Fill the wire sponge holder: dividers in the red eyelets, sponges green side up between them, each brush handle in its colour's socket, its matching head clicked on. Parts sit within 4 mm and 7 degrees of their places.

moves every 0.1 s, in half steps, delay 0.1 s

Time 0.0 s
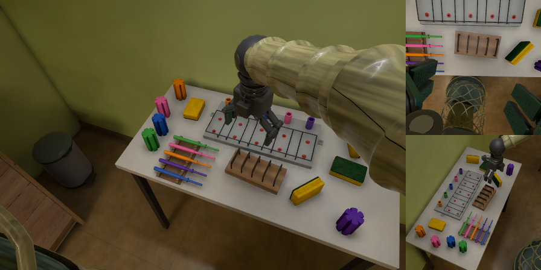C551 R517643367500600501578500438112e539537259

hold
B502500505
B509500519
B517501536
R498504508 B523501550
B527501559
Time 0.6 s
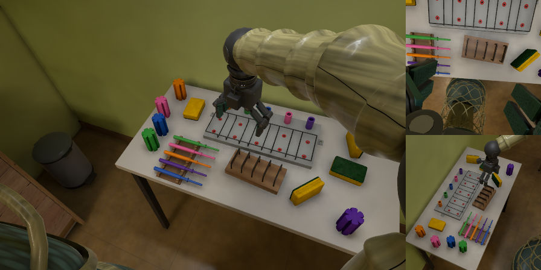C551 R507643380500600501584500446112e540537274

B528502562
B527502561
B524501551
B518501536
B509500520
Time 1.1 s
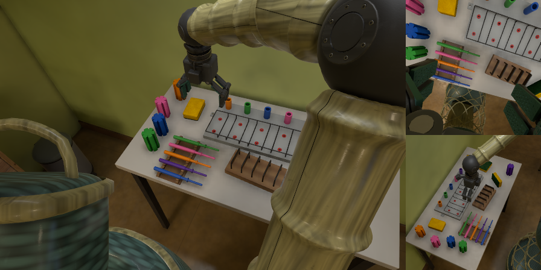C551 R484643402500600500593500463112e537537302

R502496494
hold
hold
hold
hold
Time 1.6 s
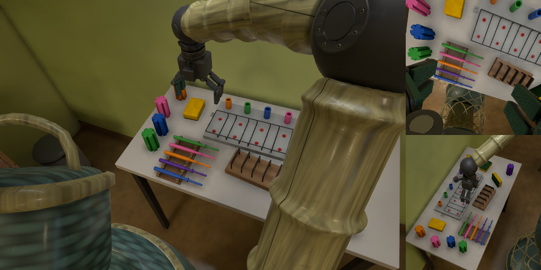C551 R482643404500600500594500465112e536537307

hold
R500500500
hold
hold
R502502498500500500460
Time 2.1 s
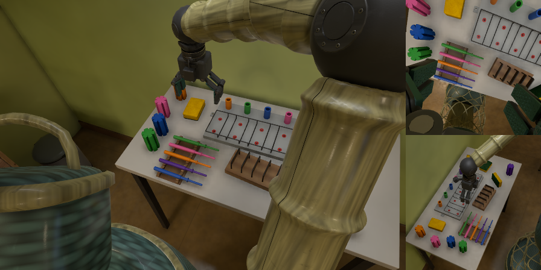C551 R482643403500600500594500465112e536537307

R512514492500502500460
R524532484500504500460
R540556477500504500460
R551572471500504500460
R555580469500506500464e532510501
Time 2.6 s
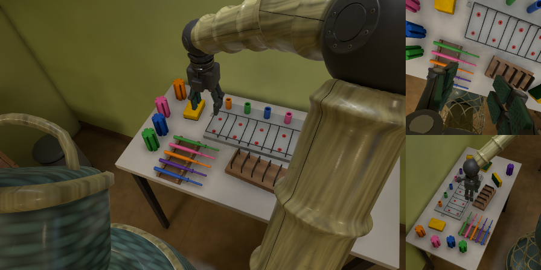C551 R490654399500600500593500462049e540538306

R555582467500506500500e532512503
R557582467500506500500e526512505
R555580469500506498500e520512508
R553580469500506498500
R555582469500506500500
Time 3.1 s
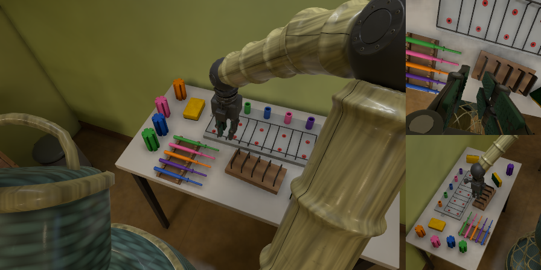C551 R505677390500600500590500457024e547542308

R555580469500506500500
R551576469500506500500e514518518
R539560475500504498500e512516516
R526540485e506510512
R512520492500502500500
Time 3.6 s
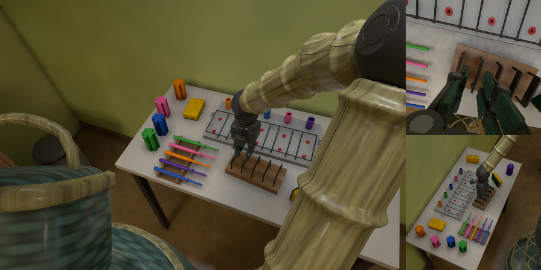C551 R518695383500600500588500453024e551546312

hold
R500498500
hold
R500502500
R500518500500500498500
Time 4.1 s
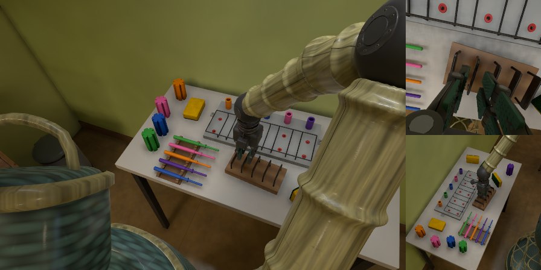C551 R518696383500600500588500452024e551547313

R498534500
R498540502
R500536500
R500520498
R500506500
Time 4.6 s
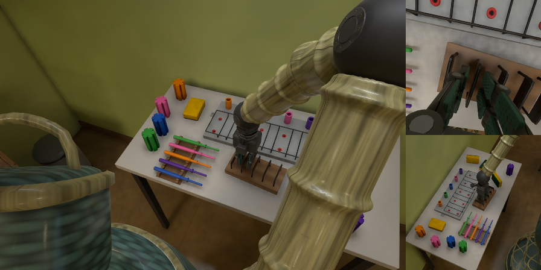C551 R518705383500600500588500452024e548550319

hold
hold
R500498500500500500476
hold
hold
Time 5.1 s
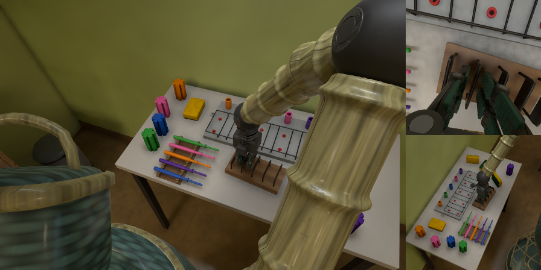C551 R518705383500600500588500452006e548550319

hold
hold
hold
R498492500
R498478500
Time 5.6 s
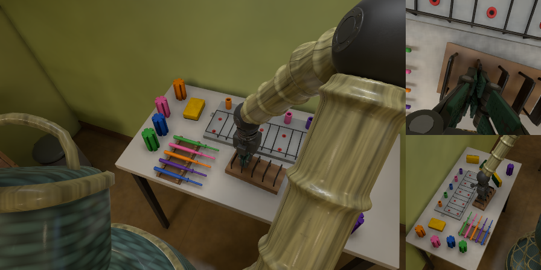C551 R518704383500600500588500452003e548549319

R500458500e515484468
R500440500e521478456
R514434504500498500500e529480451
R538438511e541488451
R564452517498498500500
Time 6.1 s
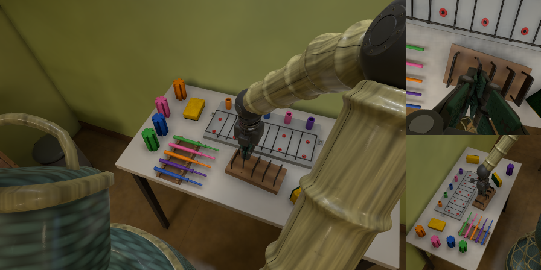C551 R522689384501600501588500453003e554545307

R584466522498496500500
R592480526500496500500
R593486528500496500500e558524479
R596492526500496498500e558528483
R598504526500496498500
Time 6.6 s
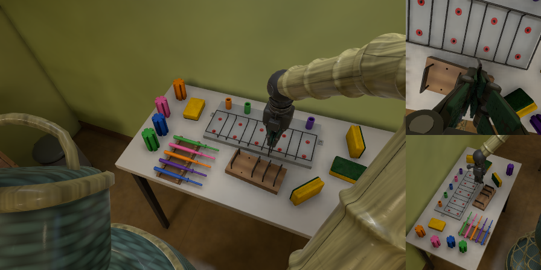C551 R546683391500600500590500456003e571550300

R594514526500496500500
R591520528500496500500
R590530526502496498500
R582540522502494498500e540544511
R560544515e532540515
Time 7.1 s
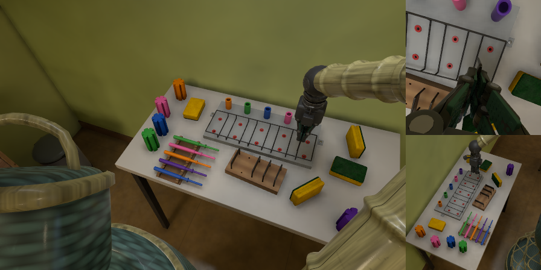C551 R571690398500600500592500460003e584561301

R530544509500498498500e516528518
R508532504
R498514500
hold
hold
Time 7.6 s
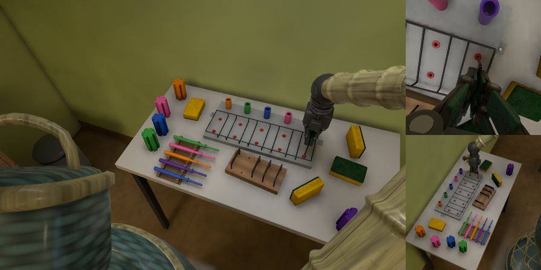C551 R576697399501600500592499461003e586566304

hold
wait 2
R498498502
hold
hold
R498498500
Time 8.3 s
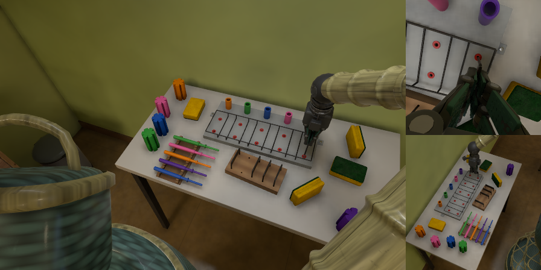C551 R575697399501600500592500461003e586566305

hold
R498500500
R500508500502498500500
R502516500
R502520498
R500522500
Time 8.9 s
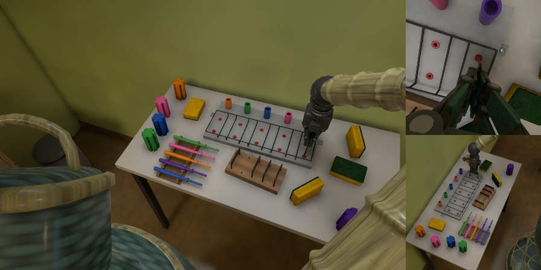C551 R576700399500600501592500462003e586567305

R498524500
R498524500
hold
R500504500
hold
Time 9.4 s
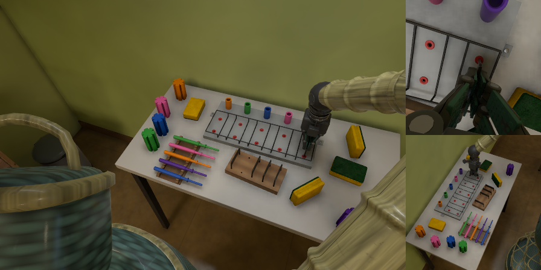C551 R576704399500600501592500462003e586568308

hold
R500502500500500500518
hold
hold
hold
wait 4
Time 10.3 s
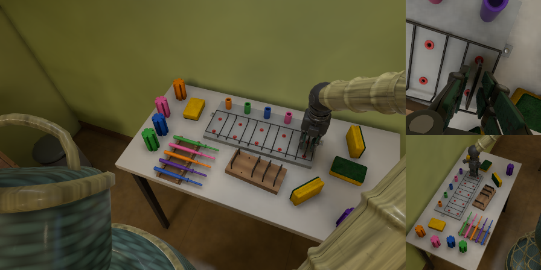C551 R576705399500600501592500462024e586569308

R498490500
R498480500
R500466500
R500452500e505484474
R480450498
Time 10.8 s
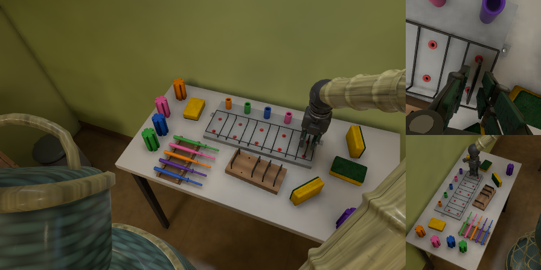C551 R576701399500600501592500462024e585567306

R448460491500502500500
R420476486500504500500
R404488484500504500500
R402496482498504500500e452472517
R402500484500504500500e454476519
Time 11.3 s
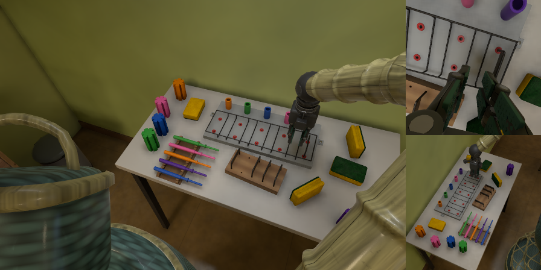C551 R558692396501600501591500460024e575557305

R402502484500504502500
R402502484500504502500
R402504484500504500500
R402506484500504500500e439480525
R402508484500506502500
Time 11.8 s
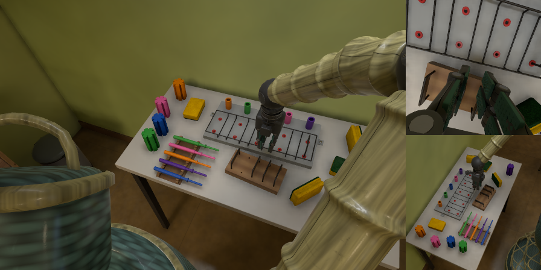C551 R531693391501600501590500456024e558550312

R406510484
R418510486498504502500
R440508491
R466506493
R486502496
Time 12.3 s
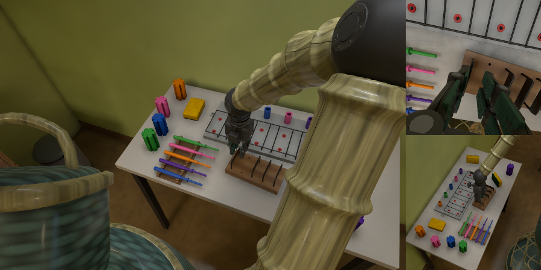C551 R510696388501600500588500453024e545547317

hold
R500500500500500500500
hold
R500508500
R498526502e500514518
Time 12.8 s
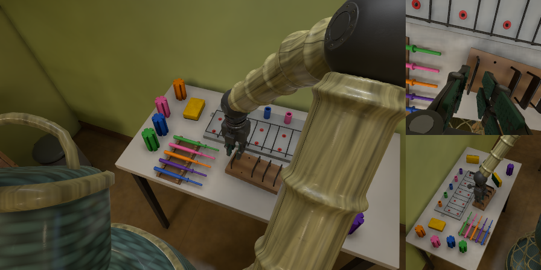C551 R509696388500600500588500453024e544547318

R498540502e497520526
R500544502
R500530500
R500514498
R500502498
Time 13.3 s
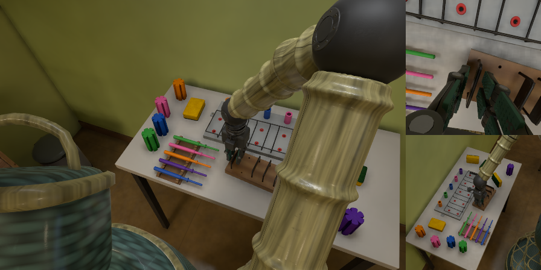C551 R509705388500600500588500453024e543551324

hold
hold
R500500500500500500476
hold
hold
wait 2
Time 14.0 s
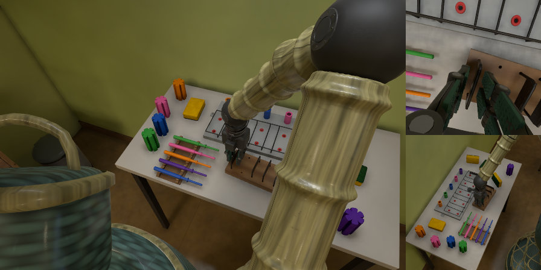C551 R509705388500600500588500453023e543551324

hold
hold
hold
R498490500
R498476500
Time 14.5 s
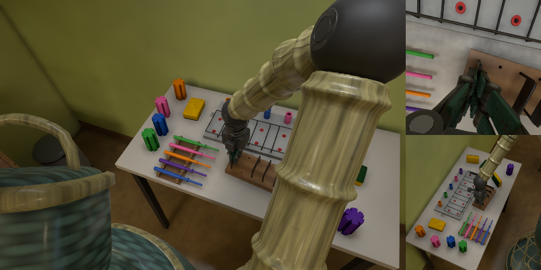C551 R509704388500600500588500453003e543551323

R500458500
R500440500
R514436506e531480457
R536442517500498500500e547492463
R561462527
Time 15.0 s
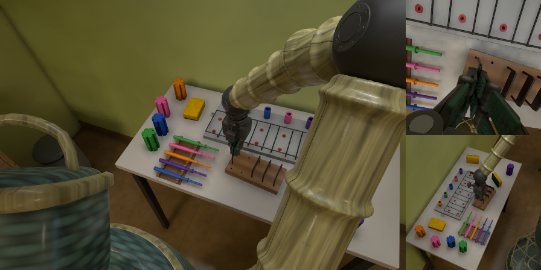C551 R513690389500600501588500453003e549546314

R581484536500496500500
R589498540500494500500
R589504540500494500500e558534499
R589508538500496498500e554536501
R589506540502496498500
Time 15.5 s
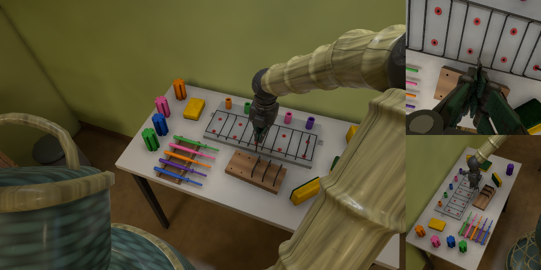C551 R536688399500600500590500457003e565554312

R585512538502494498500
R581522536500494498500
R561534527500496500500
R532538515500496500500
R510530504
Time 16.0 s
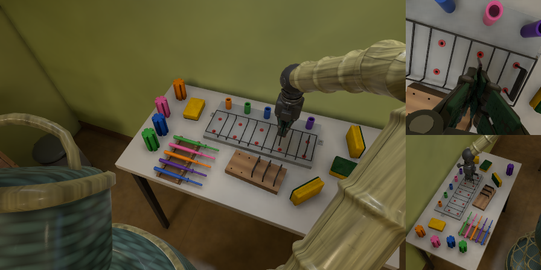C551 R555695407499600500592501461003e575564315

hold
R498502500
hold
hold
hold
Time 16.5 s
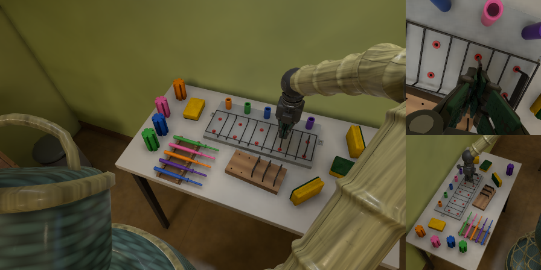C551 R555697408500600500592500461003e574564316

R498506498
R500516500502500500500e504508506
R500522500e504510508
R500522500e502510510
R498524500e500512514
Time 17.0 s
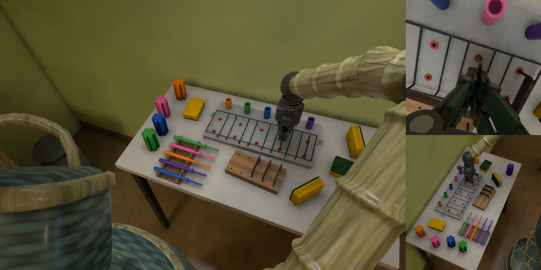C551 R555702408500600501592501462003e575566318

R498524500e500512514
R500516500e500506508
Re500502502
hold
hold
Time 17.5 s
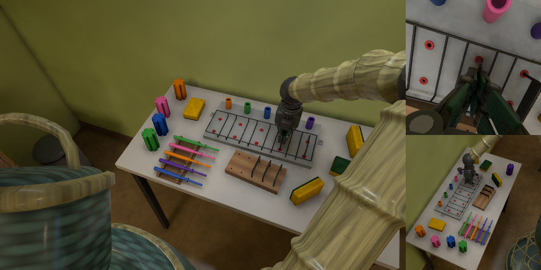C551 R555705407500600501592501461003e575567319

R500500500500500500518
hold
hold
R498500500
R498498500
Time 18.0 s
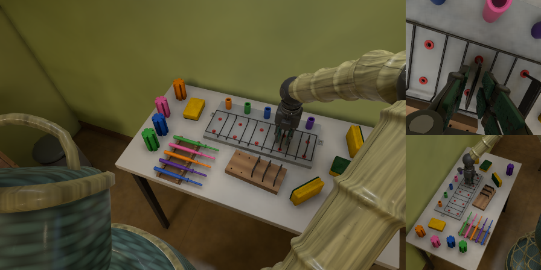C551 R555705407500600501592501461024e575567319

R500486500
R500474500
R498458500
R494448498e500478476
R478454478500502500500e493470470
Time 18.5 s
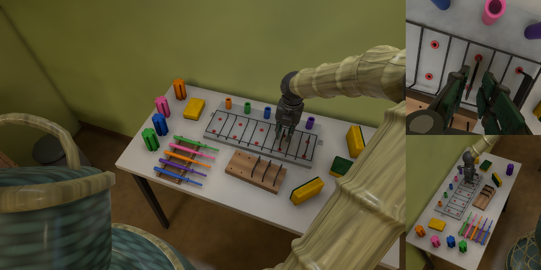C551 R554697407500600501592501462024e575564315

R459468457500504500500e483462470
R445482443498506500500e473460473
R439494437498506500500e468460479
R437504435500506500500e466464481
R437504435500506500500e464466483
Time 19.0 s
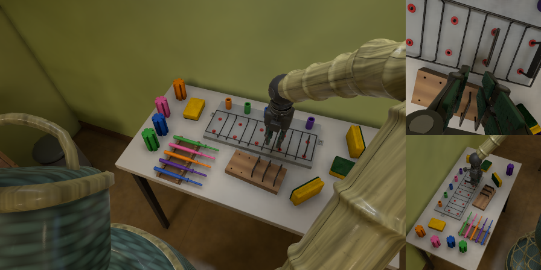C551 R540693392500600501590500457024e567553308

R439508437498506500500e462470489
R443512443498506500500e462474495
R457512455
R471508469500502502500
R486504486500502502500
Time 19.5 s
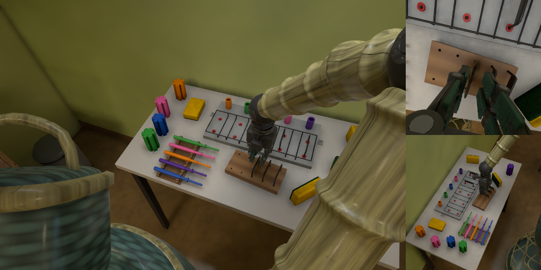C551 R527695379500600501588500453024e557546307

hold
hold
hold
R498500500
R498510500
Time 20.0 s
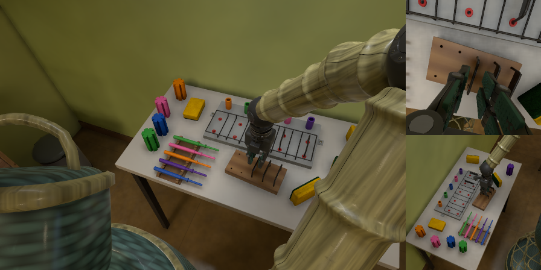C551 R527696378500600501588500453024e557546307

R498528500498500500500
R500540502
R500544502
R500532500
R500514498
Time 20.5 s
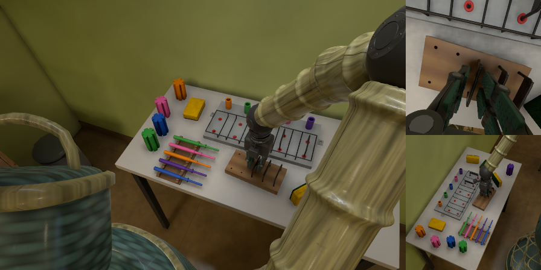C551 R527705378500600500588500453024e555550314

hold
hold
R498500500
hold
hold
R500500500
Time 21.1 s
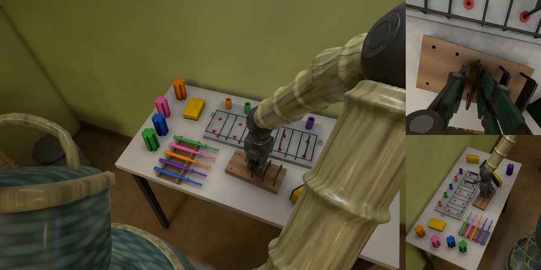C551 R527705378500600500588500453024e555550315

hold
hold
R500500500500500500476
hold
hold
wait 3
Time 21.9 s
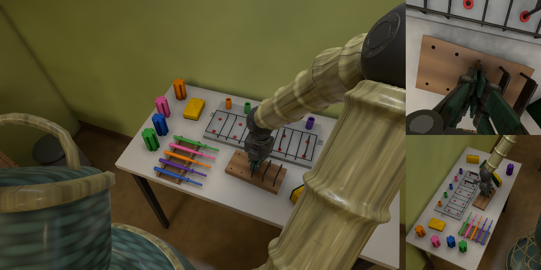C551 R527705378500600500588500453003e555550315

R498492500e506498492
R498476500e508492482
R500458500e511482468
R500440498e513478454
R490436514e509482462
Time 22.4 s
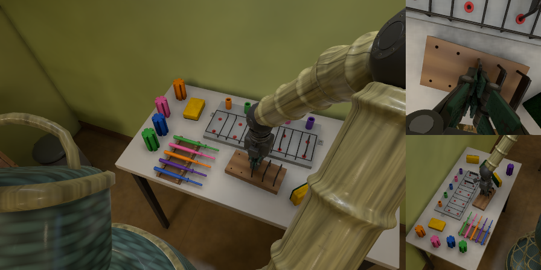C551 R527699378500600500588500453003e557547308

R475444538500498500500e498492490
R461462563e484504522
R450484581500496500500e473518549
R446496589500496500500e469526563
R446502589500496500500e465530567
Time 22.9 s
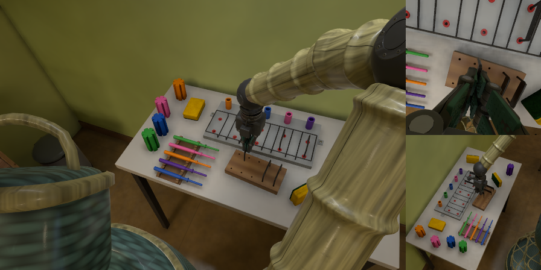C551 R517688393500600500589500455003e552549315

R446504587502496500500e465532565
R444504589502496500500e463536563
R444504589502496500500e461538561
R446506589502496500500e461540561
R448510587502496500500e461542561
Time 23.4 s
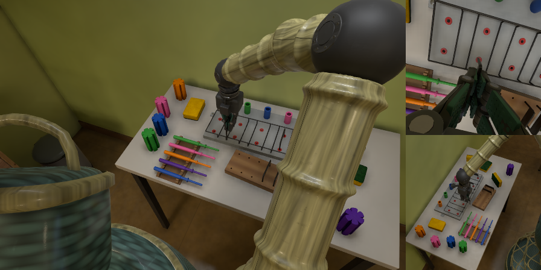C551 R503689417501600499591499458003e542559333

R450522583502494500500e461548561
R459534563e467546551
R477540536502498500500
R494530514
R500514502
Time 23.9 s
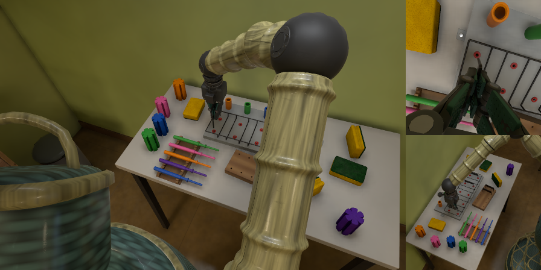C551 R492697434500600500592499461003e534570345

hold
hold
hold
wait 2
R502498500
hold
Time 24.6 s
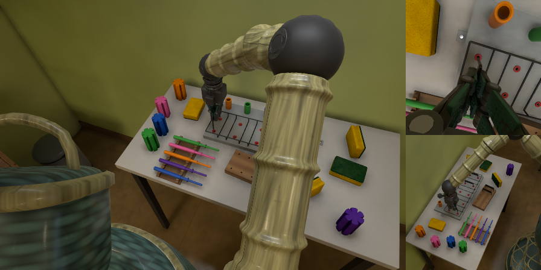C551 R492698434500600500592500461003e534570345

R502498500
hold
hold
R500508500500498500500
R500518500
R498522500
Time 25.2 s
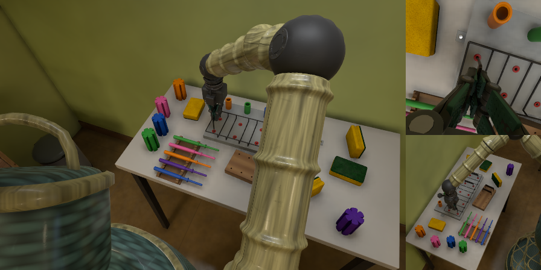C551 R493699434500600500592500462003e534571346

R498522500
R500524500
R500524500
R500514500
R500504498
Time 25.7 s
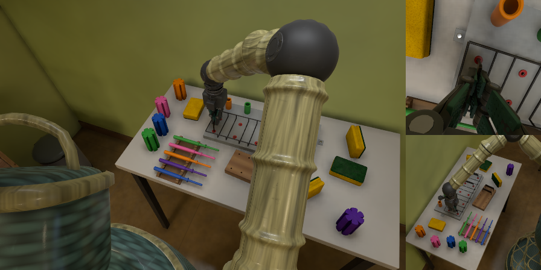C551 R493705434500600500592500462003e534573348

hold
hold
R500500500500500500518
hold
hold
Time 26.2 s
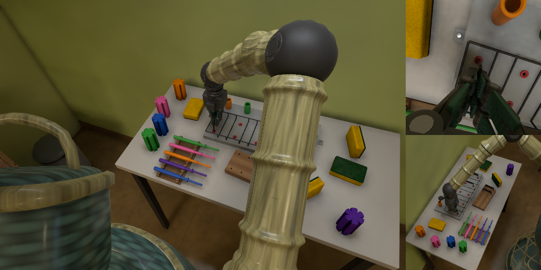C551 R493705434500600501592500462013e534573348

hold
R500498500
R500488500
R500474500
R500458500e510484484
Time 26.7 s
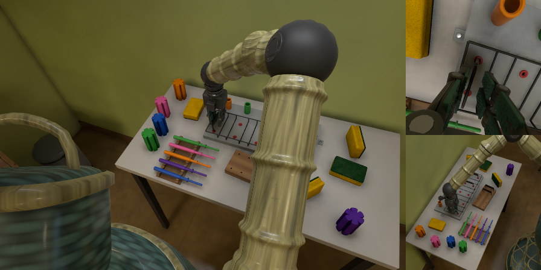C551 R493704434500600500592500462024e534572347

R502448494
R523454468500502500500
R543466439
R558478419500504500500
R562488413e551456437
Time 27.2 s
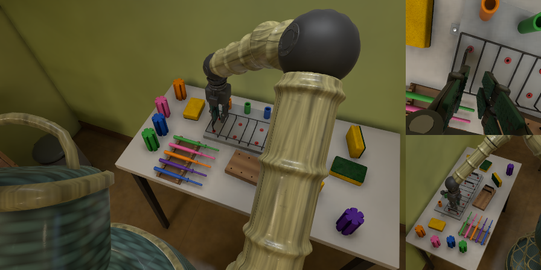C551 R499693425500600501592500461024e541561336

R562490411498504500500e555462435
R562490411498504500500
R562488411498504500500
R562488411498504500500
R564496411498504500500e543472431
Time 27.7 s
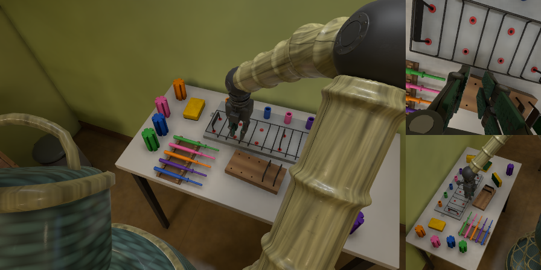C551 R516690401500600501590500457024e553550317

R562506411498504500500e543478435
R562518413498506500500e537484445
R558526419e529488455
R543526435498504498500e521494468
R529520457e512496480
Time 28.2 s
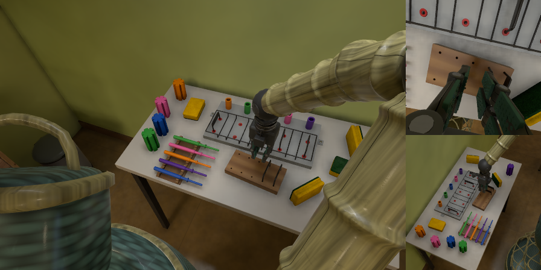C551 R533694377500600501589501454024e563546302

R514510478e506498492
Re500498498
R500500500500500500500
hold
R500502500
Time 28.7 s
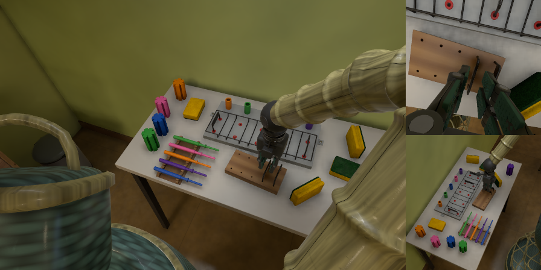C551 R535696373500600501588500453024e564546301

R500518502
R498536502
R498544502
R500540500
R500522498
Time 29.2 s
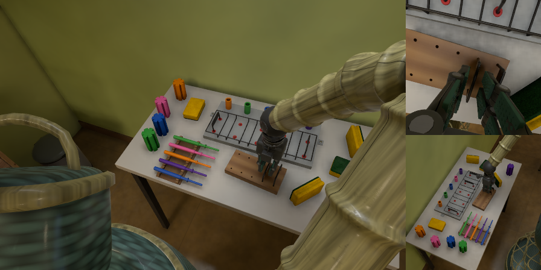C551 R535703374500600500588500453024e562549308

R500506500
hold
hold
R500500500500500500476
hold
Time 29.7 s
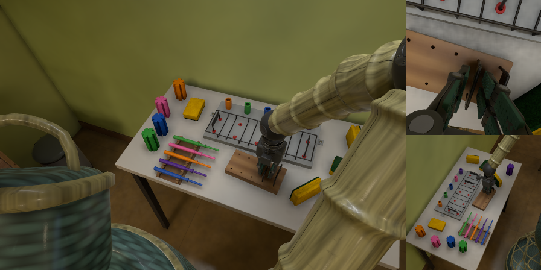C551 R536705374500600501588500453024e561550309

hold
hold
hold
hold
R498490500
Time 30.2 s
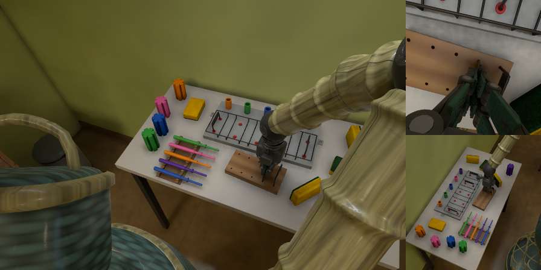C551 R536705373500600501588500453003e561550309

R498476500
R500458500
R500440500e513480454
R492436516e511484462
R479442544500498500500e500496490
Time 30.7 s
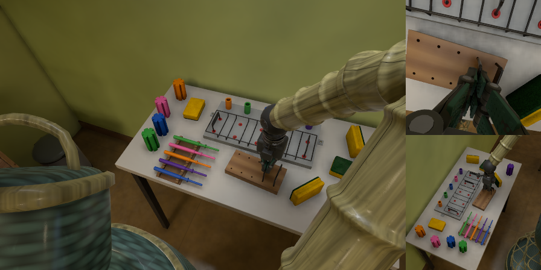C551 R535695374500600501588500453003e563545300

R469462571498496500500e489508526
R462482591498496500500e481520556
R458498597500496500500e477530572
R458504599502494500500e473534573
R458506599e471536571
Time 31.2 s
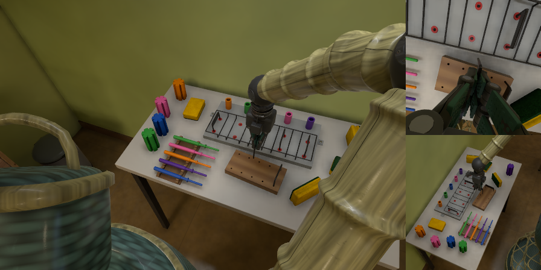C551 R526688395500600499590499456003e558551314

R456506599502496500500e469538571
R458512597502494500500e469542571
R460520593502494500500e469548569
R469532573502496500500
R481542542502496500500
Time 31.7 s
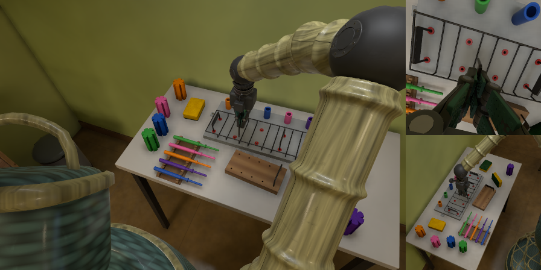C551 R515692421500600499592500460003e550564334

R494534516
R500516502
hold
hold
R500508500
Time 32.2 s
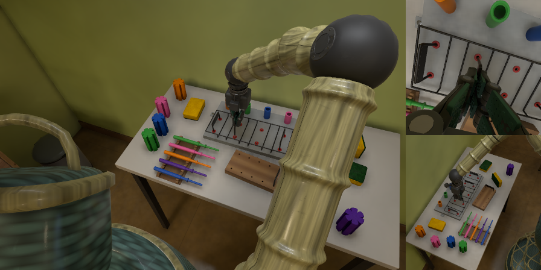C551 R513697425500600500592500462003e549566337

R502518502502500500500
R502524502
R500524500
R498526500
R500526500
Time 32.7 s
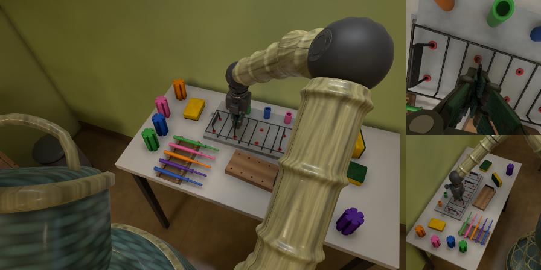C551 R514703425500600501592501461003e548569339

R500516500
hold
hold
R500502500500500500518
hold
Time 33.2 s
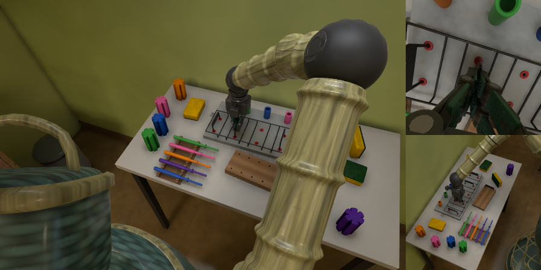C551 R514705425500600501592500461003e548570340

hold
hold
R500492500e506498496
R500482500e508494492
R500466500e504484486
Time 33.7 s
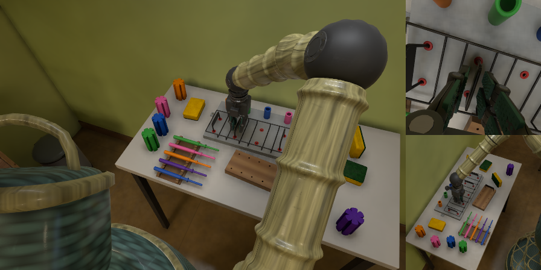C551 R514705425500600501592501461024e549569339

R498450500e504478478
R508448480
R529462447500502500500
R544474419500504500500
R550486407500506500500e539458433
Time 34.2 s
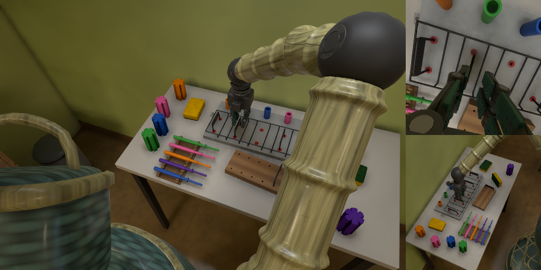C551 R518694418500600501592500461024e553560328

R552496403498506500500e541464433
R552502403498504500500e537468433
R552504401498504500500e535470433
R552504401498504500500e533472431
R552506401498504500500e531476433
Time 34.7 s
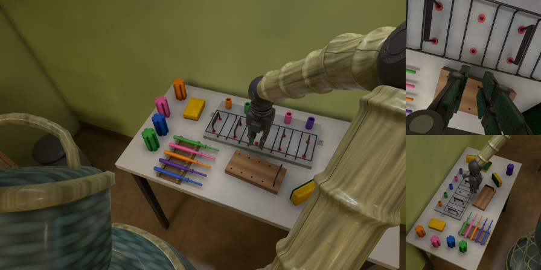C551 R532693391500600501590501456024e563550308

R552510405498506498500e529478435
R546510417e523482444
R533508437498502500500e515488458
R521506462498502500500e508494476
R508502484
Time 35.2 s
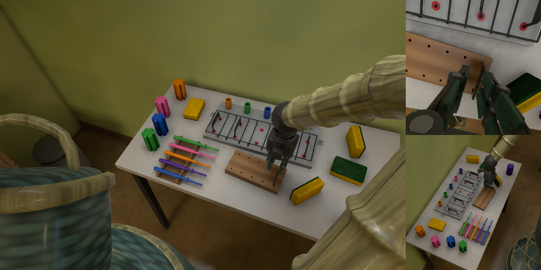C551 R544696370500600501588501453024e569546295

hold
hold
hold
hold
hold
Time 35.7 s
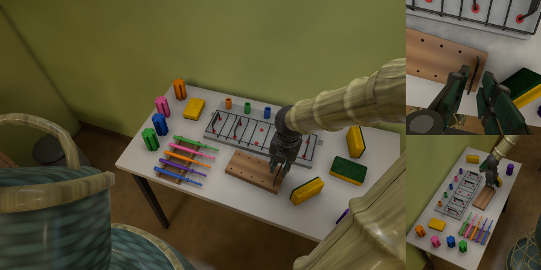C551 R544696369500600501588500453024e569546295

R500518500
R500536500
R500546502
R500540502
R500522500
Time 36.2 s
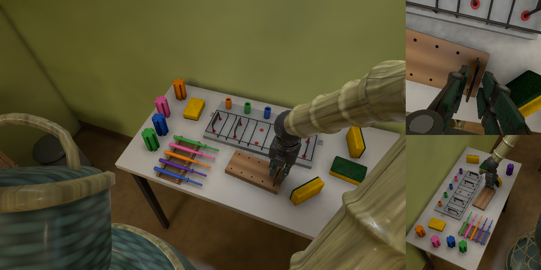C551 R544704369500600500588500453024e567549302

R500506500
hold
hold
R498500500500500498476
hold
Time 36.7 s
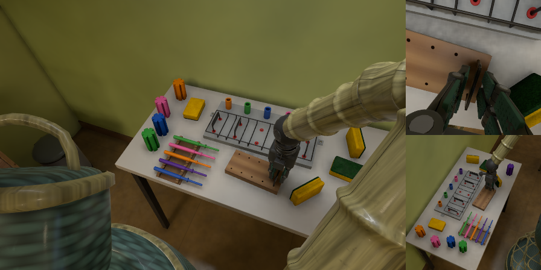C551 R544705369500600501588500453024e566549303

R500498498500500500500
hold
R500498500
R498484502e508498486
R498468500e513492470
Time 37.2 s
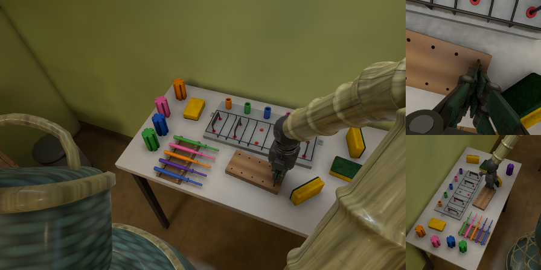C551 R544705369500600500588500453003e567549302

R500448500
R498436504
R491438528500498500500
R487452554
R484472580500496500500e499518536
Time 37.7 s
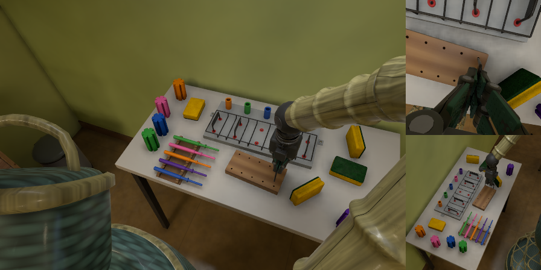C551 R543690372501600501589500453003e568546294

R482490592500494500500
R480500596
R478502596502496500500
R478504596502494500500e489538568
R480510596502494500500
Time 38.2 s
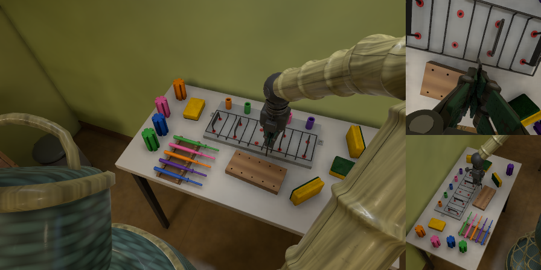C551 R538688397501600500590500457003e565554312

R482522588502496500500
R483532576502496500500
R489538546502496500500
R496536518
R500522502
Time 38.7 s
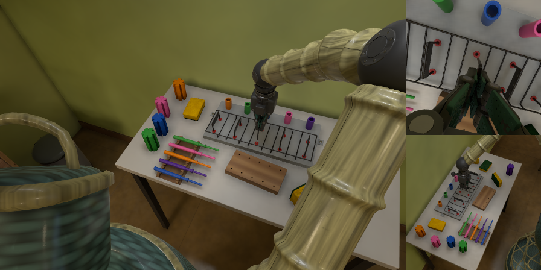C551 R534696416500600500592500461003e561563326

hold
hold
hold
R500508500e510510504
R498516500498498500500e510514508
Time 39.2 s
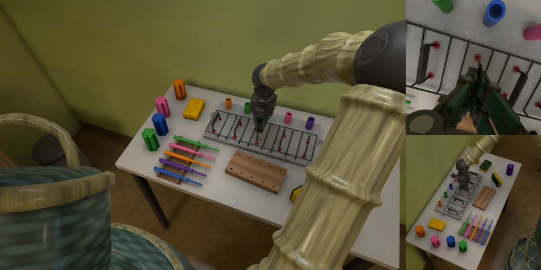C551 R534698416500600501592500461003e562564327

R500522502e502512510
R500522502
R498524500
R500522498
R500514498
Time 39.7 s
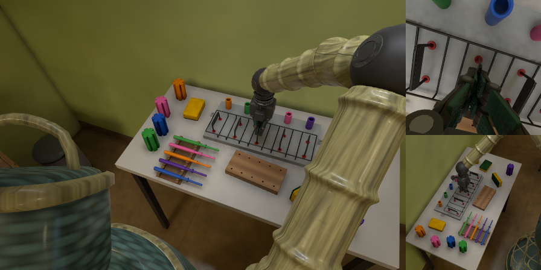C551 R534704416500600500592500462003e562568330

hold
hold
hold
R500500500500500500540
R500500500500500500540
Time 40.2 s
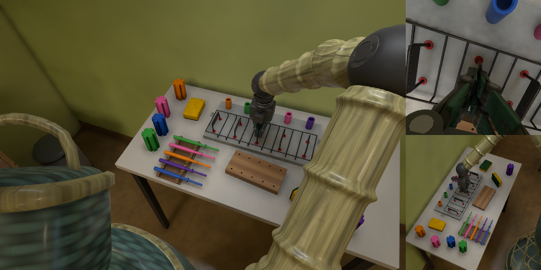C551 R534705416500600500592500462009e562568331

R500500500500500500540
R500500500500500500540
R498498500500500500540
R498498500500500500540
R500500500500500500527
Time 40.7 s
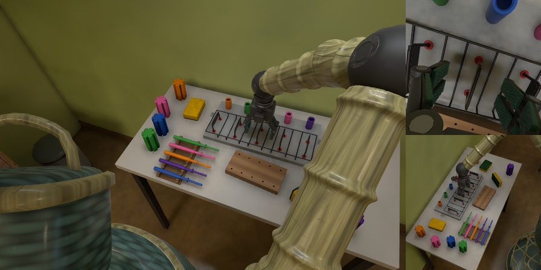C551 R534705416500600500592500462102e562568331

R500500500
hold
hold
R500498500
R500488500
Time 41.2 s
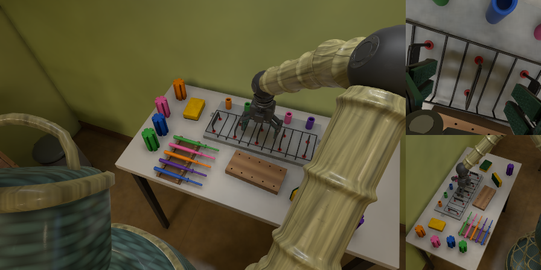C551 R534705416500600500592500462112e562568331

R500474500
R498458500
R504448496
R532454481500502500500e529480459
R565468463500504500500
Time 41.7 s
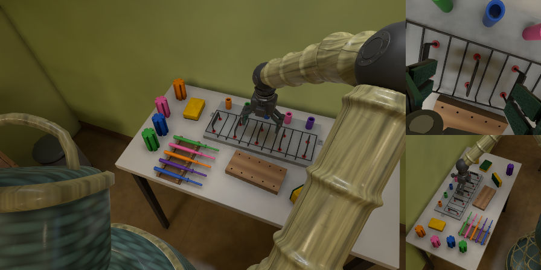C551 R537694415500600500592500461112e564563324

R587484450500504500500
R593492448500504500500e557492437
R591498446500506500500e559500439
R595502446500506500500
R595504444498504500500
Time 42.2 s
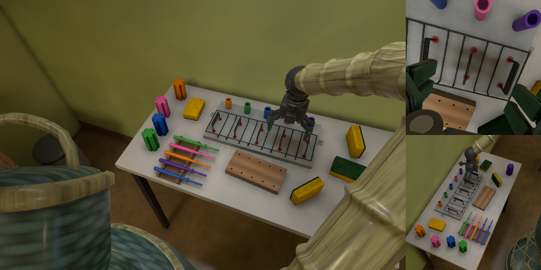C551 R562693401500600501590501457112e579561307

R593504448498504500500e547504443
R593506448498504498500e547508443
R593512446500506498500e545512443
R589522448e543516451
R587534450500504500500e541522461
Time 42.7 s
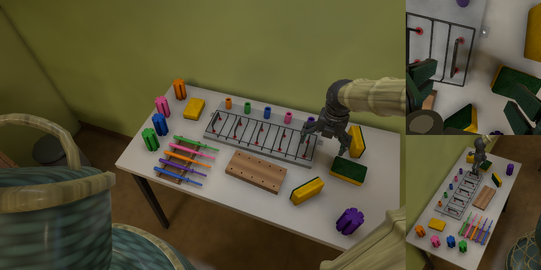C551 R588696386500600501589501454112e592564291

R583544454498506498500e539526469
R579550456498506498500
R561542465
R540528477500502498500
R518514488500502498500
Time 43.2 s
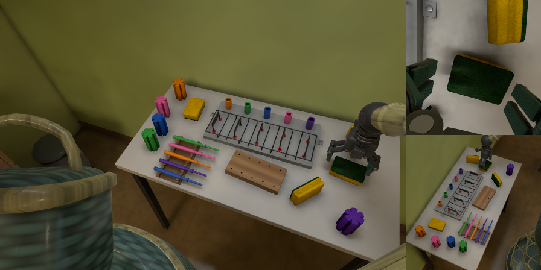C551 R606707376500600501587500450112e601571284

hold
hold
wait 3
R498498500
hold
hold
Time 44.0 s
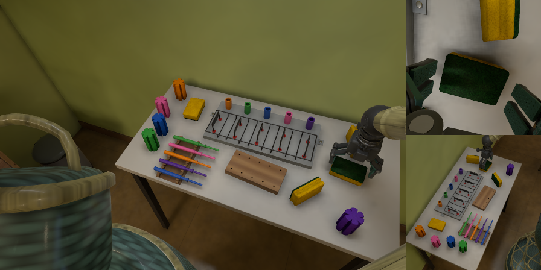C551 R607707375500600501586500450112e601571284

hold
R498510502
R498520500
R500526500
R500524500
R500522500
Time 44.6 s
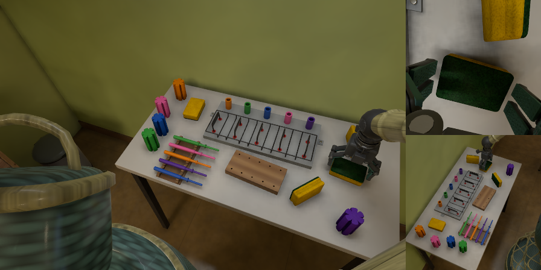C551 R607712375500600500586500450112e601573287

R498518500e508512506
R498510500e508508500
Re502502500
hold
hold
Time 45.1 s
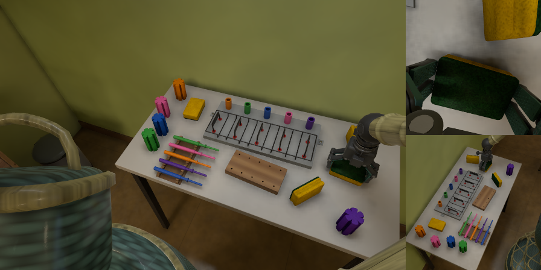C551 R607715375500600501586500450112e602574288

R500498500500500500460
R500500500500500500460
R500500500500500500461
hold
R500506500
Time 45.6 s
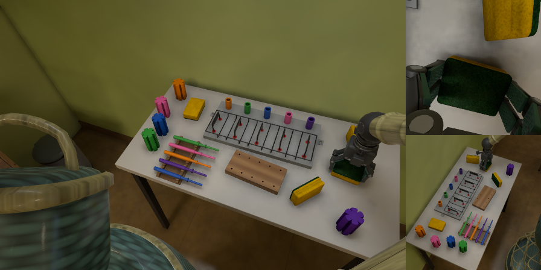C551 R607713375500600501587500450076e602574287

R500500500
R498484502500498500500
R486464508500486500500
R474450515500474500500
R466450519500468500500
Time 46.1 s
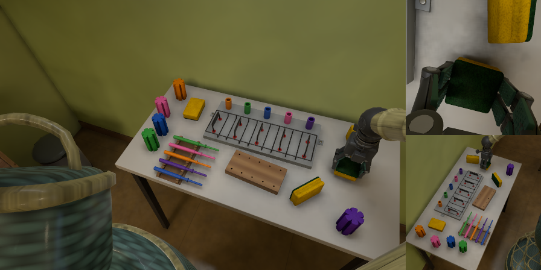C551 R604707377500600501591501459071e601571285

R466454521500464500500e498492490
R464456521500464500500e500496492
R464458521500464500500e498496494
R462462521500464500500e498498500
R460466523500464500500e498498504
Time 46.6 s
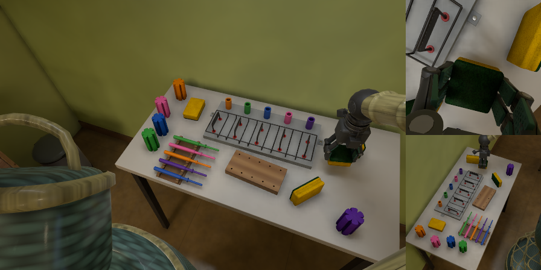C551 R594695383500600501600500492071e601569283

R457472525500464500500e496500510
R455478525500464500500e494502516
R451486527500464500500e496506522
R449494529500464500500
R449498531500464502500
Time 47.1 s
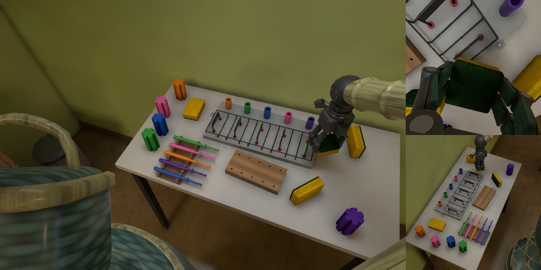C551 R582690390501600501596499526071e599570288

R447500531500464502500
R447500531500464500500
R447498531500464500500e489510534
R447500531500464500500e493514534
R447502531500464500500
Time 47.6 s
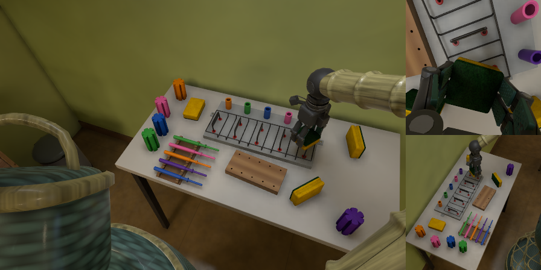C551 R567690398500600500582500558071e596572298

R447502531500464500500
R447502531502464502500
R447504529502464502500
R449506529500466500500e487518536
R449508531500466500500
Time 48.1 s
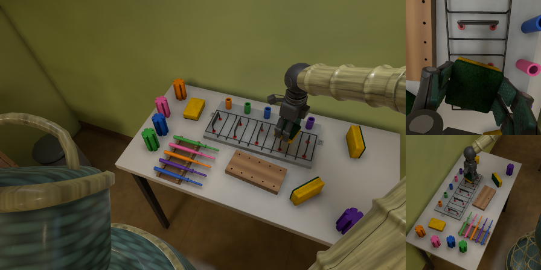C551 R553691407500600500558500582071e592576309

R451506529500466500500
R462504521500472500500
R472504513502482500500
R486502508502492502500
hold
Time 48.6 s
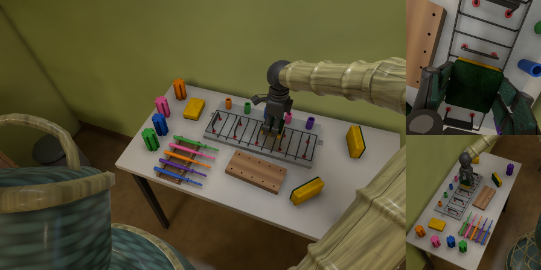C551 R544693412500600501539499592071e589578315

R500500500500500500500
R500500500
R500500500
R500510500498500498500
R500522500498500496500
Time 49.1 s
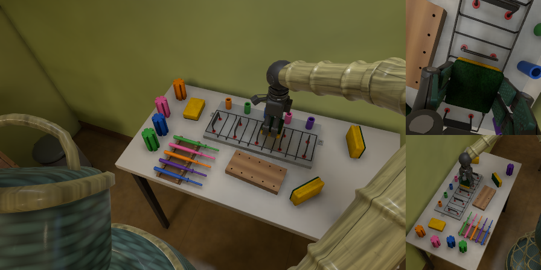C551 R544693412500600500538500592071e588578316

R498534502
R498540500e500518518
R500540500e504520516
R500536500e502518514
R500530500e500514512
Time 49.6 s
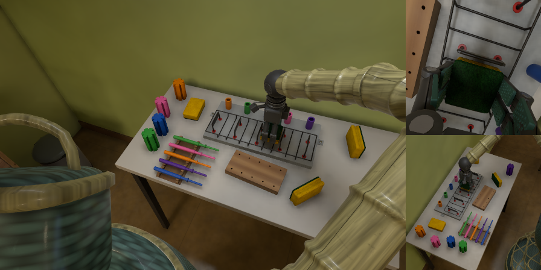C551 R544704412502600499538500592071e588582321

R498524500e500512510
R500514500
hold
R500500498
hold
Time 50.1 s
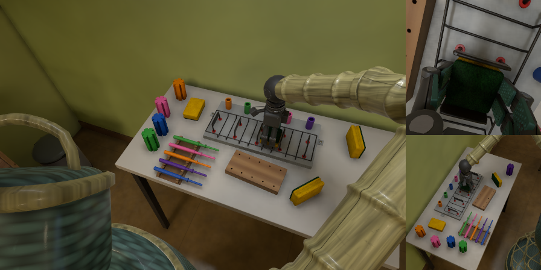C551 R544707412502600500538500592071e588584322

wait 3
R500502500
hold
hold
R500502500500500498540
R500502500500500498540
R500502500500500500540
hold
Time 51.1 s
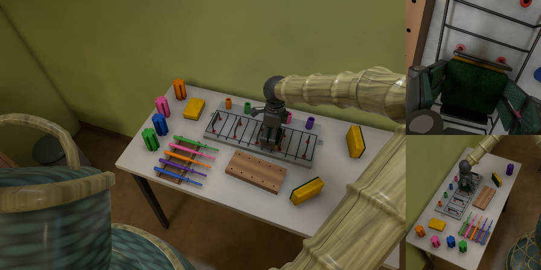C551 R544708412502600500538500592112e587584322

R500498500
hold
R498484500
R500456500
R518444498502498504500
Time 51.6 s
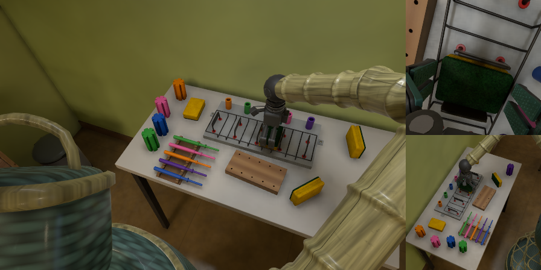C551 R545703412502600500538500592112e587582320

R552456493504496512500e557512443
R584476490504494518500e583540428
R602490486506494524500
R600496486506494524500
R600494488506492522500
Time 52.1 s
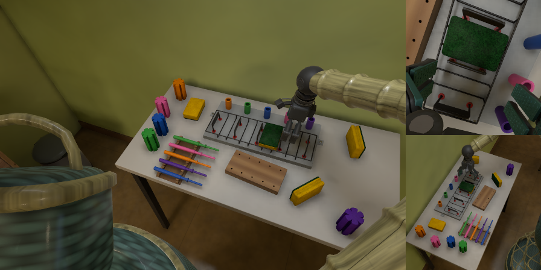C551 R566696409485599504534502594112e607591302

R600496488506492522500e565566433
R602496488508492524500
R602496486508492524500
R600494488506494524500
R600494488506494522500
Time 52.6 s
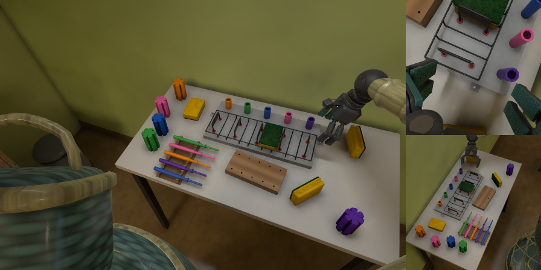C551 R594695406463592508526502597112e621608286

R602494488506492522500e525554472
R602496488508492524500e520556484
R600502488508492524500e516556496
R590516490507492526500
R578542490507492528500
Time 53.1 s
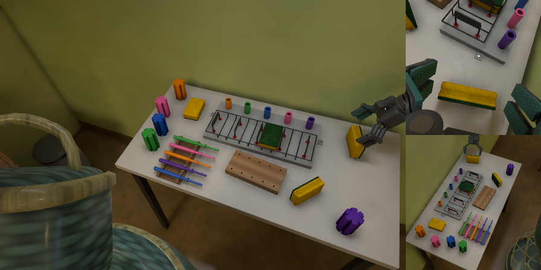C551 R622695402441580510517501598112e626623283

R554558493506492524500
R524556498504494518500
R502536500502498510500
R496514500
hold
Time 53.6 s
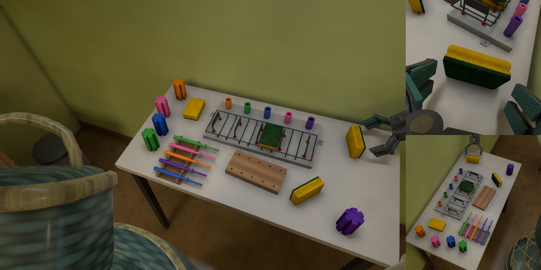C551 R630706401430570510513500599112e626634288

hold
R500500500500500500500
R498500500
R494500500
R490508500
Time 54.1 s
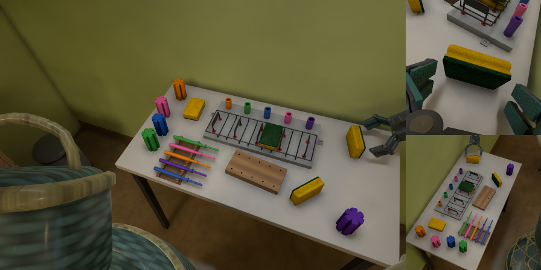C551 R630707401430571510513500599112e626634288

R484520502
R480528504
R478528504
R482520502
hold
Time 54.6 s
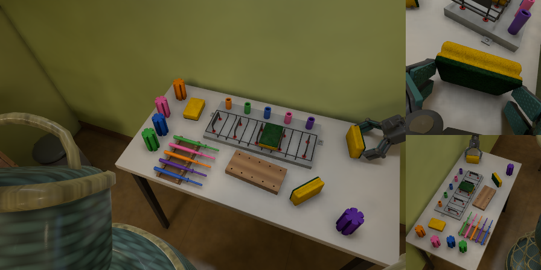C551 R626713402430571509513500599112e626636289

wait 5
R498498500
hold
hold
R498498500500500500460
R498498500500500500460
R498498500500500500461
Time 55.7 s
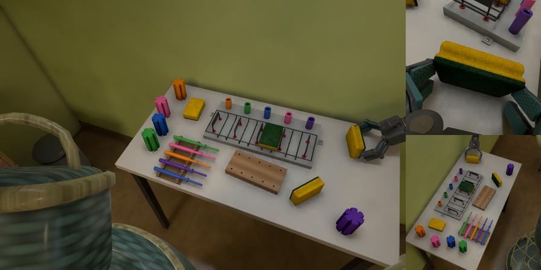C551 R625713402430571510513500599106e626636289

hold
R498506500500500498500
hold
R496502500
R496488500
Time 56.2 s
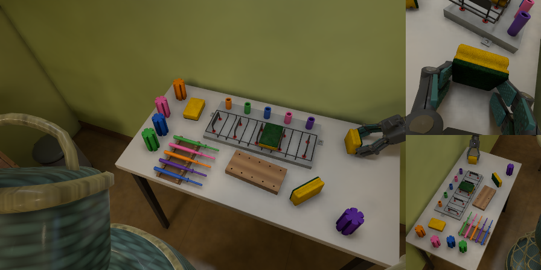C551 R625712402430571510513499599071e626635288

R486476500498500492500
R470466501494502480500
R456468501493504470500
R448472501491504466500e494440484
R448476501491506464500e492444492
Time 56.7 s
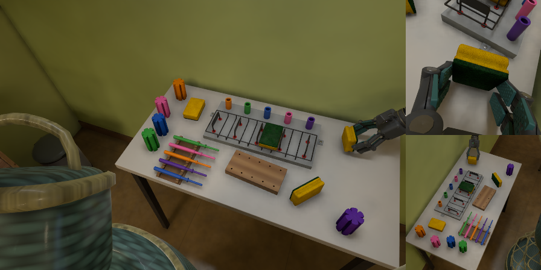C551 R618706402443581508515501599071e626624284

R450476501491506464500e486438502
R450472501491504466500
R452470501489504466500
R452470503489504464500
R452468501489504464500
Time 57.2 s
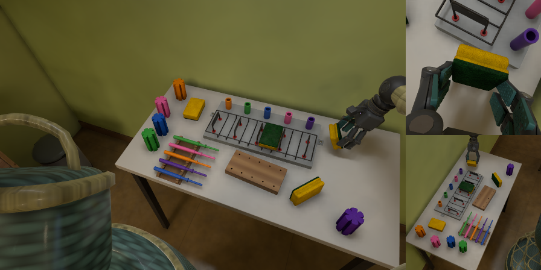C551 R605699402473596502522504598071e619605287

R454466501491504464500
R454466501491504464500e451430537
R454468501489504464500e447434543
R454468501489506466500e439432547
R452468501491506466500e431432551
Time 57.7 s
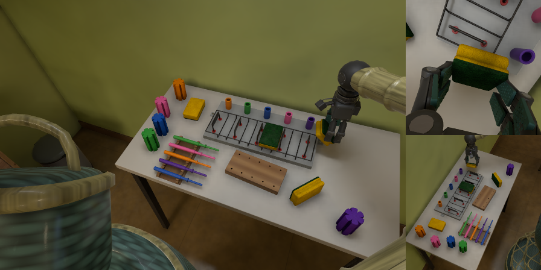C551 R592691403506600493527505596071e605586298

R452470501491504464500e427438555
R452478501489504464500
R452490501489504466500
R452498501489504464500
R450502501491506464500
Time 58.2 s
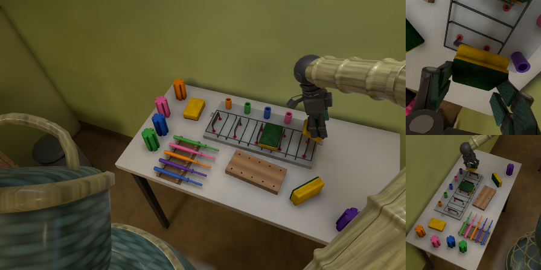C551 R580685403538591484533503594071e584571314

R450508501491506464500e411484572
R452514503491504466500
R458516501491504470500
R466510501492502478500
R478506500496502486500
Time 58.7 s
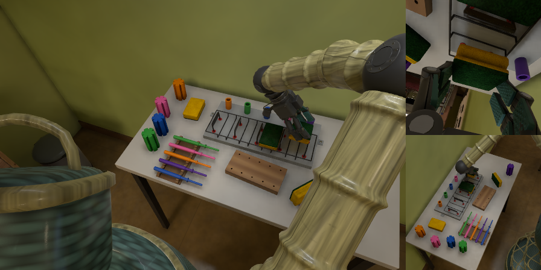C551 R567688403563574474538500592071e561569332

hold
R500502500
hold
hold
R500510500498500500500
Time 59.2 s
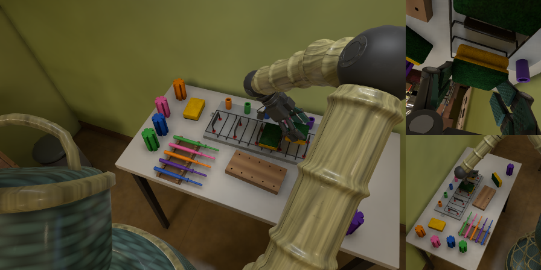C551 R565689403565571473539499592071e559569334

R502522498498500498500
R502536500e500520518
R500540500e504526520
R498542500e502526520
R498538500e500522518
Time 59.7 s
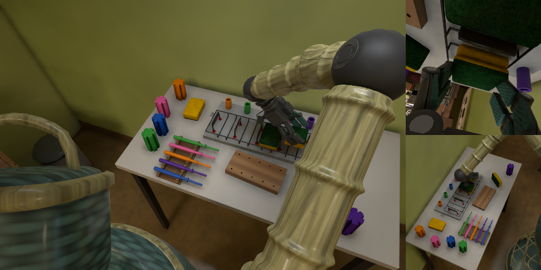C551 R566697403566570472539500592071e559575338

R498532500e500518514
R500526498e502516510
R500516498
hold
hold
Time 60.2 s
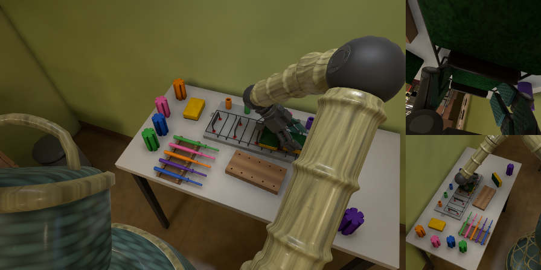C551 R566704403566570473539500592071e559578341

R500502500500500500540
R500502500500500500540
R500500500500500500540
hold
hold
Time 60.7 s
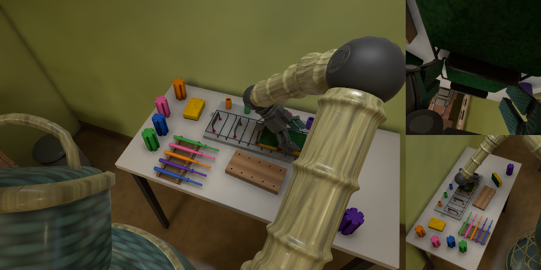C551 R566704403566570473539500592112e559578341

hold
R496486502
R492458504
R490444488502506502500e507466472
R493454462506516508500e529466457
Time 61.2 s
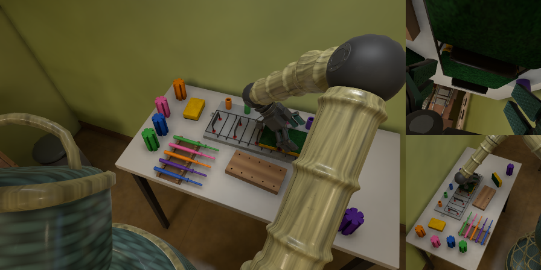C551 R565698403566570472539499592112e559574337

R499478440510524512500e543472447
R503494430512528514500e551476441
R501502428514528514500e555482441
R501506428514530514500e557486439
R501510428512530514500e557490437
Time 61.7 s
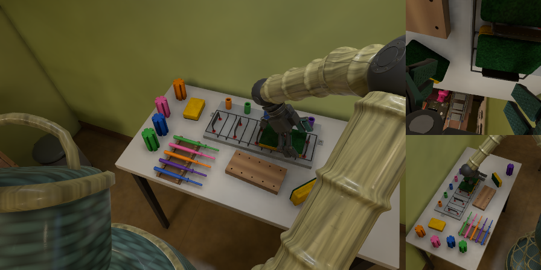C551 R564694386550580468559496581112e572567322

R503512426512530514500e557494435
R501512428512530514500e557494431
R501512428512528514500e557498427
R501512430512528514500e558500423
R501514430512528514500e558504421
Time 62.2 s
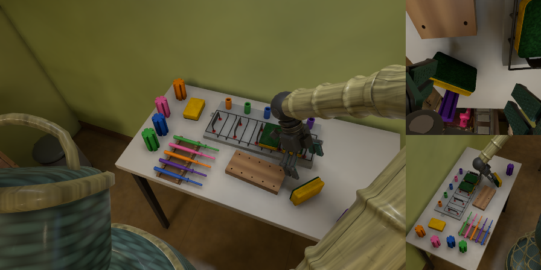C551 R565698366530590467579496561112e588566302

R501510440510524512500
R501508456508518510500
R500504476504512506500
R500502490
hold
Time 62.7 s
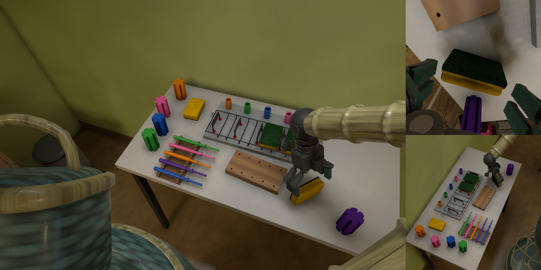C551 R566700354516594470589500546112e595567290

R498500500500500500500
hold
hold
hold
R500504500
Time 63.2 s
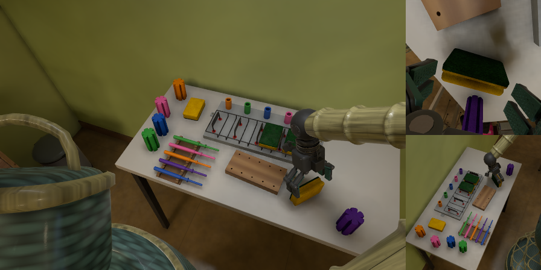C551 R566700354516594470589500546112e595567290

R500516498500498500500
R502524496
R502526494
R502524494e508514508
R502524494
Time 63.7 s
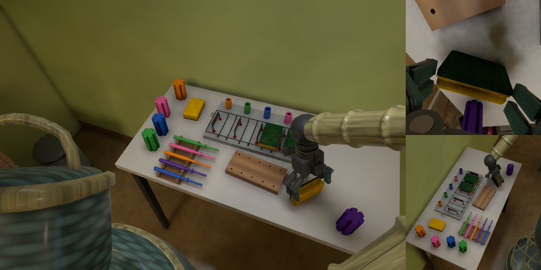C551 R566706353516594470589500547112e596569293

R502518496
hold
hold
hold
hold
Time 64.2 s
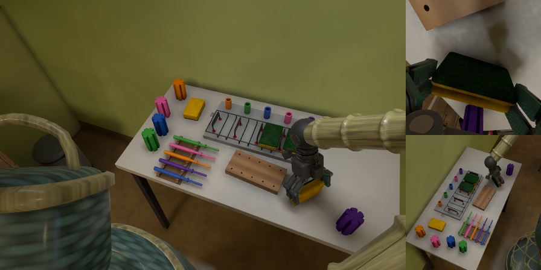C551 R566708353516594470589500547112e597570293

hold
R498500500500500500460
R498500500500500500460
R500500500500500500460
hold
R502506498
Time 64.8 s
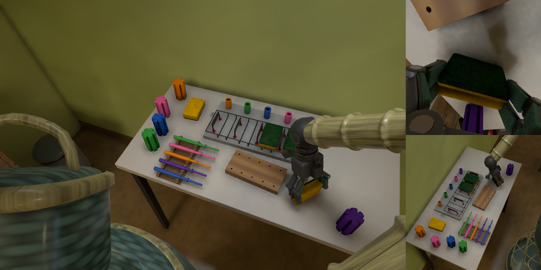C551 R566707353516594471588499547078e597570293

R502500496
R506486496
R520466500500488500497
R532460503500478500500e513492462
R530482503500478500500e515502474
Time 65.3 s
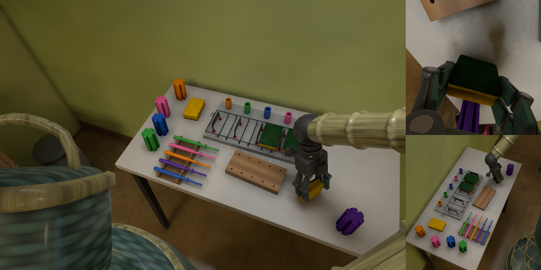C551 R570701353518594472584500554070e598568287

R522506502500482500500e508508492
R510510502e502506502
Re500500502
hold
hold
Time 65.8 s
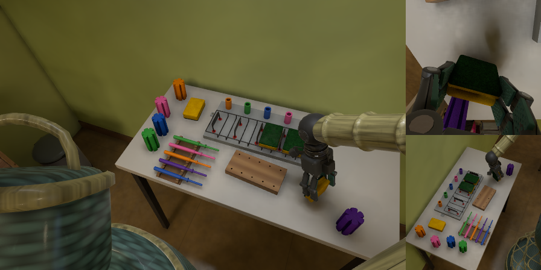C551 R573702353520594473580500560070e599569286

R500500500500498500500
hold
R498504500
R498514500
R500522500
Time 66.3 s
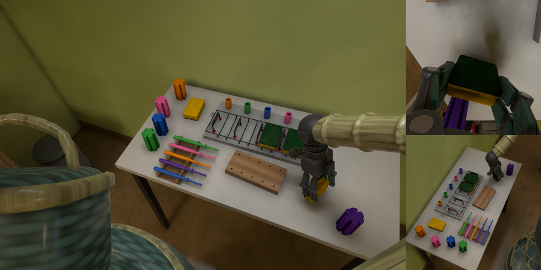C551 R573704353521594474579500561070e599569287

R500522500
R500514502
hold
R500502500
hold
hold
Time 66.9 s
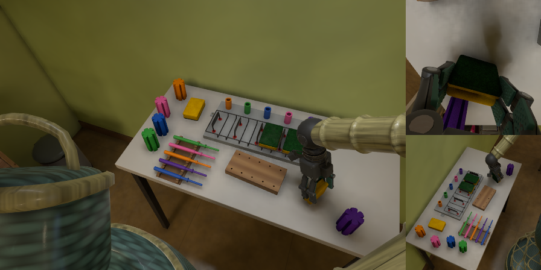C551 R573707353521594474579500561070e599570289

R500502500500500500540
R500502500500500500540
R500502500500500500540
R498500498500500500529
hold
hold
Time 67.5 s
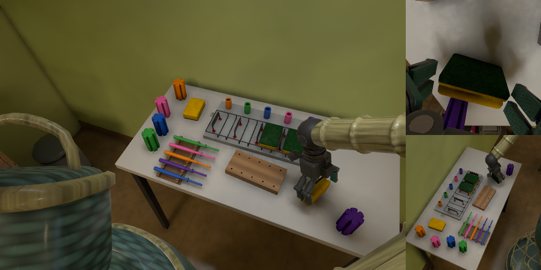C551 R573707353521594474579500561112e599570289

R498486504e500498496
R494464508e494488488
R490456512494500496500e480480506
R488468516484500488500e461480543
R486492520476500482500e446488581
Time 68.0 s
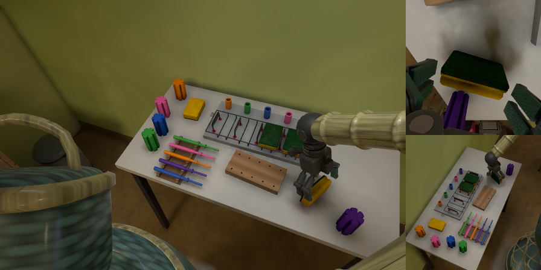C551 R572700355523593471579500561112e595567292

R486514522474500479500
R486526520472500479500
R484528518472500479500
R486524518476500482500
R490516514482500486500
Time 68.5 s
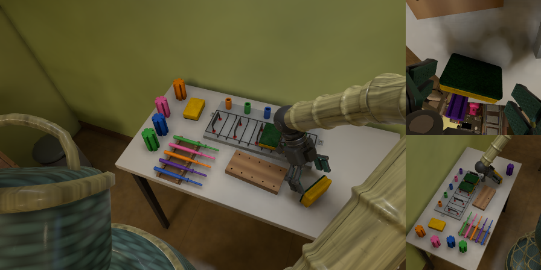C551 R568705360539577449579500561112e577571320

R494510506490500490500
R498504502496500496500
hold
hold
hold
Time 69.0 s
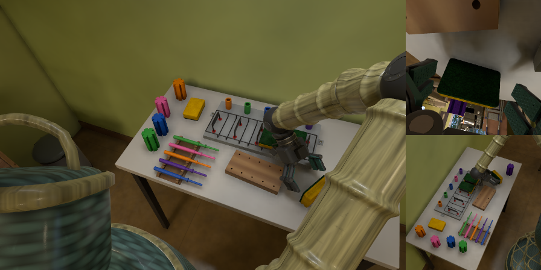C551 R567707362543571444580500561112e574572325

R498502498
R500506496500498500500
R506516492e510512502
R510526486
R512532484
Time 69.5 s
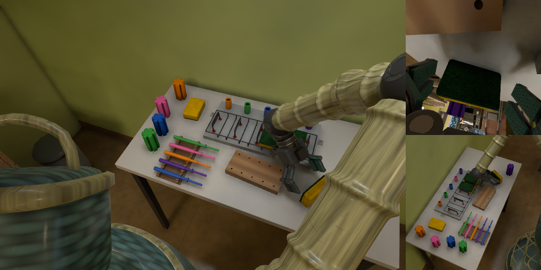C551 R568709360543571445579500561112e575574326

R510528484
R506516490
hold
hold
hold
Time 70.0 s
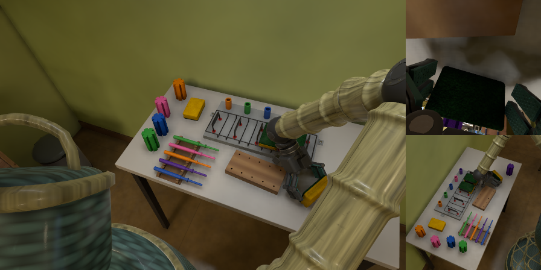C551 R570714358543571445579500561112e576576327

R498498500500500500460
R498498500500500500460
R500500500500500500460
hold
R502506498
hold
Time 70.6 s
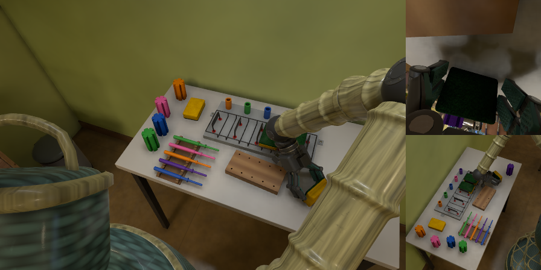C551 R569713358543571444579500561073e576575327

R504502496500500500497
R502486496
R494468508506498506500e515480468
R479454526514494516500e529474449
R471450539520492524500
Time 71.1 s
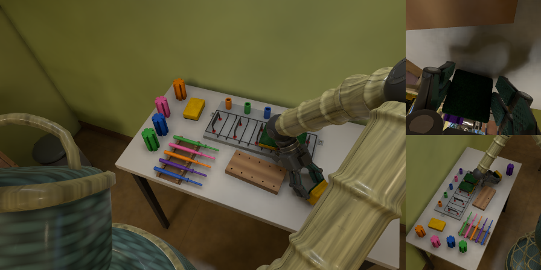C551 R568709359542574447578501562069e578572321

R467454545521492528500
R465456547521490530500
R465456547521490530500
R465456547523492530500e545504447
R465458547523492530500e547512449
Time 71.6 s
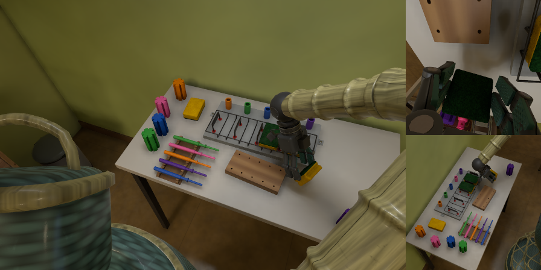C551 R559696372524591467571507570069e589569305

R465460547523490530500e545518455
R465460549523490530500e541522461
R463464549521492530500e541526467
R463468549521492530500e541534473
R461474551523492530500e538538479
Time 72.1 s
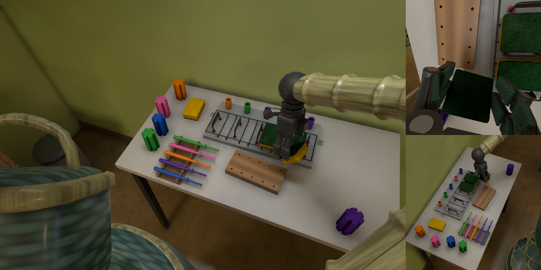C551 R550685385499599488562510578069e599575295

R461480553523490530500e536542487
R459490553523490530500e536548495
R457502557523492530500e534556505
R457512557523492530500e532562513
R457516559523492530500e530566517
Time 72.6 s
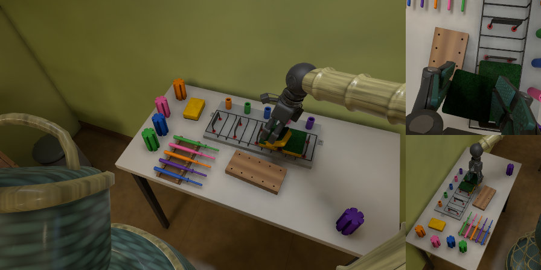C551 R539682400472596507552509585069e608588295

R457516559523492530500e528572519
R455516557523490530500
R457518557523490530500
R459520555523492530500
R465522543519492528500
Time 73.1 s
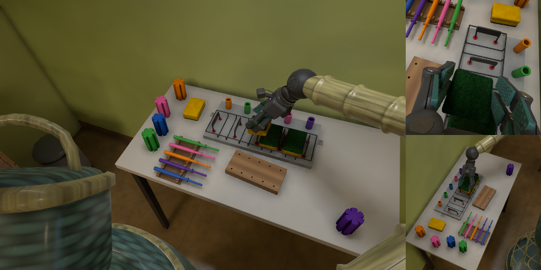C551 R527685415446581522542503591069e614607301

R475522528516494522500
R488518514510498514500
R494508504506500506500
hold
hold
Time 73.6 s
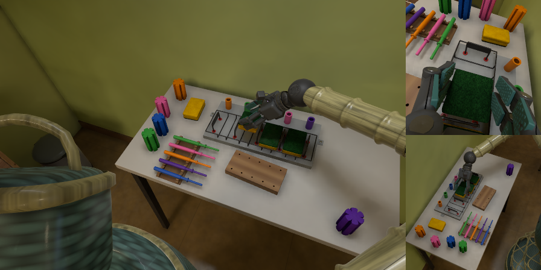C551 R523689421435571528539499592069e617617303

hold
hold
hold
R500502500
hold
hold
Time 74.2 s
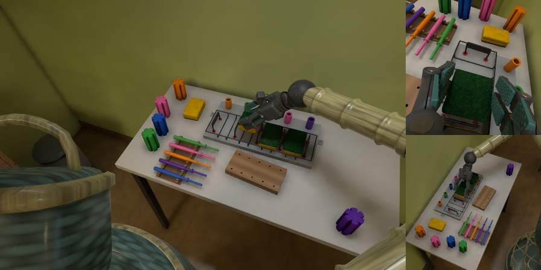C551 R523689421435570528539499592069e617618303

hold
R496510500
R496524502498500498500
R496536502
R498538500
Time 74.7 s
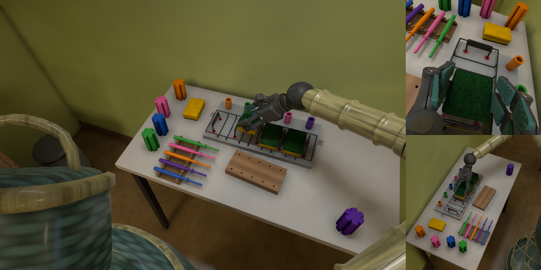C551 R523694421435571527539500592069e616619304

R500536498
R500530500e502520506
R498526500e502516504
R500522500e502512502
R500512500e502508500
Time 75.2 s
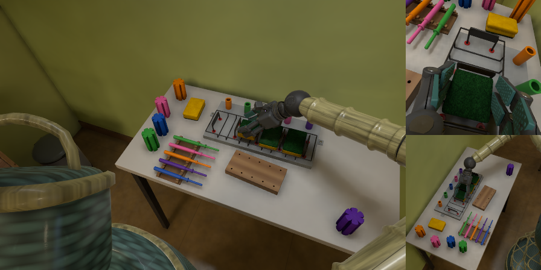C551 R523702421435571527539500592069e616623306

hold
hold
R498502500500500500540
R498502500500500500540
R498500500500500500540
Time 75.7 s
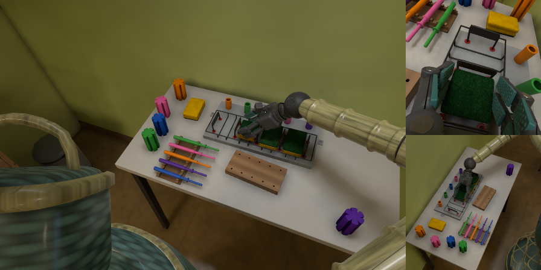C551 R523703421435571527539500592089e616624306

R500498500500500498523
hold
hold
R500484498
R506456496
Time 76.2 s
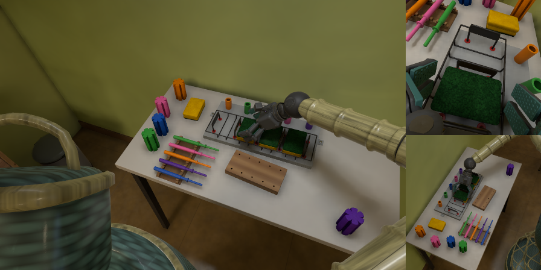C551 R523702421436572527539500592112e616623306

R492446508
R461456529500498498500
R435478549498498494500
R421492556496496492500e442478581
R417500556498496494500e436486585
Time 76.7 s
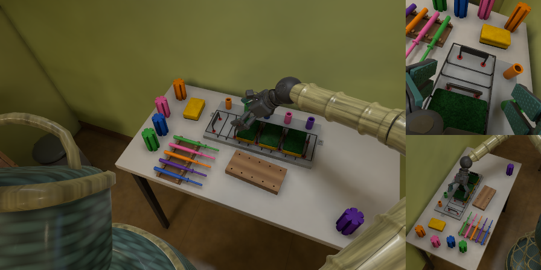C551 R512692430438574525537500593112e608615317

R419506558498498494500e432488583
R419508560498498494500
R417510558498498492500
R417512558500498492500
R419516556500498494500
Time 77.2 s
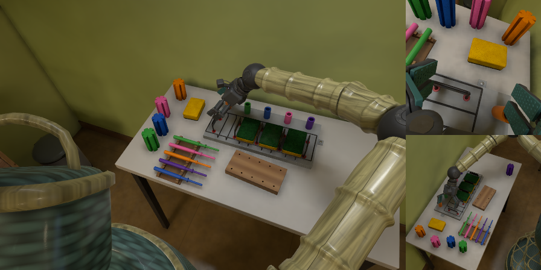C551 R489695446442578522534500594112e587613339

R423526554498498494500
R425532555498498494500e421520564
R433530547500498494500e431524555
R451524535500498496500e447516537
R474514519e468508521
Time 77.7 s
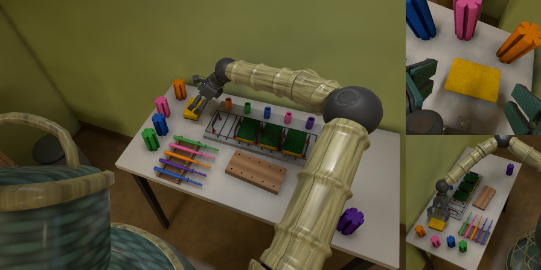C551 R471702459445582518531500595112e568617355

Re490504508
R498500500
hold
hold
R498510502
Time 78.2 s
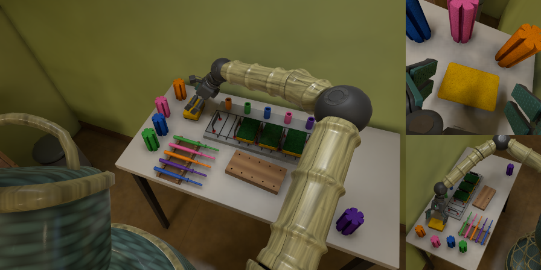C551 R469703460445582518532500595112e566618356

R496520502
R494524502
R494522500
R496520500
R498518500
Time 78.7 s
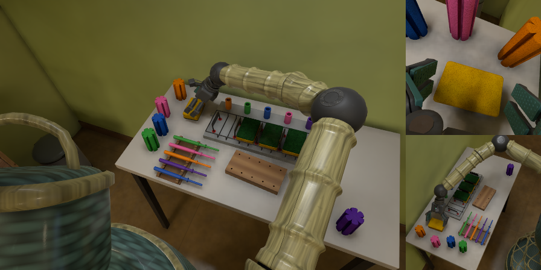C551 R468709460445582519532500595112e565621357

R500510500
hold
hold
hold
R500500500500500500460
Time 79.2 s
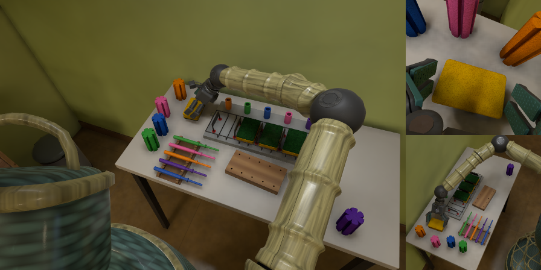C551 R468710460445582519532500595112e565621357

R500500500500500500460
R498500500500500500460
hold
R498506500
R496504502500500500500
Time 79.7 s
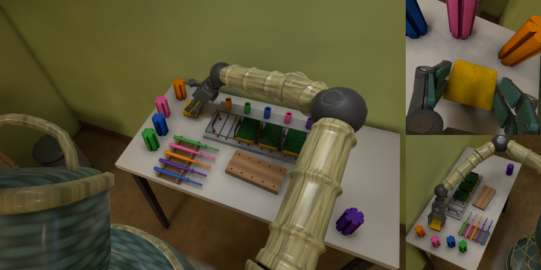C551 R469708460446582519532499595071e565620357

R500488498500500498497
R516456478496500490500
R537428455492500480500e505412470
R551418443491502472500
R555424439489502470500
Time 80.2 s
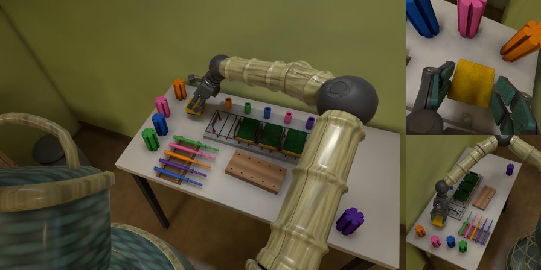C551 R475696452457589515533499595069e565603351

R557426437487500468500
R559430431487500468500
R563438427487502466500e487410450
R568448423485502466500
R572464419485500466500
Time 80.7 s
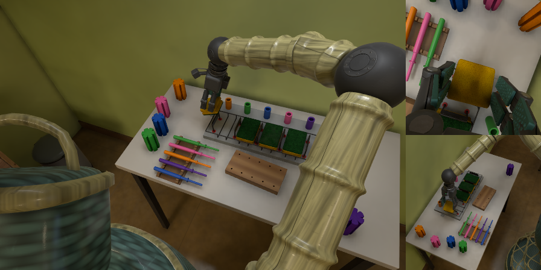C551 R492679433485599505534500594070e563577338

R576476415485500466500
R576488413487502466500e487440456
R578496414487502468500e489448458
R578500414485502468500e485452460
R576498413487502468500e481456464
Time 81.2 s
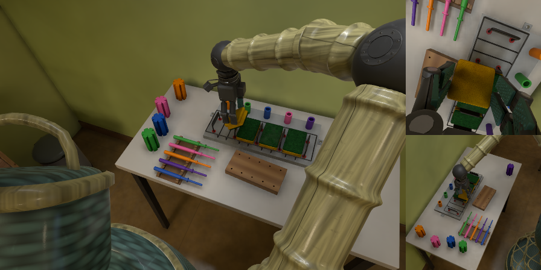C551 R513676410515599494535501594070e560561325

R574498413487500468500e481458466
R576502413487500466500e477462470
R574514415487502466500
R572526417485502466500
R570540421485502466500e460486511
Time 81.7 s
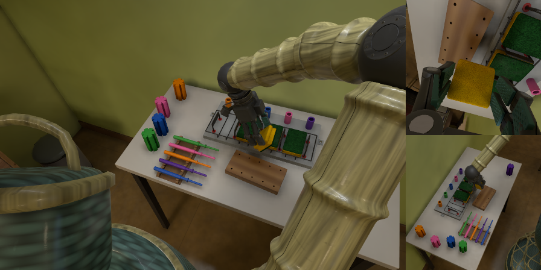C551 R533679387543589483537500593070e554551317

R565552425487502466500e457498525
R561562429487502466500e453510541
R559568433487502466500e449522555
R555570437487500468500e449532565
R551570439487500470500e451542569
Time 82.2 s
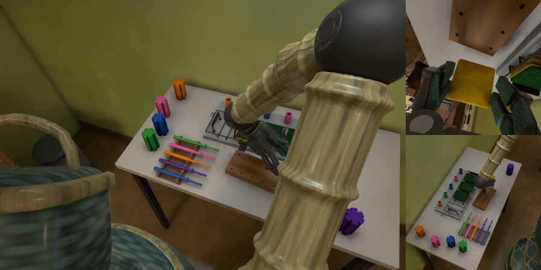C551 R550696368567569472538500592070e542555328

R543556449491502474500e459540559
R529540465494502482500
R514520482496500490500
R504506494
hold
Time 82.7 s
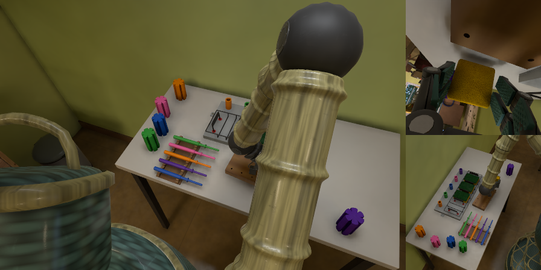C551 R557705361576557468539499592070e535562338

hold
R496508500
R496516498
R496518500
R498514500500500502500
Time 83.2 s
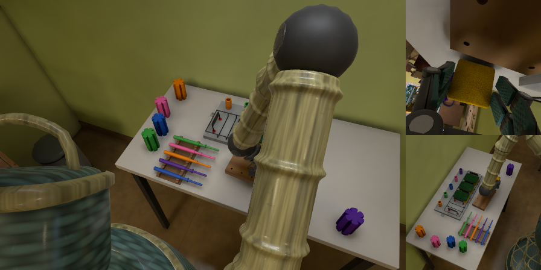C551 R556708360576557468539500592070e535564340

R500508500
hold
hold
R500502500500500500540
R500502500500500500540
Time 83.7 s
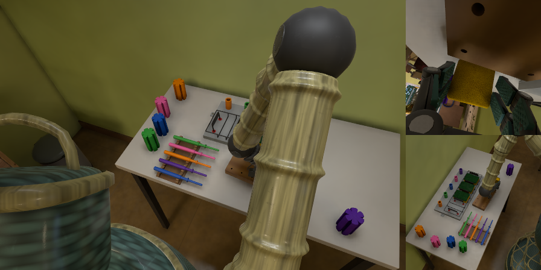C551 R556709360575558468539500592072e535564341

R500500500500500500540
hold
hold
hold
R496498500
R484482506
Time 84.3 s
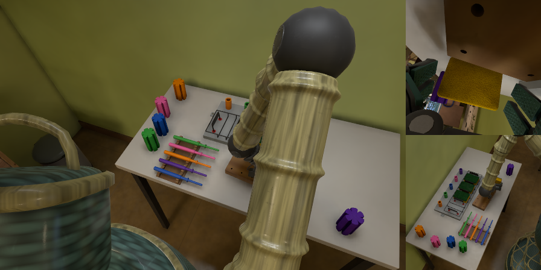C551 R556709360575558468539500592112e535564341

R474464511500500502500e498476478
R482462508506500514500e533464455
R500472500511500526500e569458433
R514482492513500532500e592464420
R518488490513500534500e602474414
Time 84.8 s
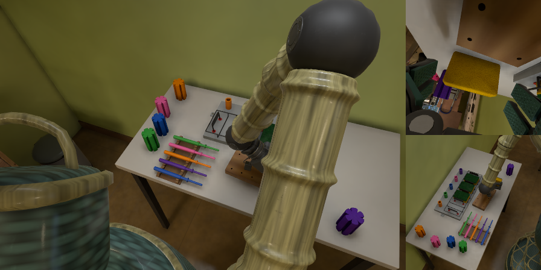C551 R553702362567568472539500592112e546556327

R518490492515500534500e606482410
R520490492515500534500
R520492490513500534500
R520492490513500534500
R520494492515500534500
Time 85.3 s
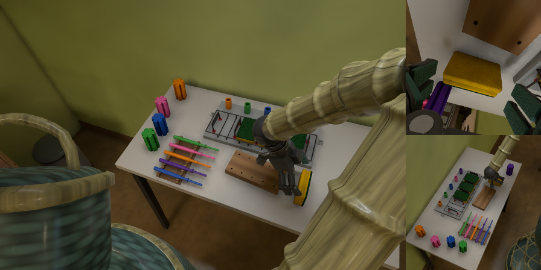C551 R558699359542589483538500592112e574554302

R520494490515500534500e608532394
R520496490513500534500
R520500490513500536500
R520502492513502534500
R520504492515502534500
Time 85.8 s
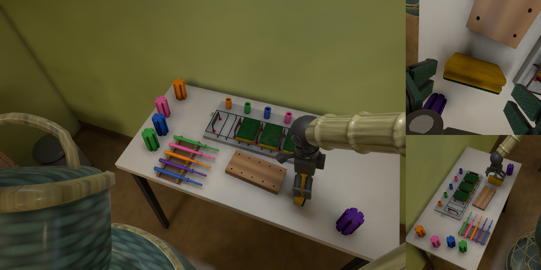C551 R564698357510599496538500592112e601566274

R520506490515500534500e584586396
R520506490515500534500e578596398
R520506490513500534500e570602401
R518508492513500534500e562606407
R514510494513500534500e552606417
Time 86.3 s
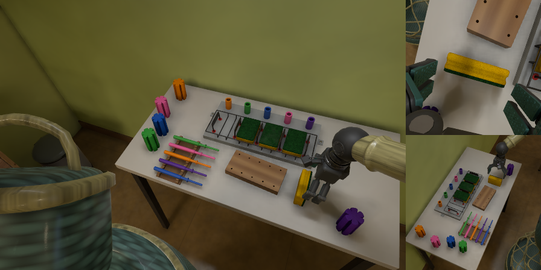C551 R570699355478597510538500592112e621592246

R512512494513500534500e541606427
R506516496515500534500e533608435
R502520498515500534500e527606441
R500520500513500532500e521596452
R500522500513502532500e513584464
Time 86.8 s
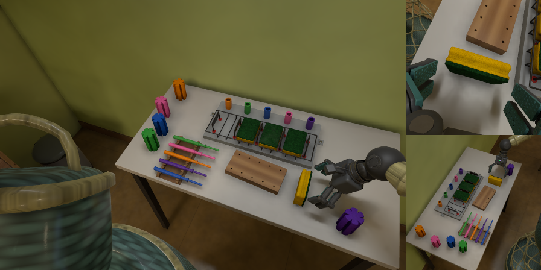C551 R573704353448583522538500592112e630619229

R500518502511502526500e509562470
R498512500508500518500
R498504500504500508500
hold
hold
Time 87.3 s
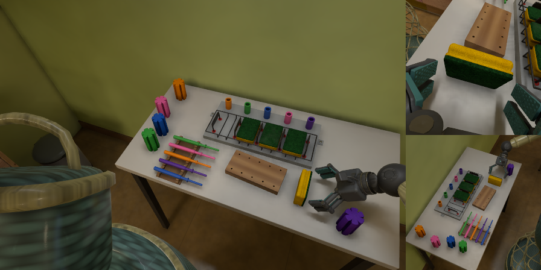C551 R573707353435571527538500592112e631629225

hold
R498500502
R496502504
R488510506502502500500
R480522508
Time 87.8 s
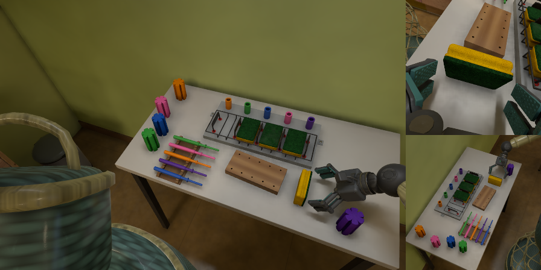C551 R572708354435571528539499592112e631628226

R480528508
R482526508
R490514504
hold
hold
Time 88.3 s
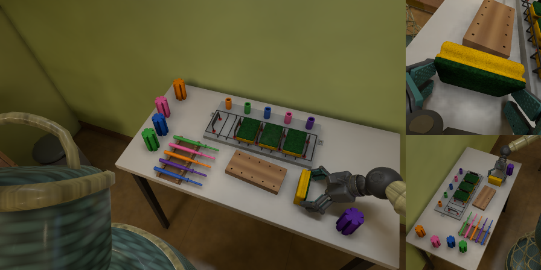C551 R568714356435571529539499592112e631626231

hold
R498500500500500500460
R498500500500500500460
R498500500500500500460
hold
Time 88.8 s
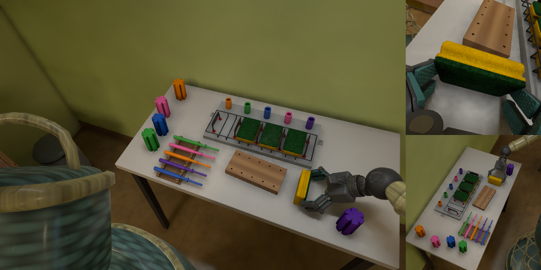C551 R568713356435571529539499592102e631627231

R498502502
R496496502
R494480506498500496497
R482458520494500486500
R467446535490500476500
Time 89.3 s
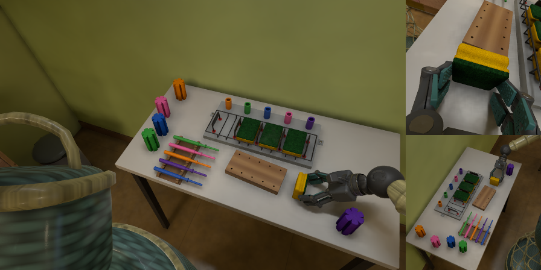C551 R568709356436572528539499592071e631622233

R457442547487500470500e480402582
R453444551485500466500e478424590
R453450549487500466500e478442590
R457454549487500468500e470436597
R455462551487500468500e460432609
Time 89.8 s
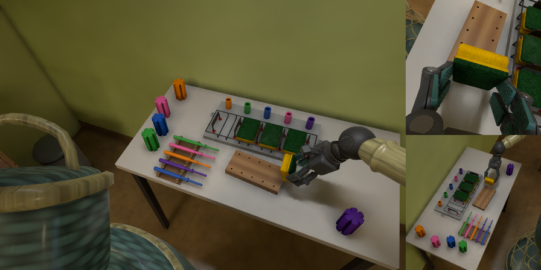C551 R556695369460590518539499592070e624600258

R449466557487500468500e454442615
R447472559487500468500e448450619
R451480557487500468500e434442621
R451484557487500470500
R447486559489500470500
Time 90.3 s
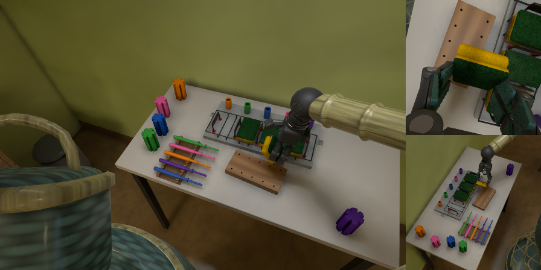C551 R543687384489599505539500592070e607583291

R445488561489500468500
R447488561487500468500e386452616
R445488563487500468500e382466612
R445490563487500466500e374474608
R443494563487500466500e368484603
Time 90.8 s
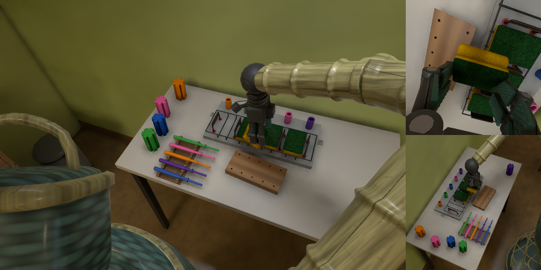C551 R528684401519598492539500592070e575571322

R443500563487500466500e368498599
R445506563487500466500e366510593
R445512563487500466500e366524589
R447514561487498466500e368536583
R447518561487498466500e370548575
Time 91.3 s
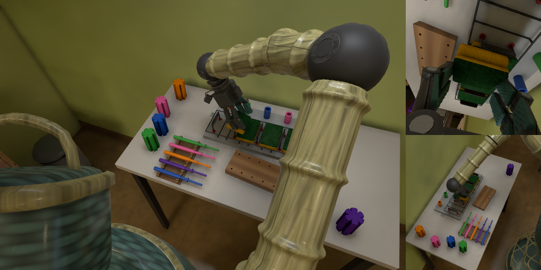C551 R513686419549585479539500592070e539575348

R453518553491500472500
R465514539492500478500
R482508522494498486500
R492504508
hold
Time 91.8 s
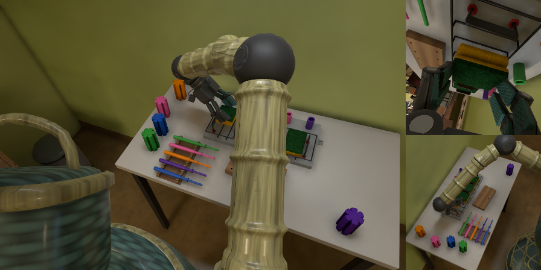C551 R503689429565571472539500592070e519585358

R502500500502500500500
hold
hold
hold
hold
R502498500
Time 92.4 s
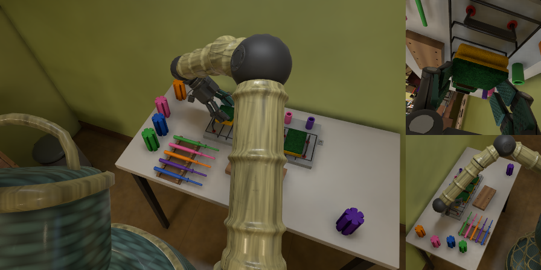C551 R503689429565571473539499592070e519584358

hold
hold
hold
R502510498498500498500
R502522496
R500534498498500498500
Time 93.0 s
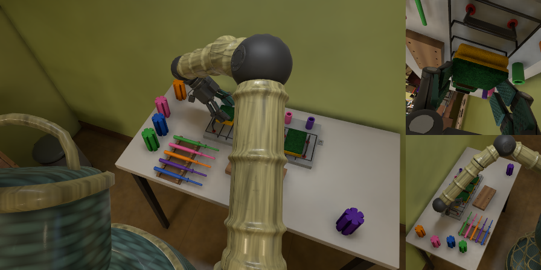C551 R504691429566570473539500592070e519586359

R500540500e500526514
R500540500e502526514
R500536500e500520510
R498530498e498518508
R498524498e500514506
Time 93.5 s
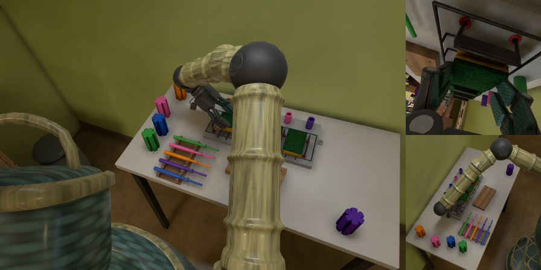C551 R504701429566570472539500592070e518592362

R500514500
hold
R500500500
R500500498
R500500498500500500540
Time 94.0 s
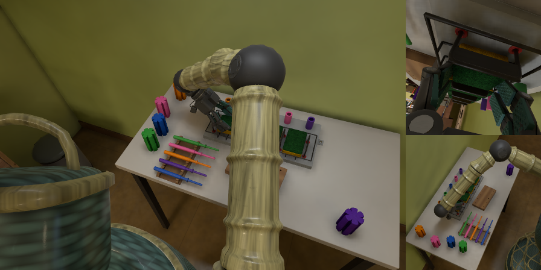C551 R504704429566570472539500592070e518593363

R500500500500500500540
R500500500500500500540
hold
hold
hold
R498494500
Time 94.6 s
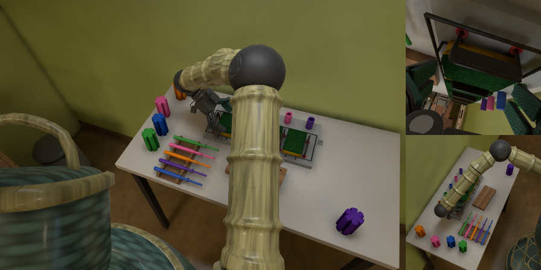C551 R504704429566570472539500592112e518593363

R494470502
R488448502502500502500
R474450487506500512500e520460476
R461468469510500524500e545456471
R455486459513500530500e557458467
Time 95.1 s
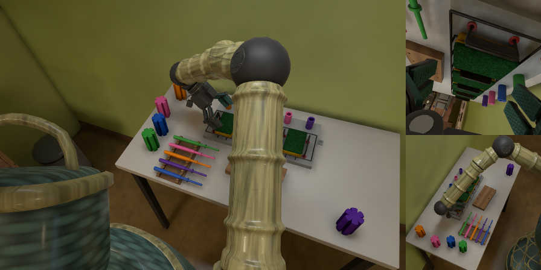C551 R498694426560576475539500592112e522584358

R453496455513500532500
R451502455513500534500
R453504457513502536500
R453510455513502536500e573488469
R453512455513500536500e573496471
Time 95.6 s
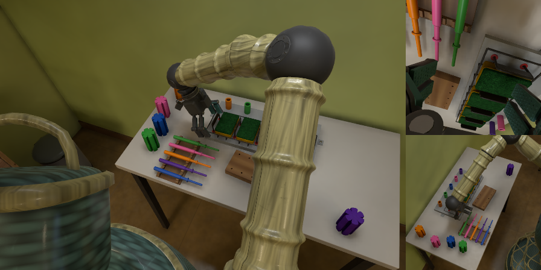C551 R486695414533593487539499592112e538577349

R453512455513500536500e571500473
R453512455513502536500e569502473
R453514455513502536500e564506475
R451514455513500536500e562510477
R453514455515500536500e560512477
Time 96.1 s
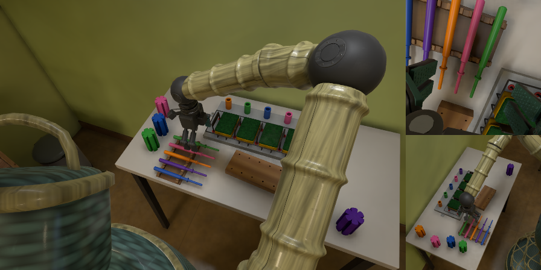C551 R473698402502600500539499592112e555577342

R453512455515500534500e556514477
R453512455513500534500
R453512455513500536500
R453510457513500536500
R455508457513500534500
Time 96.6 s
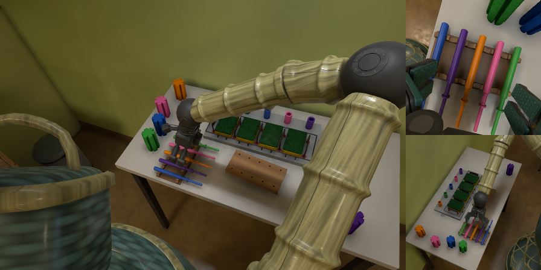C551 R460701391471595514539499592112e566579337

R463508465511500526500e518506492
R474506475508498518500e512506496
R488504488502498510500e508504498
R496502494500500504500e506502500
Re504502500
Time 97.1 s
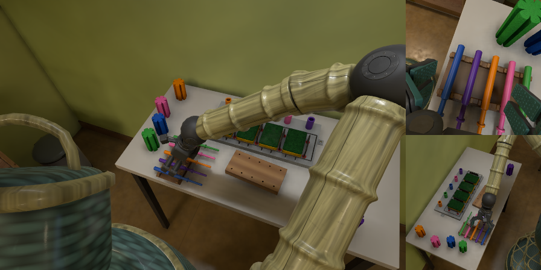C551 R454702385457588519539499592112e568580336

R500500500
R500500500500500500460
R500500500500500500460
R498500500500500500460
R498500500500500500460
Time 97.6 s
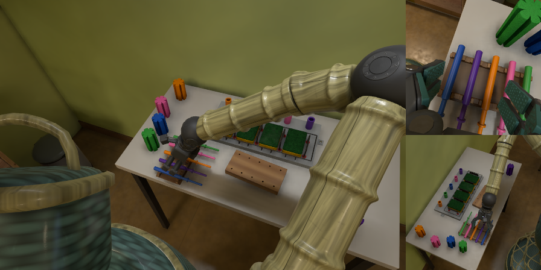C551 R454702385457588519539499592070e568580336

R500500500500500500460
R500500500500500500471
hold
hold
hold
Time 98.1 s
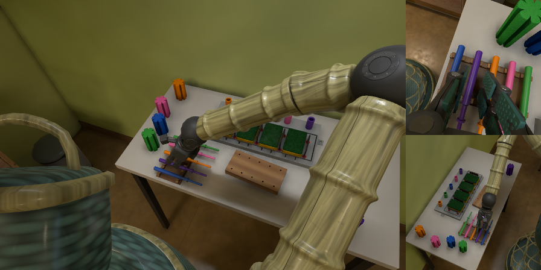C551 R454702385457588519539499592027e568580336

R500510500
R498520500
R496526500
R498526500
R500526500
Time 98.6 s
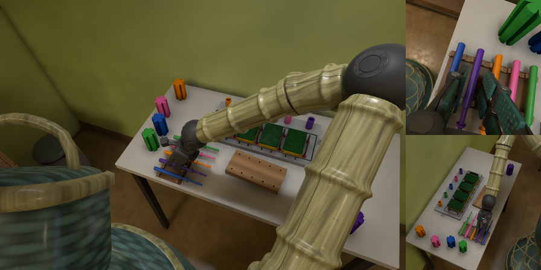C551 R454707385457588519539500592027e565581339

R500522500
R500512500
hold
hold
R500500500
hold
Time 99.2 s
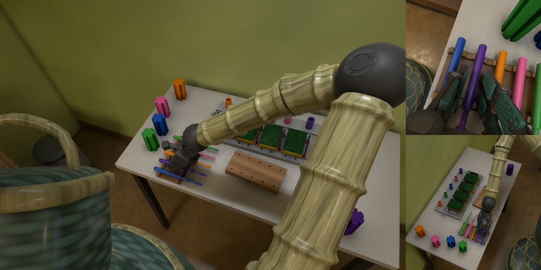C551 R454710385457588519539499592027e563581340

R498500500
R498500500
hold
hold
R500500500500500502473
hold
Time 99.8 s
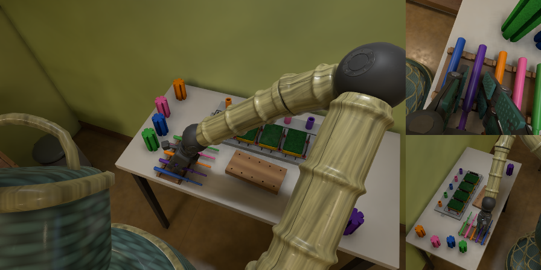C551 R454710385457588519539500592022e564581340

hold
hold
R498498500
R498490500
R500478500
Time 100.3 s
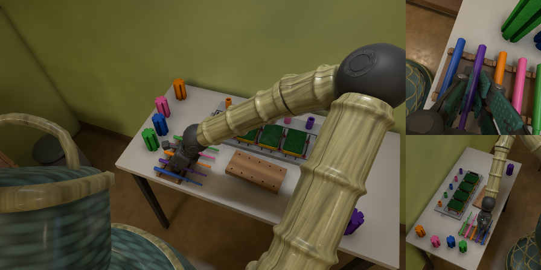C551 R454710385456588519539500592013e564581340

R500464500
R506454502500500498500e524490476
R536456513498498486500e537496473
R572462523495494474500e541498469
R593470528493492468500e531492471
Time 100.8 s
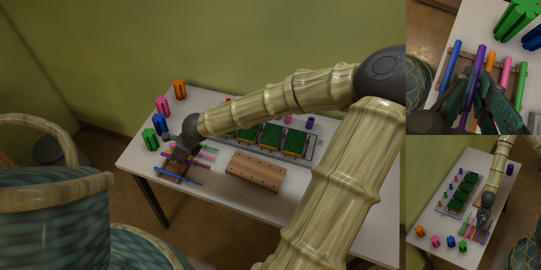C551 R462699388465592517537497593013e571579333

R601476530493492464500e515484474
R601478532493492462500e500476480
R601478534493492462500e490472484
R603474534493492462500e484468486
R603472532493492460500e478468488
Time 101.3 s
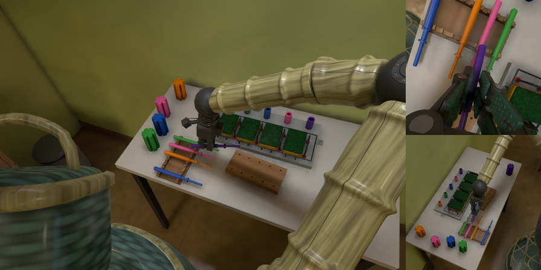C551 R490692396495600509528493596013e573574327

R601470532495492460500e474468491
R603470534495492460500e472468493
R603468534493492462500e468470497
R603468532493492462500e466472499
R601468532493492460500e466476501
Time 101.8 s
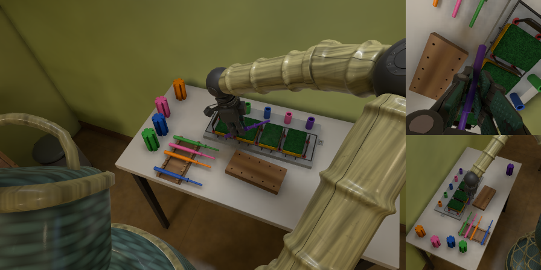C551 R517684405529596504518491598013e567566325

R601468534495492460500e464478505
R601470534495492460500e464482507
R601474534493492460500e464486511
R601482532493492460500e466494517
R603490534495492460500e466498521
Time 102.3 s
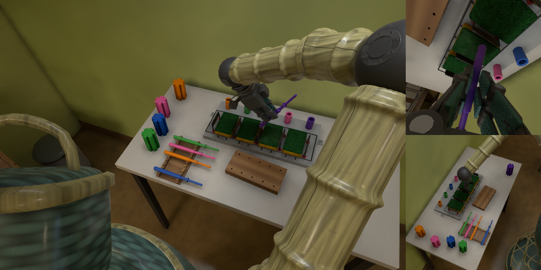C551 R545677414560580501508493599013e559563327

R603500534495490462500e467506527
R603506534493490462500e469514533
R601512534495490460500e471522539
R595518534495492462500e473528541
R577516528495492470500e477528536
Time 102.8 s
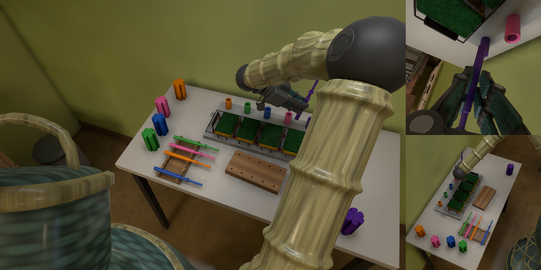C551 R572679423583556502499498600013e552567336

R556512519496494478500e486520524
R528504509
R508500502
hold
hold
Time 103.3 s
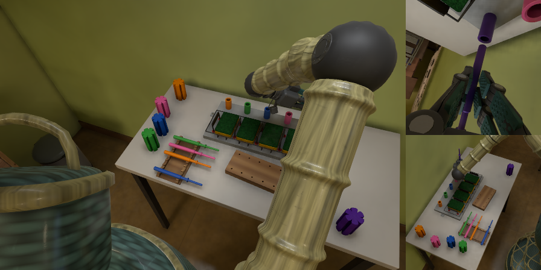C551 R580680425588547503496500600013e551570339

R500510500
R500518500
R500526500500498498500
R500528500
R498518498
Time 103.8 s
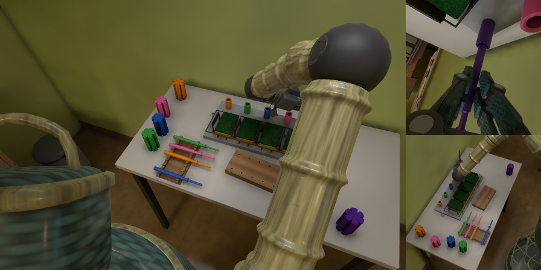C551 R580686425588547504495500600013e550573342

hold
hold
R500498500
hold
hold
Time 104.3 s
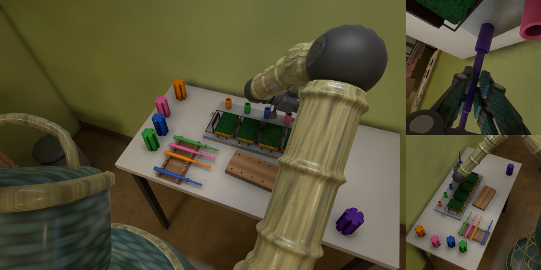C551 R580686425588547504495500600013e550573342

R500520500e506514508
R500540500e508528516
R500550500
R498542500
R498522500
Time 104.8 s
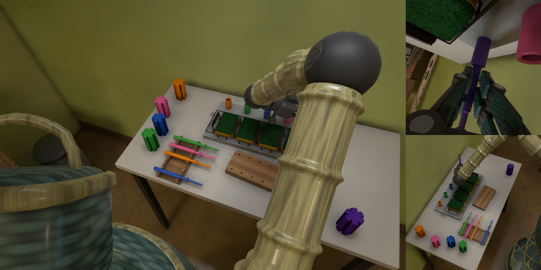C551 R580696425588547504496500600013e550579346

hold
R500502500
hold
R500502500500500502514
hold
hold
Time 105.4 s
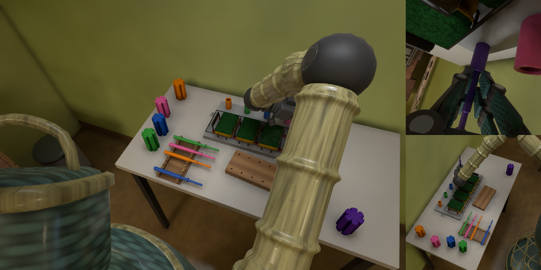C551 R580697425588547504496500600028e550579346

hold
R496496500
R486492500
R474486499
R456476499e482486500
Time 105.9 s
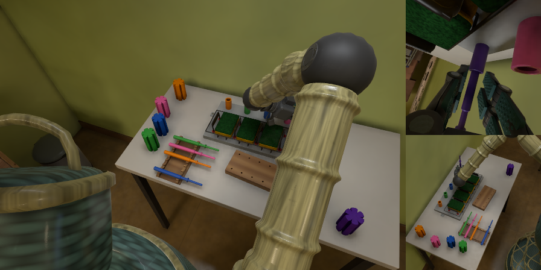C551 R577695425588547504495500600028e549578346

R440470497e480480496
R426476491502504512500e488476488
R416486486506506524500e504476480
R412490484507508532500e520480476
R412498482505508536500e531486475
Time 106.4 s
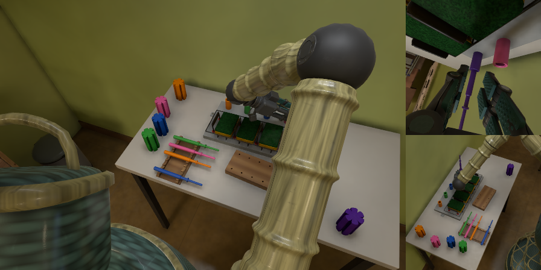C551 R556690422580560503499496600028e548572342

R414502482505508538500e534492477
R414502482505510538500e536496479
R414504482507510538500e536500481
R414508482507508538500e538504483
R414508482505508538500e538510485
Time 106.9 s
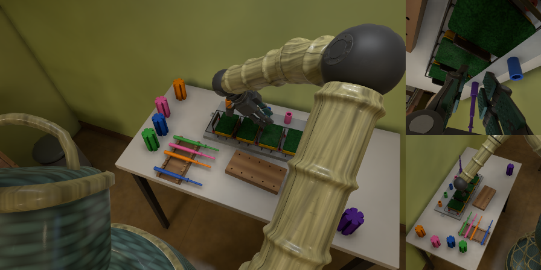C551 R533691418556583502509491599028e556571337

R412508482505510538500e540514487
R412510482507508538500e538516489
R412510482507508538500e540518491
R412510482505508540500
R414510482505510540500
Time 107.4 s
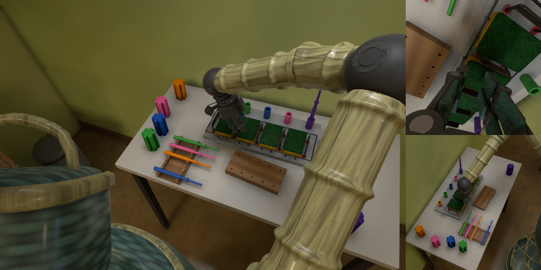C551 R509693413524597505519490598028e565575335

R414510482507510538500e536528495
R412512482507508538500e536532499
R412514484507508538500e534536501
R414516484507508538500
R414520482505508540500
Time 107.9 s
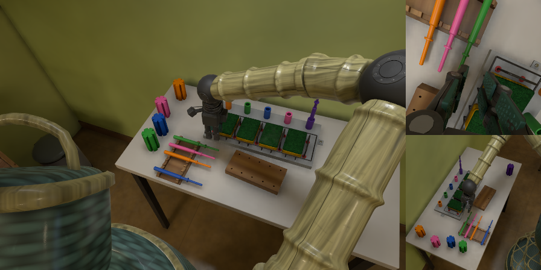C551 R486696408492599511530492595028e573583335

R414520482505508540500
R416522484507508538500e524544512
R420520484507508536500e520544512
R436516487505506530500
R454512491504504522500
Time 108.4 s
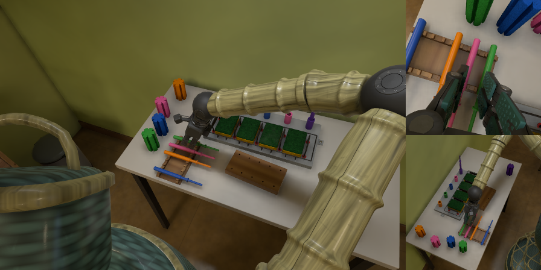C551 R465701404462591517538498593028e577592338

R476506496502502514500
R492504498
hold
hold
R500510500
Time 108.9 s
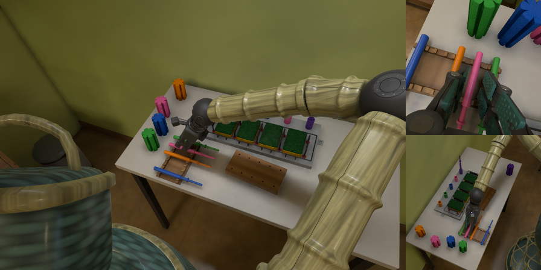C551 R462702403456588518539500592028e578594338

R502520500502502500500
R502528502
R500526502
R500524500e500516510
R500522500e502516508
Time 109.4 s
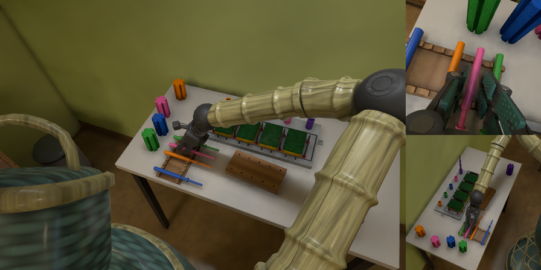C551 R462708404457588519539499592028e576596341

R500514500e500506504
Re498500502
hold
hold
R500500500500500500473
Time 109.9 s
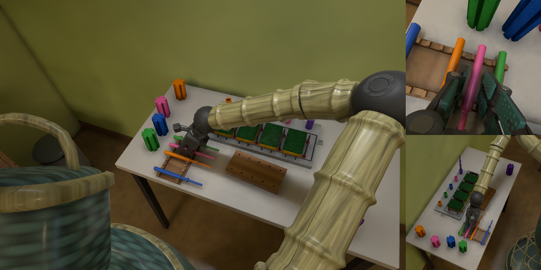C551 R462710404457588520540499592028e576597341

hold
hold
hold
R500498500
R500488500
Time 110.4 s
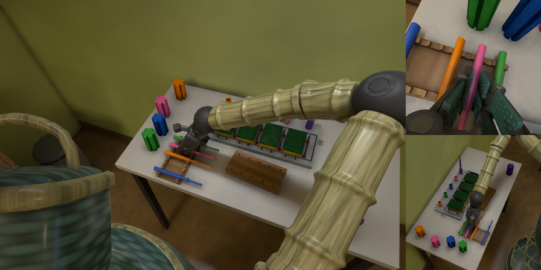C551 R462710404457588520539499592013e576597341

R500478500
R500464500
R504454500498500498500
R528448509494498488500
R552448517492498476500e502470480
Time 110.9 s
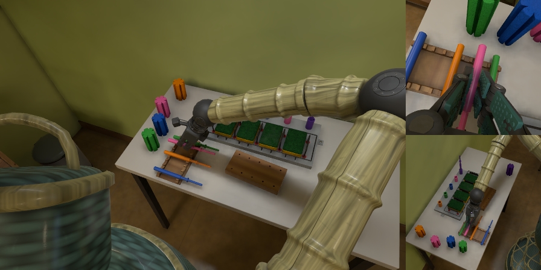C551 R465700404460590518539499592013e578592337

R566454521489496468500
R574460523489496466500
R576464523489496464500
R578466524489498462500e466460497
R578470526487498462500
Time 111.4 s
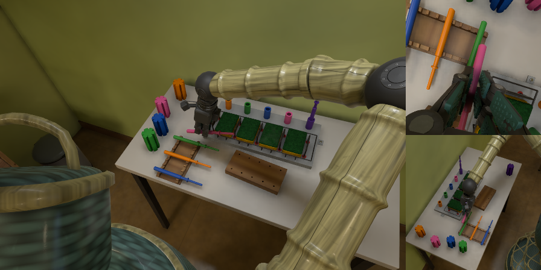C551 R484689410489599508536497593013e573582334

R580472526487496462500
R582474526489496464500
R582474526489496464500e462474507
R582476526489496462500e458480513
R583480528489498462500e456482513
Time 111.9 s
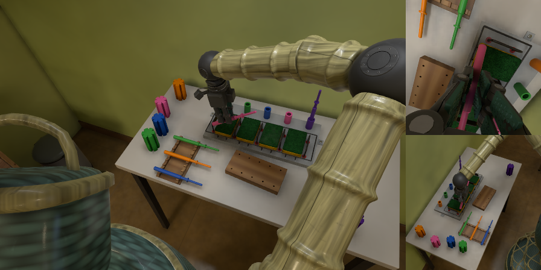C551 R506682417521598497531496595013e564575335

R583478528489498462500e454482515
R582476526489496462500e454486517
R582478526489496462500e456492519
R581484528489496462500
R581490528489496462500
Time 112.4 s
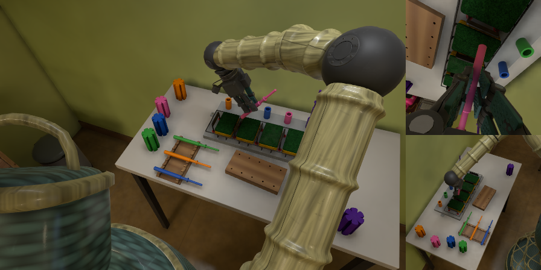C551 R529676424552584488528497596013e553572340

R582498526489496462500
R582504526489496462500e461518531
R581510528489496462500e467526533
R581516528489496464500e465532535
R576516525491496466500e465534535
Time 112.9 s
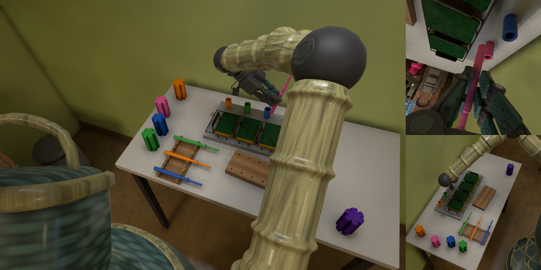C551 R551678431577561481524499597013e543578348

R560514519493496472500e473530529
R542512513494496478500e482522522
R522508506496498488500
hold
hold
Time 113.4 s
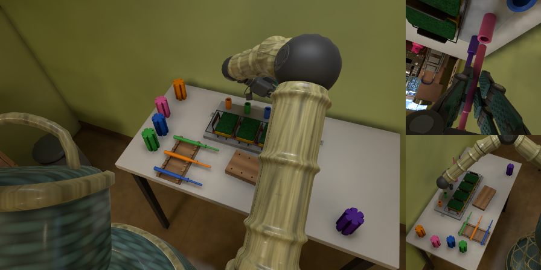C551 R560681435586547480522500597013e539583353

hold
hold
R500508500
R500516498500498500500
R500526498
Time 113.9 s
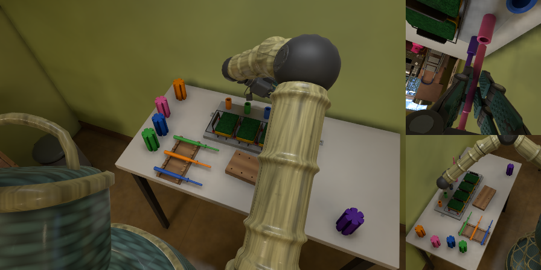C551 R560682434586547481522500598013e539583353

R500532500
R500542500
R500548500e504530516
R500546500e506532514
R500538500e502526512
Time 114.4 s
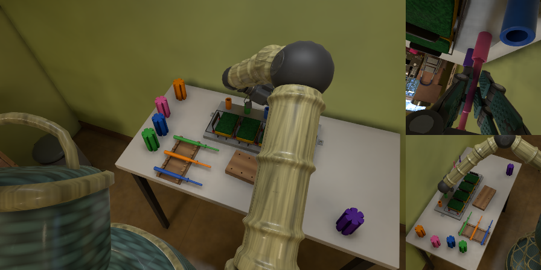C551 R561694434586547481522500598013e539590357

R498522500e500514506
hold
hold
R500500498500500500514
hold
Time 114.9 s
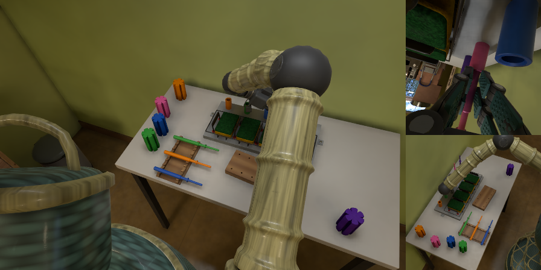C551 R560696434586547481521500598020e539592358

R500500500
hold
R494496502
R480488504
R464480507
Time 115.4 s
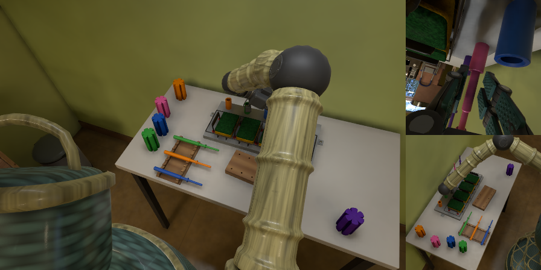C551 R559695435586547481522500598027e538591358

R450472511
R436472503502500508500e482484498
R426480483506502518500e506472484
R425488465509504526500e523464474
R425494457509504532500e537462467
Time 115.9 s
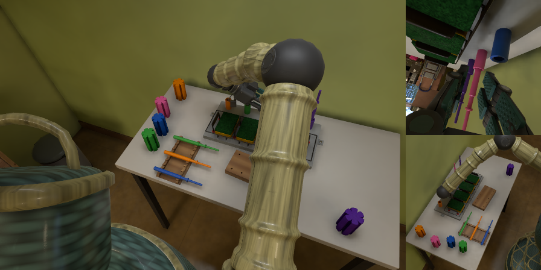C551 R541690432580557482523498597028e536585355

R427500455509504536500e545464465
R429504453511504536500e549470465
R427504453511504536500e551476465
R425508453511504536500e551484467
R427510453511504536500e553490469
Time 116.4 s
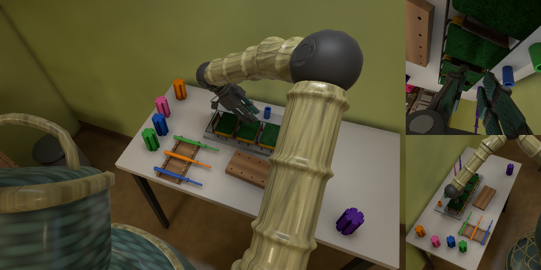C551 R521691420557581488526496597027e547577346

R427512453509504536500e555496471
R427514453509504536500e553500473
R427516453509504536500e553504475
R427516453511504536500e554508477
R427516455511504538500e554512477
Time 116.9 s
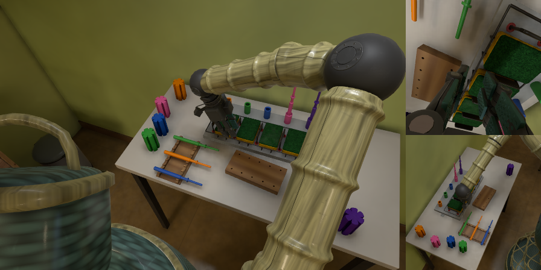C551 R501694407528596496530495595028e560577339

R427516455509504538500e550516479
R427516455509504536500e548520481
R425514453511502536500e546522483
R425514453511502536500e544524485
R427512453511504536500e540524489
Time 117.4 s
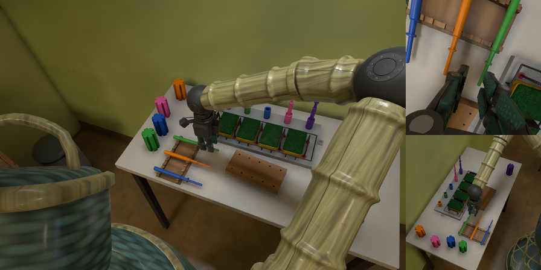C551 R481698395496600506534495594028e571581335

R427512453511504538500
R425510455511502538500
R425510455511502536500e522522496
R427508455509504536500e514520500
R427508453509504536500e508516504
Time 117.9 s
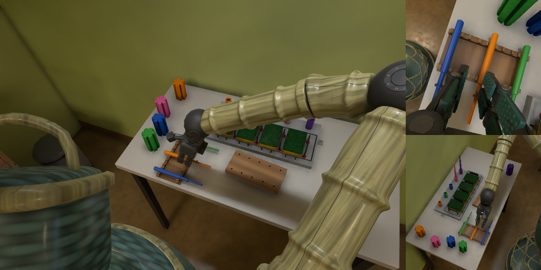C551 R461701383465592517538498593027e577586334

R437506459509502532500e504514508
R453504467508500524500e506518508
R470502479504500516500
R486502490
hold
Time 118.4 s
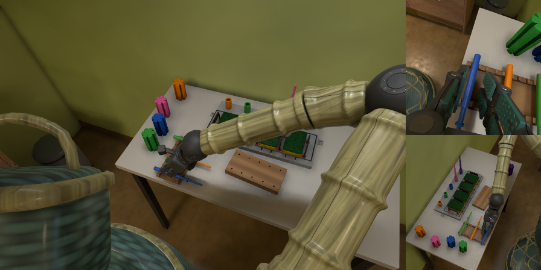C551 R450702376448583522539500592028e578590336

hold
R500510500
R500520500
R500526500
R498528500
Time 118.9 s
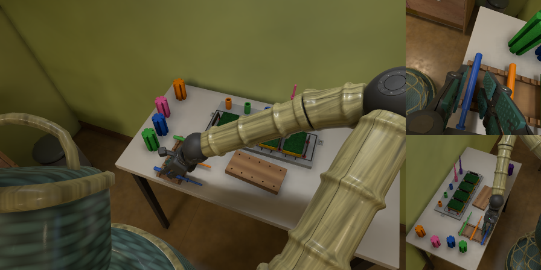C551 R450705376448583522539500592028e578592337

R498526500
R500520500
R500512500
hold
R500500500502500500500
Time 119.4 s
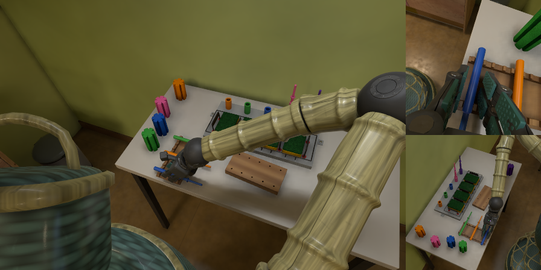C551 R450710376448583522539500592027e578597340

hold
hold
R500500500500500500473
hold
hold
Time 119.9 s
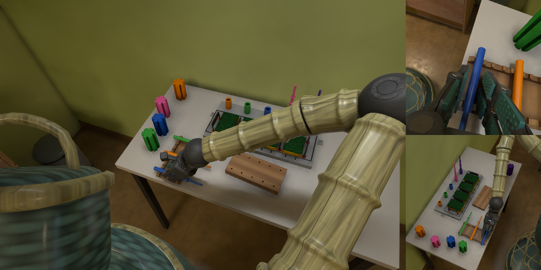C551 R450710376448582523539499592014e578597339

hold
R498498500
R498488500
R500476500
R500464498
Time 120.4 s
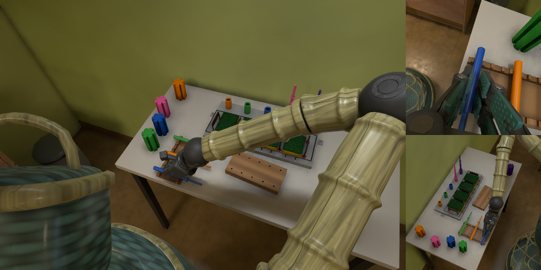C551 R450708376448582523539499592013e578595338

R502456502498500498500e498460478
R524458520496500488500e503462474
R547464537492498478500e503466474
R563470547491498472500e504476480
R571476551489496468500e498484490
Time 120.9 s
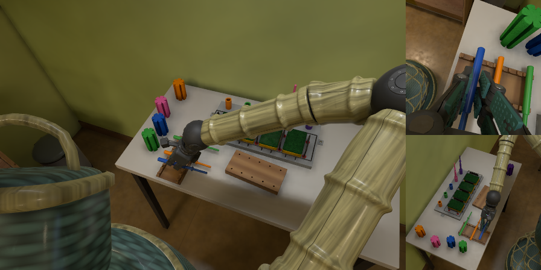C551 R459697382460590518538498592013e579586332

R573478555487496464500e488482498
R573478555487496464500e478480504
R573476555489498464500e470476505
R575472555491498462500e464472507
R575470555489496462500e458472511
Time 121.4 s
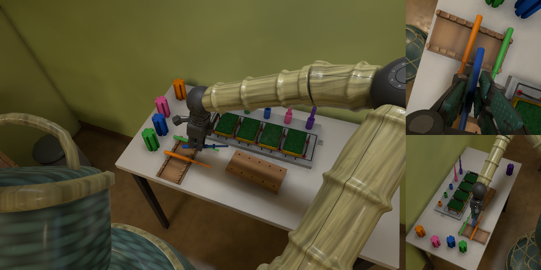C551 R479690397490599507534497594013e574580332

R573470555489496462500e454472515
R573470555489498462500e450474517
R573468555491498462500e446476519
R573468553491496462500e446480519
R573468555489496462500e444484523
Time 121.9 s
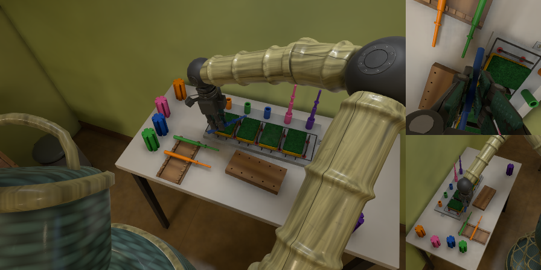C551 R499682411523597496530496595013e562574336

R573470555489496462500e441488525
R573474555489496462500e441494527
R575482555491496462500e441502531
R575490555491496462500e441510535
R575500557491496462500e441520541
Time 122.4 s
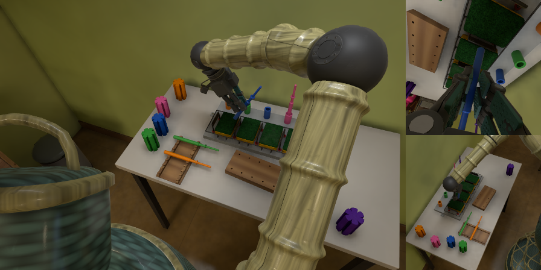C551 R519676426554583488526498597013e547574344

R575506557491496462500e443530545
R573512555491496462500e447538545
R571518555491496462500e449546545
R559516545493496468500
R543514533494496476500
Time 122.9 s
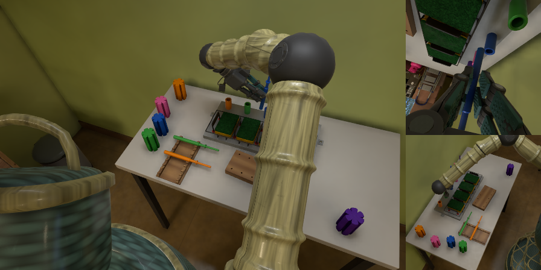C551 R536679439576563482523499597013e537582353

R524506518
R510502506500498494500
hold
R500500500
hold
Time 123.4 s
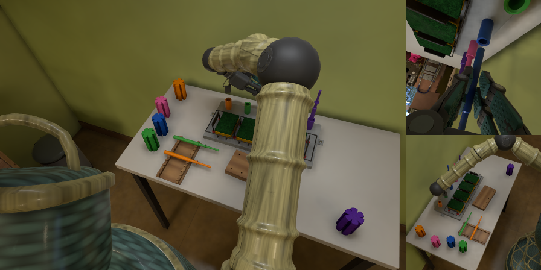C551 R540680443581556482522499598013e532586357

R500508500
R498518500498500500500
R498526500
R498530502e502520510
R500522500
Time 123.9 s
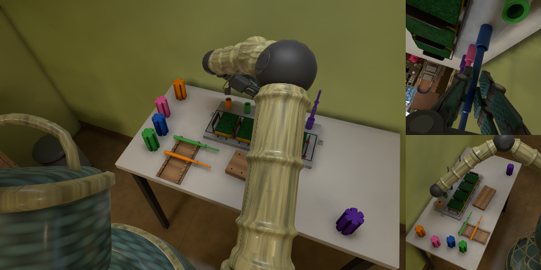C551 R540685443581556482522500598013e532590359

hold
hold
hold
hold
R500520500
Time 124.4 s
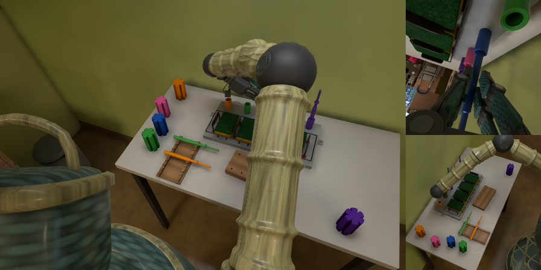C551 R540686443581556482522500598013e532590359

R498540500
R498548500e500528514
R500544500e504526512
R500524500e502516506
R500508500
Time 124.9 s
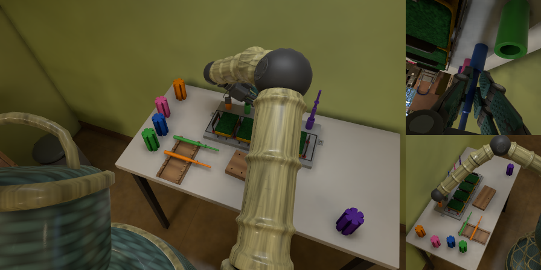C551 R540696443581556482522500598013e532596362

hold
R500502500
R500502500500500500514
hold
hold
hold
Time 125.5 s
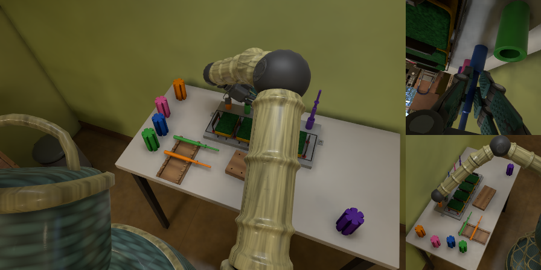C551 R540696443581555482522500598013e531596362

hold
hold
hold
hold
R498498500
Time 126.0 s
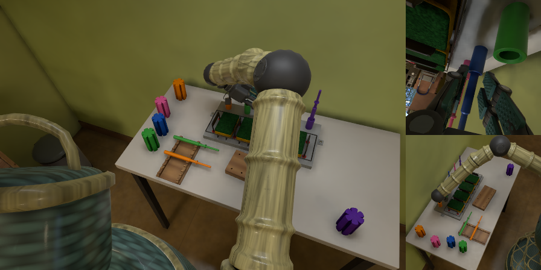C551 R540696443581555482522500598028e531596362

R488492502
R474482505
R458470509
R446466509502500502500e476488500
R438472497506502514500e498480492
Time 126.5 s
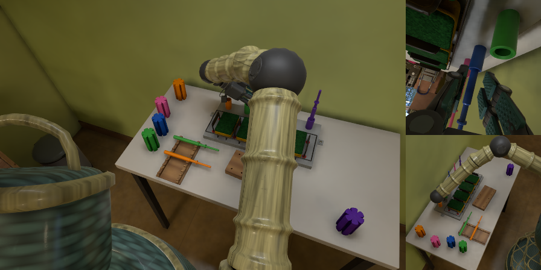C551 R533692444581556482522500598028e527594362

R436482483507502526500e520470482
R439490473509504532500e536468477
R439498469511504534500e547472475
R441500469511504536500
R443500467511504538500
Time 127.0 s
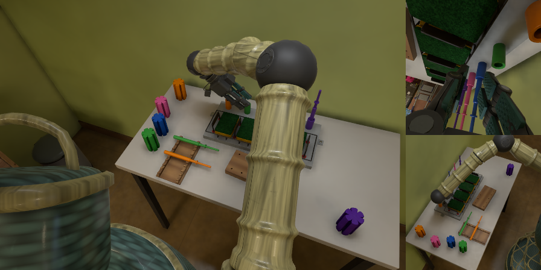C551 R516688439564575486524497597028e536586356

R441502467511506538500
R441504469511506538500e561494473
R441504469511504538500e565500473
R443506469511504538500e565502473
R443508469511504538500e562506477
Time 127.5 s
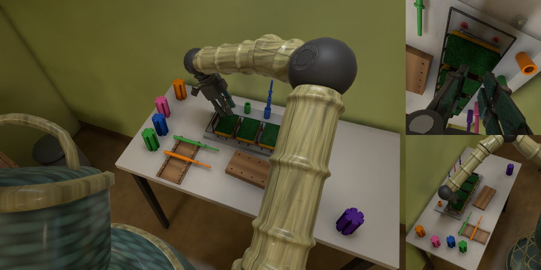C551 R500689430534594494529496596028e551584349

R441512469511504538500e562512477
R443516469511504538500e562520479
R445520469511504538500e560526481
R443522469511504538500e558530483
R443522469511504538500e556536485
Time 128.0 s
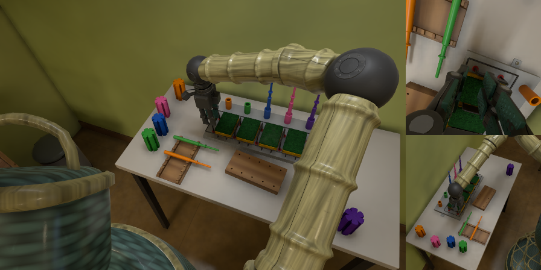C551 R485693422501600504534496594028e566589344

R443522469511504538500
R445522469511504538500
R447522471511504538500
R450524475509504536500e548550491
R464524481507502530500
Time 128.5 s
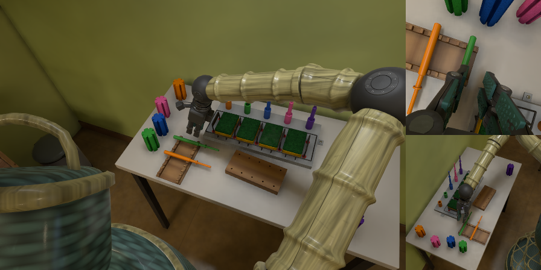C551 R469698415468594515538498592028e578599341

R480522490506502522500
R492512496
R498506498502500504500
hold
R500500498
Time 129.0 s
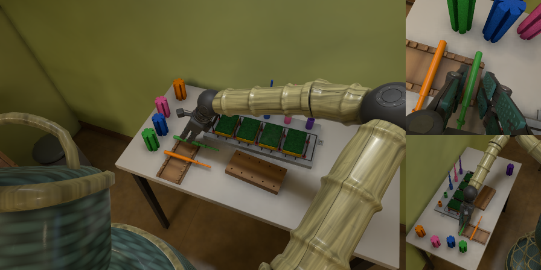C551 R466702413457588519539499592028e582603340

R500502500
R500516500
R500530500
R500536500e500518508
R500534500
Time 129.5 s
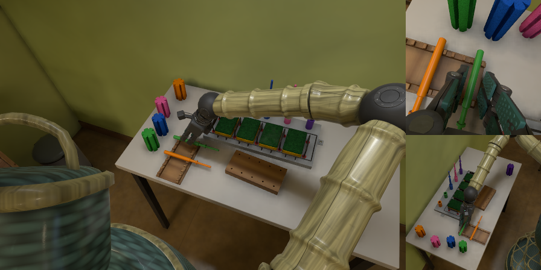C551 R466706413457588519539499592028e581606341

R500520500
R500506500
hold
hold
R500500500502500500473
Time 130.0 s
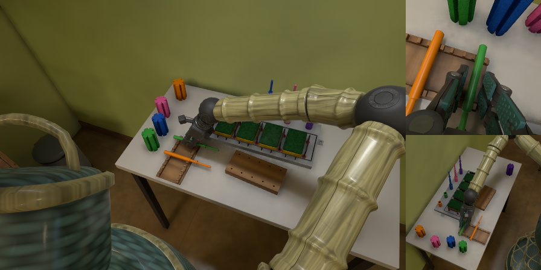C551 R466710413457588519539500592028e581607342

hold
R500498500
hold
R500498500
R498490500
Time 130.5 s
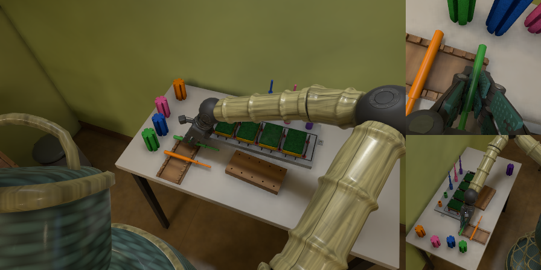C551 R466710413457588520539499592013e581607342

R498478500
R500464500
R502454502498500498500e506484488
R516450510496498488500e494474492
R532452521495494474500e474458499
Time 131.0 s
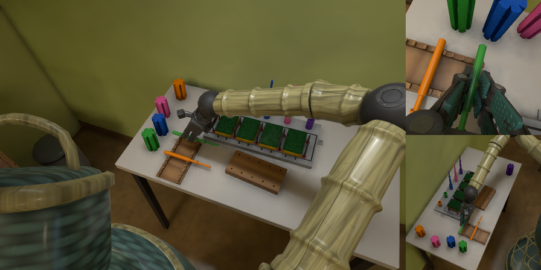C551 R468700414460590519539498592013e581602339

R537460527493492466500
R539466529493492464500
R541470529493492462500
R543470529495492462500
R543470529495492462500e442460515
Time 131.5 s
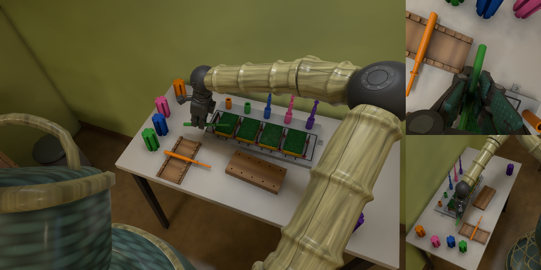C551 R479691421489599511530493595013e569589342

R541470529493492462500e442466517
R543470529493492460500e436466517
R543474529493492460500
R543474531495492462500
R545476531495492462500
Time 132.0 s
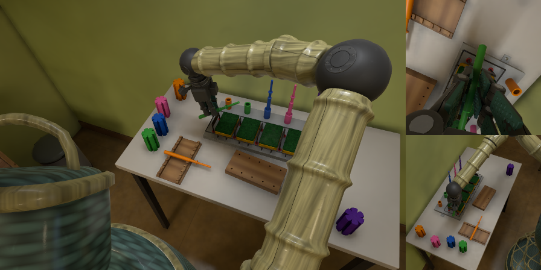C551 R490683429523597505520490597013e553580345

R547480531493492462500
R547484533493492462500e438492521
R547490533495492462500e442498521
R549494533495492462500e440502523
R549496535493492460500e440506523
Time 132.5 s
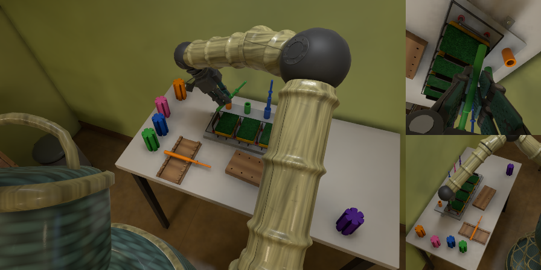C551 R504679438554584502510492599013e538578350

R549498535493490460500e440510523
R549498535495490462500e444514523
R549498535495490462500e446516521
R545500531495492462500e446520523
R539504529495492464500e450524523
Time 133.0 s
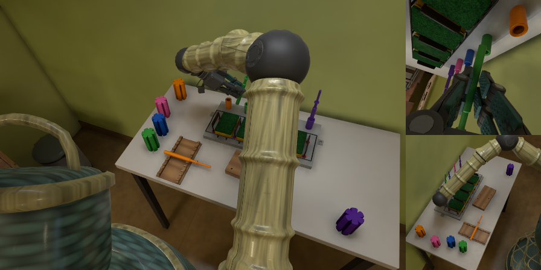C551 R517679447580561502500496600013e523582356

R528508521495492470500e460522519
R516510510496494478500
R506508504
hold
R500500500500500500500
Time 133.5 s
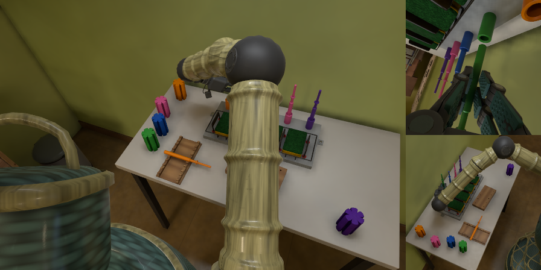C551 R521680450588547504496499600013e517586360

hold
R500502500
R500510500
R500518498498500500500
R500524498
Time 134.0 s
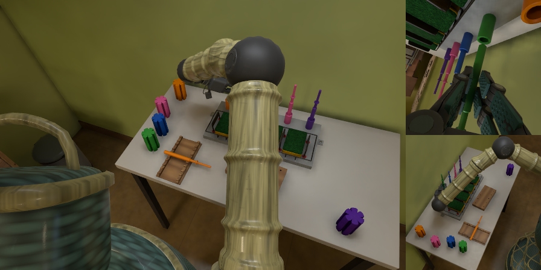C551 R521683450588547503496500600013e516587360

R500526500
R498518500
hold
hold
hold
hold
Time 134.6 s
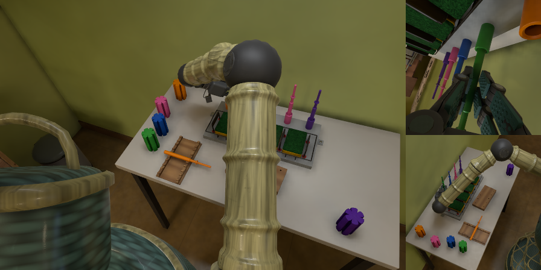C551 R521686450588547503496500600013e516589361

hold
R500520500
R500540500e504526512
R500550500e504532514
R500542500e502528512
R500524498e500514506
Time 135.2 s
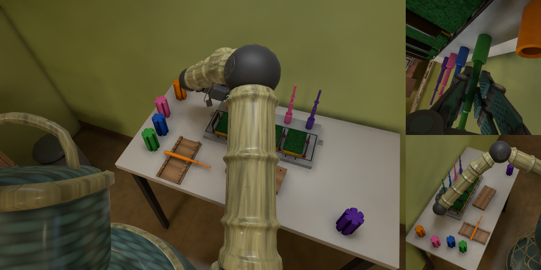C551 R521695450588547503496500600013e516595364

hold
R500502500
hold
R500502500500500500514
hold
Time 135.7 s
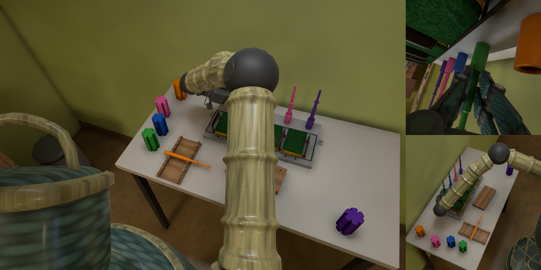C551 R521696450588547503496500600016e516596365

hold
hold
R496496500
R486492500
R472486499
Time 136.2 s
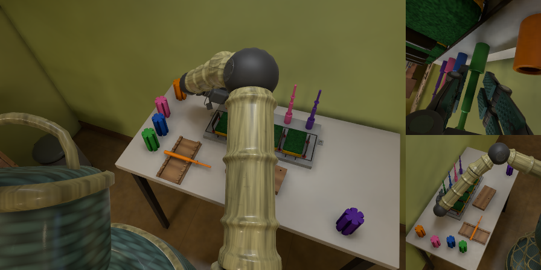C551 R520696450588547503496500600027e515595364

R456476497
R444470495500500502500e478486494
R440474481502502514500e500476488
R445484465505506526500e524468482
R453492457507508532500e542464479
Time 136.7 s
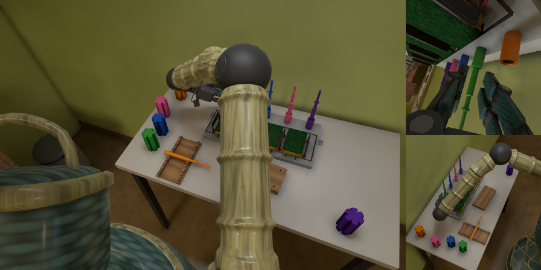C551 R506690446583555503498498600028e513590362

R457498455507508536500e554468477
R459502453505510538500e562474477
R461506453505510538500e566480477
R461508455505510538500e566486479
R459512455505510538500e568492479
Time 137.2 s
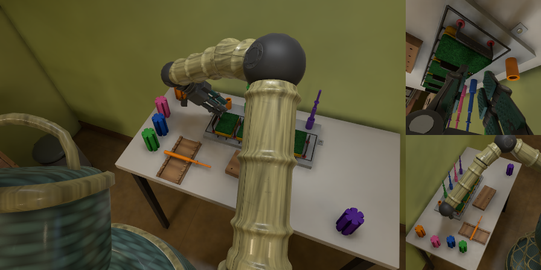C551 R494691433561579502507492599028e529583356

R459516455507508538500e570496479
R461518455507508538500e570502479
R461518455505510538500e572506479
R459518455505510538500e570512481
R459518455505508538500e572514479
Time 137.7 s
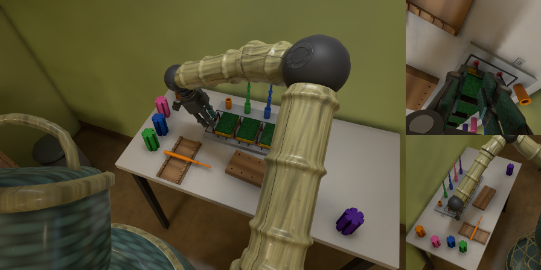C551 R483695422531595504518490598028e546583351

R459518453505508538500e572518477
R459516455507510538500e570522477
R459516455505510538500
R459514455505508540500
R459514455507508540500
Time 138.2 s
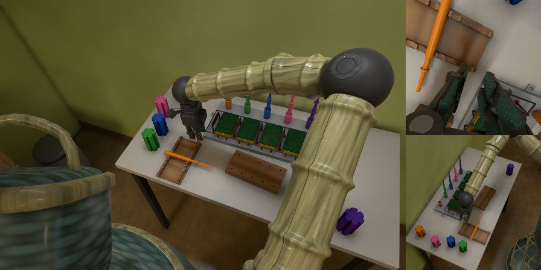C551 R472699409497600509528492596028e564588345

R459512455507508538500e562532479
R457510455505508538500e560536481
R459510455505508538500e556534479
R461510455505508536500e550534481
R469508463505506530500e536532487
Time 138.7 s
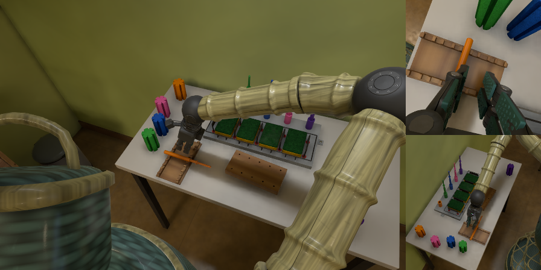C551 R461702398465592517537497593028e578596340

R478504476504504520500e526520491
R486502486502502512500
hold
hold
hold
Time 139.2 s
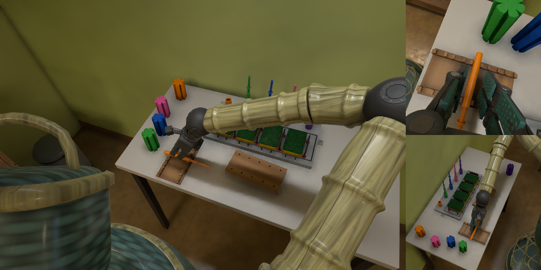C551 R458702394457588519539499592028e581599338

R500512500
R502522500
R502526500
R500526500
R500524500
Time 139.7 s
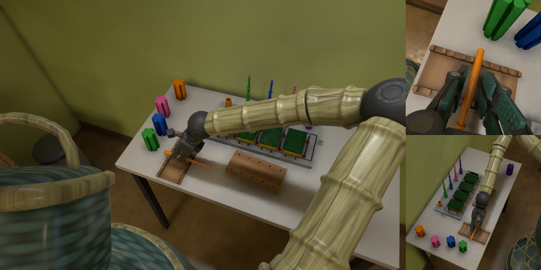C551 R458707394456588519539499592028e580601340

R500522500
hold
R500504500
hold
hold
R498500500498502500473
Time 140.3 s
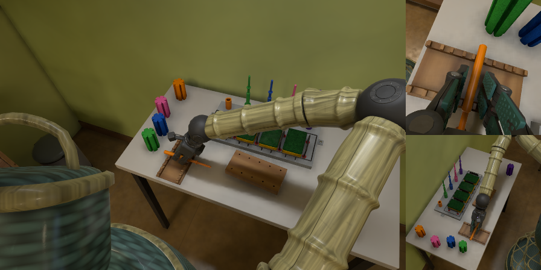C551 R458710394456588519539499592028e579602341

hold
R500500500500500500500
hold
hold
hold
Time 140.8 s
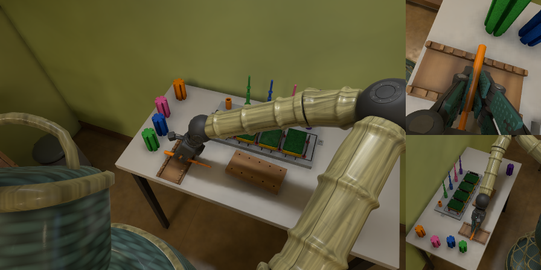C551 R458710394457588519539500592013e579602341

R498494500e504504498
R498484500
R500472500
R500458500
R506450508500498492500e500474486
R516448522498492480500
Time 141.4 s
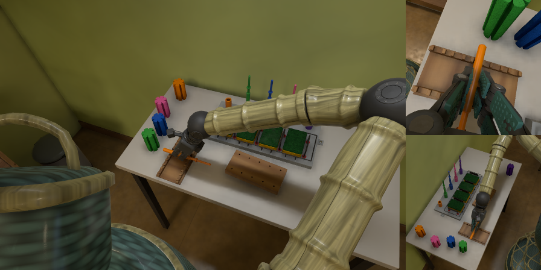C551 R458703394457588519539499592013e580598338

R523456534499490472500
R525462541499490468500
R527468541499488466500e450460513
R529468543499488464500e448462515
R531472545499488464500e442464517
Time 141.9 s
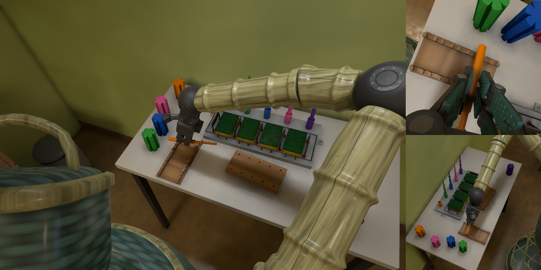C551 R465692404481597515529491595013e570587340

R531474547499488464500e440464517
R531478547499490464500e436468517
R533480547499490464500e434470517
R533482547499488464500e434476519
R533484549499488464500e434480519
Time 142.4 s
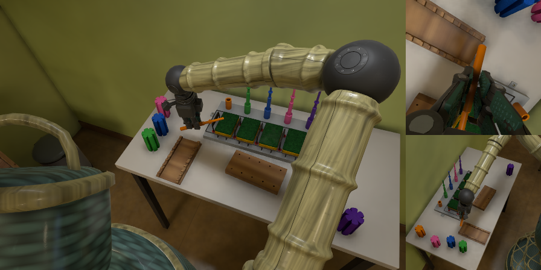C551 R474686416511599512515486598013e554580344

R533486551499488464500e434484519
R533486551499488464500e434486519
R535486549501488464500e434488519
R535486549501488464500e434490517
R535488551501488464500e434496519
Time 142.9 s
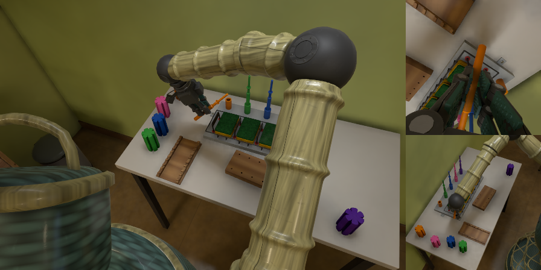C551 R483682429541590513499486599013e537576349

R533488551499488464500e436500519
R533492551499486464500e436506519
R533494551499486464500e438510519
R533498551501488464500e440514521
R533500551501488464500e440516521
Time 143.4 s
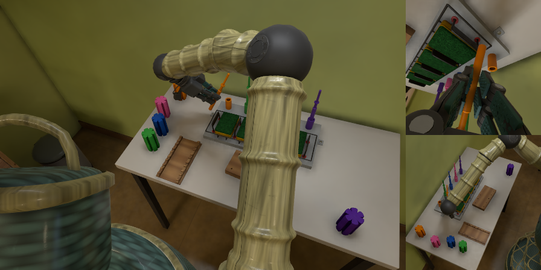C551 R492679443566573518484491598013e521578354

R533502549501488464500e442520519
R533502549499486464500e446524519
R529504545499488468500e456524517
R521504532500492476500
R512504520500494486500
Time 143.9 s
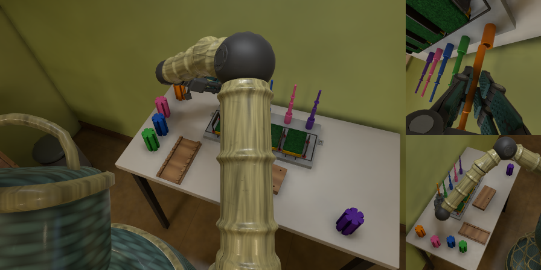C551 R501680455583551524473499596013e509584359

hold
R502498502
hold
R500500500
R500506500
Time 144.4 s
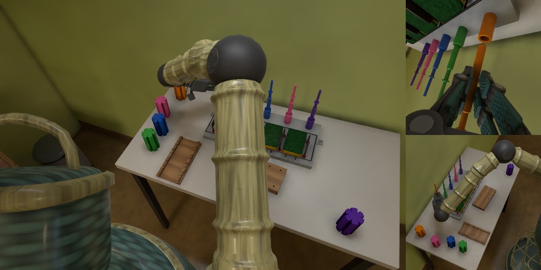C551 R502680457584547526470500596013e508585360

R500512500
R500520500
R500528500
R500524500
R500512500
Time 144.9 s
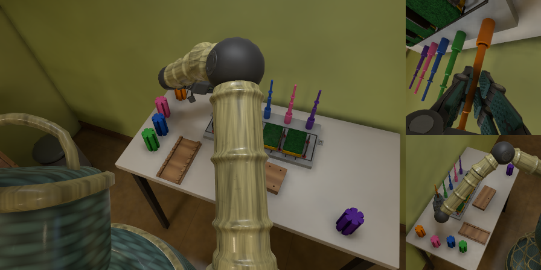C551 R502686457584547526471500596013e507588361

hold
hold
hold
hold
R500520500e504516508
R500540500e504528514
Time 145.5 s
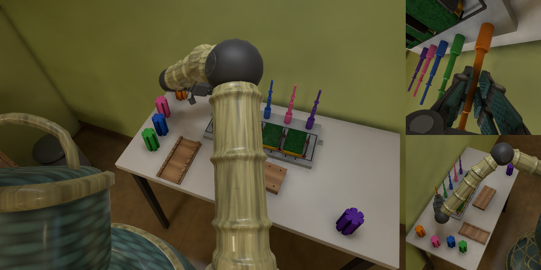C551 R502687457584547526471500596013e507589362

R500548500e514540518
R498544500e528544519
R500526500e522530512
Re508510504
hold
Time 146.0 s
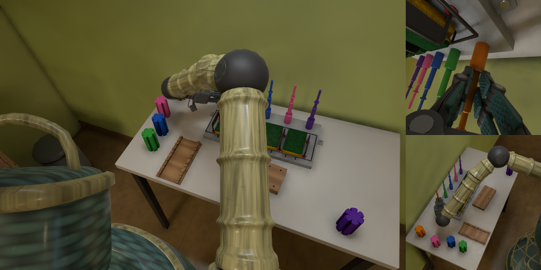C551 R502696457584547526471500596013e511597365

R500500498500498500500
hold
R500500500500500500500
R500500500500502500540
R500500500500500500540
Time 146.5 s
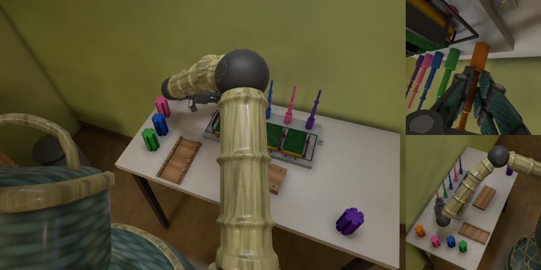C551 R502696457584547527470500595013e511597365

R500500500500500500540
R500500500500500500540
R500500500500500500515
hold
R498498498
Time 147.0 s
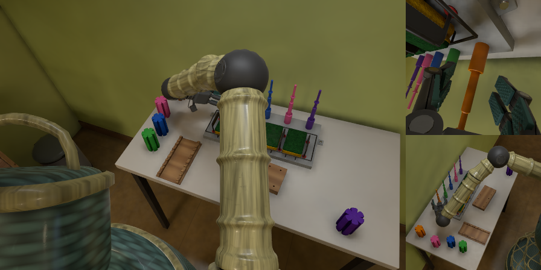C551 R502697457584547527470500595068e511597365

R486492496
R472484491
R458476487e482488496
R450464483e480480492
R458438487502506506500e490466484
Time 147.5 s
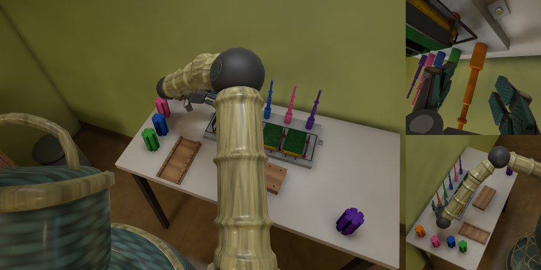C551 R495693455584547527470500595068e507594364

R472410491504512512500e508454476
R492396492504516518500e527446471
R510398482504518520500e543444467
R533418461506522522500e569444461
R553446435508522524500e589444454
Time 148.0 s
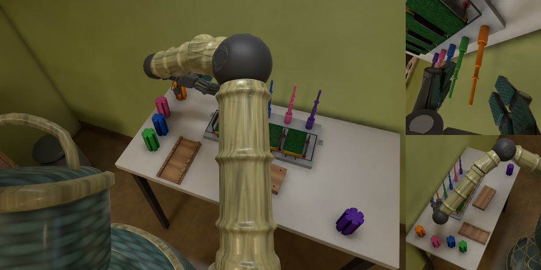C551 R492668451580558518483493598068e516579356

R568478421506522524500e601452450
R570502413504520522500e603466452
R570516413504518520500e603474452
R570522413504518518500e601480450
R572522413504518518500e601486446
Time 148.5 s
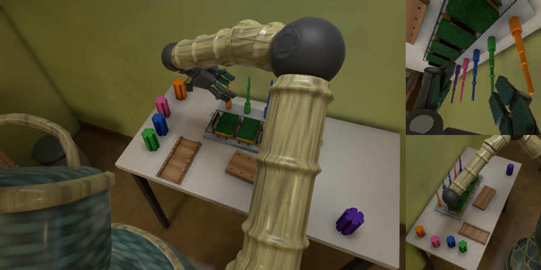C551 R509666429569572509502486599068e543569342

R570522411504518518500e601490440
R570522411502518520500e601494436
R570522411502518520500e601498432
R570522413504518518500e601502428
R570522413504518518500e600508422
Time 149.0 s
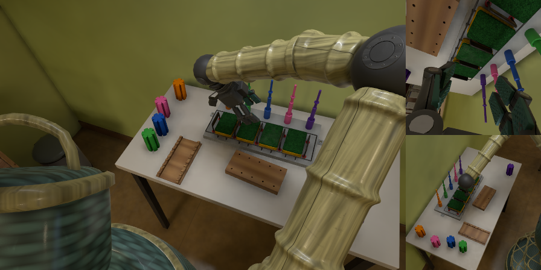C551 R526671408557582503519484597068e565567328

R570520413504518518500e598512414
R570520411502518518500e598518408
R568520413502516520500e594524404
R568522415504516518500e592528396
R568520413504516518500e588536390
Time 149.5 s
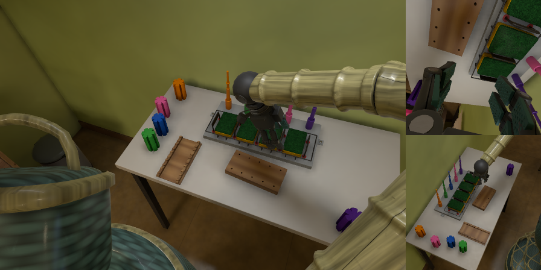C551 R547677382540592499538485591068e597573297

R568520413504518518500e586544384
R566518415504518518500e580550378
R566520415502516518500e575560373
R566518417502516518500e567570369
R566518419504516516500e559578367
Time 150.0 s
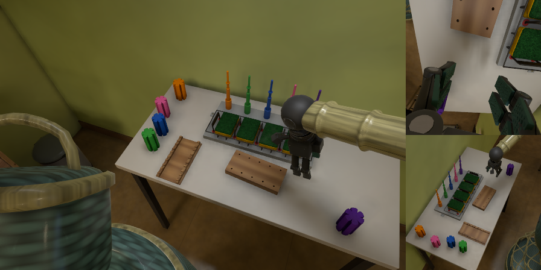C551 R565682358523597498554489584068e618588263

R562518423504514516500e549584369
R555518427502514514500e540592377
R553516431502514512500
R551514437502512512500
R549514439502512512500
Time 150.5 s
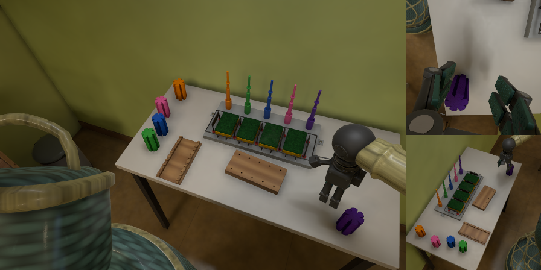C551 R581687338508600499566495575068e628615228

R543512447502510510500
R535510457500508508500
R521506474
R506500492498502500500
hold
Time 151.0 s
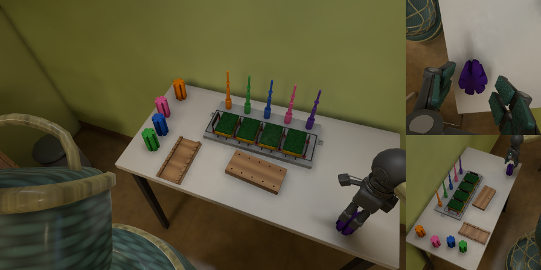C551 R590690327500600501571500570068e629637213

hold
R500498500
hold
hold
R500498500
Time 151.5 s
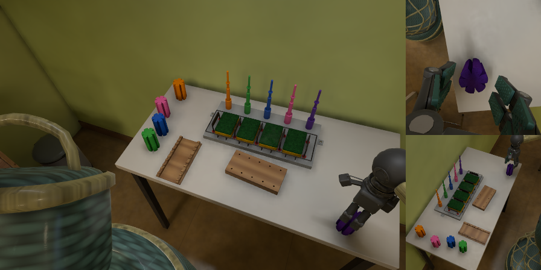C551 R590690327500600500571500570068e629636213

hold
R500498500
hold
hold
R500512500502496500500
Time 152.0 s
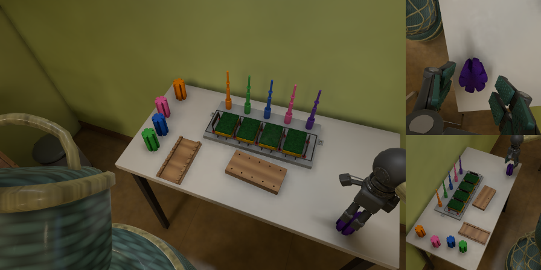C551 R591690327500600500571500570068e629637213

R502528498502494500500
R502542498500496500500
R500546500
R498542500
R500534500
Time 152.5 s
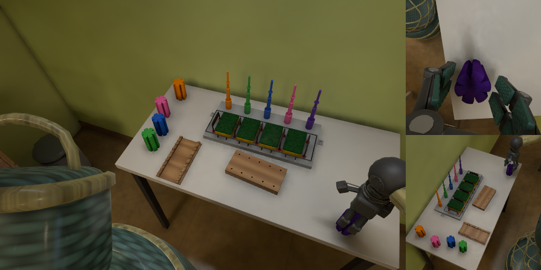C551 R591700326500600500569499572068e629640212

R500520500
hold
hold
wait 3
R496498500
hold
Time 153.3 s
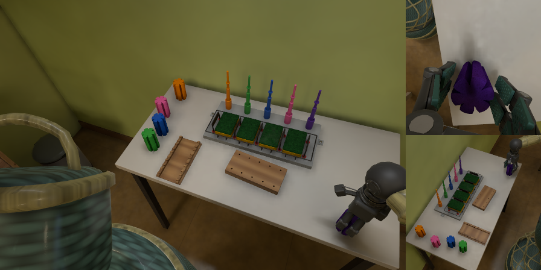C551 R591703326500600501569499572068e629640212

hold
hold
R500500500500500500460
R500500500500500500460
R498500500500500500460
R498498502500500500460
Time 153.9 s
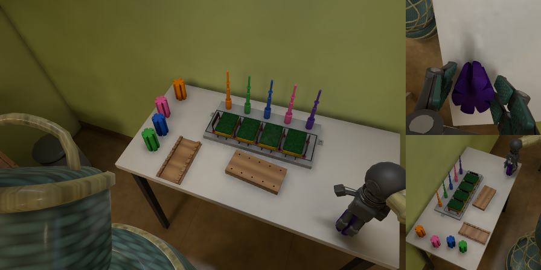C551 R591703326500600501569499572046e629640212

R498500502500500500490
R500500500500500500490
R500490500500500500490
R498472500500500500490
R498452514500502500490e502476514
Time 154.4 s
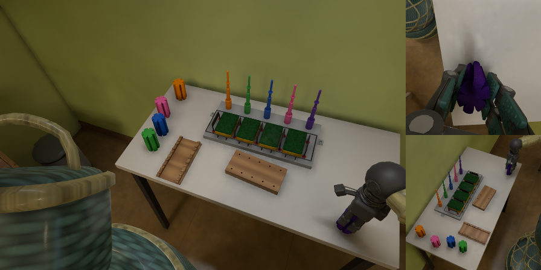C551 R591701327500600501569499572032e629640212

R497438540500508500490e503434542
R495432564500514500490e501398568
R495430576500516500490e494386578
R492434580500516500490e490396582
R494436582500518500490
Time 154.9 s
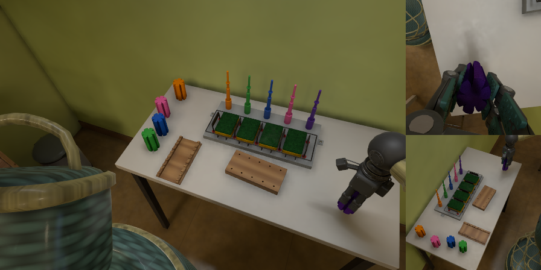C551 R590684341500600500576500565035e629615229

R494438582500518500490
R494438584502518500490
R494438584502518498490
R494440584502518498490e473440575
R492442584500518500490e473450573
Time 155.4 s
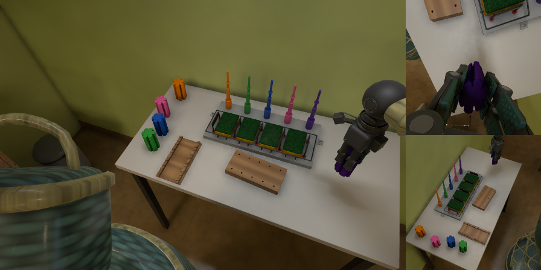C551 R589667363501600500586499551029e622593251

R494442584500516500500e469450575
R494442586502516500500e467452573
R492442586502518500500e465458571
R492446586502518498500e463462573
R494452590502518498500e458466577
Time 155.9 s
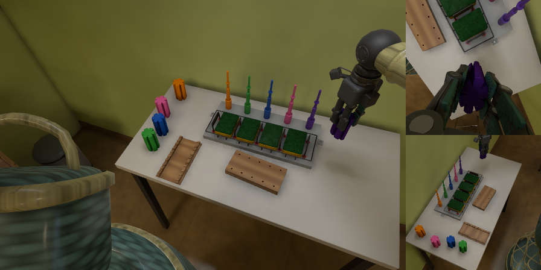C551 R587651387500600500593500536029e612581272

R494464594500518500500e458474583
R492474598500518500500e456482589
R492486600502518498500e456490591
R492496600502518498500e456498589
R494500586502516500500e460504577
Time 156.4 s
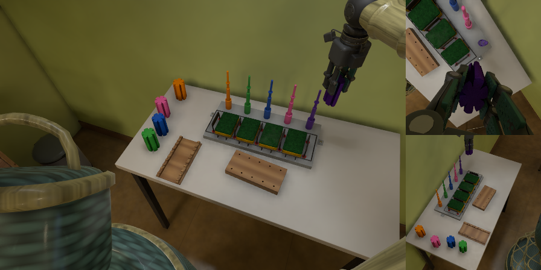C551 R585644413500600500598500520029e600577297

R497504564502510500500e471506555
R499504536502506498500e483506532
R500500514
hold
hold
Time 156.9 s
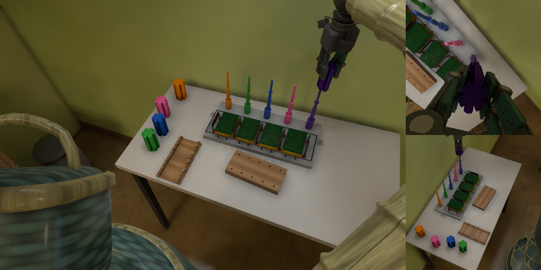C551 R584644426500600500599500512029e595578306

hold
R496508496
R494518494
R496528496
R498534498
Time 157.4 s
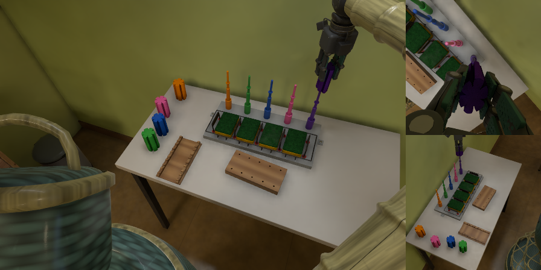C551 R584647425500600501599499513029e596579305

R500544500
R500550500
R500552500502500500500e514522502
R500552500
R500550498
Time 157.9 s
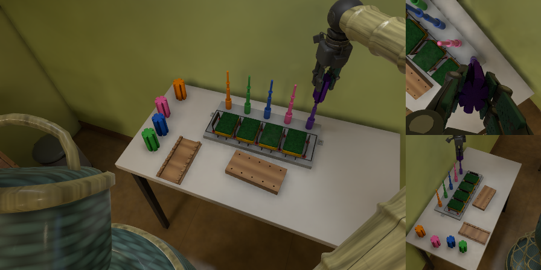C551 R584659425501600501599499513031e599583307

R500540500500500500490
R498502502500500500490
R498500500500500500490
R500500500500500500490
R500500500500500500490
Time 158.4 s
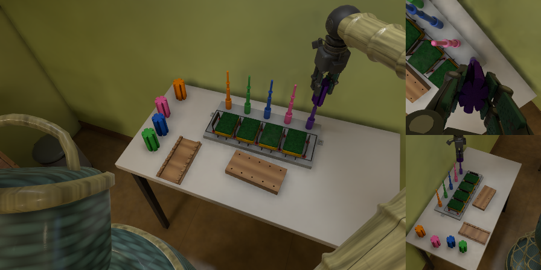C551 R584661425501600501599499513030e598583307

R498500500500500500490
R498498500
R498492500
R500488500
R500490500
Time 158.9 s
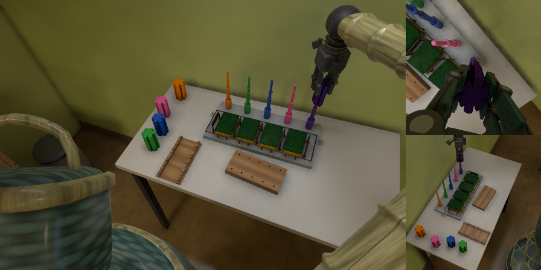C551 R584660425501600501599499513029e598582306

hold
R498498500
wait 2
R498500500
R500508500
R500514500
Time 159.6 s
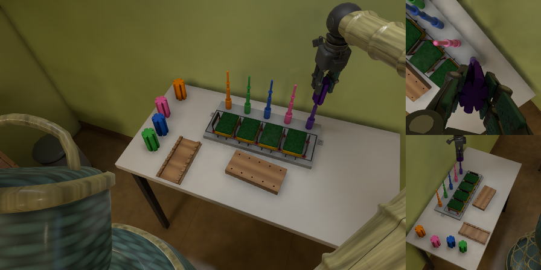C551 R584660425501600501599499513029e598582307

hold
R498502500
hold
hold
R500502500500500500539
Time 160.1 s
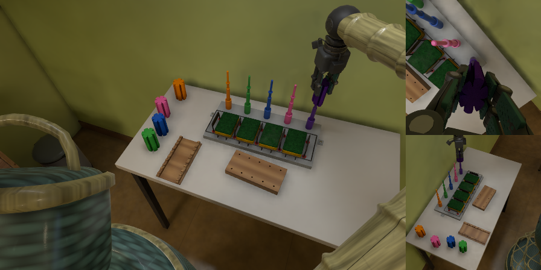C551 R584661425501600501599499513029e598583307

hold
hold
hold
R498496500
R498480500
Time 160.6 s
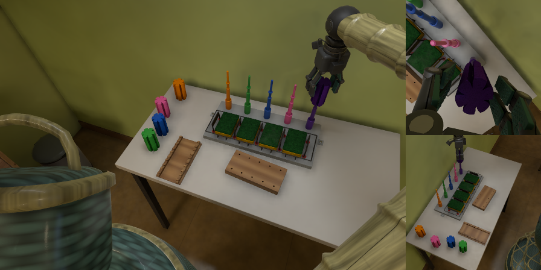C551 R584662425501600501599499513068e598583307

R500460500
R500436500e494484492
R492426500
R460442507500502500500
R424464516500504500500
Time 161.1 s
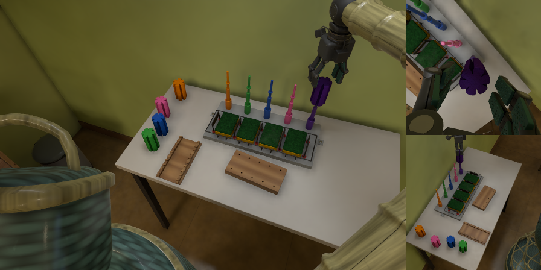C551 R583648425501600502599499512068e595577306

R400484522498506500500e461482533
R392494524500506500500e459486537
R394502524500506500500e455484539
R392506522500506502500e451484541
R392514524500506502500e451488541
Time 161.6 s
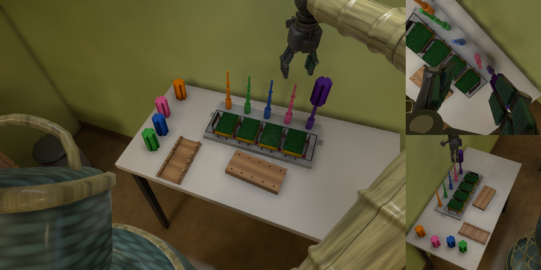C551 R555645431501600501600499507068e583572316

R394522524500506500500e451494543
R396528522500506500500e451498545
R398534522500506502500e451500545
R398536520500506502500e449502545
R400538522502506500500e447506545
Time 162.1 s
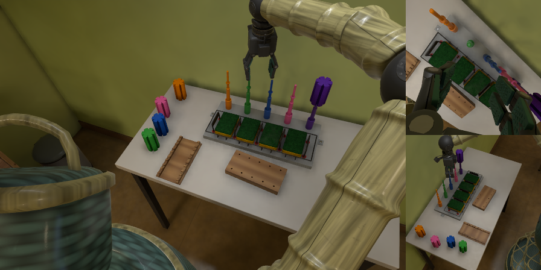C551 R527652437500600501600500501068e568571329

R400542522502506500500e445510547
R400542522500506502500e441510547
R400540520500506502500e437512547
R400540520500506500500e437514545
R400540520502506500500e435516545
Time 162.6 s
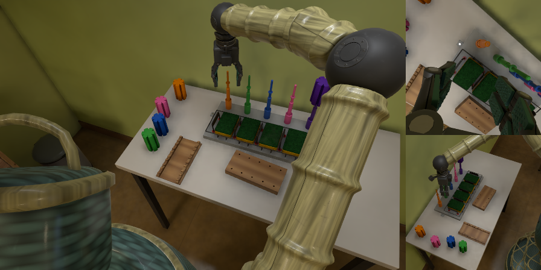C551 R499664443500600500600500495068e551574342

R400540522502506500500e433520545
R400540522500506500500
R400540522500506502500
R400538522502506502500e429528539
R400538520502506500500e427532539
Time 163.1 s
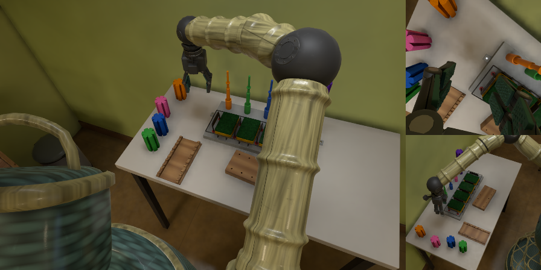C551 R471675449500600500599500489068e531581354

R400538520502506500500e423534534
R398538522e419536532
R398536522500504502500e417540530
R404532520500506502500e419540526
R424528514502506500500e438534519
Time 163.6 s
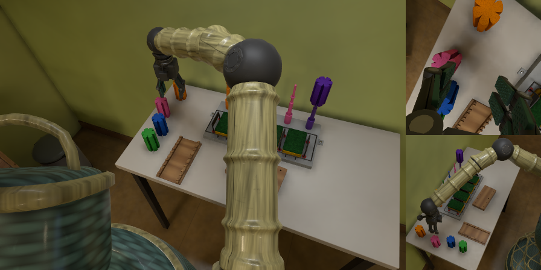C551 R446684455500600500599500485068e513589362

R446520511502504500500
R474508505
R494502502
hold
hold
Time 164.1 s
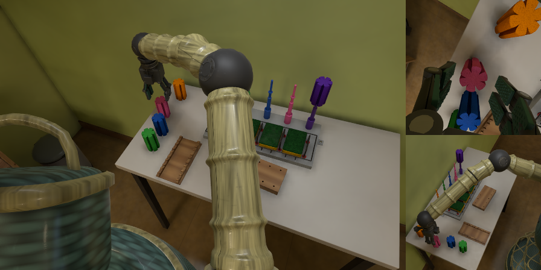C551 R434689457500600501598500482068e503595365

R500514498500498500500
R500530496
R500544496500498500500
R500548498
R500546498
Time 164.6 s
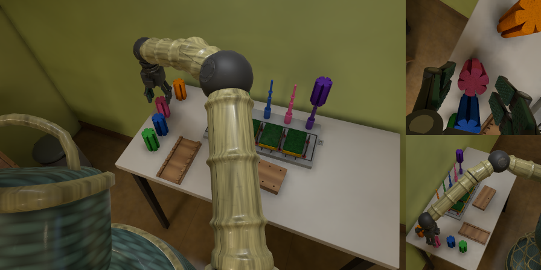C551 R434696457500600501599500483068e502599366

R500538500e502520508
R500520500e504514506
hold
hold
hold
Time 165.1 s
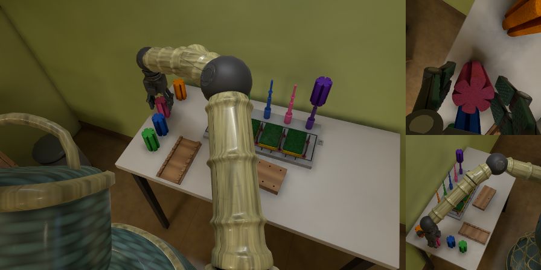C551 R434702457500600501599500483068e503602367

R500500500500500500460
R500500500500500500460
R500500498500500500460
R500500498500500500460
R500498500500500500490
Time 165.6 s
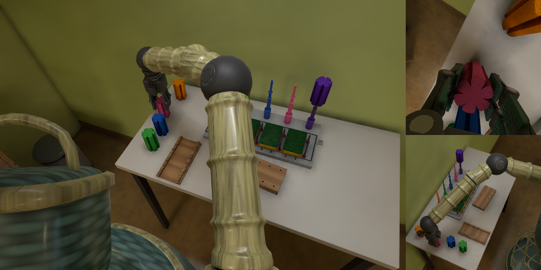C551 R434702457500600501599500483037e503601367

R500484500500500500490
R504462500500500500490
R528438495500498500490
R554426489500496500490e550450477
R574422487500494500490e567448473
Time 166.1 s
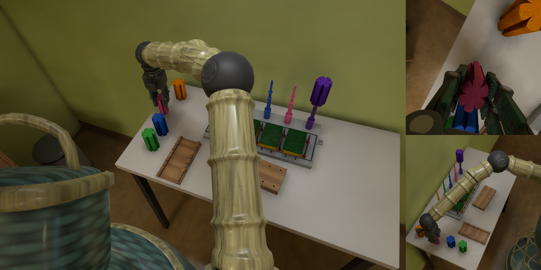C551 R438693456500600501599500484030e508593364

R580424486500494500490e569448469
R580426486498494500490e569452465
R582428486498494500500e567458467
R588430486498494500500e569460463
R590436484498494500500e569464463
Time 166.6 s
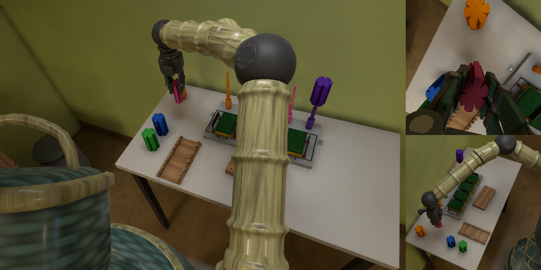C551 R460672452500600501599501490029e527580355

R592440482500494500500e569468461
R594446482500494500500e567472461
R596450482498494500500e567478461
R598454484498494498500e565480461
R600458484500492498500e565484459
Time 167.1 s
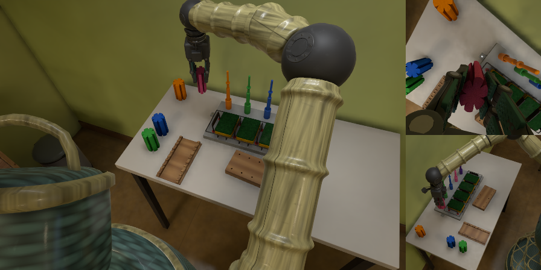C551 R486657447499600501600501496029e546573343

R600456482500492500500e563486457
R600456480498494500500e561488457
R600456482498496498500e557490459
R598460484500494498500e555494459
R600464482500494500500e555496459
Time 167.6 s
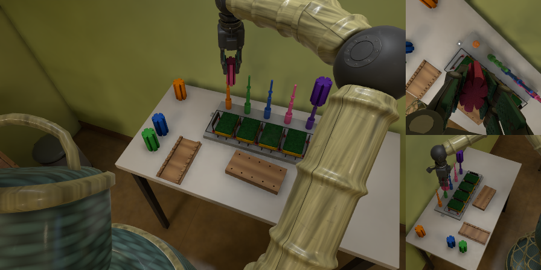C551 R514645442500600501600500502029e563570332

R604474480500494500500e555500459
R608484482500494500500e555506461
R606496482498494500500e553512465
R606504480498494498500e555516467
R606514480500494498500e555520467
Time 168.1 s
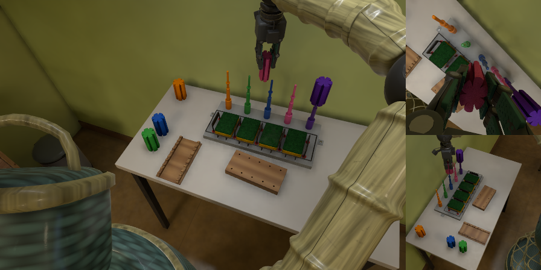C551 R543641437499600500600501508029e578572321

R600520482500494500500e549520469
R578518486500494500500e536518477
R552512491e524512484
R526506495e512506492
R506502498
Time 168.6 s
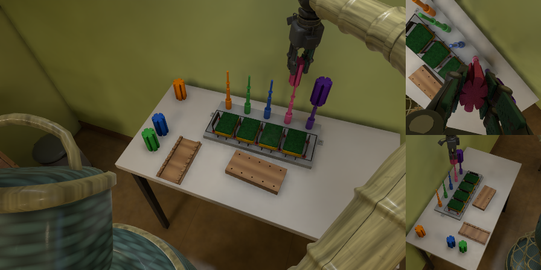C551 R564645433499600501599501512029e588576315

hold
hold
R498502500500500498500
R498508500
R496520502
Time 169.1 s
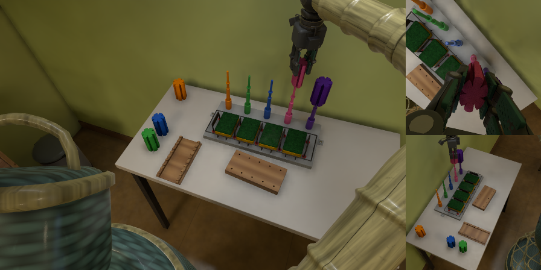C551 R565645433500600501599500512029e587576315

R498532502
R500542500
R500548498e512520504
R498550498
R500552500
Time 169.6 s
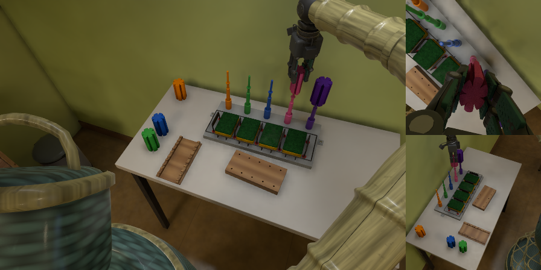C551 R564656433500600501599500512029e589580317

R500548500
R500538500
R500532500
hold
R502520502
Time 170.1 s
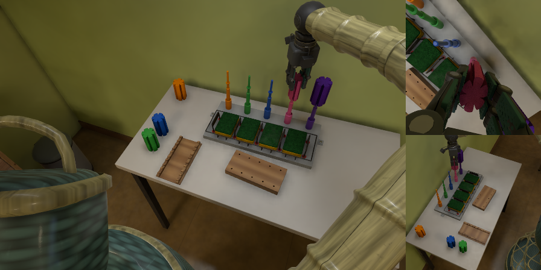C551 R564661433501600501599499512029e589581318

R502508500
R502496500e504504498
R500488500
R500486500
hold
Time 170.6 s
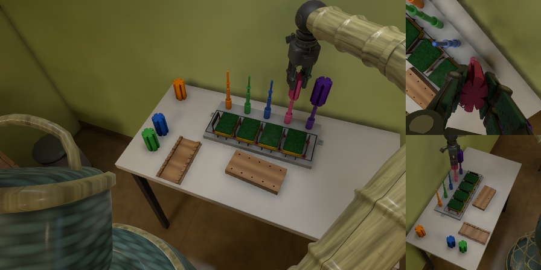C551 R565660433500600501599500512029e589581317

hold
R500500500
hold
hold
hold
hold
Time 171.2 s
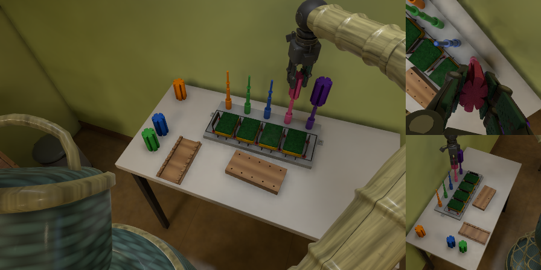C551 R565659433500600501599500512029e589581317

R500506500
R498514500
hold
hold
hold
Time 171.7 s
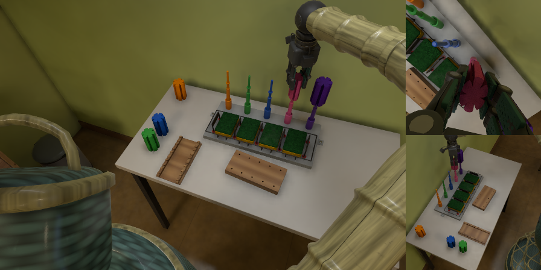C551 R564661433500600501599500512029e589581317

R500502500500498500539
hold
hold
hold
hold
hold
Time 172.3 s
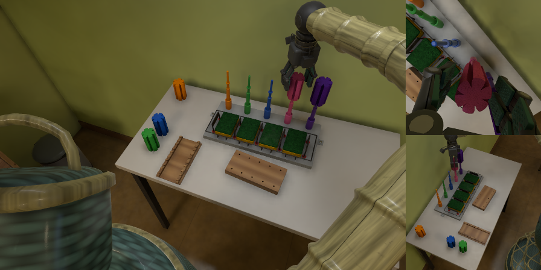C551 R565661433500600501599500513068e589582317

R500488500
R500470500
R498448498
R498428500e492480490
R482434500500504500500
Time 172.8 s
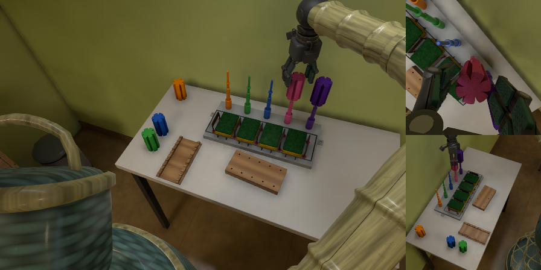C551 R565653433500600501599500513068e588578316

R454462499500508500500
R424490501500510500500
R406510500500510500500e468484519
R398520500500512500500e466488523
R398524498500512500500e461486527
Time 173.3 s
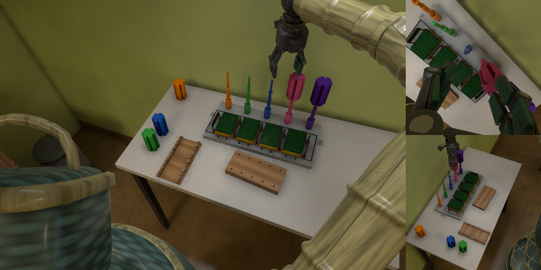C551 R547648433500600501600500505068e580572319

R400524498500512500500e459486527
R398524498500512500500e455488529
R398524500500512500500e453488529
R400524500500512502500e449490531
R400526498500512502500e449492531
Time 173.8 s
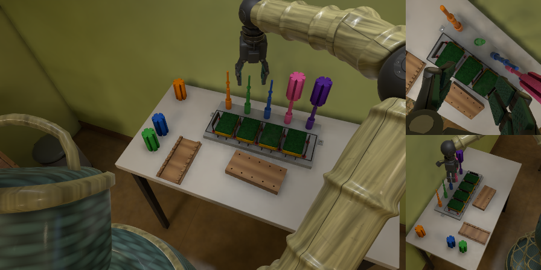C551 R520654433501600501600499493068e567569327

R400528498500512500500e447494531
R400530500500514502500e443494533
R400534498500514502500e441496533
R404536498502512500500e441500533
R404538498502512500500e439504533
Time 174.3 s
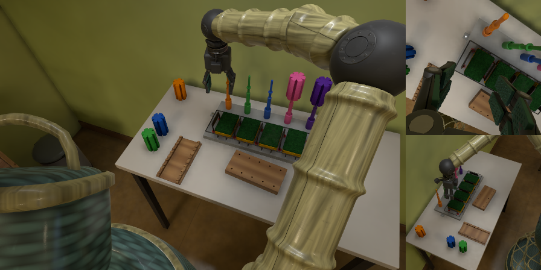C551 R492663433501600500598499481068e551567336

R404540498500512502500e437506535
R406540500500512502500e435508535
R406542500500512500500e431510533
R406544498500512500500e429512533
R406542498500512500500e429514531
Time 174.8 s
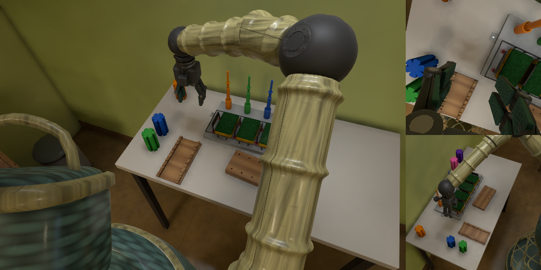C551 R466674432501600500595499470068e532570346

R406542498502512502500e429516529
R406542498502512502500e427518527
R408540500502512500500e428520525
R420536498500510500500
R440528499500508502500
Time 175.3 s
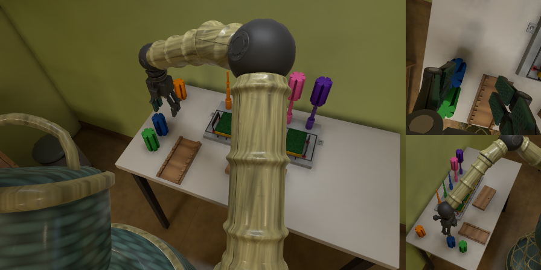C551 R441686432501600501591500459068e512575353

R466514499
R486504500
hold
R500500500500500500500
hold
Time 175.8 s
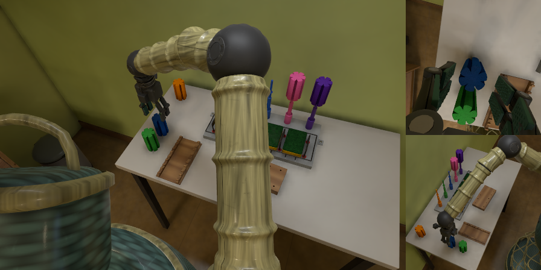C551 R434689432500600501590500456068e508576354

R500508498
R500522498500496500500
R500536500500494500500
R500546500
R498548500e498526516
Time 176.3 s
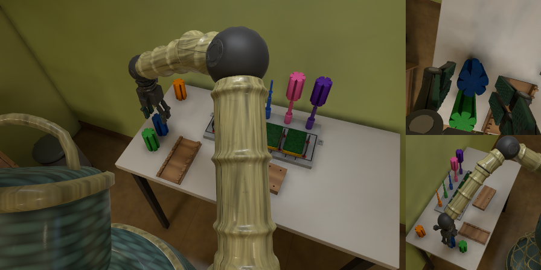C551 R434696432500600500591500459068e507579356

R498542500
R500528500
R500514498
hold
hold
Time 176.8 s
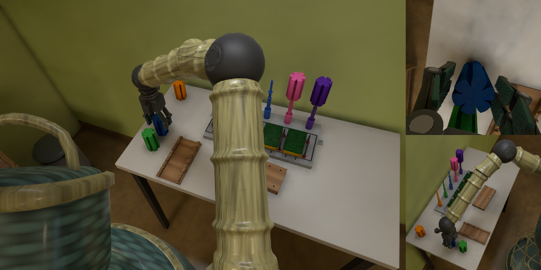C551 R434703432500600501591500459068e507583359

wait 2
R500498500500500500460
R500498500500500500460
R500500500500500500460
R500500500500500500460
R500500500500500500490
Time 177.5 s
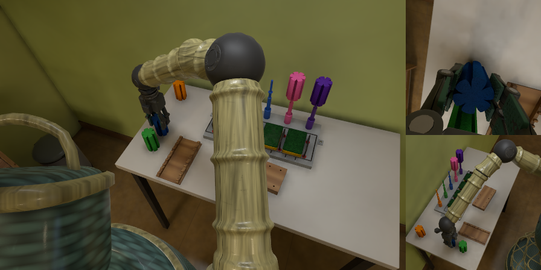C551 R434702432500600501591500459038e507583359

R500502500500500500490
R500502500500500500490
R500502500500500500490
hold
R500502500500500500490
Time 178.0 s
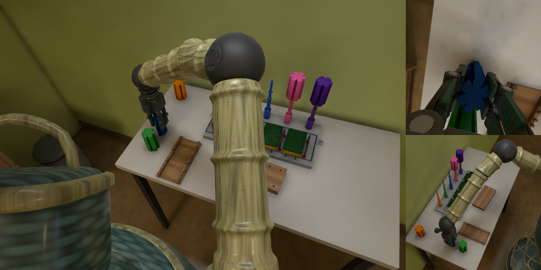C551 R434702432500600501591501458030e507583358

R500500500500500500490
R500484500500500500490
R504464500
R528444503500504500500e528474483
R554434505500508500500e546468477
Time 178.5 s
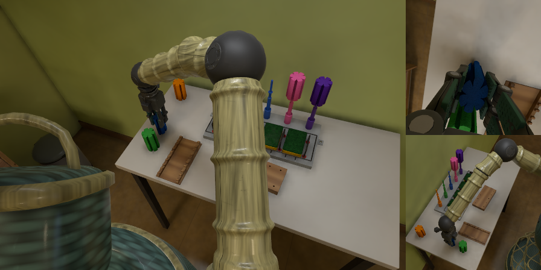C551 R434699432500600501591500459029e507581357

R572434505498510500500
R580438506498510500500
R582442506500512500500
R584442508500512500500e559472469
R586442508500512500500e559478471
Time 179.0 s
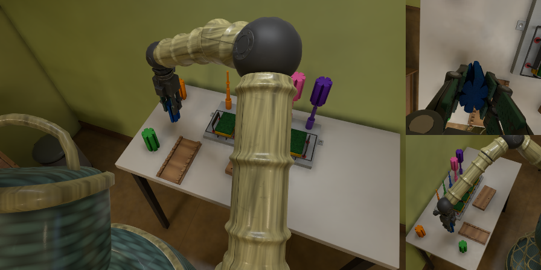C551 R456680434500600501586501449029e525569347

R588446508498512500500e555478469
R586446508498512498500e549478469
R584446508500510498500e547480469
R586448508500510500500e547482469
R588448508500512500500e545484469
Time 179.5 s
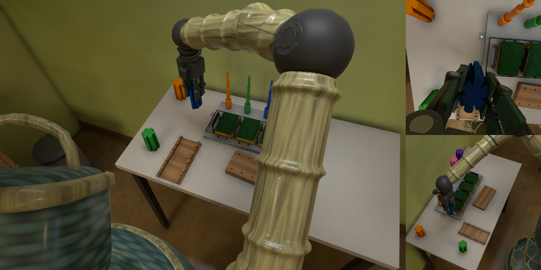C551 R479665436500600501580501440029e539564339

R588446508500512498500e543486469
R586448508500512498500
R586450508500512500500
R590450508500510500500
R592458508498510498500e538498477
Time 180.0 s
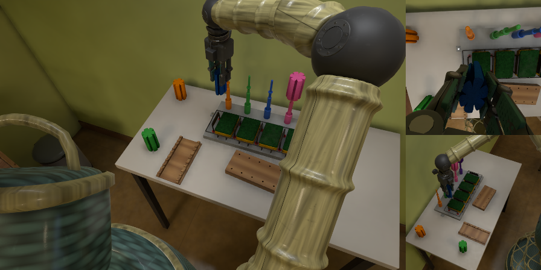C551 R504651438499600501573501432029e550560330

R594468508500512498500e540504481
R598480510500512500500e540508483
R600488508500512500500e538510485
R600496508500512498500e536512489
R594502508500512498500e532514493
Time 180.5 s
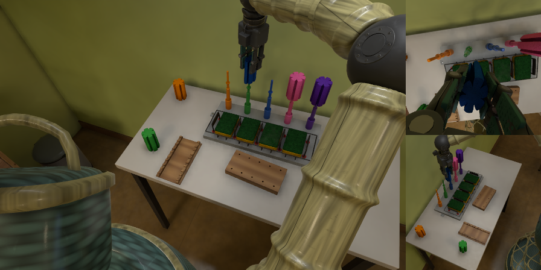C551 R530644440499600501565501424029e561563326

R574504507500508500500e526514495
R550504505500506500500e516510498
R526500503e508504498
R506498500500500498500e502500500
hold
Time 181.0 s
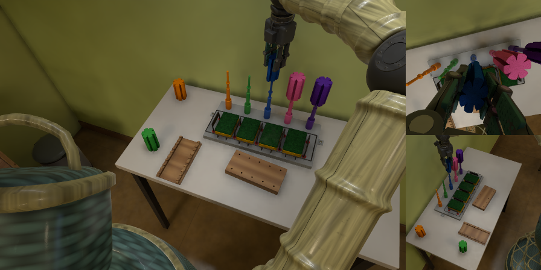C551 R546645441499600500560501420029e566565325

hold
R496506500
R494510500500500498500
R494520500
R496532500
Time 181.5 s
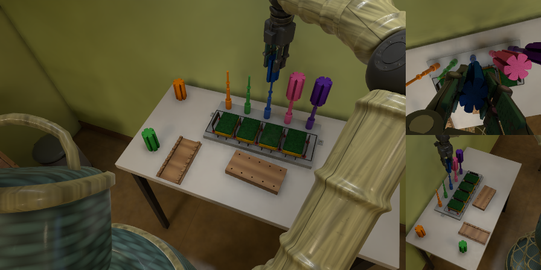C551 R545647442501600500561500421029e565565325

R500544500
R502550500
R500552500e512518508
R498550500e512520510
R500546500
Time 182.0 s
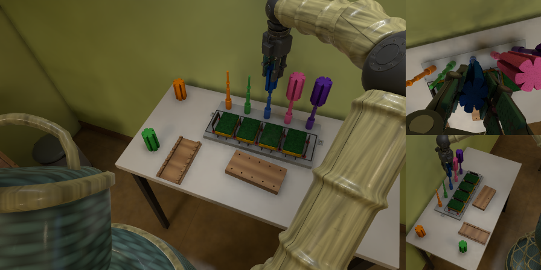C551 R544659442501600500561500420029e567569328

R500538500
R498532500
R500530500
R502520502
R502508502
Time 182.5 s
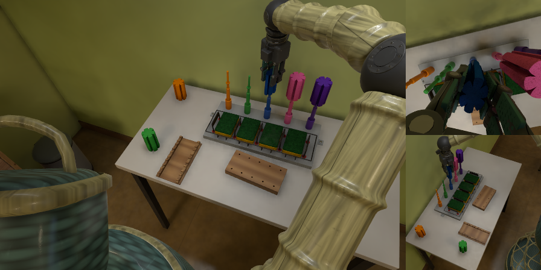C551 R544661441501600501561500420029e567569328

R500496500
R500486500
R500484500
hold
hold
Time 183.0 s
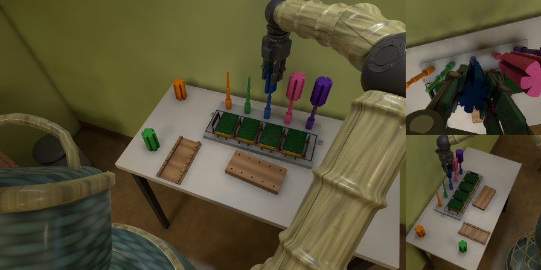C551 R545659441501600500561500421029e566569328

hold
hold
R498506500
R498514500
hold
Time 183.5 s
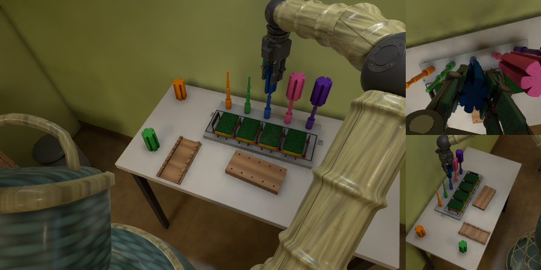C551 R544661442501600500561500421029e566569328

hold
R500500498
hold
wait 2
R500500500500500500539
hold
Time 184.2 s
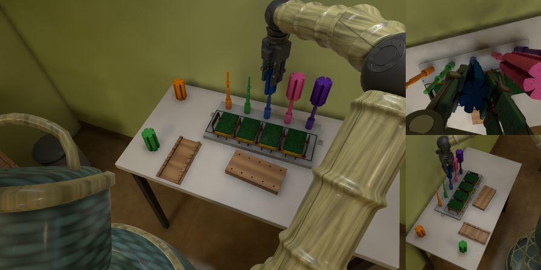C551 R545661442501600500561500421029e566569328

hold
hold
hold
hold
R498490500e504502496
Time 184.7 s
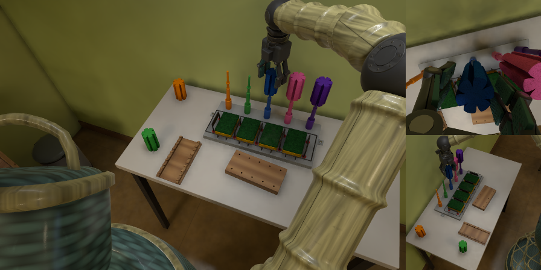C551 R545661442501600500561500421068e566569328

R498470500e502496492
R500448500e496486488
R500428500e492478486
R482436496500498500500e488476488
R452462489500496500500e480476492
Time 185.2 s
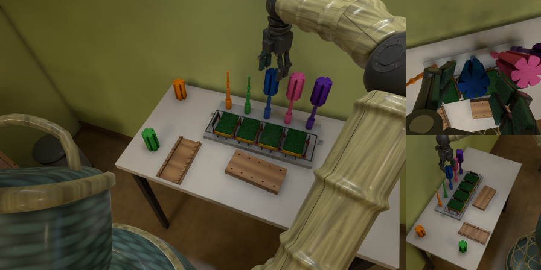C551 R544649441501600501561500421068e565565325

R424492483500492500500e474480495
R406510478500490500500e472482499
R400522476500490500500e470484505
R400526474500492500500e468486509
R400526476500492500500e466488509
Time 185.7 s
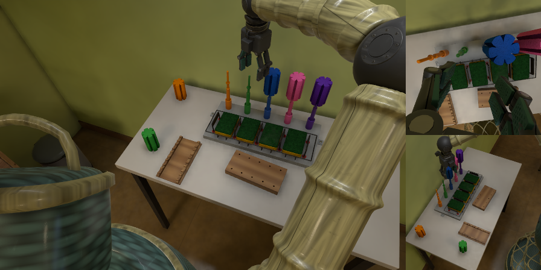C551 R522650436501600501567500426068e557560326

R398524476500490502500
R400526474500490502500
R398528474500492500500e458494515
R400530476498492500500
R402534478498490502500
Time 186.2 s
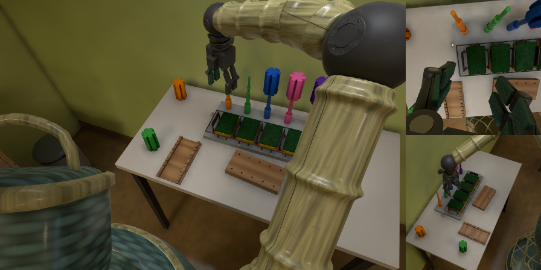C551 R494657429501600501573500431068e545558330

R404538476500490502500
R404540476500492502500e456502523
R404540476500490502500e455508527
R406544478500490500500e449510527
R408546478500492500500e445512527
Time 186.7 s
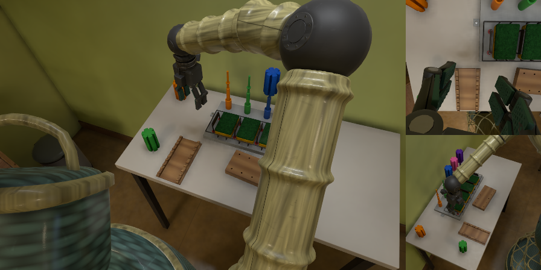C551 R471667423500600500578500438068e534558335

R406546476500490502500e443512527
R408546476500490502500e441514525
R408548476500492500500e439518525
R406546478500492500500e437520527
R408544478502490502500e437520525
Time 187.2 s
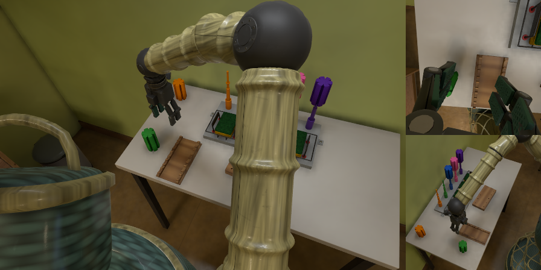C551 R443681416501600500584499445068e514563344

R422540480502492502500e446518519
R442530483500494500500
R464516491
R486508496500498502500
hold
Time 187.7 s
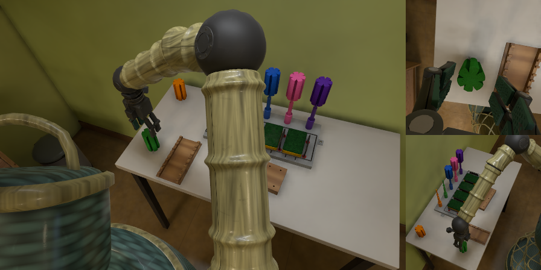C551 R426689413501600501587500450068e504566347

R502498500
hold
R500508500500498500500
R502522500500494500500
R502536500
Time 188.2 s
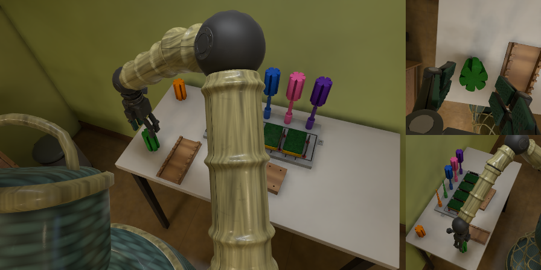C551 R427691413500600501587500451068e504568348

R500546500500498500500
R498546500e494524518
R500542500e496522516
R502528502e494514510
R500512500e496506504
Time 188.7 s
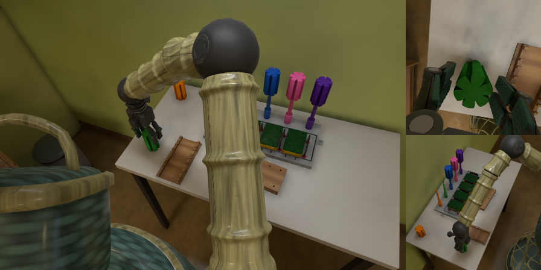C551 R427702413500600500588500453068e502573352

Re500500500
hold
hold
R500500500500500500460
R500500498500500500460
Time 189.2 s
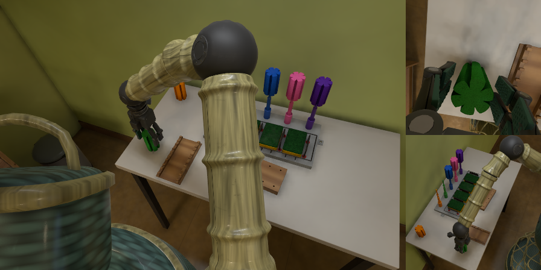C551 R427703413500600501588500453066e502573352

R500500498500500500460
R500500500500500500460
R498500500500500500490
R500502500500500500490
R500492500500500500490
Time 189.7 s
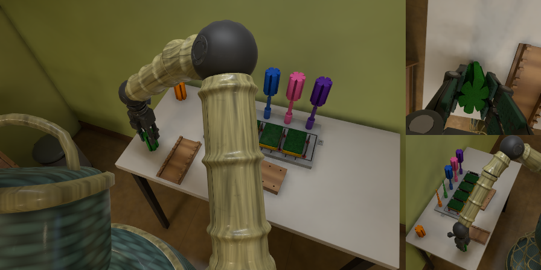C551 R427703413500600500588500453032e502573352

R500474500500500500490
R514452506500502500490
R542436515500506500490e542472479
R564430523500508500490e560472477
R575432527500510500490e563474475
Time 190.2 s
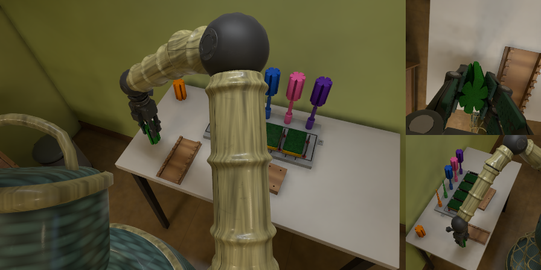C551 R435690416500600501586500450029e510567348

R579434530500510500500e561476475
R581436532500510500500e557480475
R581438532500512500500e553482475
R583440532500512498500e550486477
R583440532500510498500e546486477
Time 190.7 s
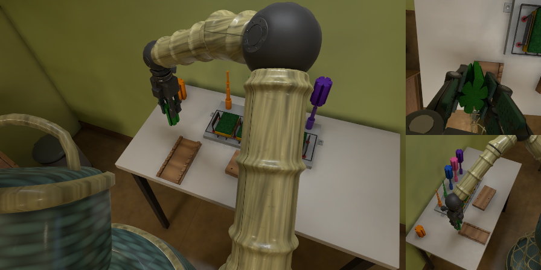C551 R457672424500600501581501441029e526561340

R583442532500510500500e544488477
R583442532500512500500e542490479
R585442532498512498500e540494481
R583442532500510498500e538496483
R581444532500510500500
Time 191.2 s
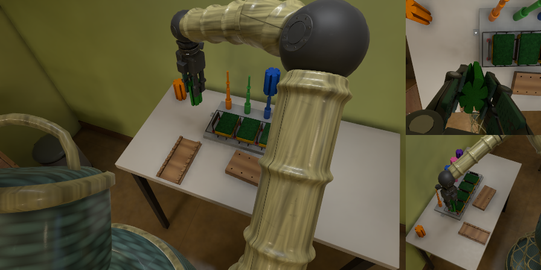C551 R480656433500600500574500433029e538559335

R585448532500510500500
R589452534500512498500
R593462536500512498500e530508495
R595474536500510498500e534516501
R599488538500510500500e534522505
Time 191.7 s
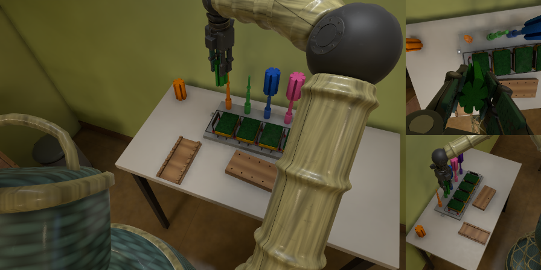C551 R505644442500600500567500426029e547561332

R597498538500512500500e530524507
R583502532502510498500e524522508
R564502523502508498500
R538502515
R514502506
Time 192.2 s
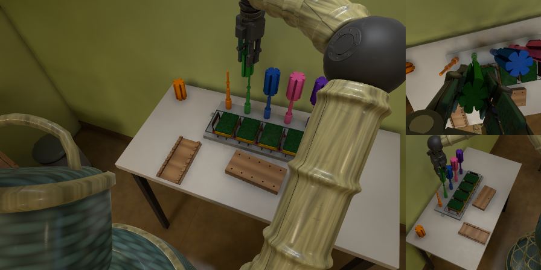C551 R525644450500600501561501421029e553566334

hold
hold
hold
R498504500
R496512500500502500500
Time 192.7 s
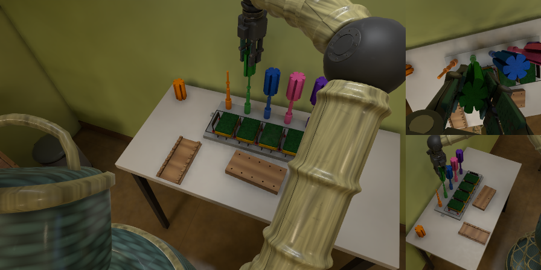C551 R525645450500600501561500421029e553566334

R496524498
R498534498
R500542500
R500550502e508518512
R500552500e510520512
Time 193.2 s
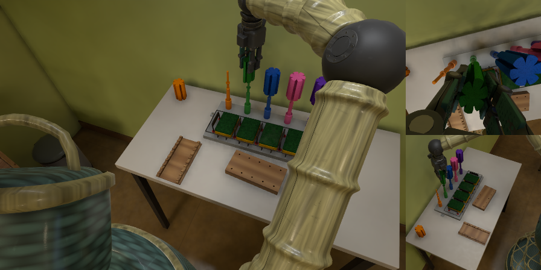C551 R525655450500600501560500420029e554569336

R500552500e508518512
R500548500e504516512
R500540500e504514510
R500530500
hold
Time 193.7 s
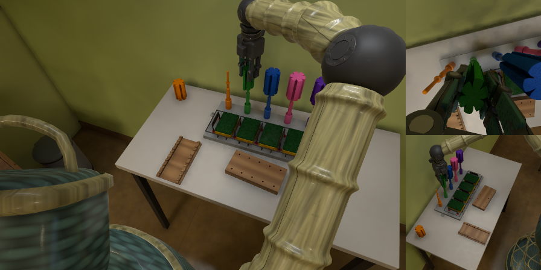C551 R525661450501600501560501420029e555571338

R500518502
R500506500
R500496500
R500486500
R500484500
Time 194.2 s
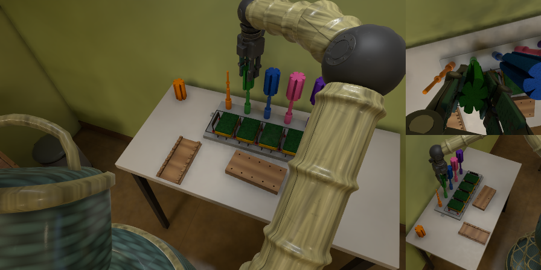C551 R525660450500600501560500420029e554571337

hold
hold
hold
R500506500
R498512500
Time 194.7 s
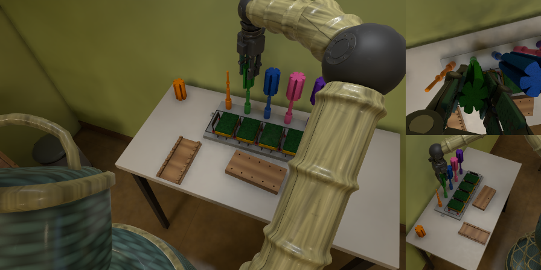C551 R525660450500600501560500420029e554570337

R498512500
R500504500
hold
hold
R498500500500500500539
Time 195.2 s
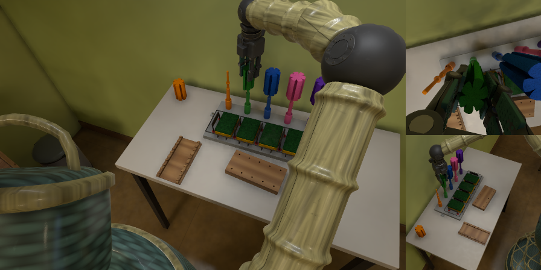C551 R525661450500600501560500420029e554571338

hold
hold
R500498500
Re506506502
R500500500e522518502
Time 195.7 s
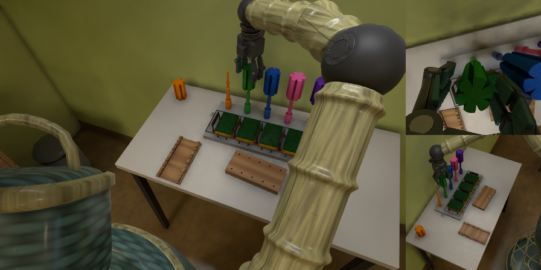C551 R525661450500600501560500420068e555571338

Re536530505
Re542534505
Re542538505
Re538538505
R498488500e524524502
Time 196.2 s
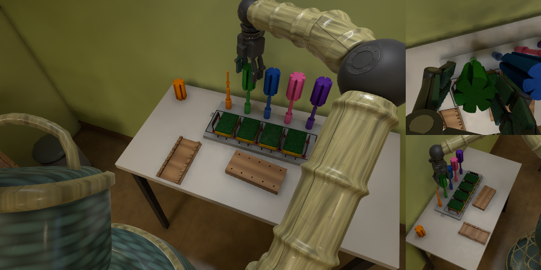C551 R525661450500600501560500420068e565580338

R500468500e508502496
R498444498e494484492
R496426498e488476490
R474434511e470480505
R441456529500504500500e447492527
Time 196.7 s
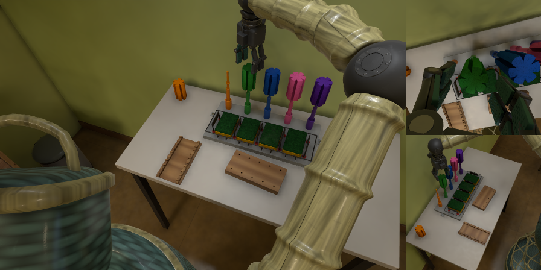C551 R524647450500600501560501420068e563577337

R415486538498508498500e431504543
R407508542500508498500e425512549
R411526540500508500500e429520549
R415544538500510500500e435530547
R419556538502510500500e439534545
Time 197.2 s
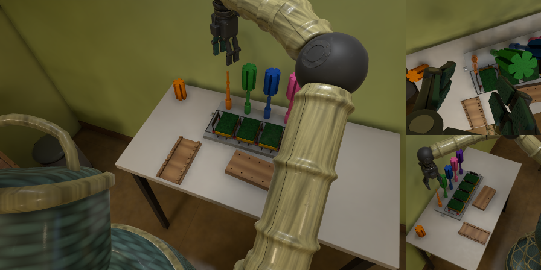C551 R500650461501600500553499415068e544582350

R421562536502508500500e441538543
R423562534502508500500e441542541
R425564535502508500500
R425564535500508500500
R423564534500508502500e437560539
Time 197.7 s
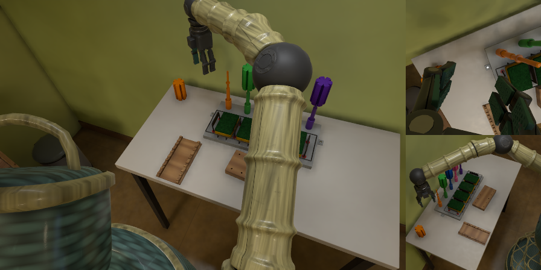C551 R479667471501600500546499411068e526594362

R421562534502508502500e441568539
R423562536502508500500e429568533
R423560536502508500500e419568530
R421558534502508500500e413570526
R435548529502506500500e424564518
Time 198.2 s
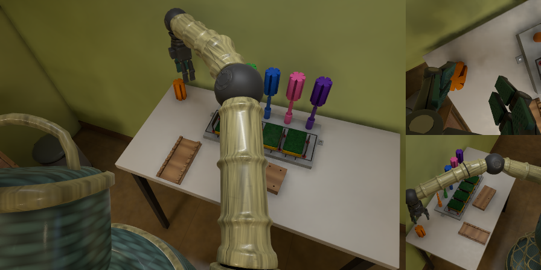C551 R458684481500600500540500408068e505613371

R454536521502504500500e440552513
R476518512e468528505
R490506504502502500500
hold
hold
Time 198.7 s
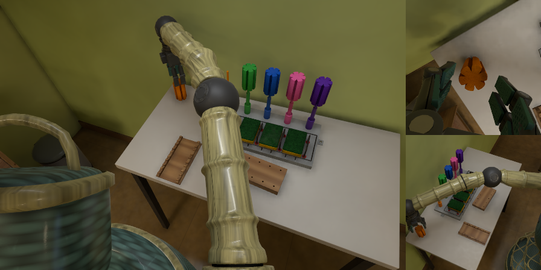C551 R451689484500600500537500407068e496621373

R502514502500496500500
R502530502500494500500
R500544500500496500500
R500548500
R500544500
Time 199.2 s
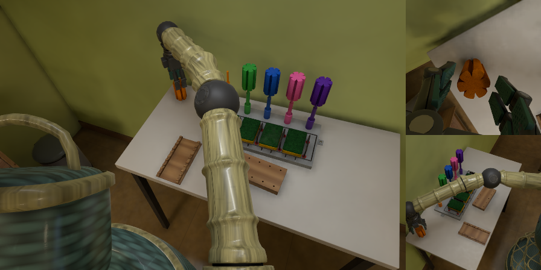C551 R451698484500600500540500408068e496625374

R500536500
R500520500
hold
hold
hold
hold
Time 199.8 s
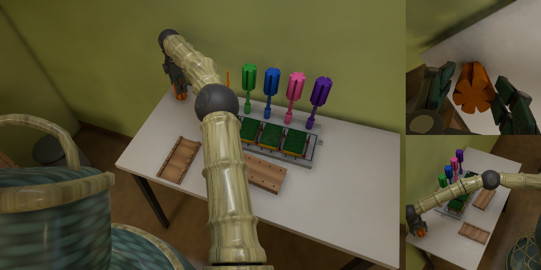C551 R451702485500600500540500408068e496627374

R502500498
hold
hold
hold
R500498500500498500460
R500498500500500500460
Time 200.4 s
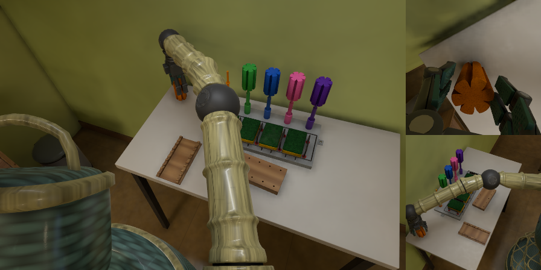C551 R452702484500600500540500409068e497627374

R500500500500500500460
R500500498500500500460
R500502498500500500490
R500504500500500500490
R498502502500500500490
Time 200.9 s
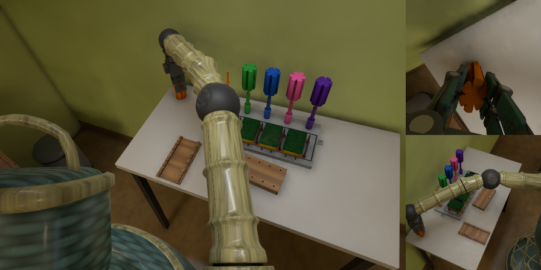C551 R452702484500600500540500408032e497627374

R498484500500500500490
R502462498502500500490
R516432492502498500490e530456495
R530410487500494500490
R540404483500492500490
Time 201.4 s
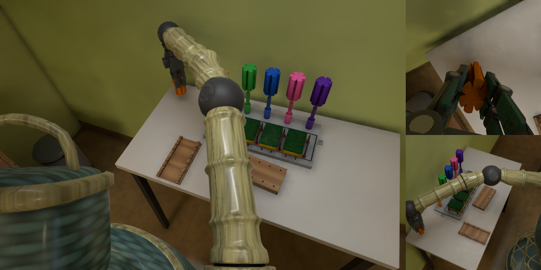C551 R455689483500600501542501409029e502618372

R542402479500492500500
R547404475498492500500
R553408475498492500500e553440475
R561414471498492500500e563442473
R567420467498492500500
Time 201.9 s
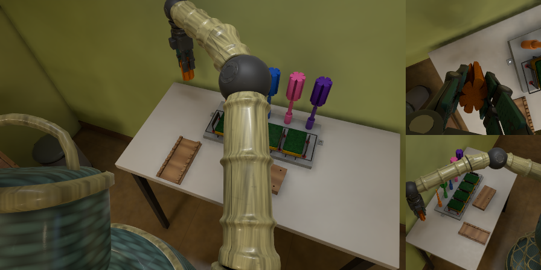C551 R468664476500600501549501413029e517598365

R573426465498492500500
R577434464498490500500
R579440464500490500500e573456459
R583444462500492500500e575462457
R587462458498492500500e577466458
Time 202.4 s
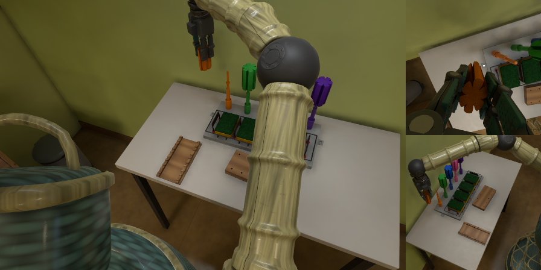C551 R489646466500600502556501417029e536584354

R589482458498492500500e579474458
R575498465498494500500e565486465
R553504475498496500500
R522504488
R504500496
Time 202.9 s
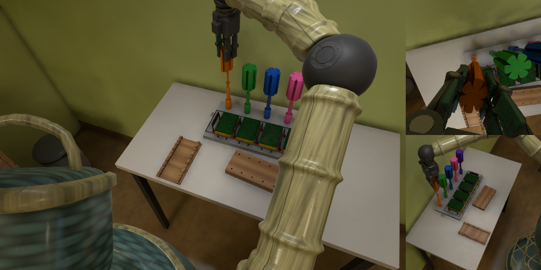C551 R506644458500600501560501420029e551580346

hold
hold
R498504502
R496512504
R496524504
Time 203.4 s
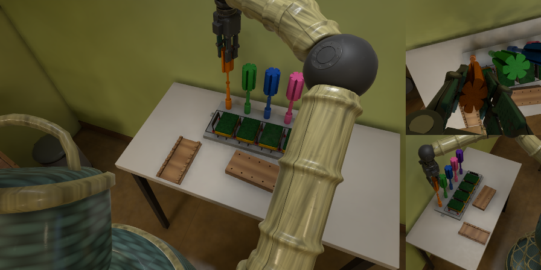C551 R506646458500600501560500420029e551580346

R500534500
R502542498e512518506
R500548498
R500554500
R500552500
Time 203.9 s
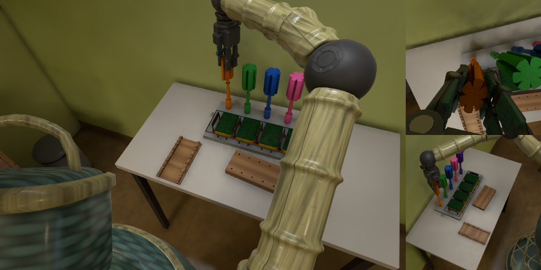C551 R506657458500600501560500420029e552584348

R500546500
R500538500
R500532500
R500530502498498500500e506516506
R500520504e506514506
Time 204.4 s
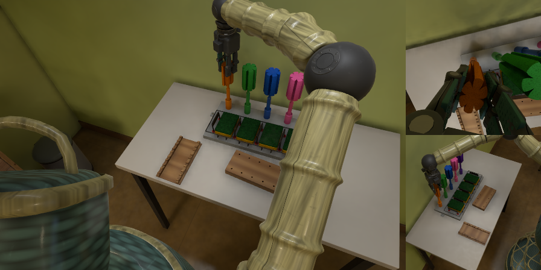C551 R506661458500600501560501420029e553585349

R500508502
R500496500
R498486500
R498484500
hold
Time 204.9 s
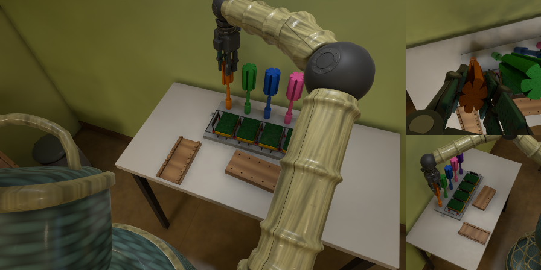C551 R506659458500600500561500421029e553585349

R500498500
hold
hold
R500506498
R500514500
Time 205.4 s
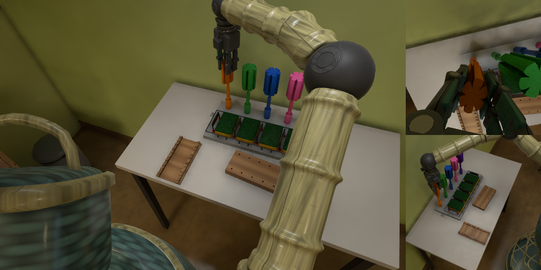C551 R506659458500600500561500421029e553585349

hold
hold
R498500498
hold
R500500500
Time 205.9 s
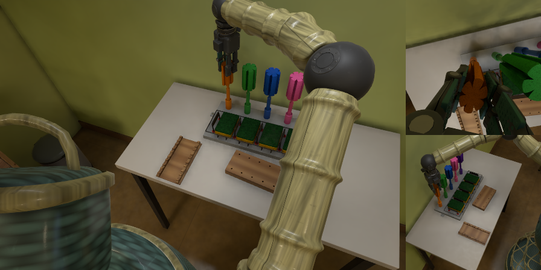C551 R506661458500600500561500421029e553585349

hold
R500500500500500500539
hold
hold
hold
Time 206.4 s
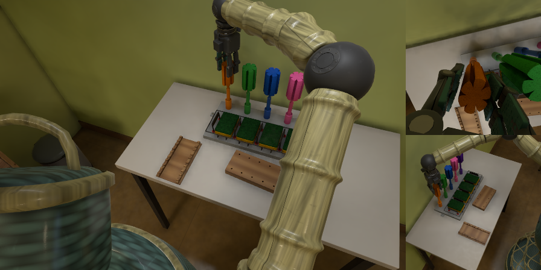C551 R506661458500600500561500421067e553585349

hold
hold
R498486500
R498464500e498490494
R494444488e500478486
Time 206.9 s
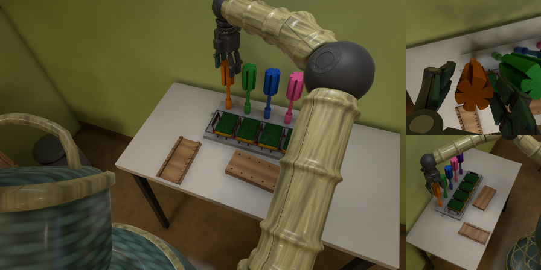C551 R506658458500600500561500421068e552584348

R487436468e507464472
R477440444e513452460
R468450421e521446450
R462458411e523446444
R462462409e521448444
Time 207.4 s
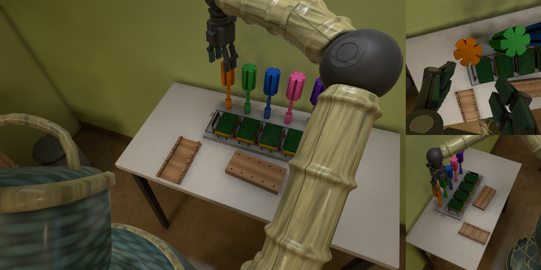C551 R499643442501600501561501421068e556571337

R466468419e515458452
R475476439e511470464
R485486464e506484480
R492494486
hold
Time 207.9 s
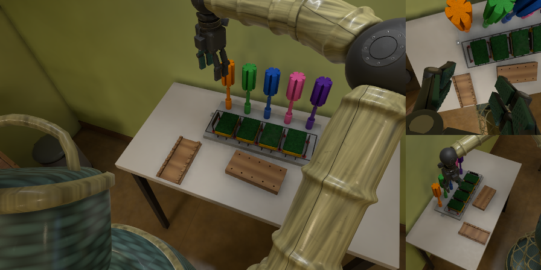C551 R493637428501600501561500421068e559564328

hold
hold
hold
hold
hold
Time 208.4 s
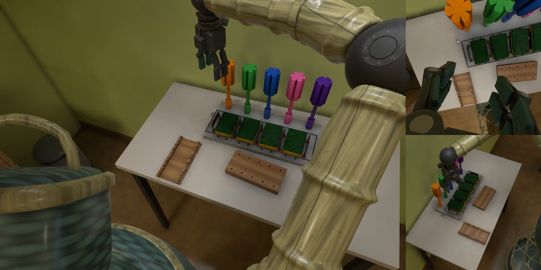C551 R493637428500600500561500421068e559564329

hold
hold
hold
hold
hold
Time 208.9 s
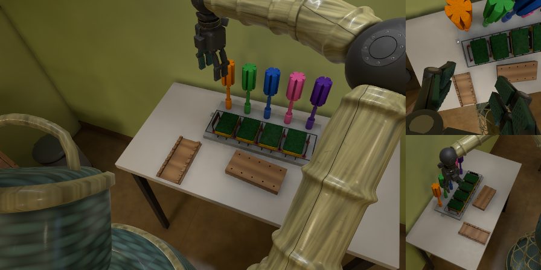C551 R493637428500600500561500421068e559564329

done
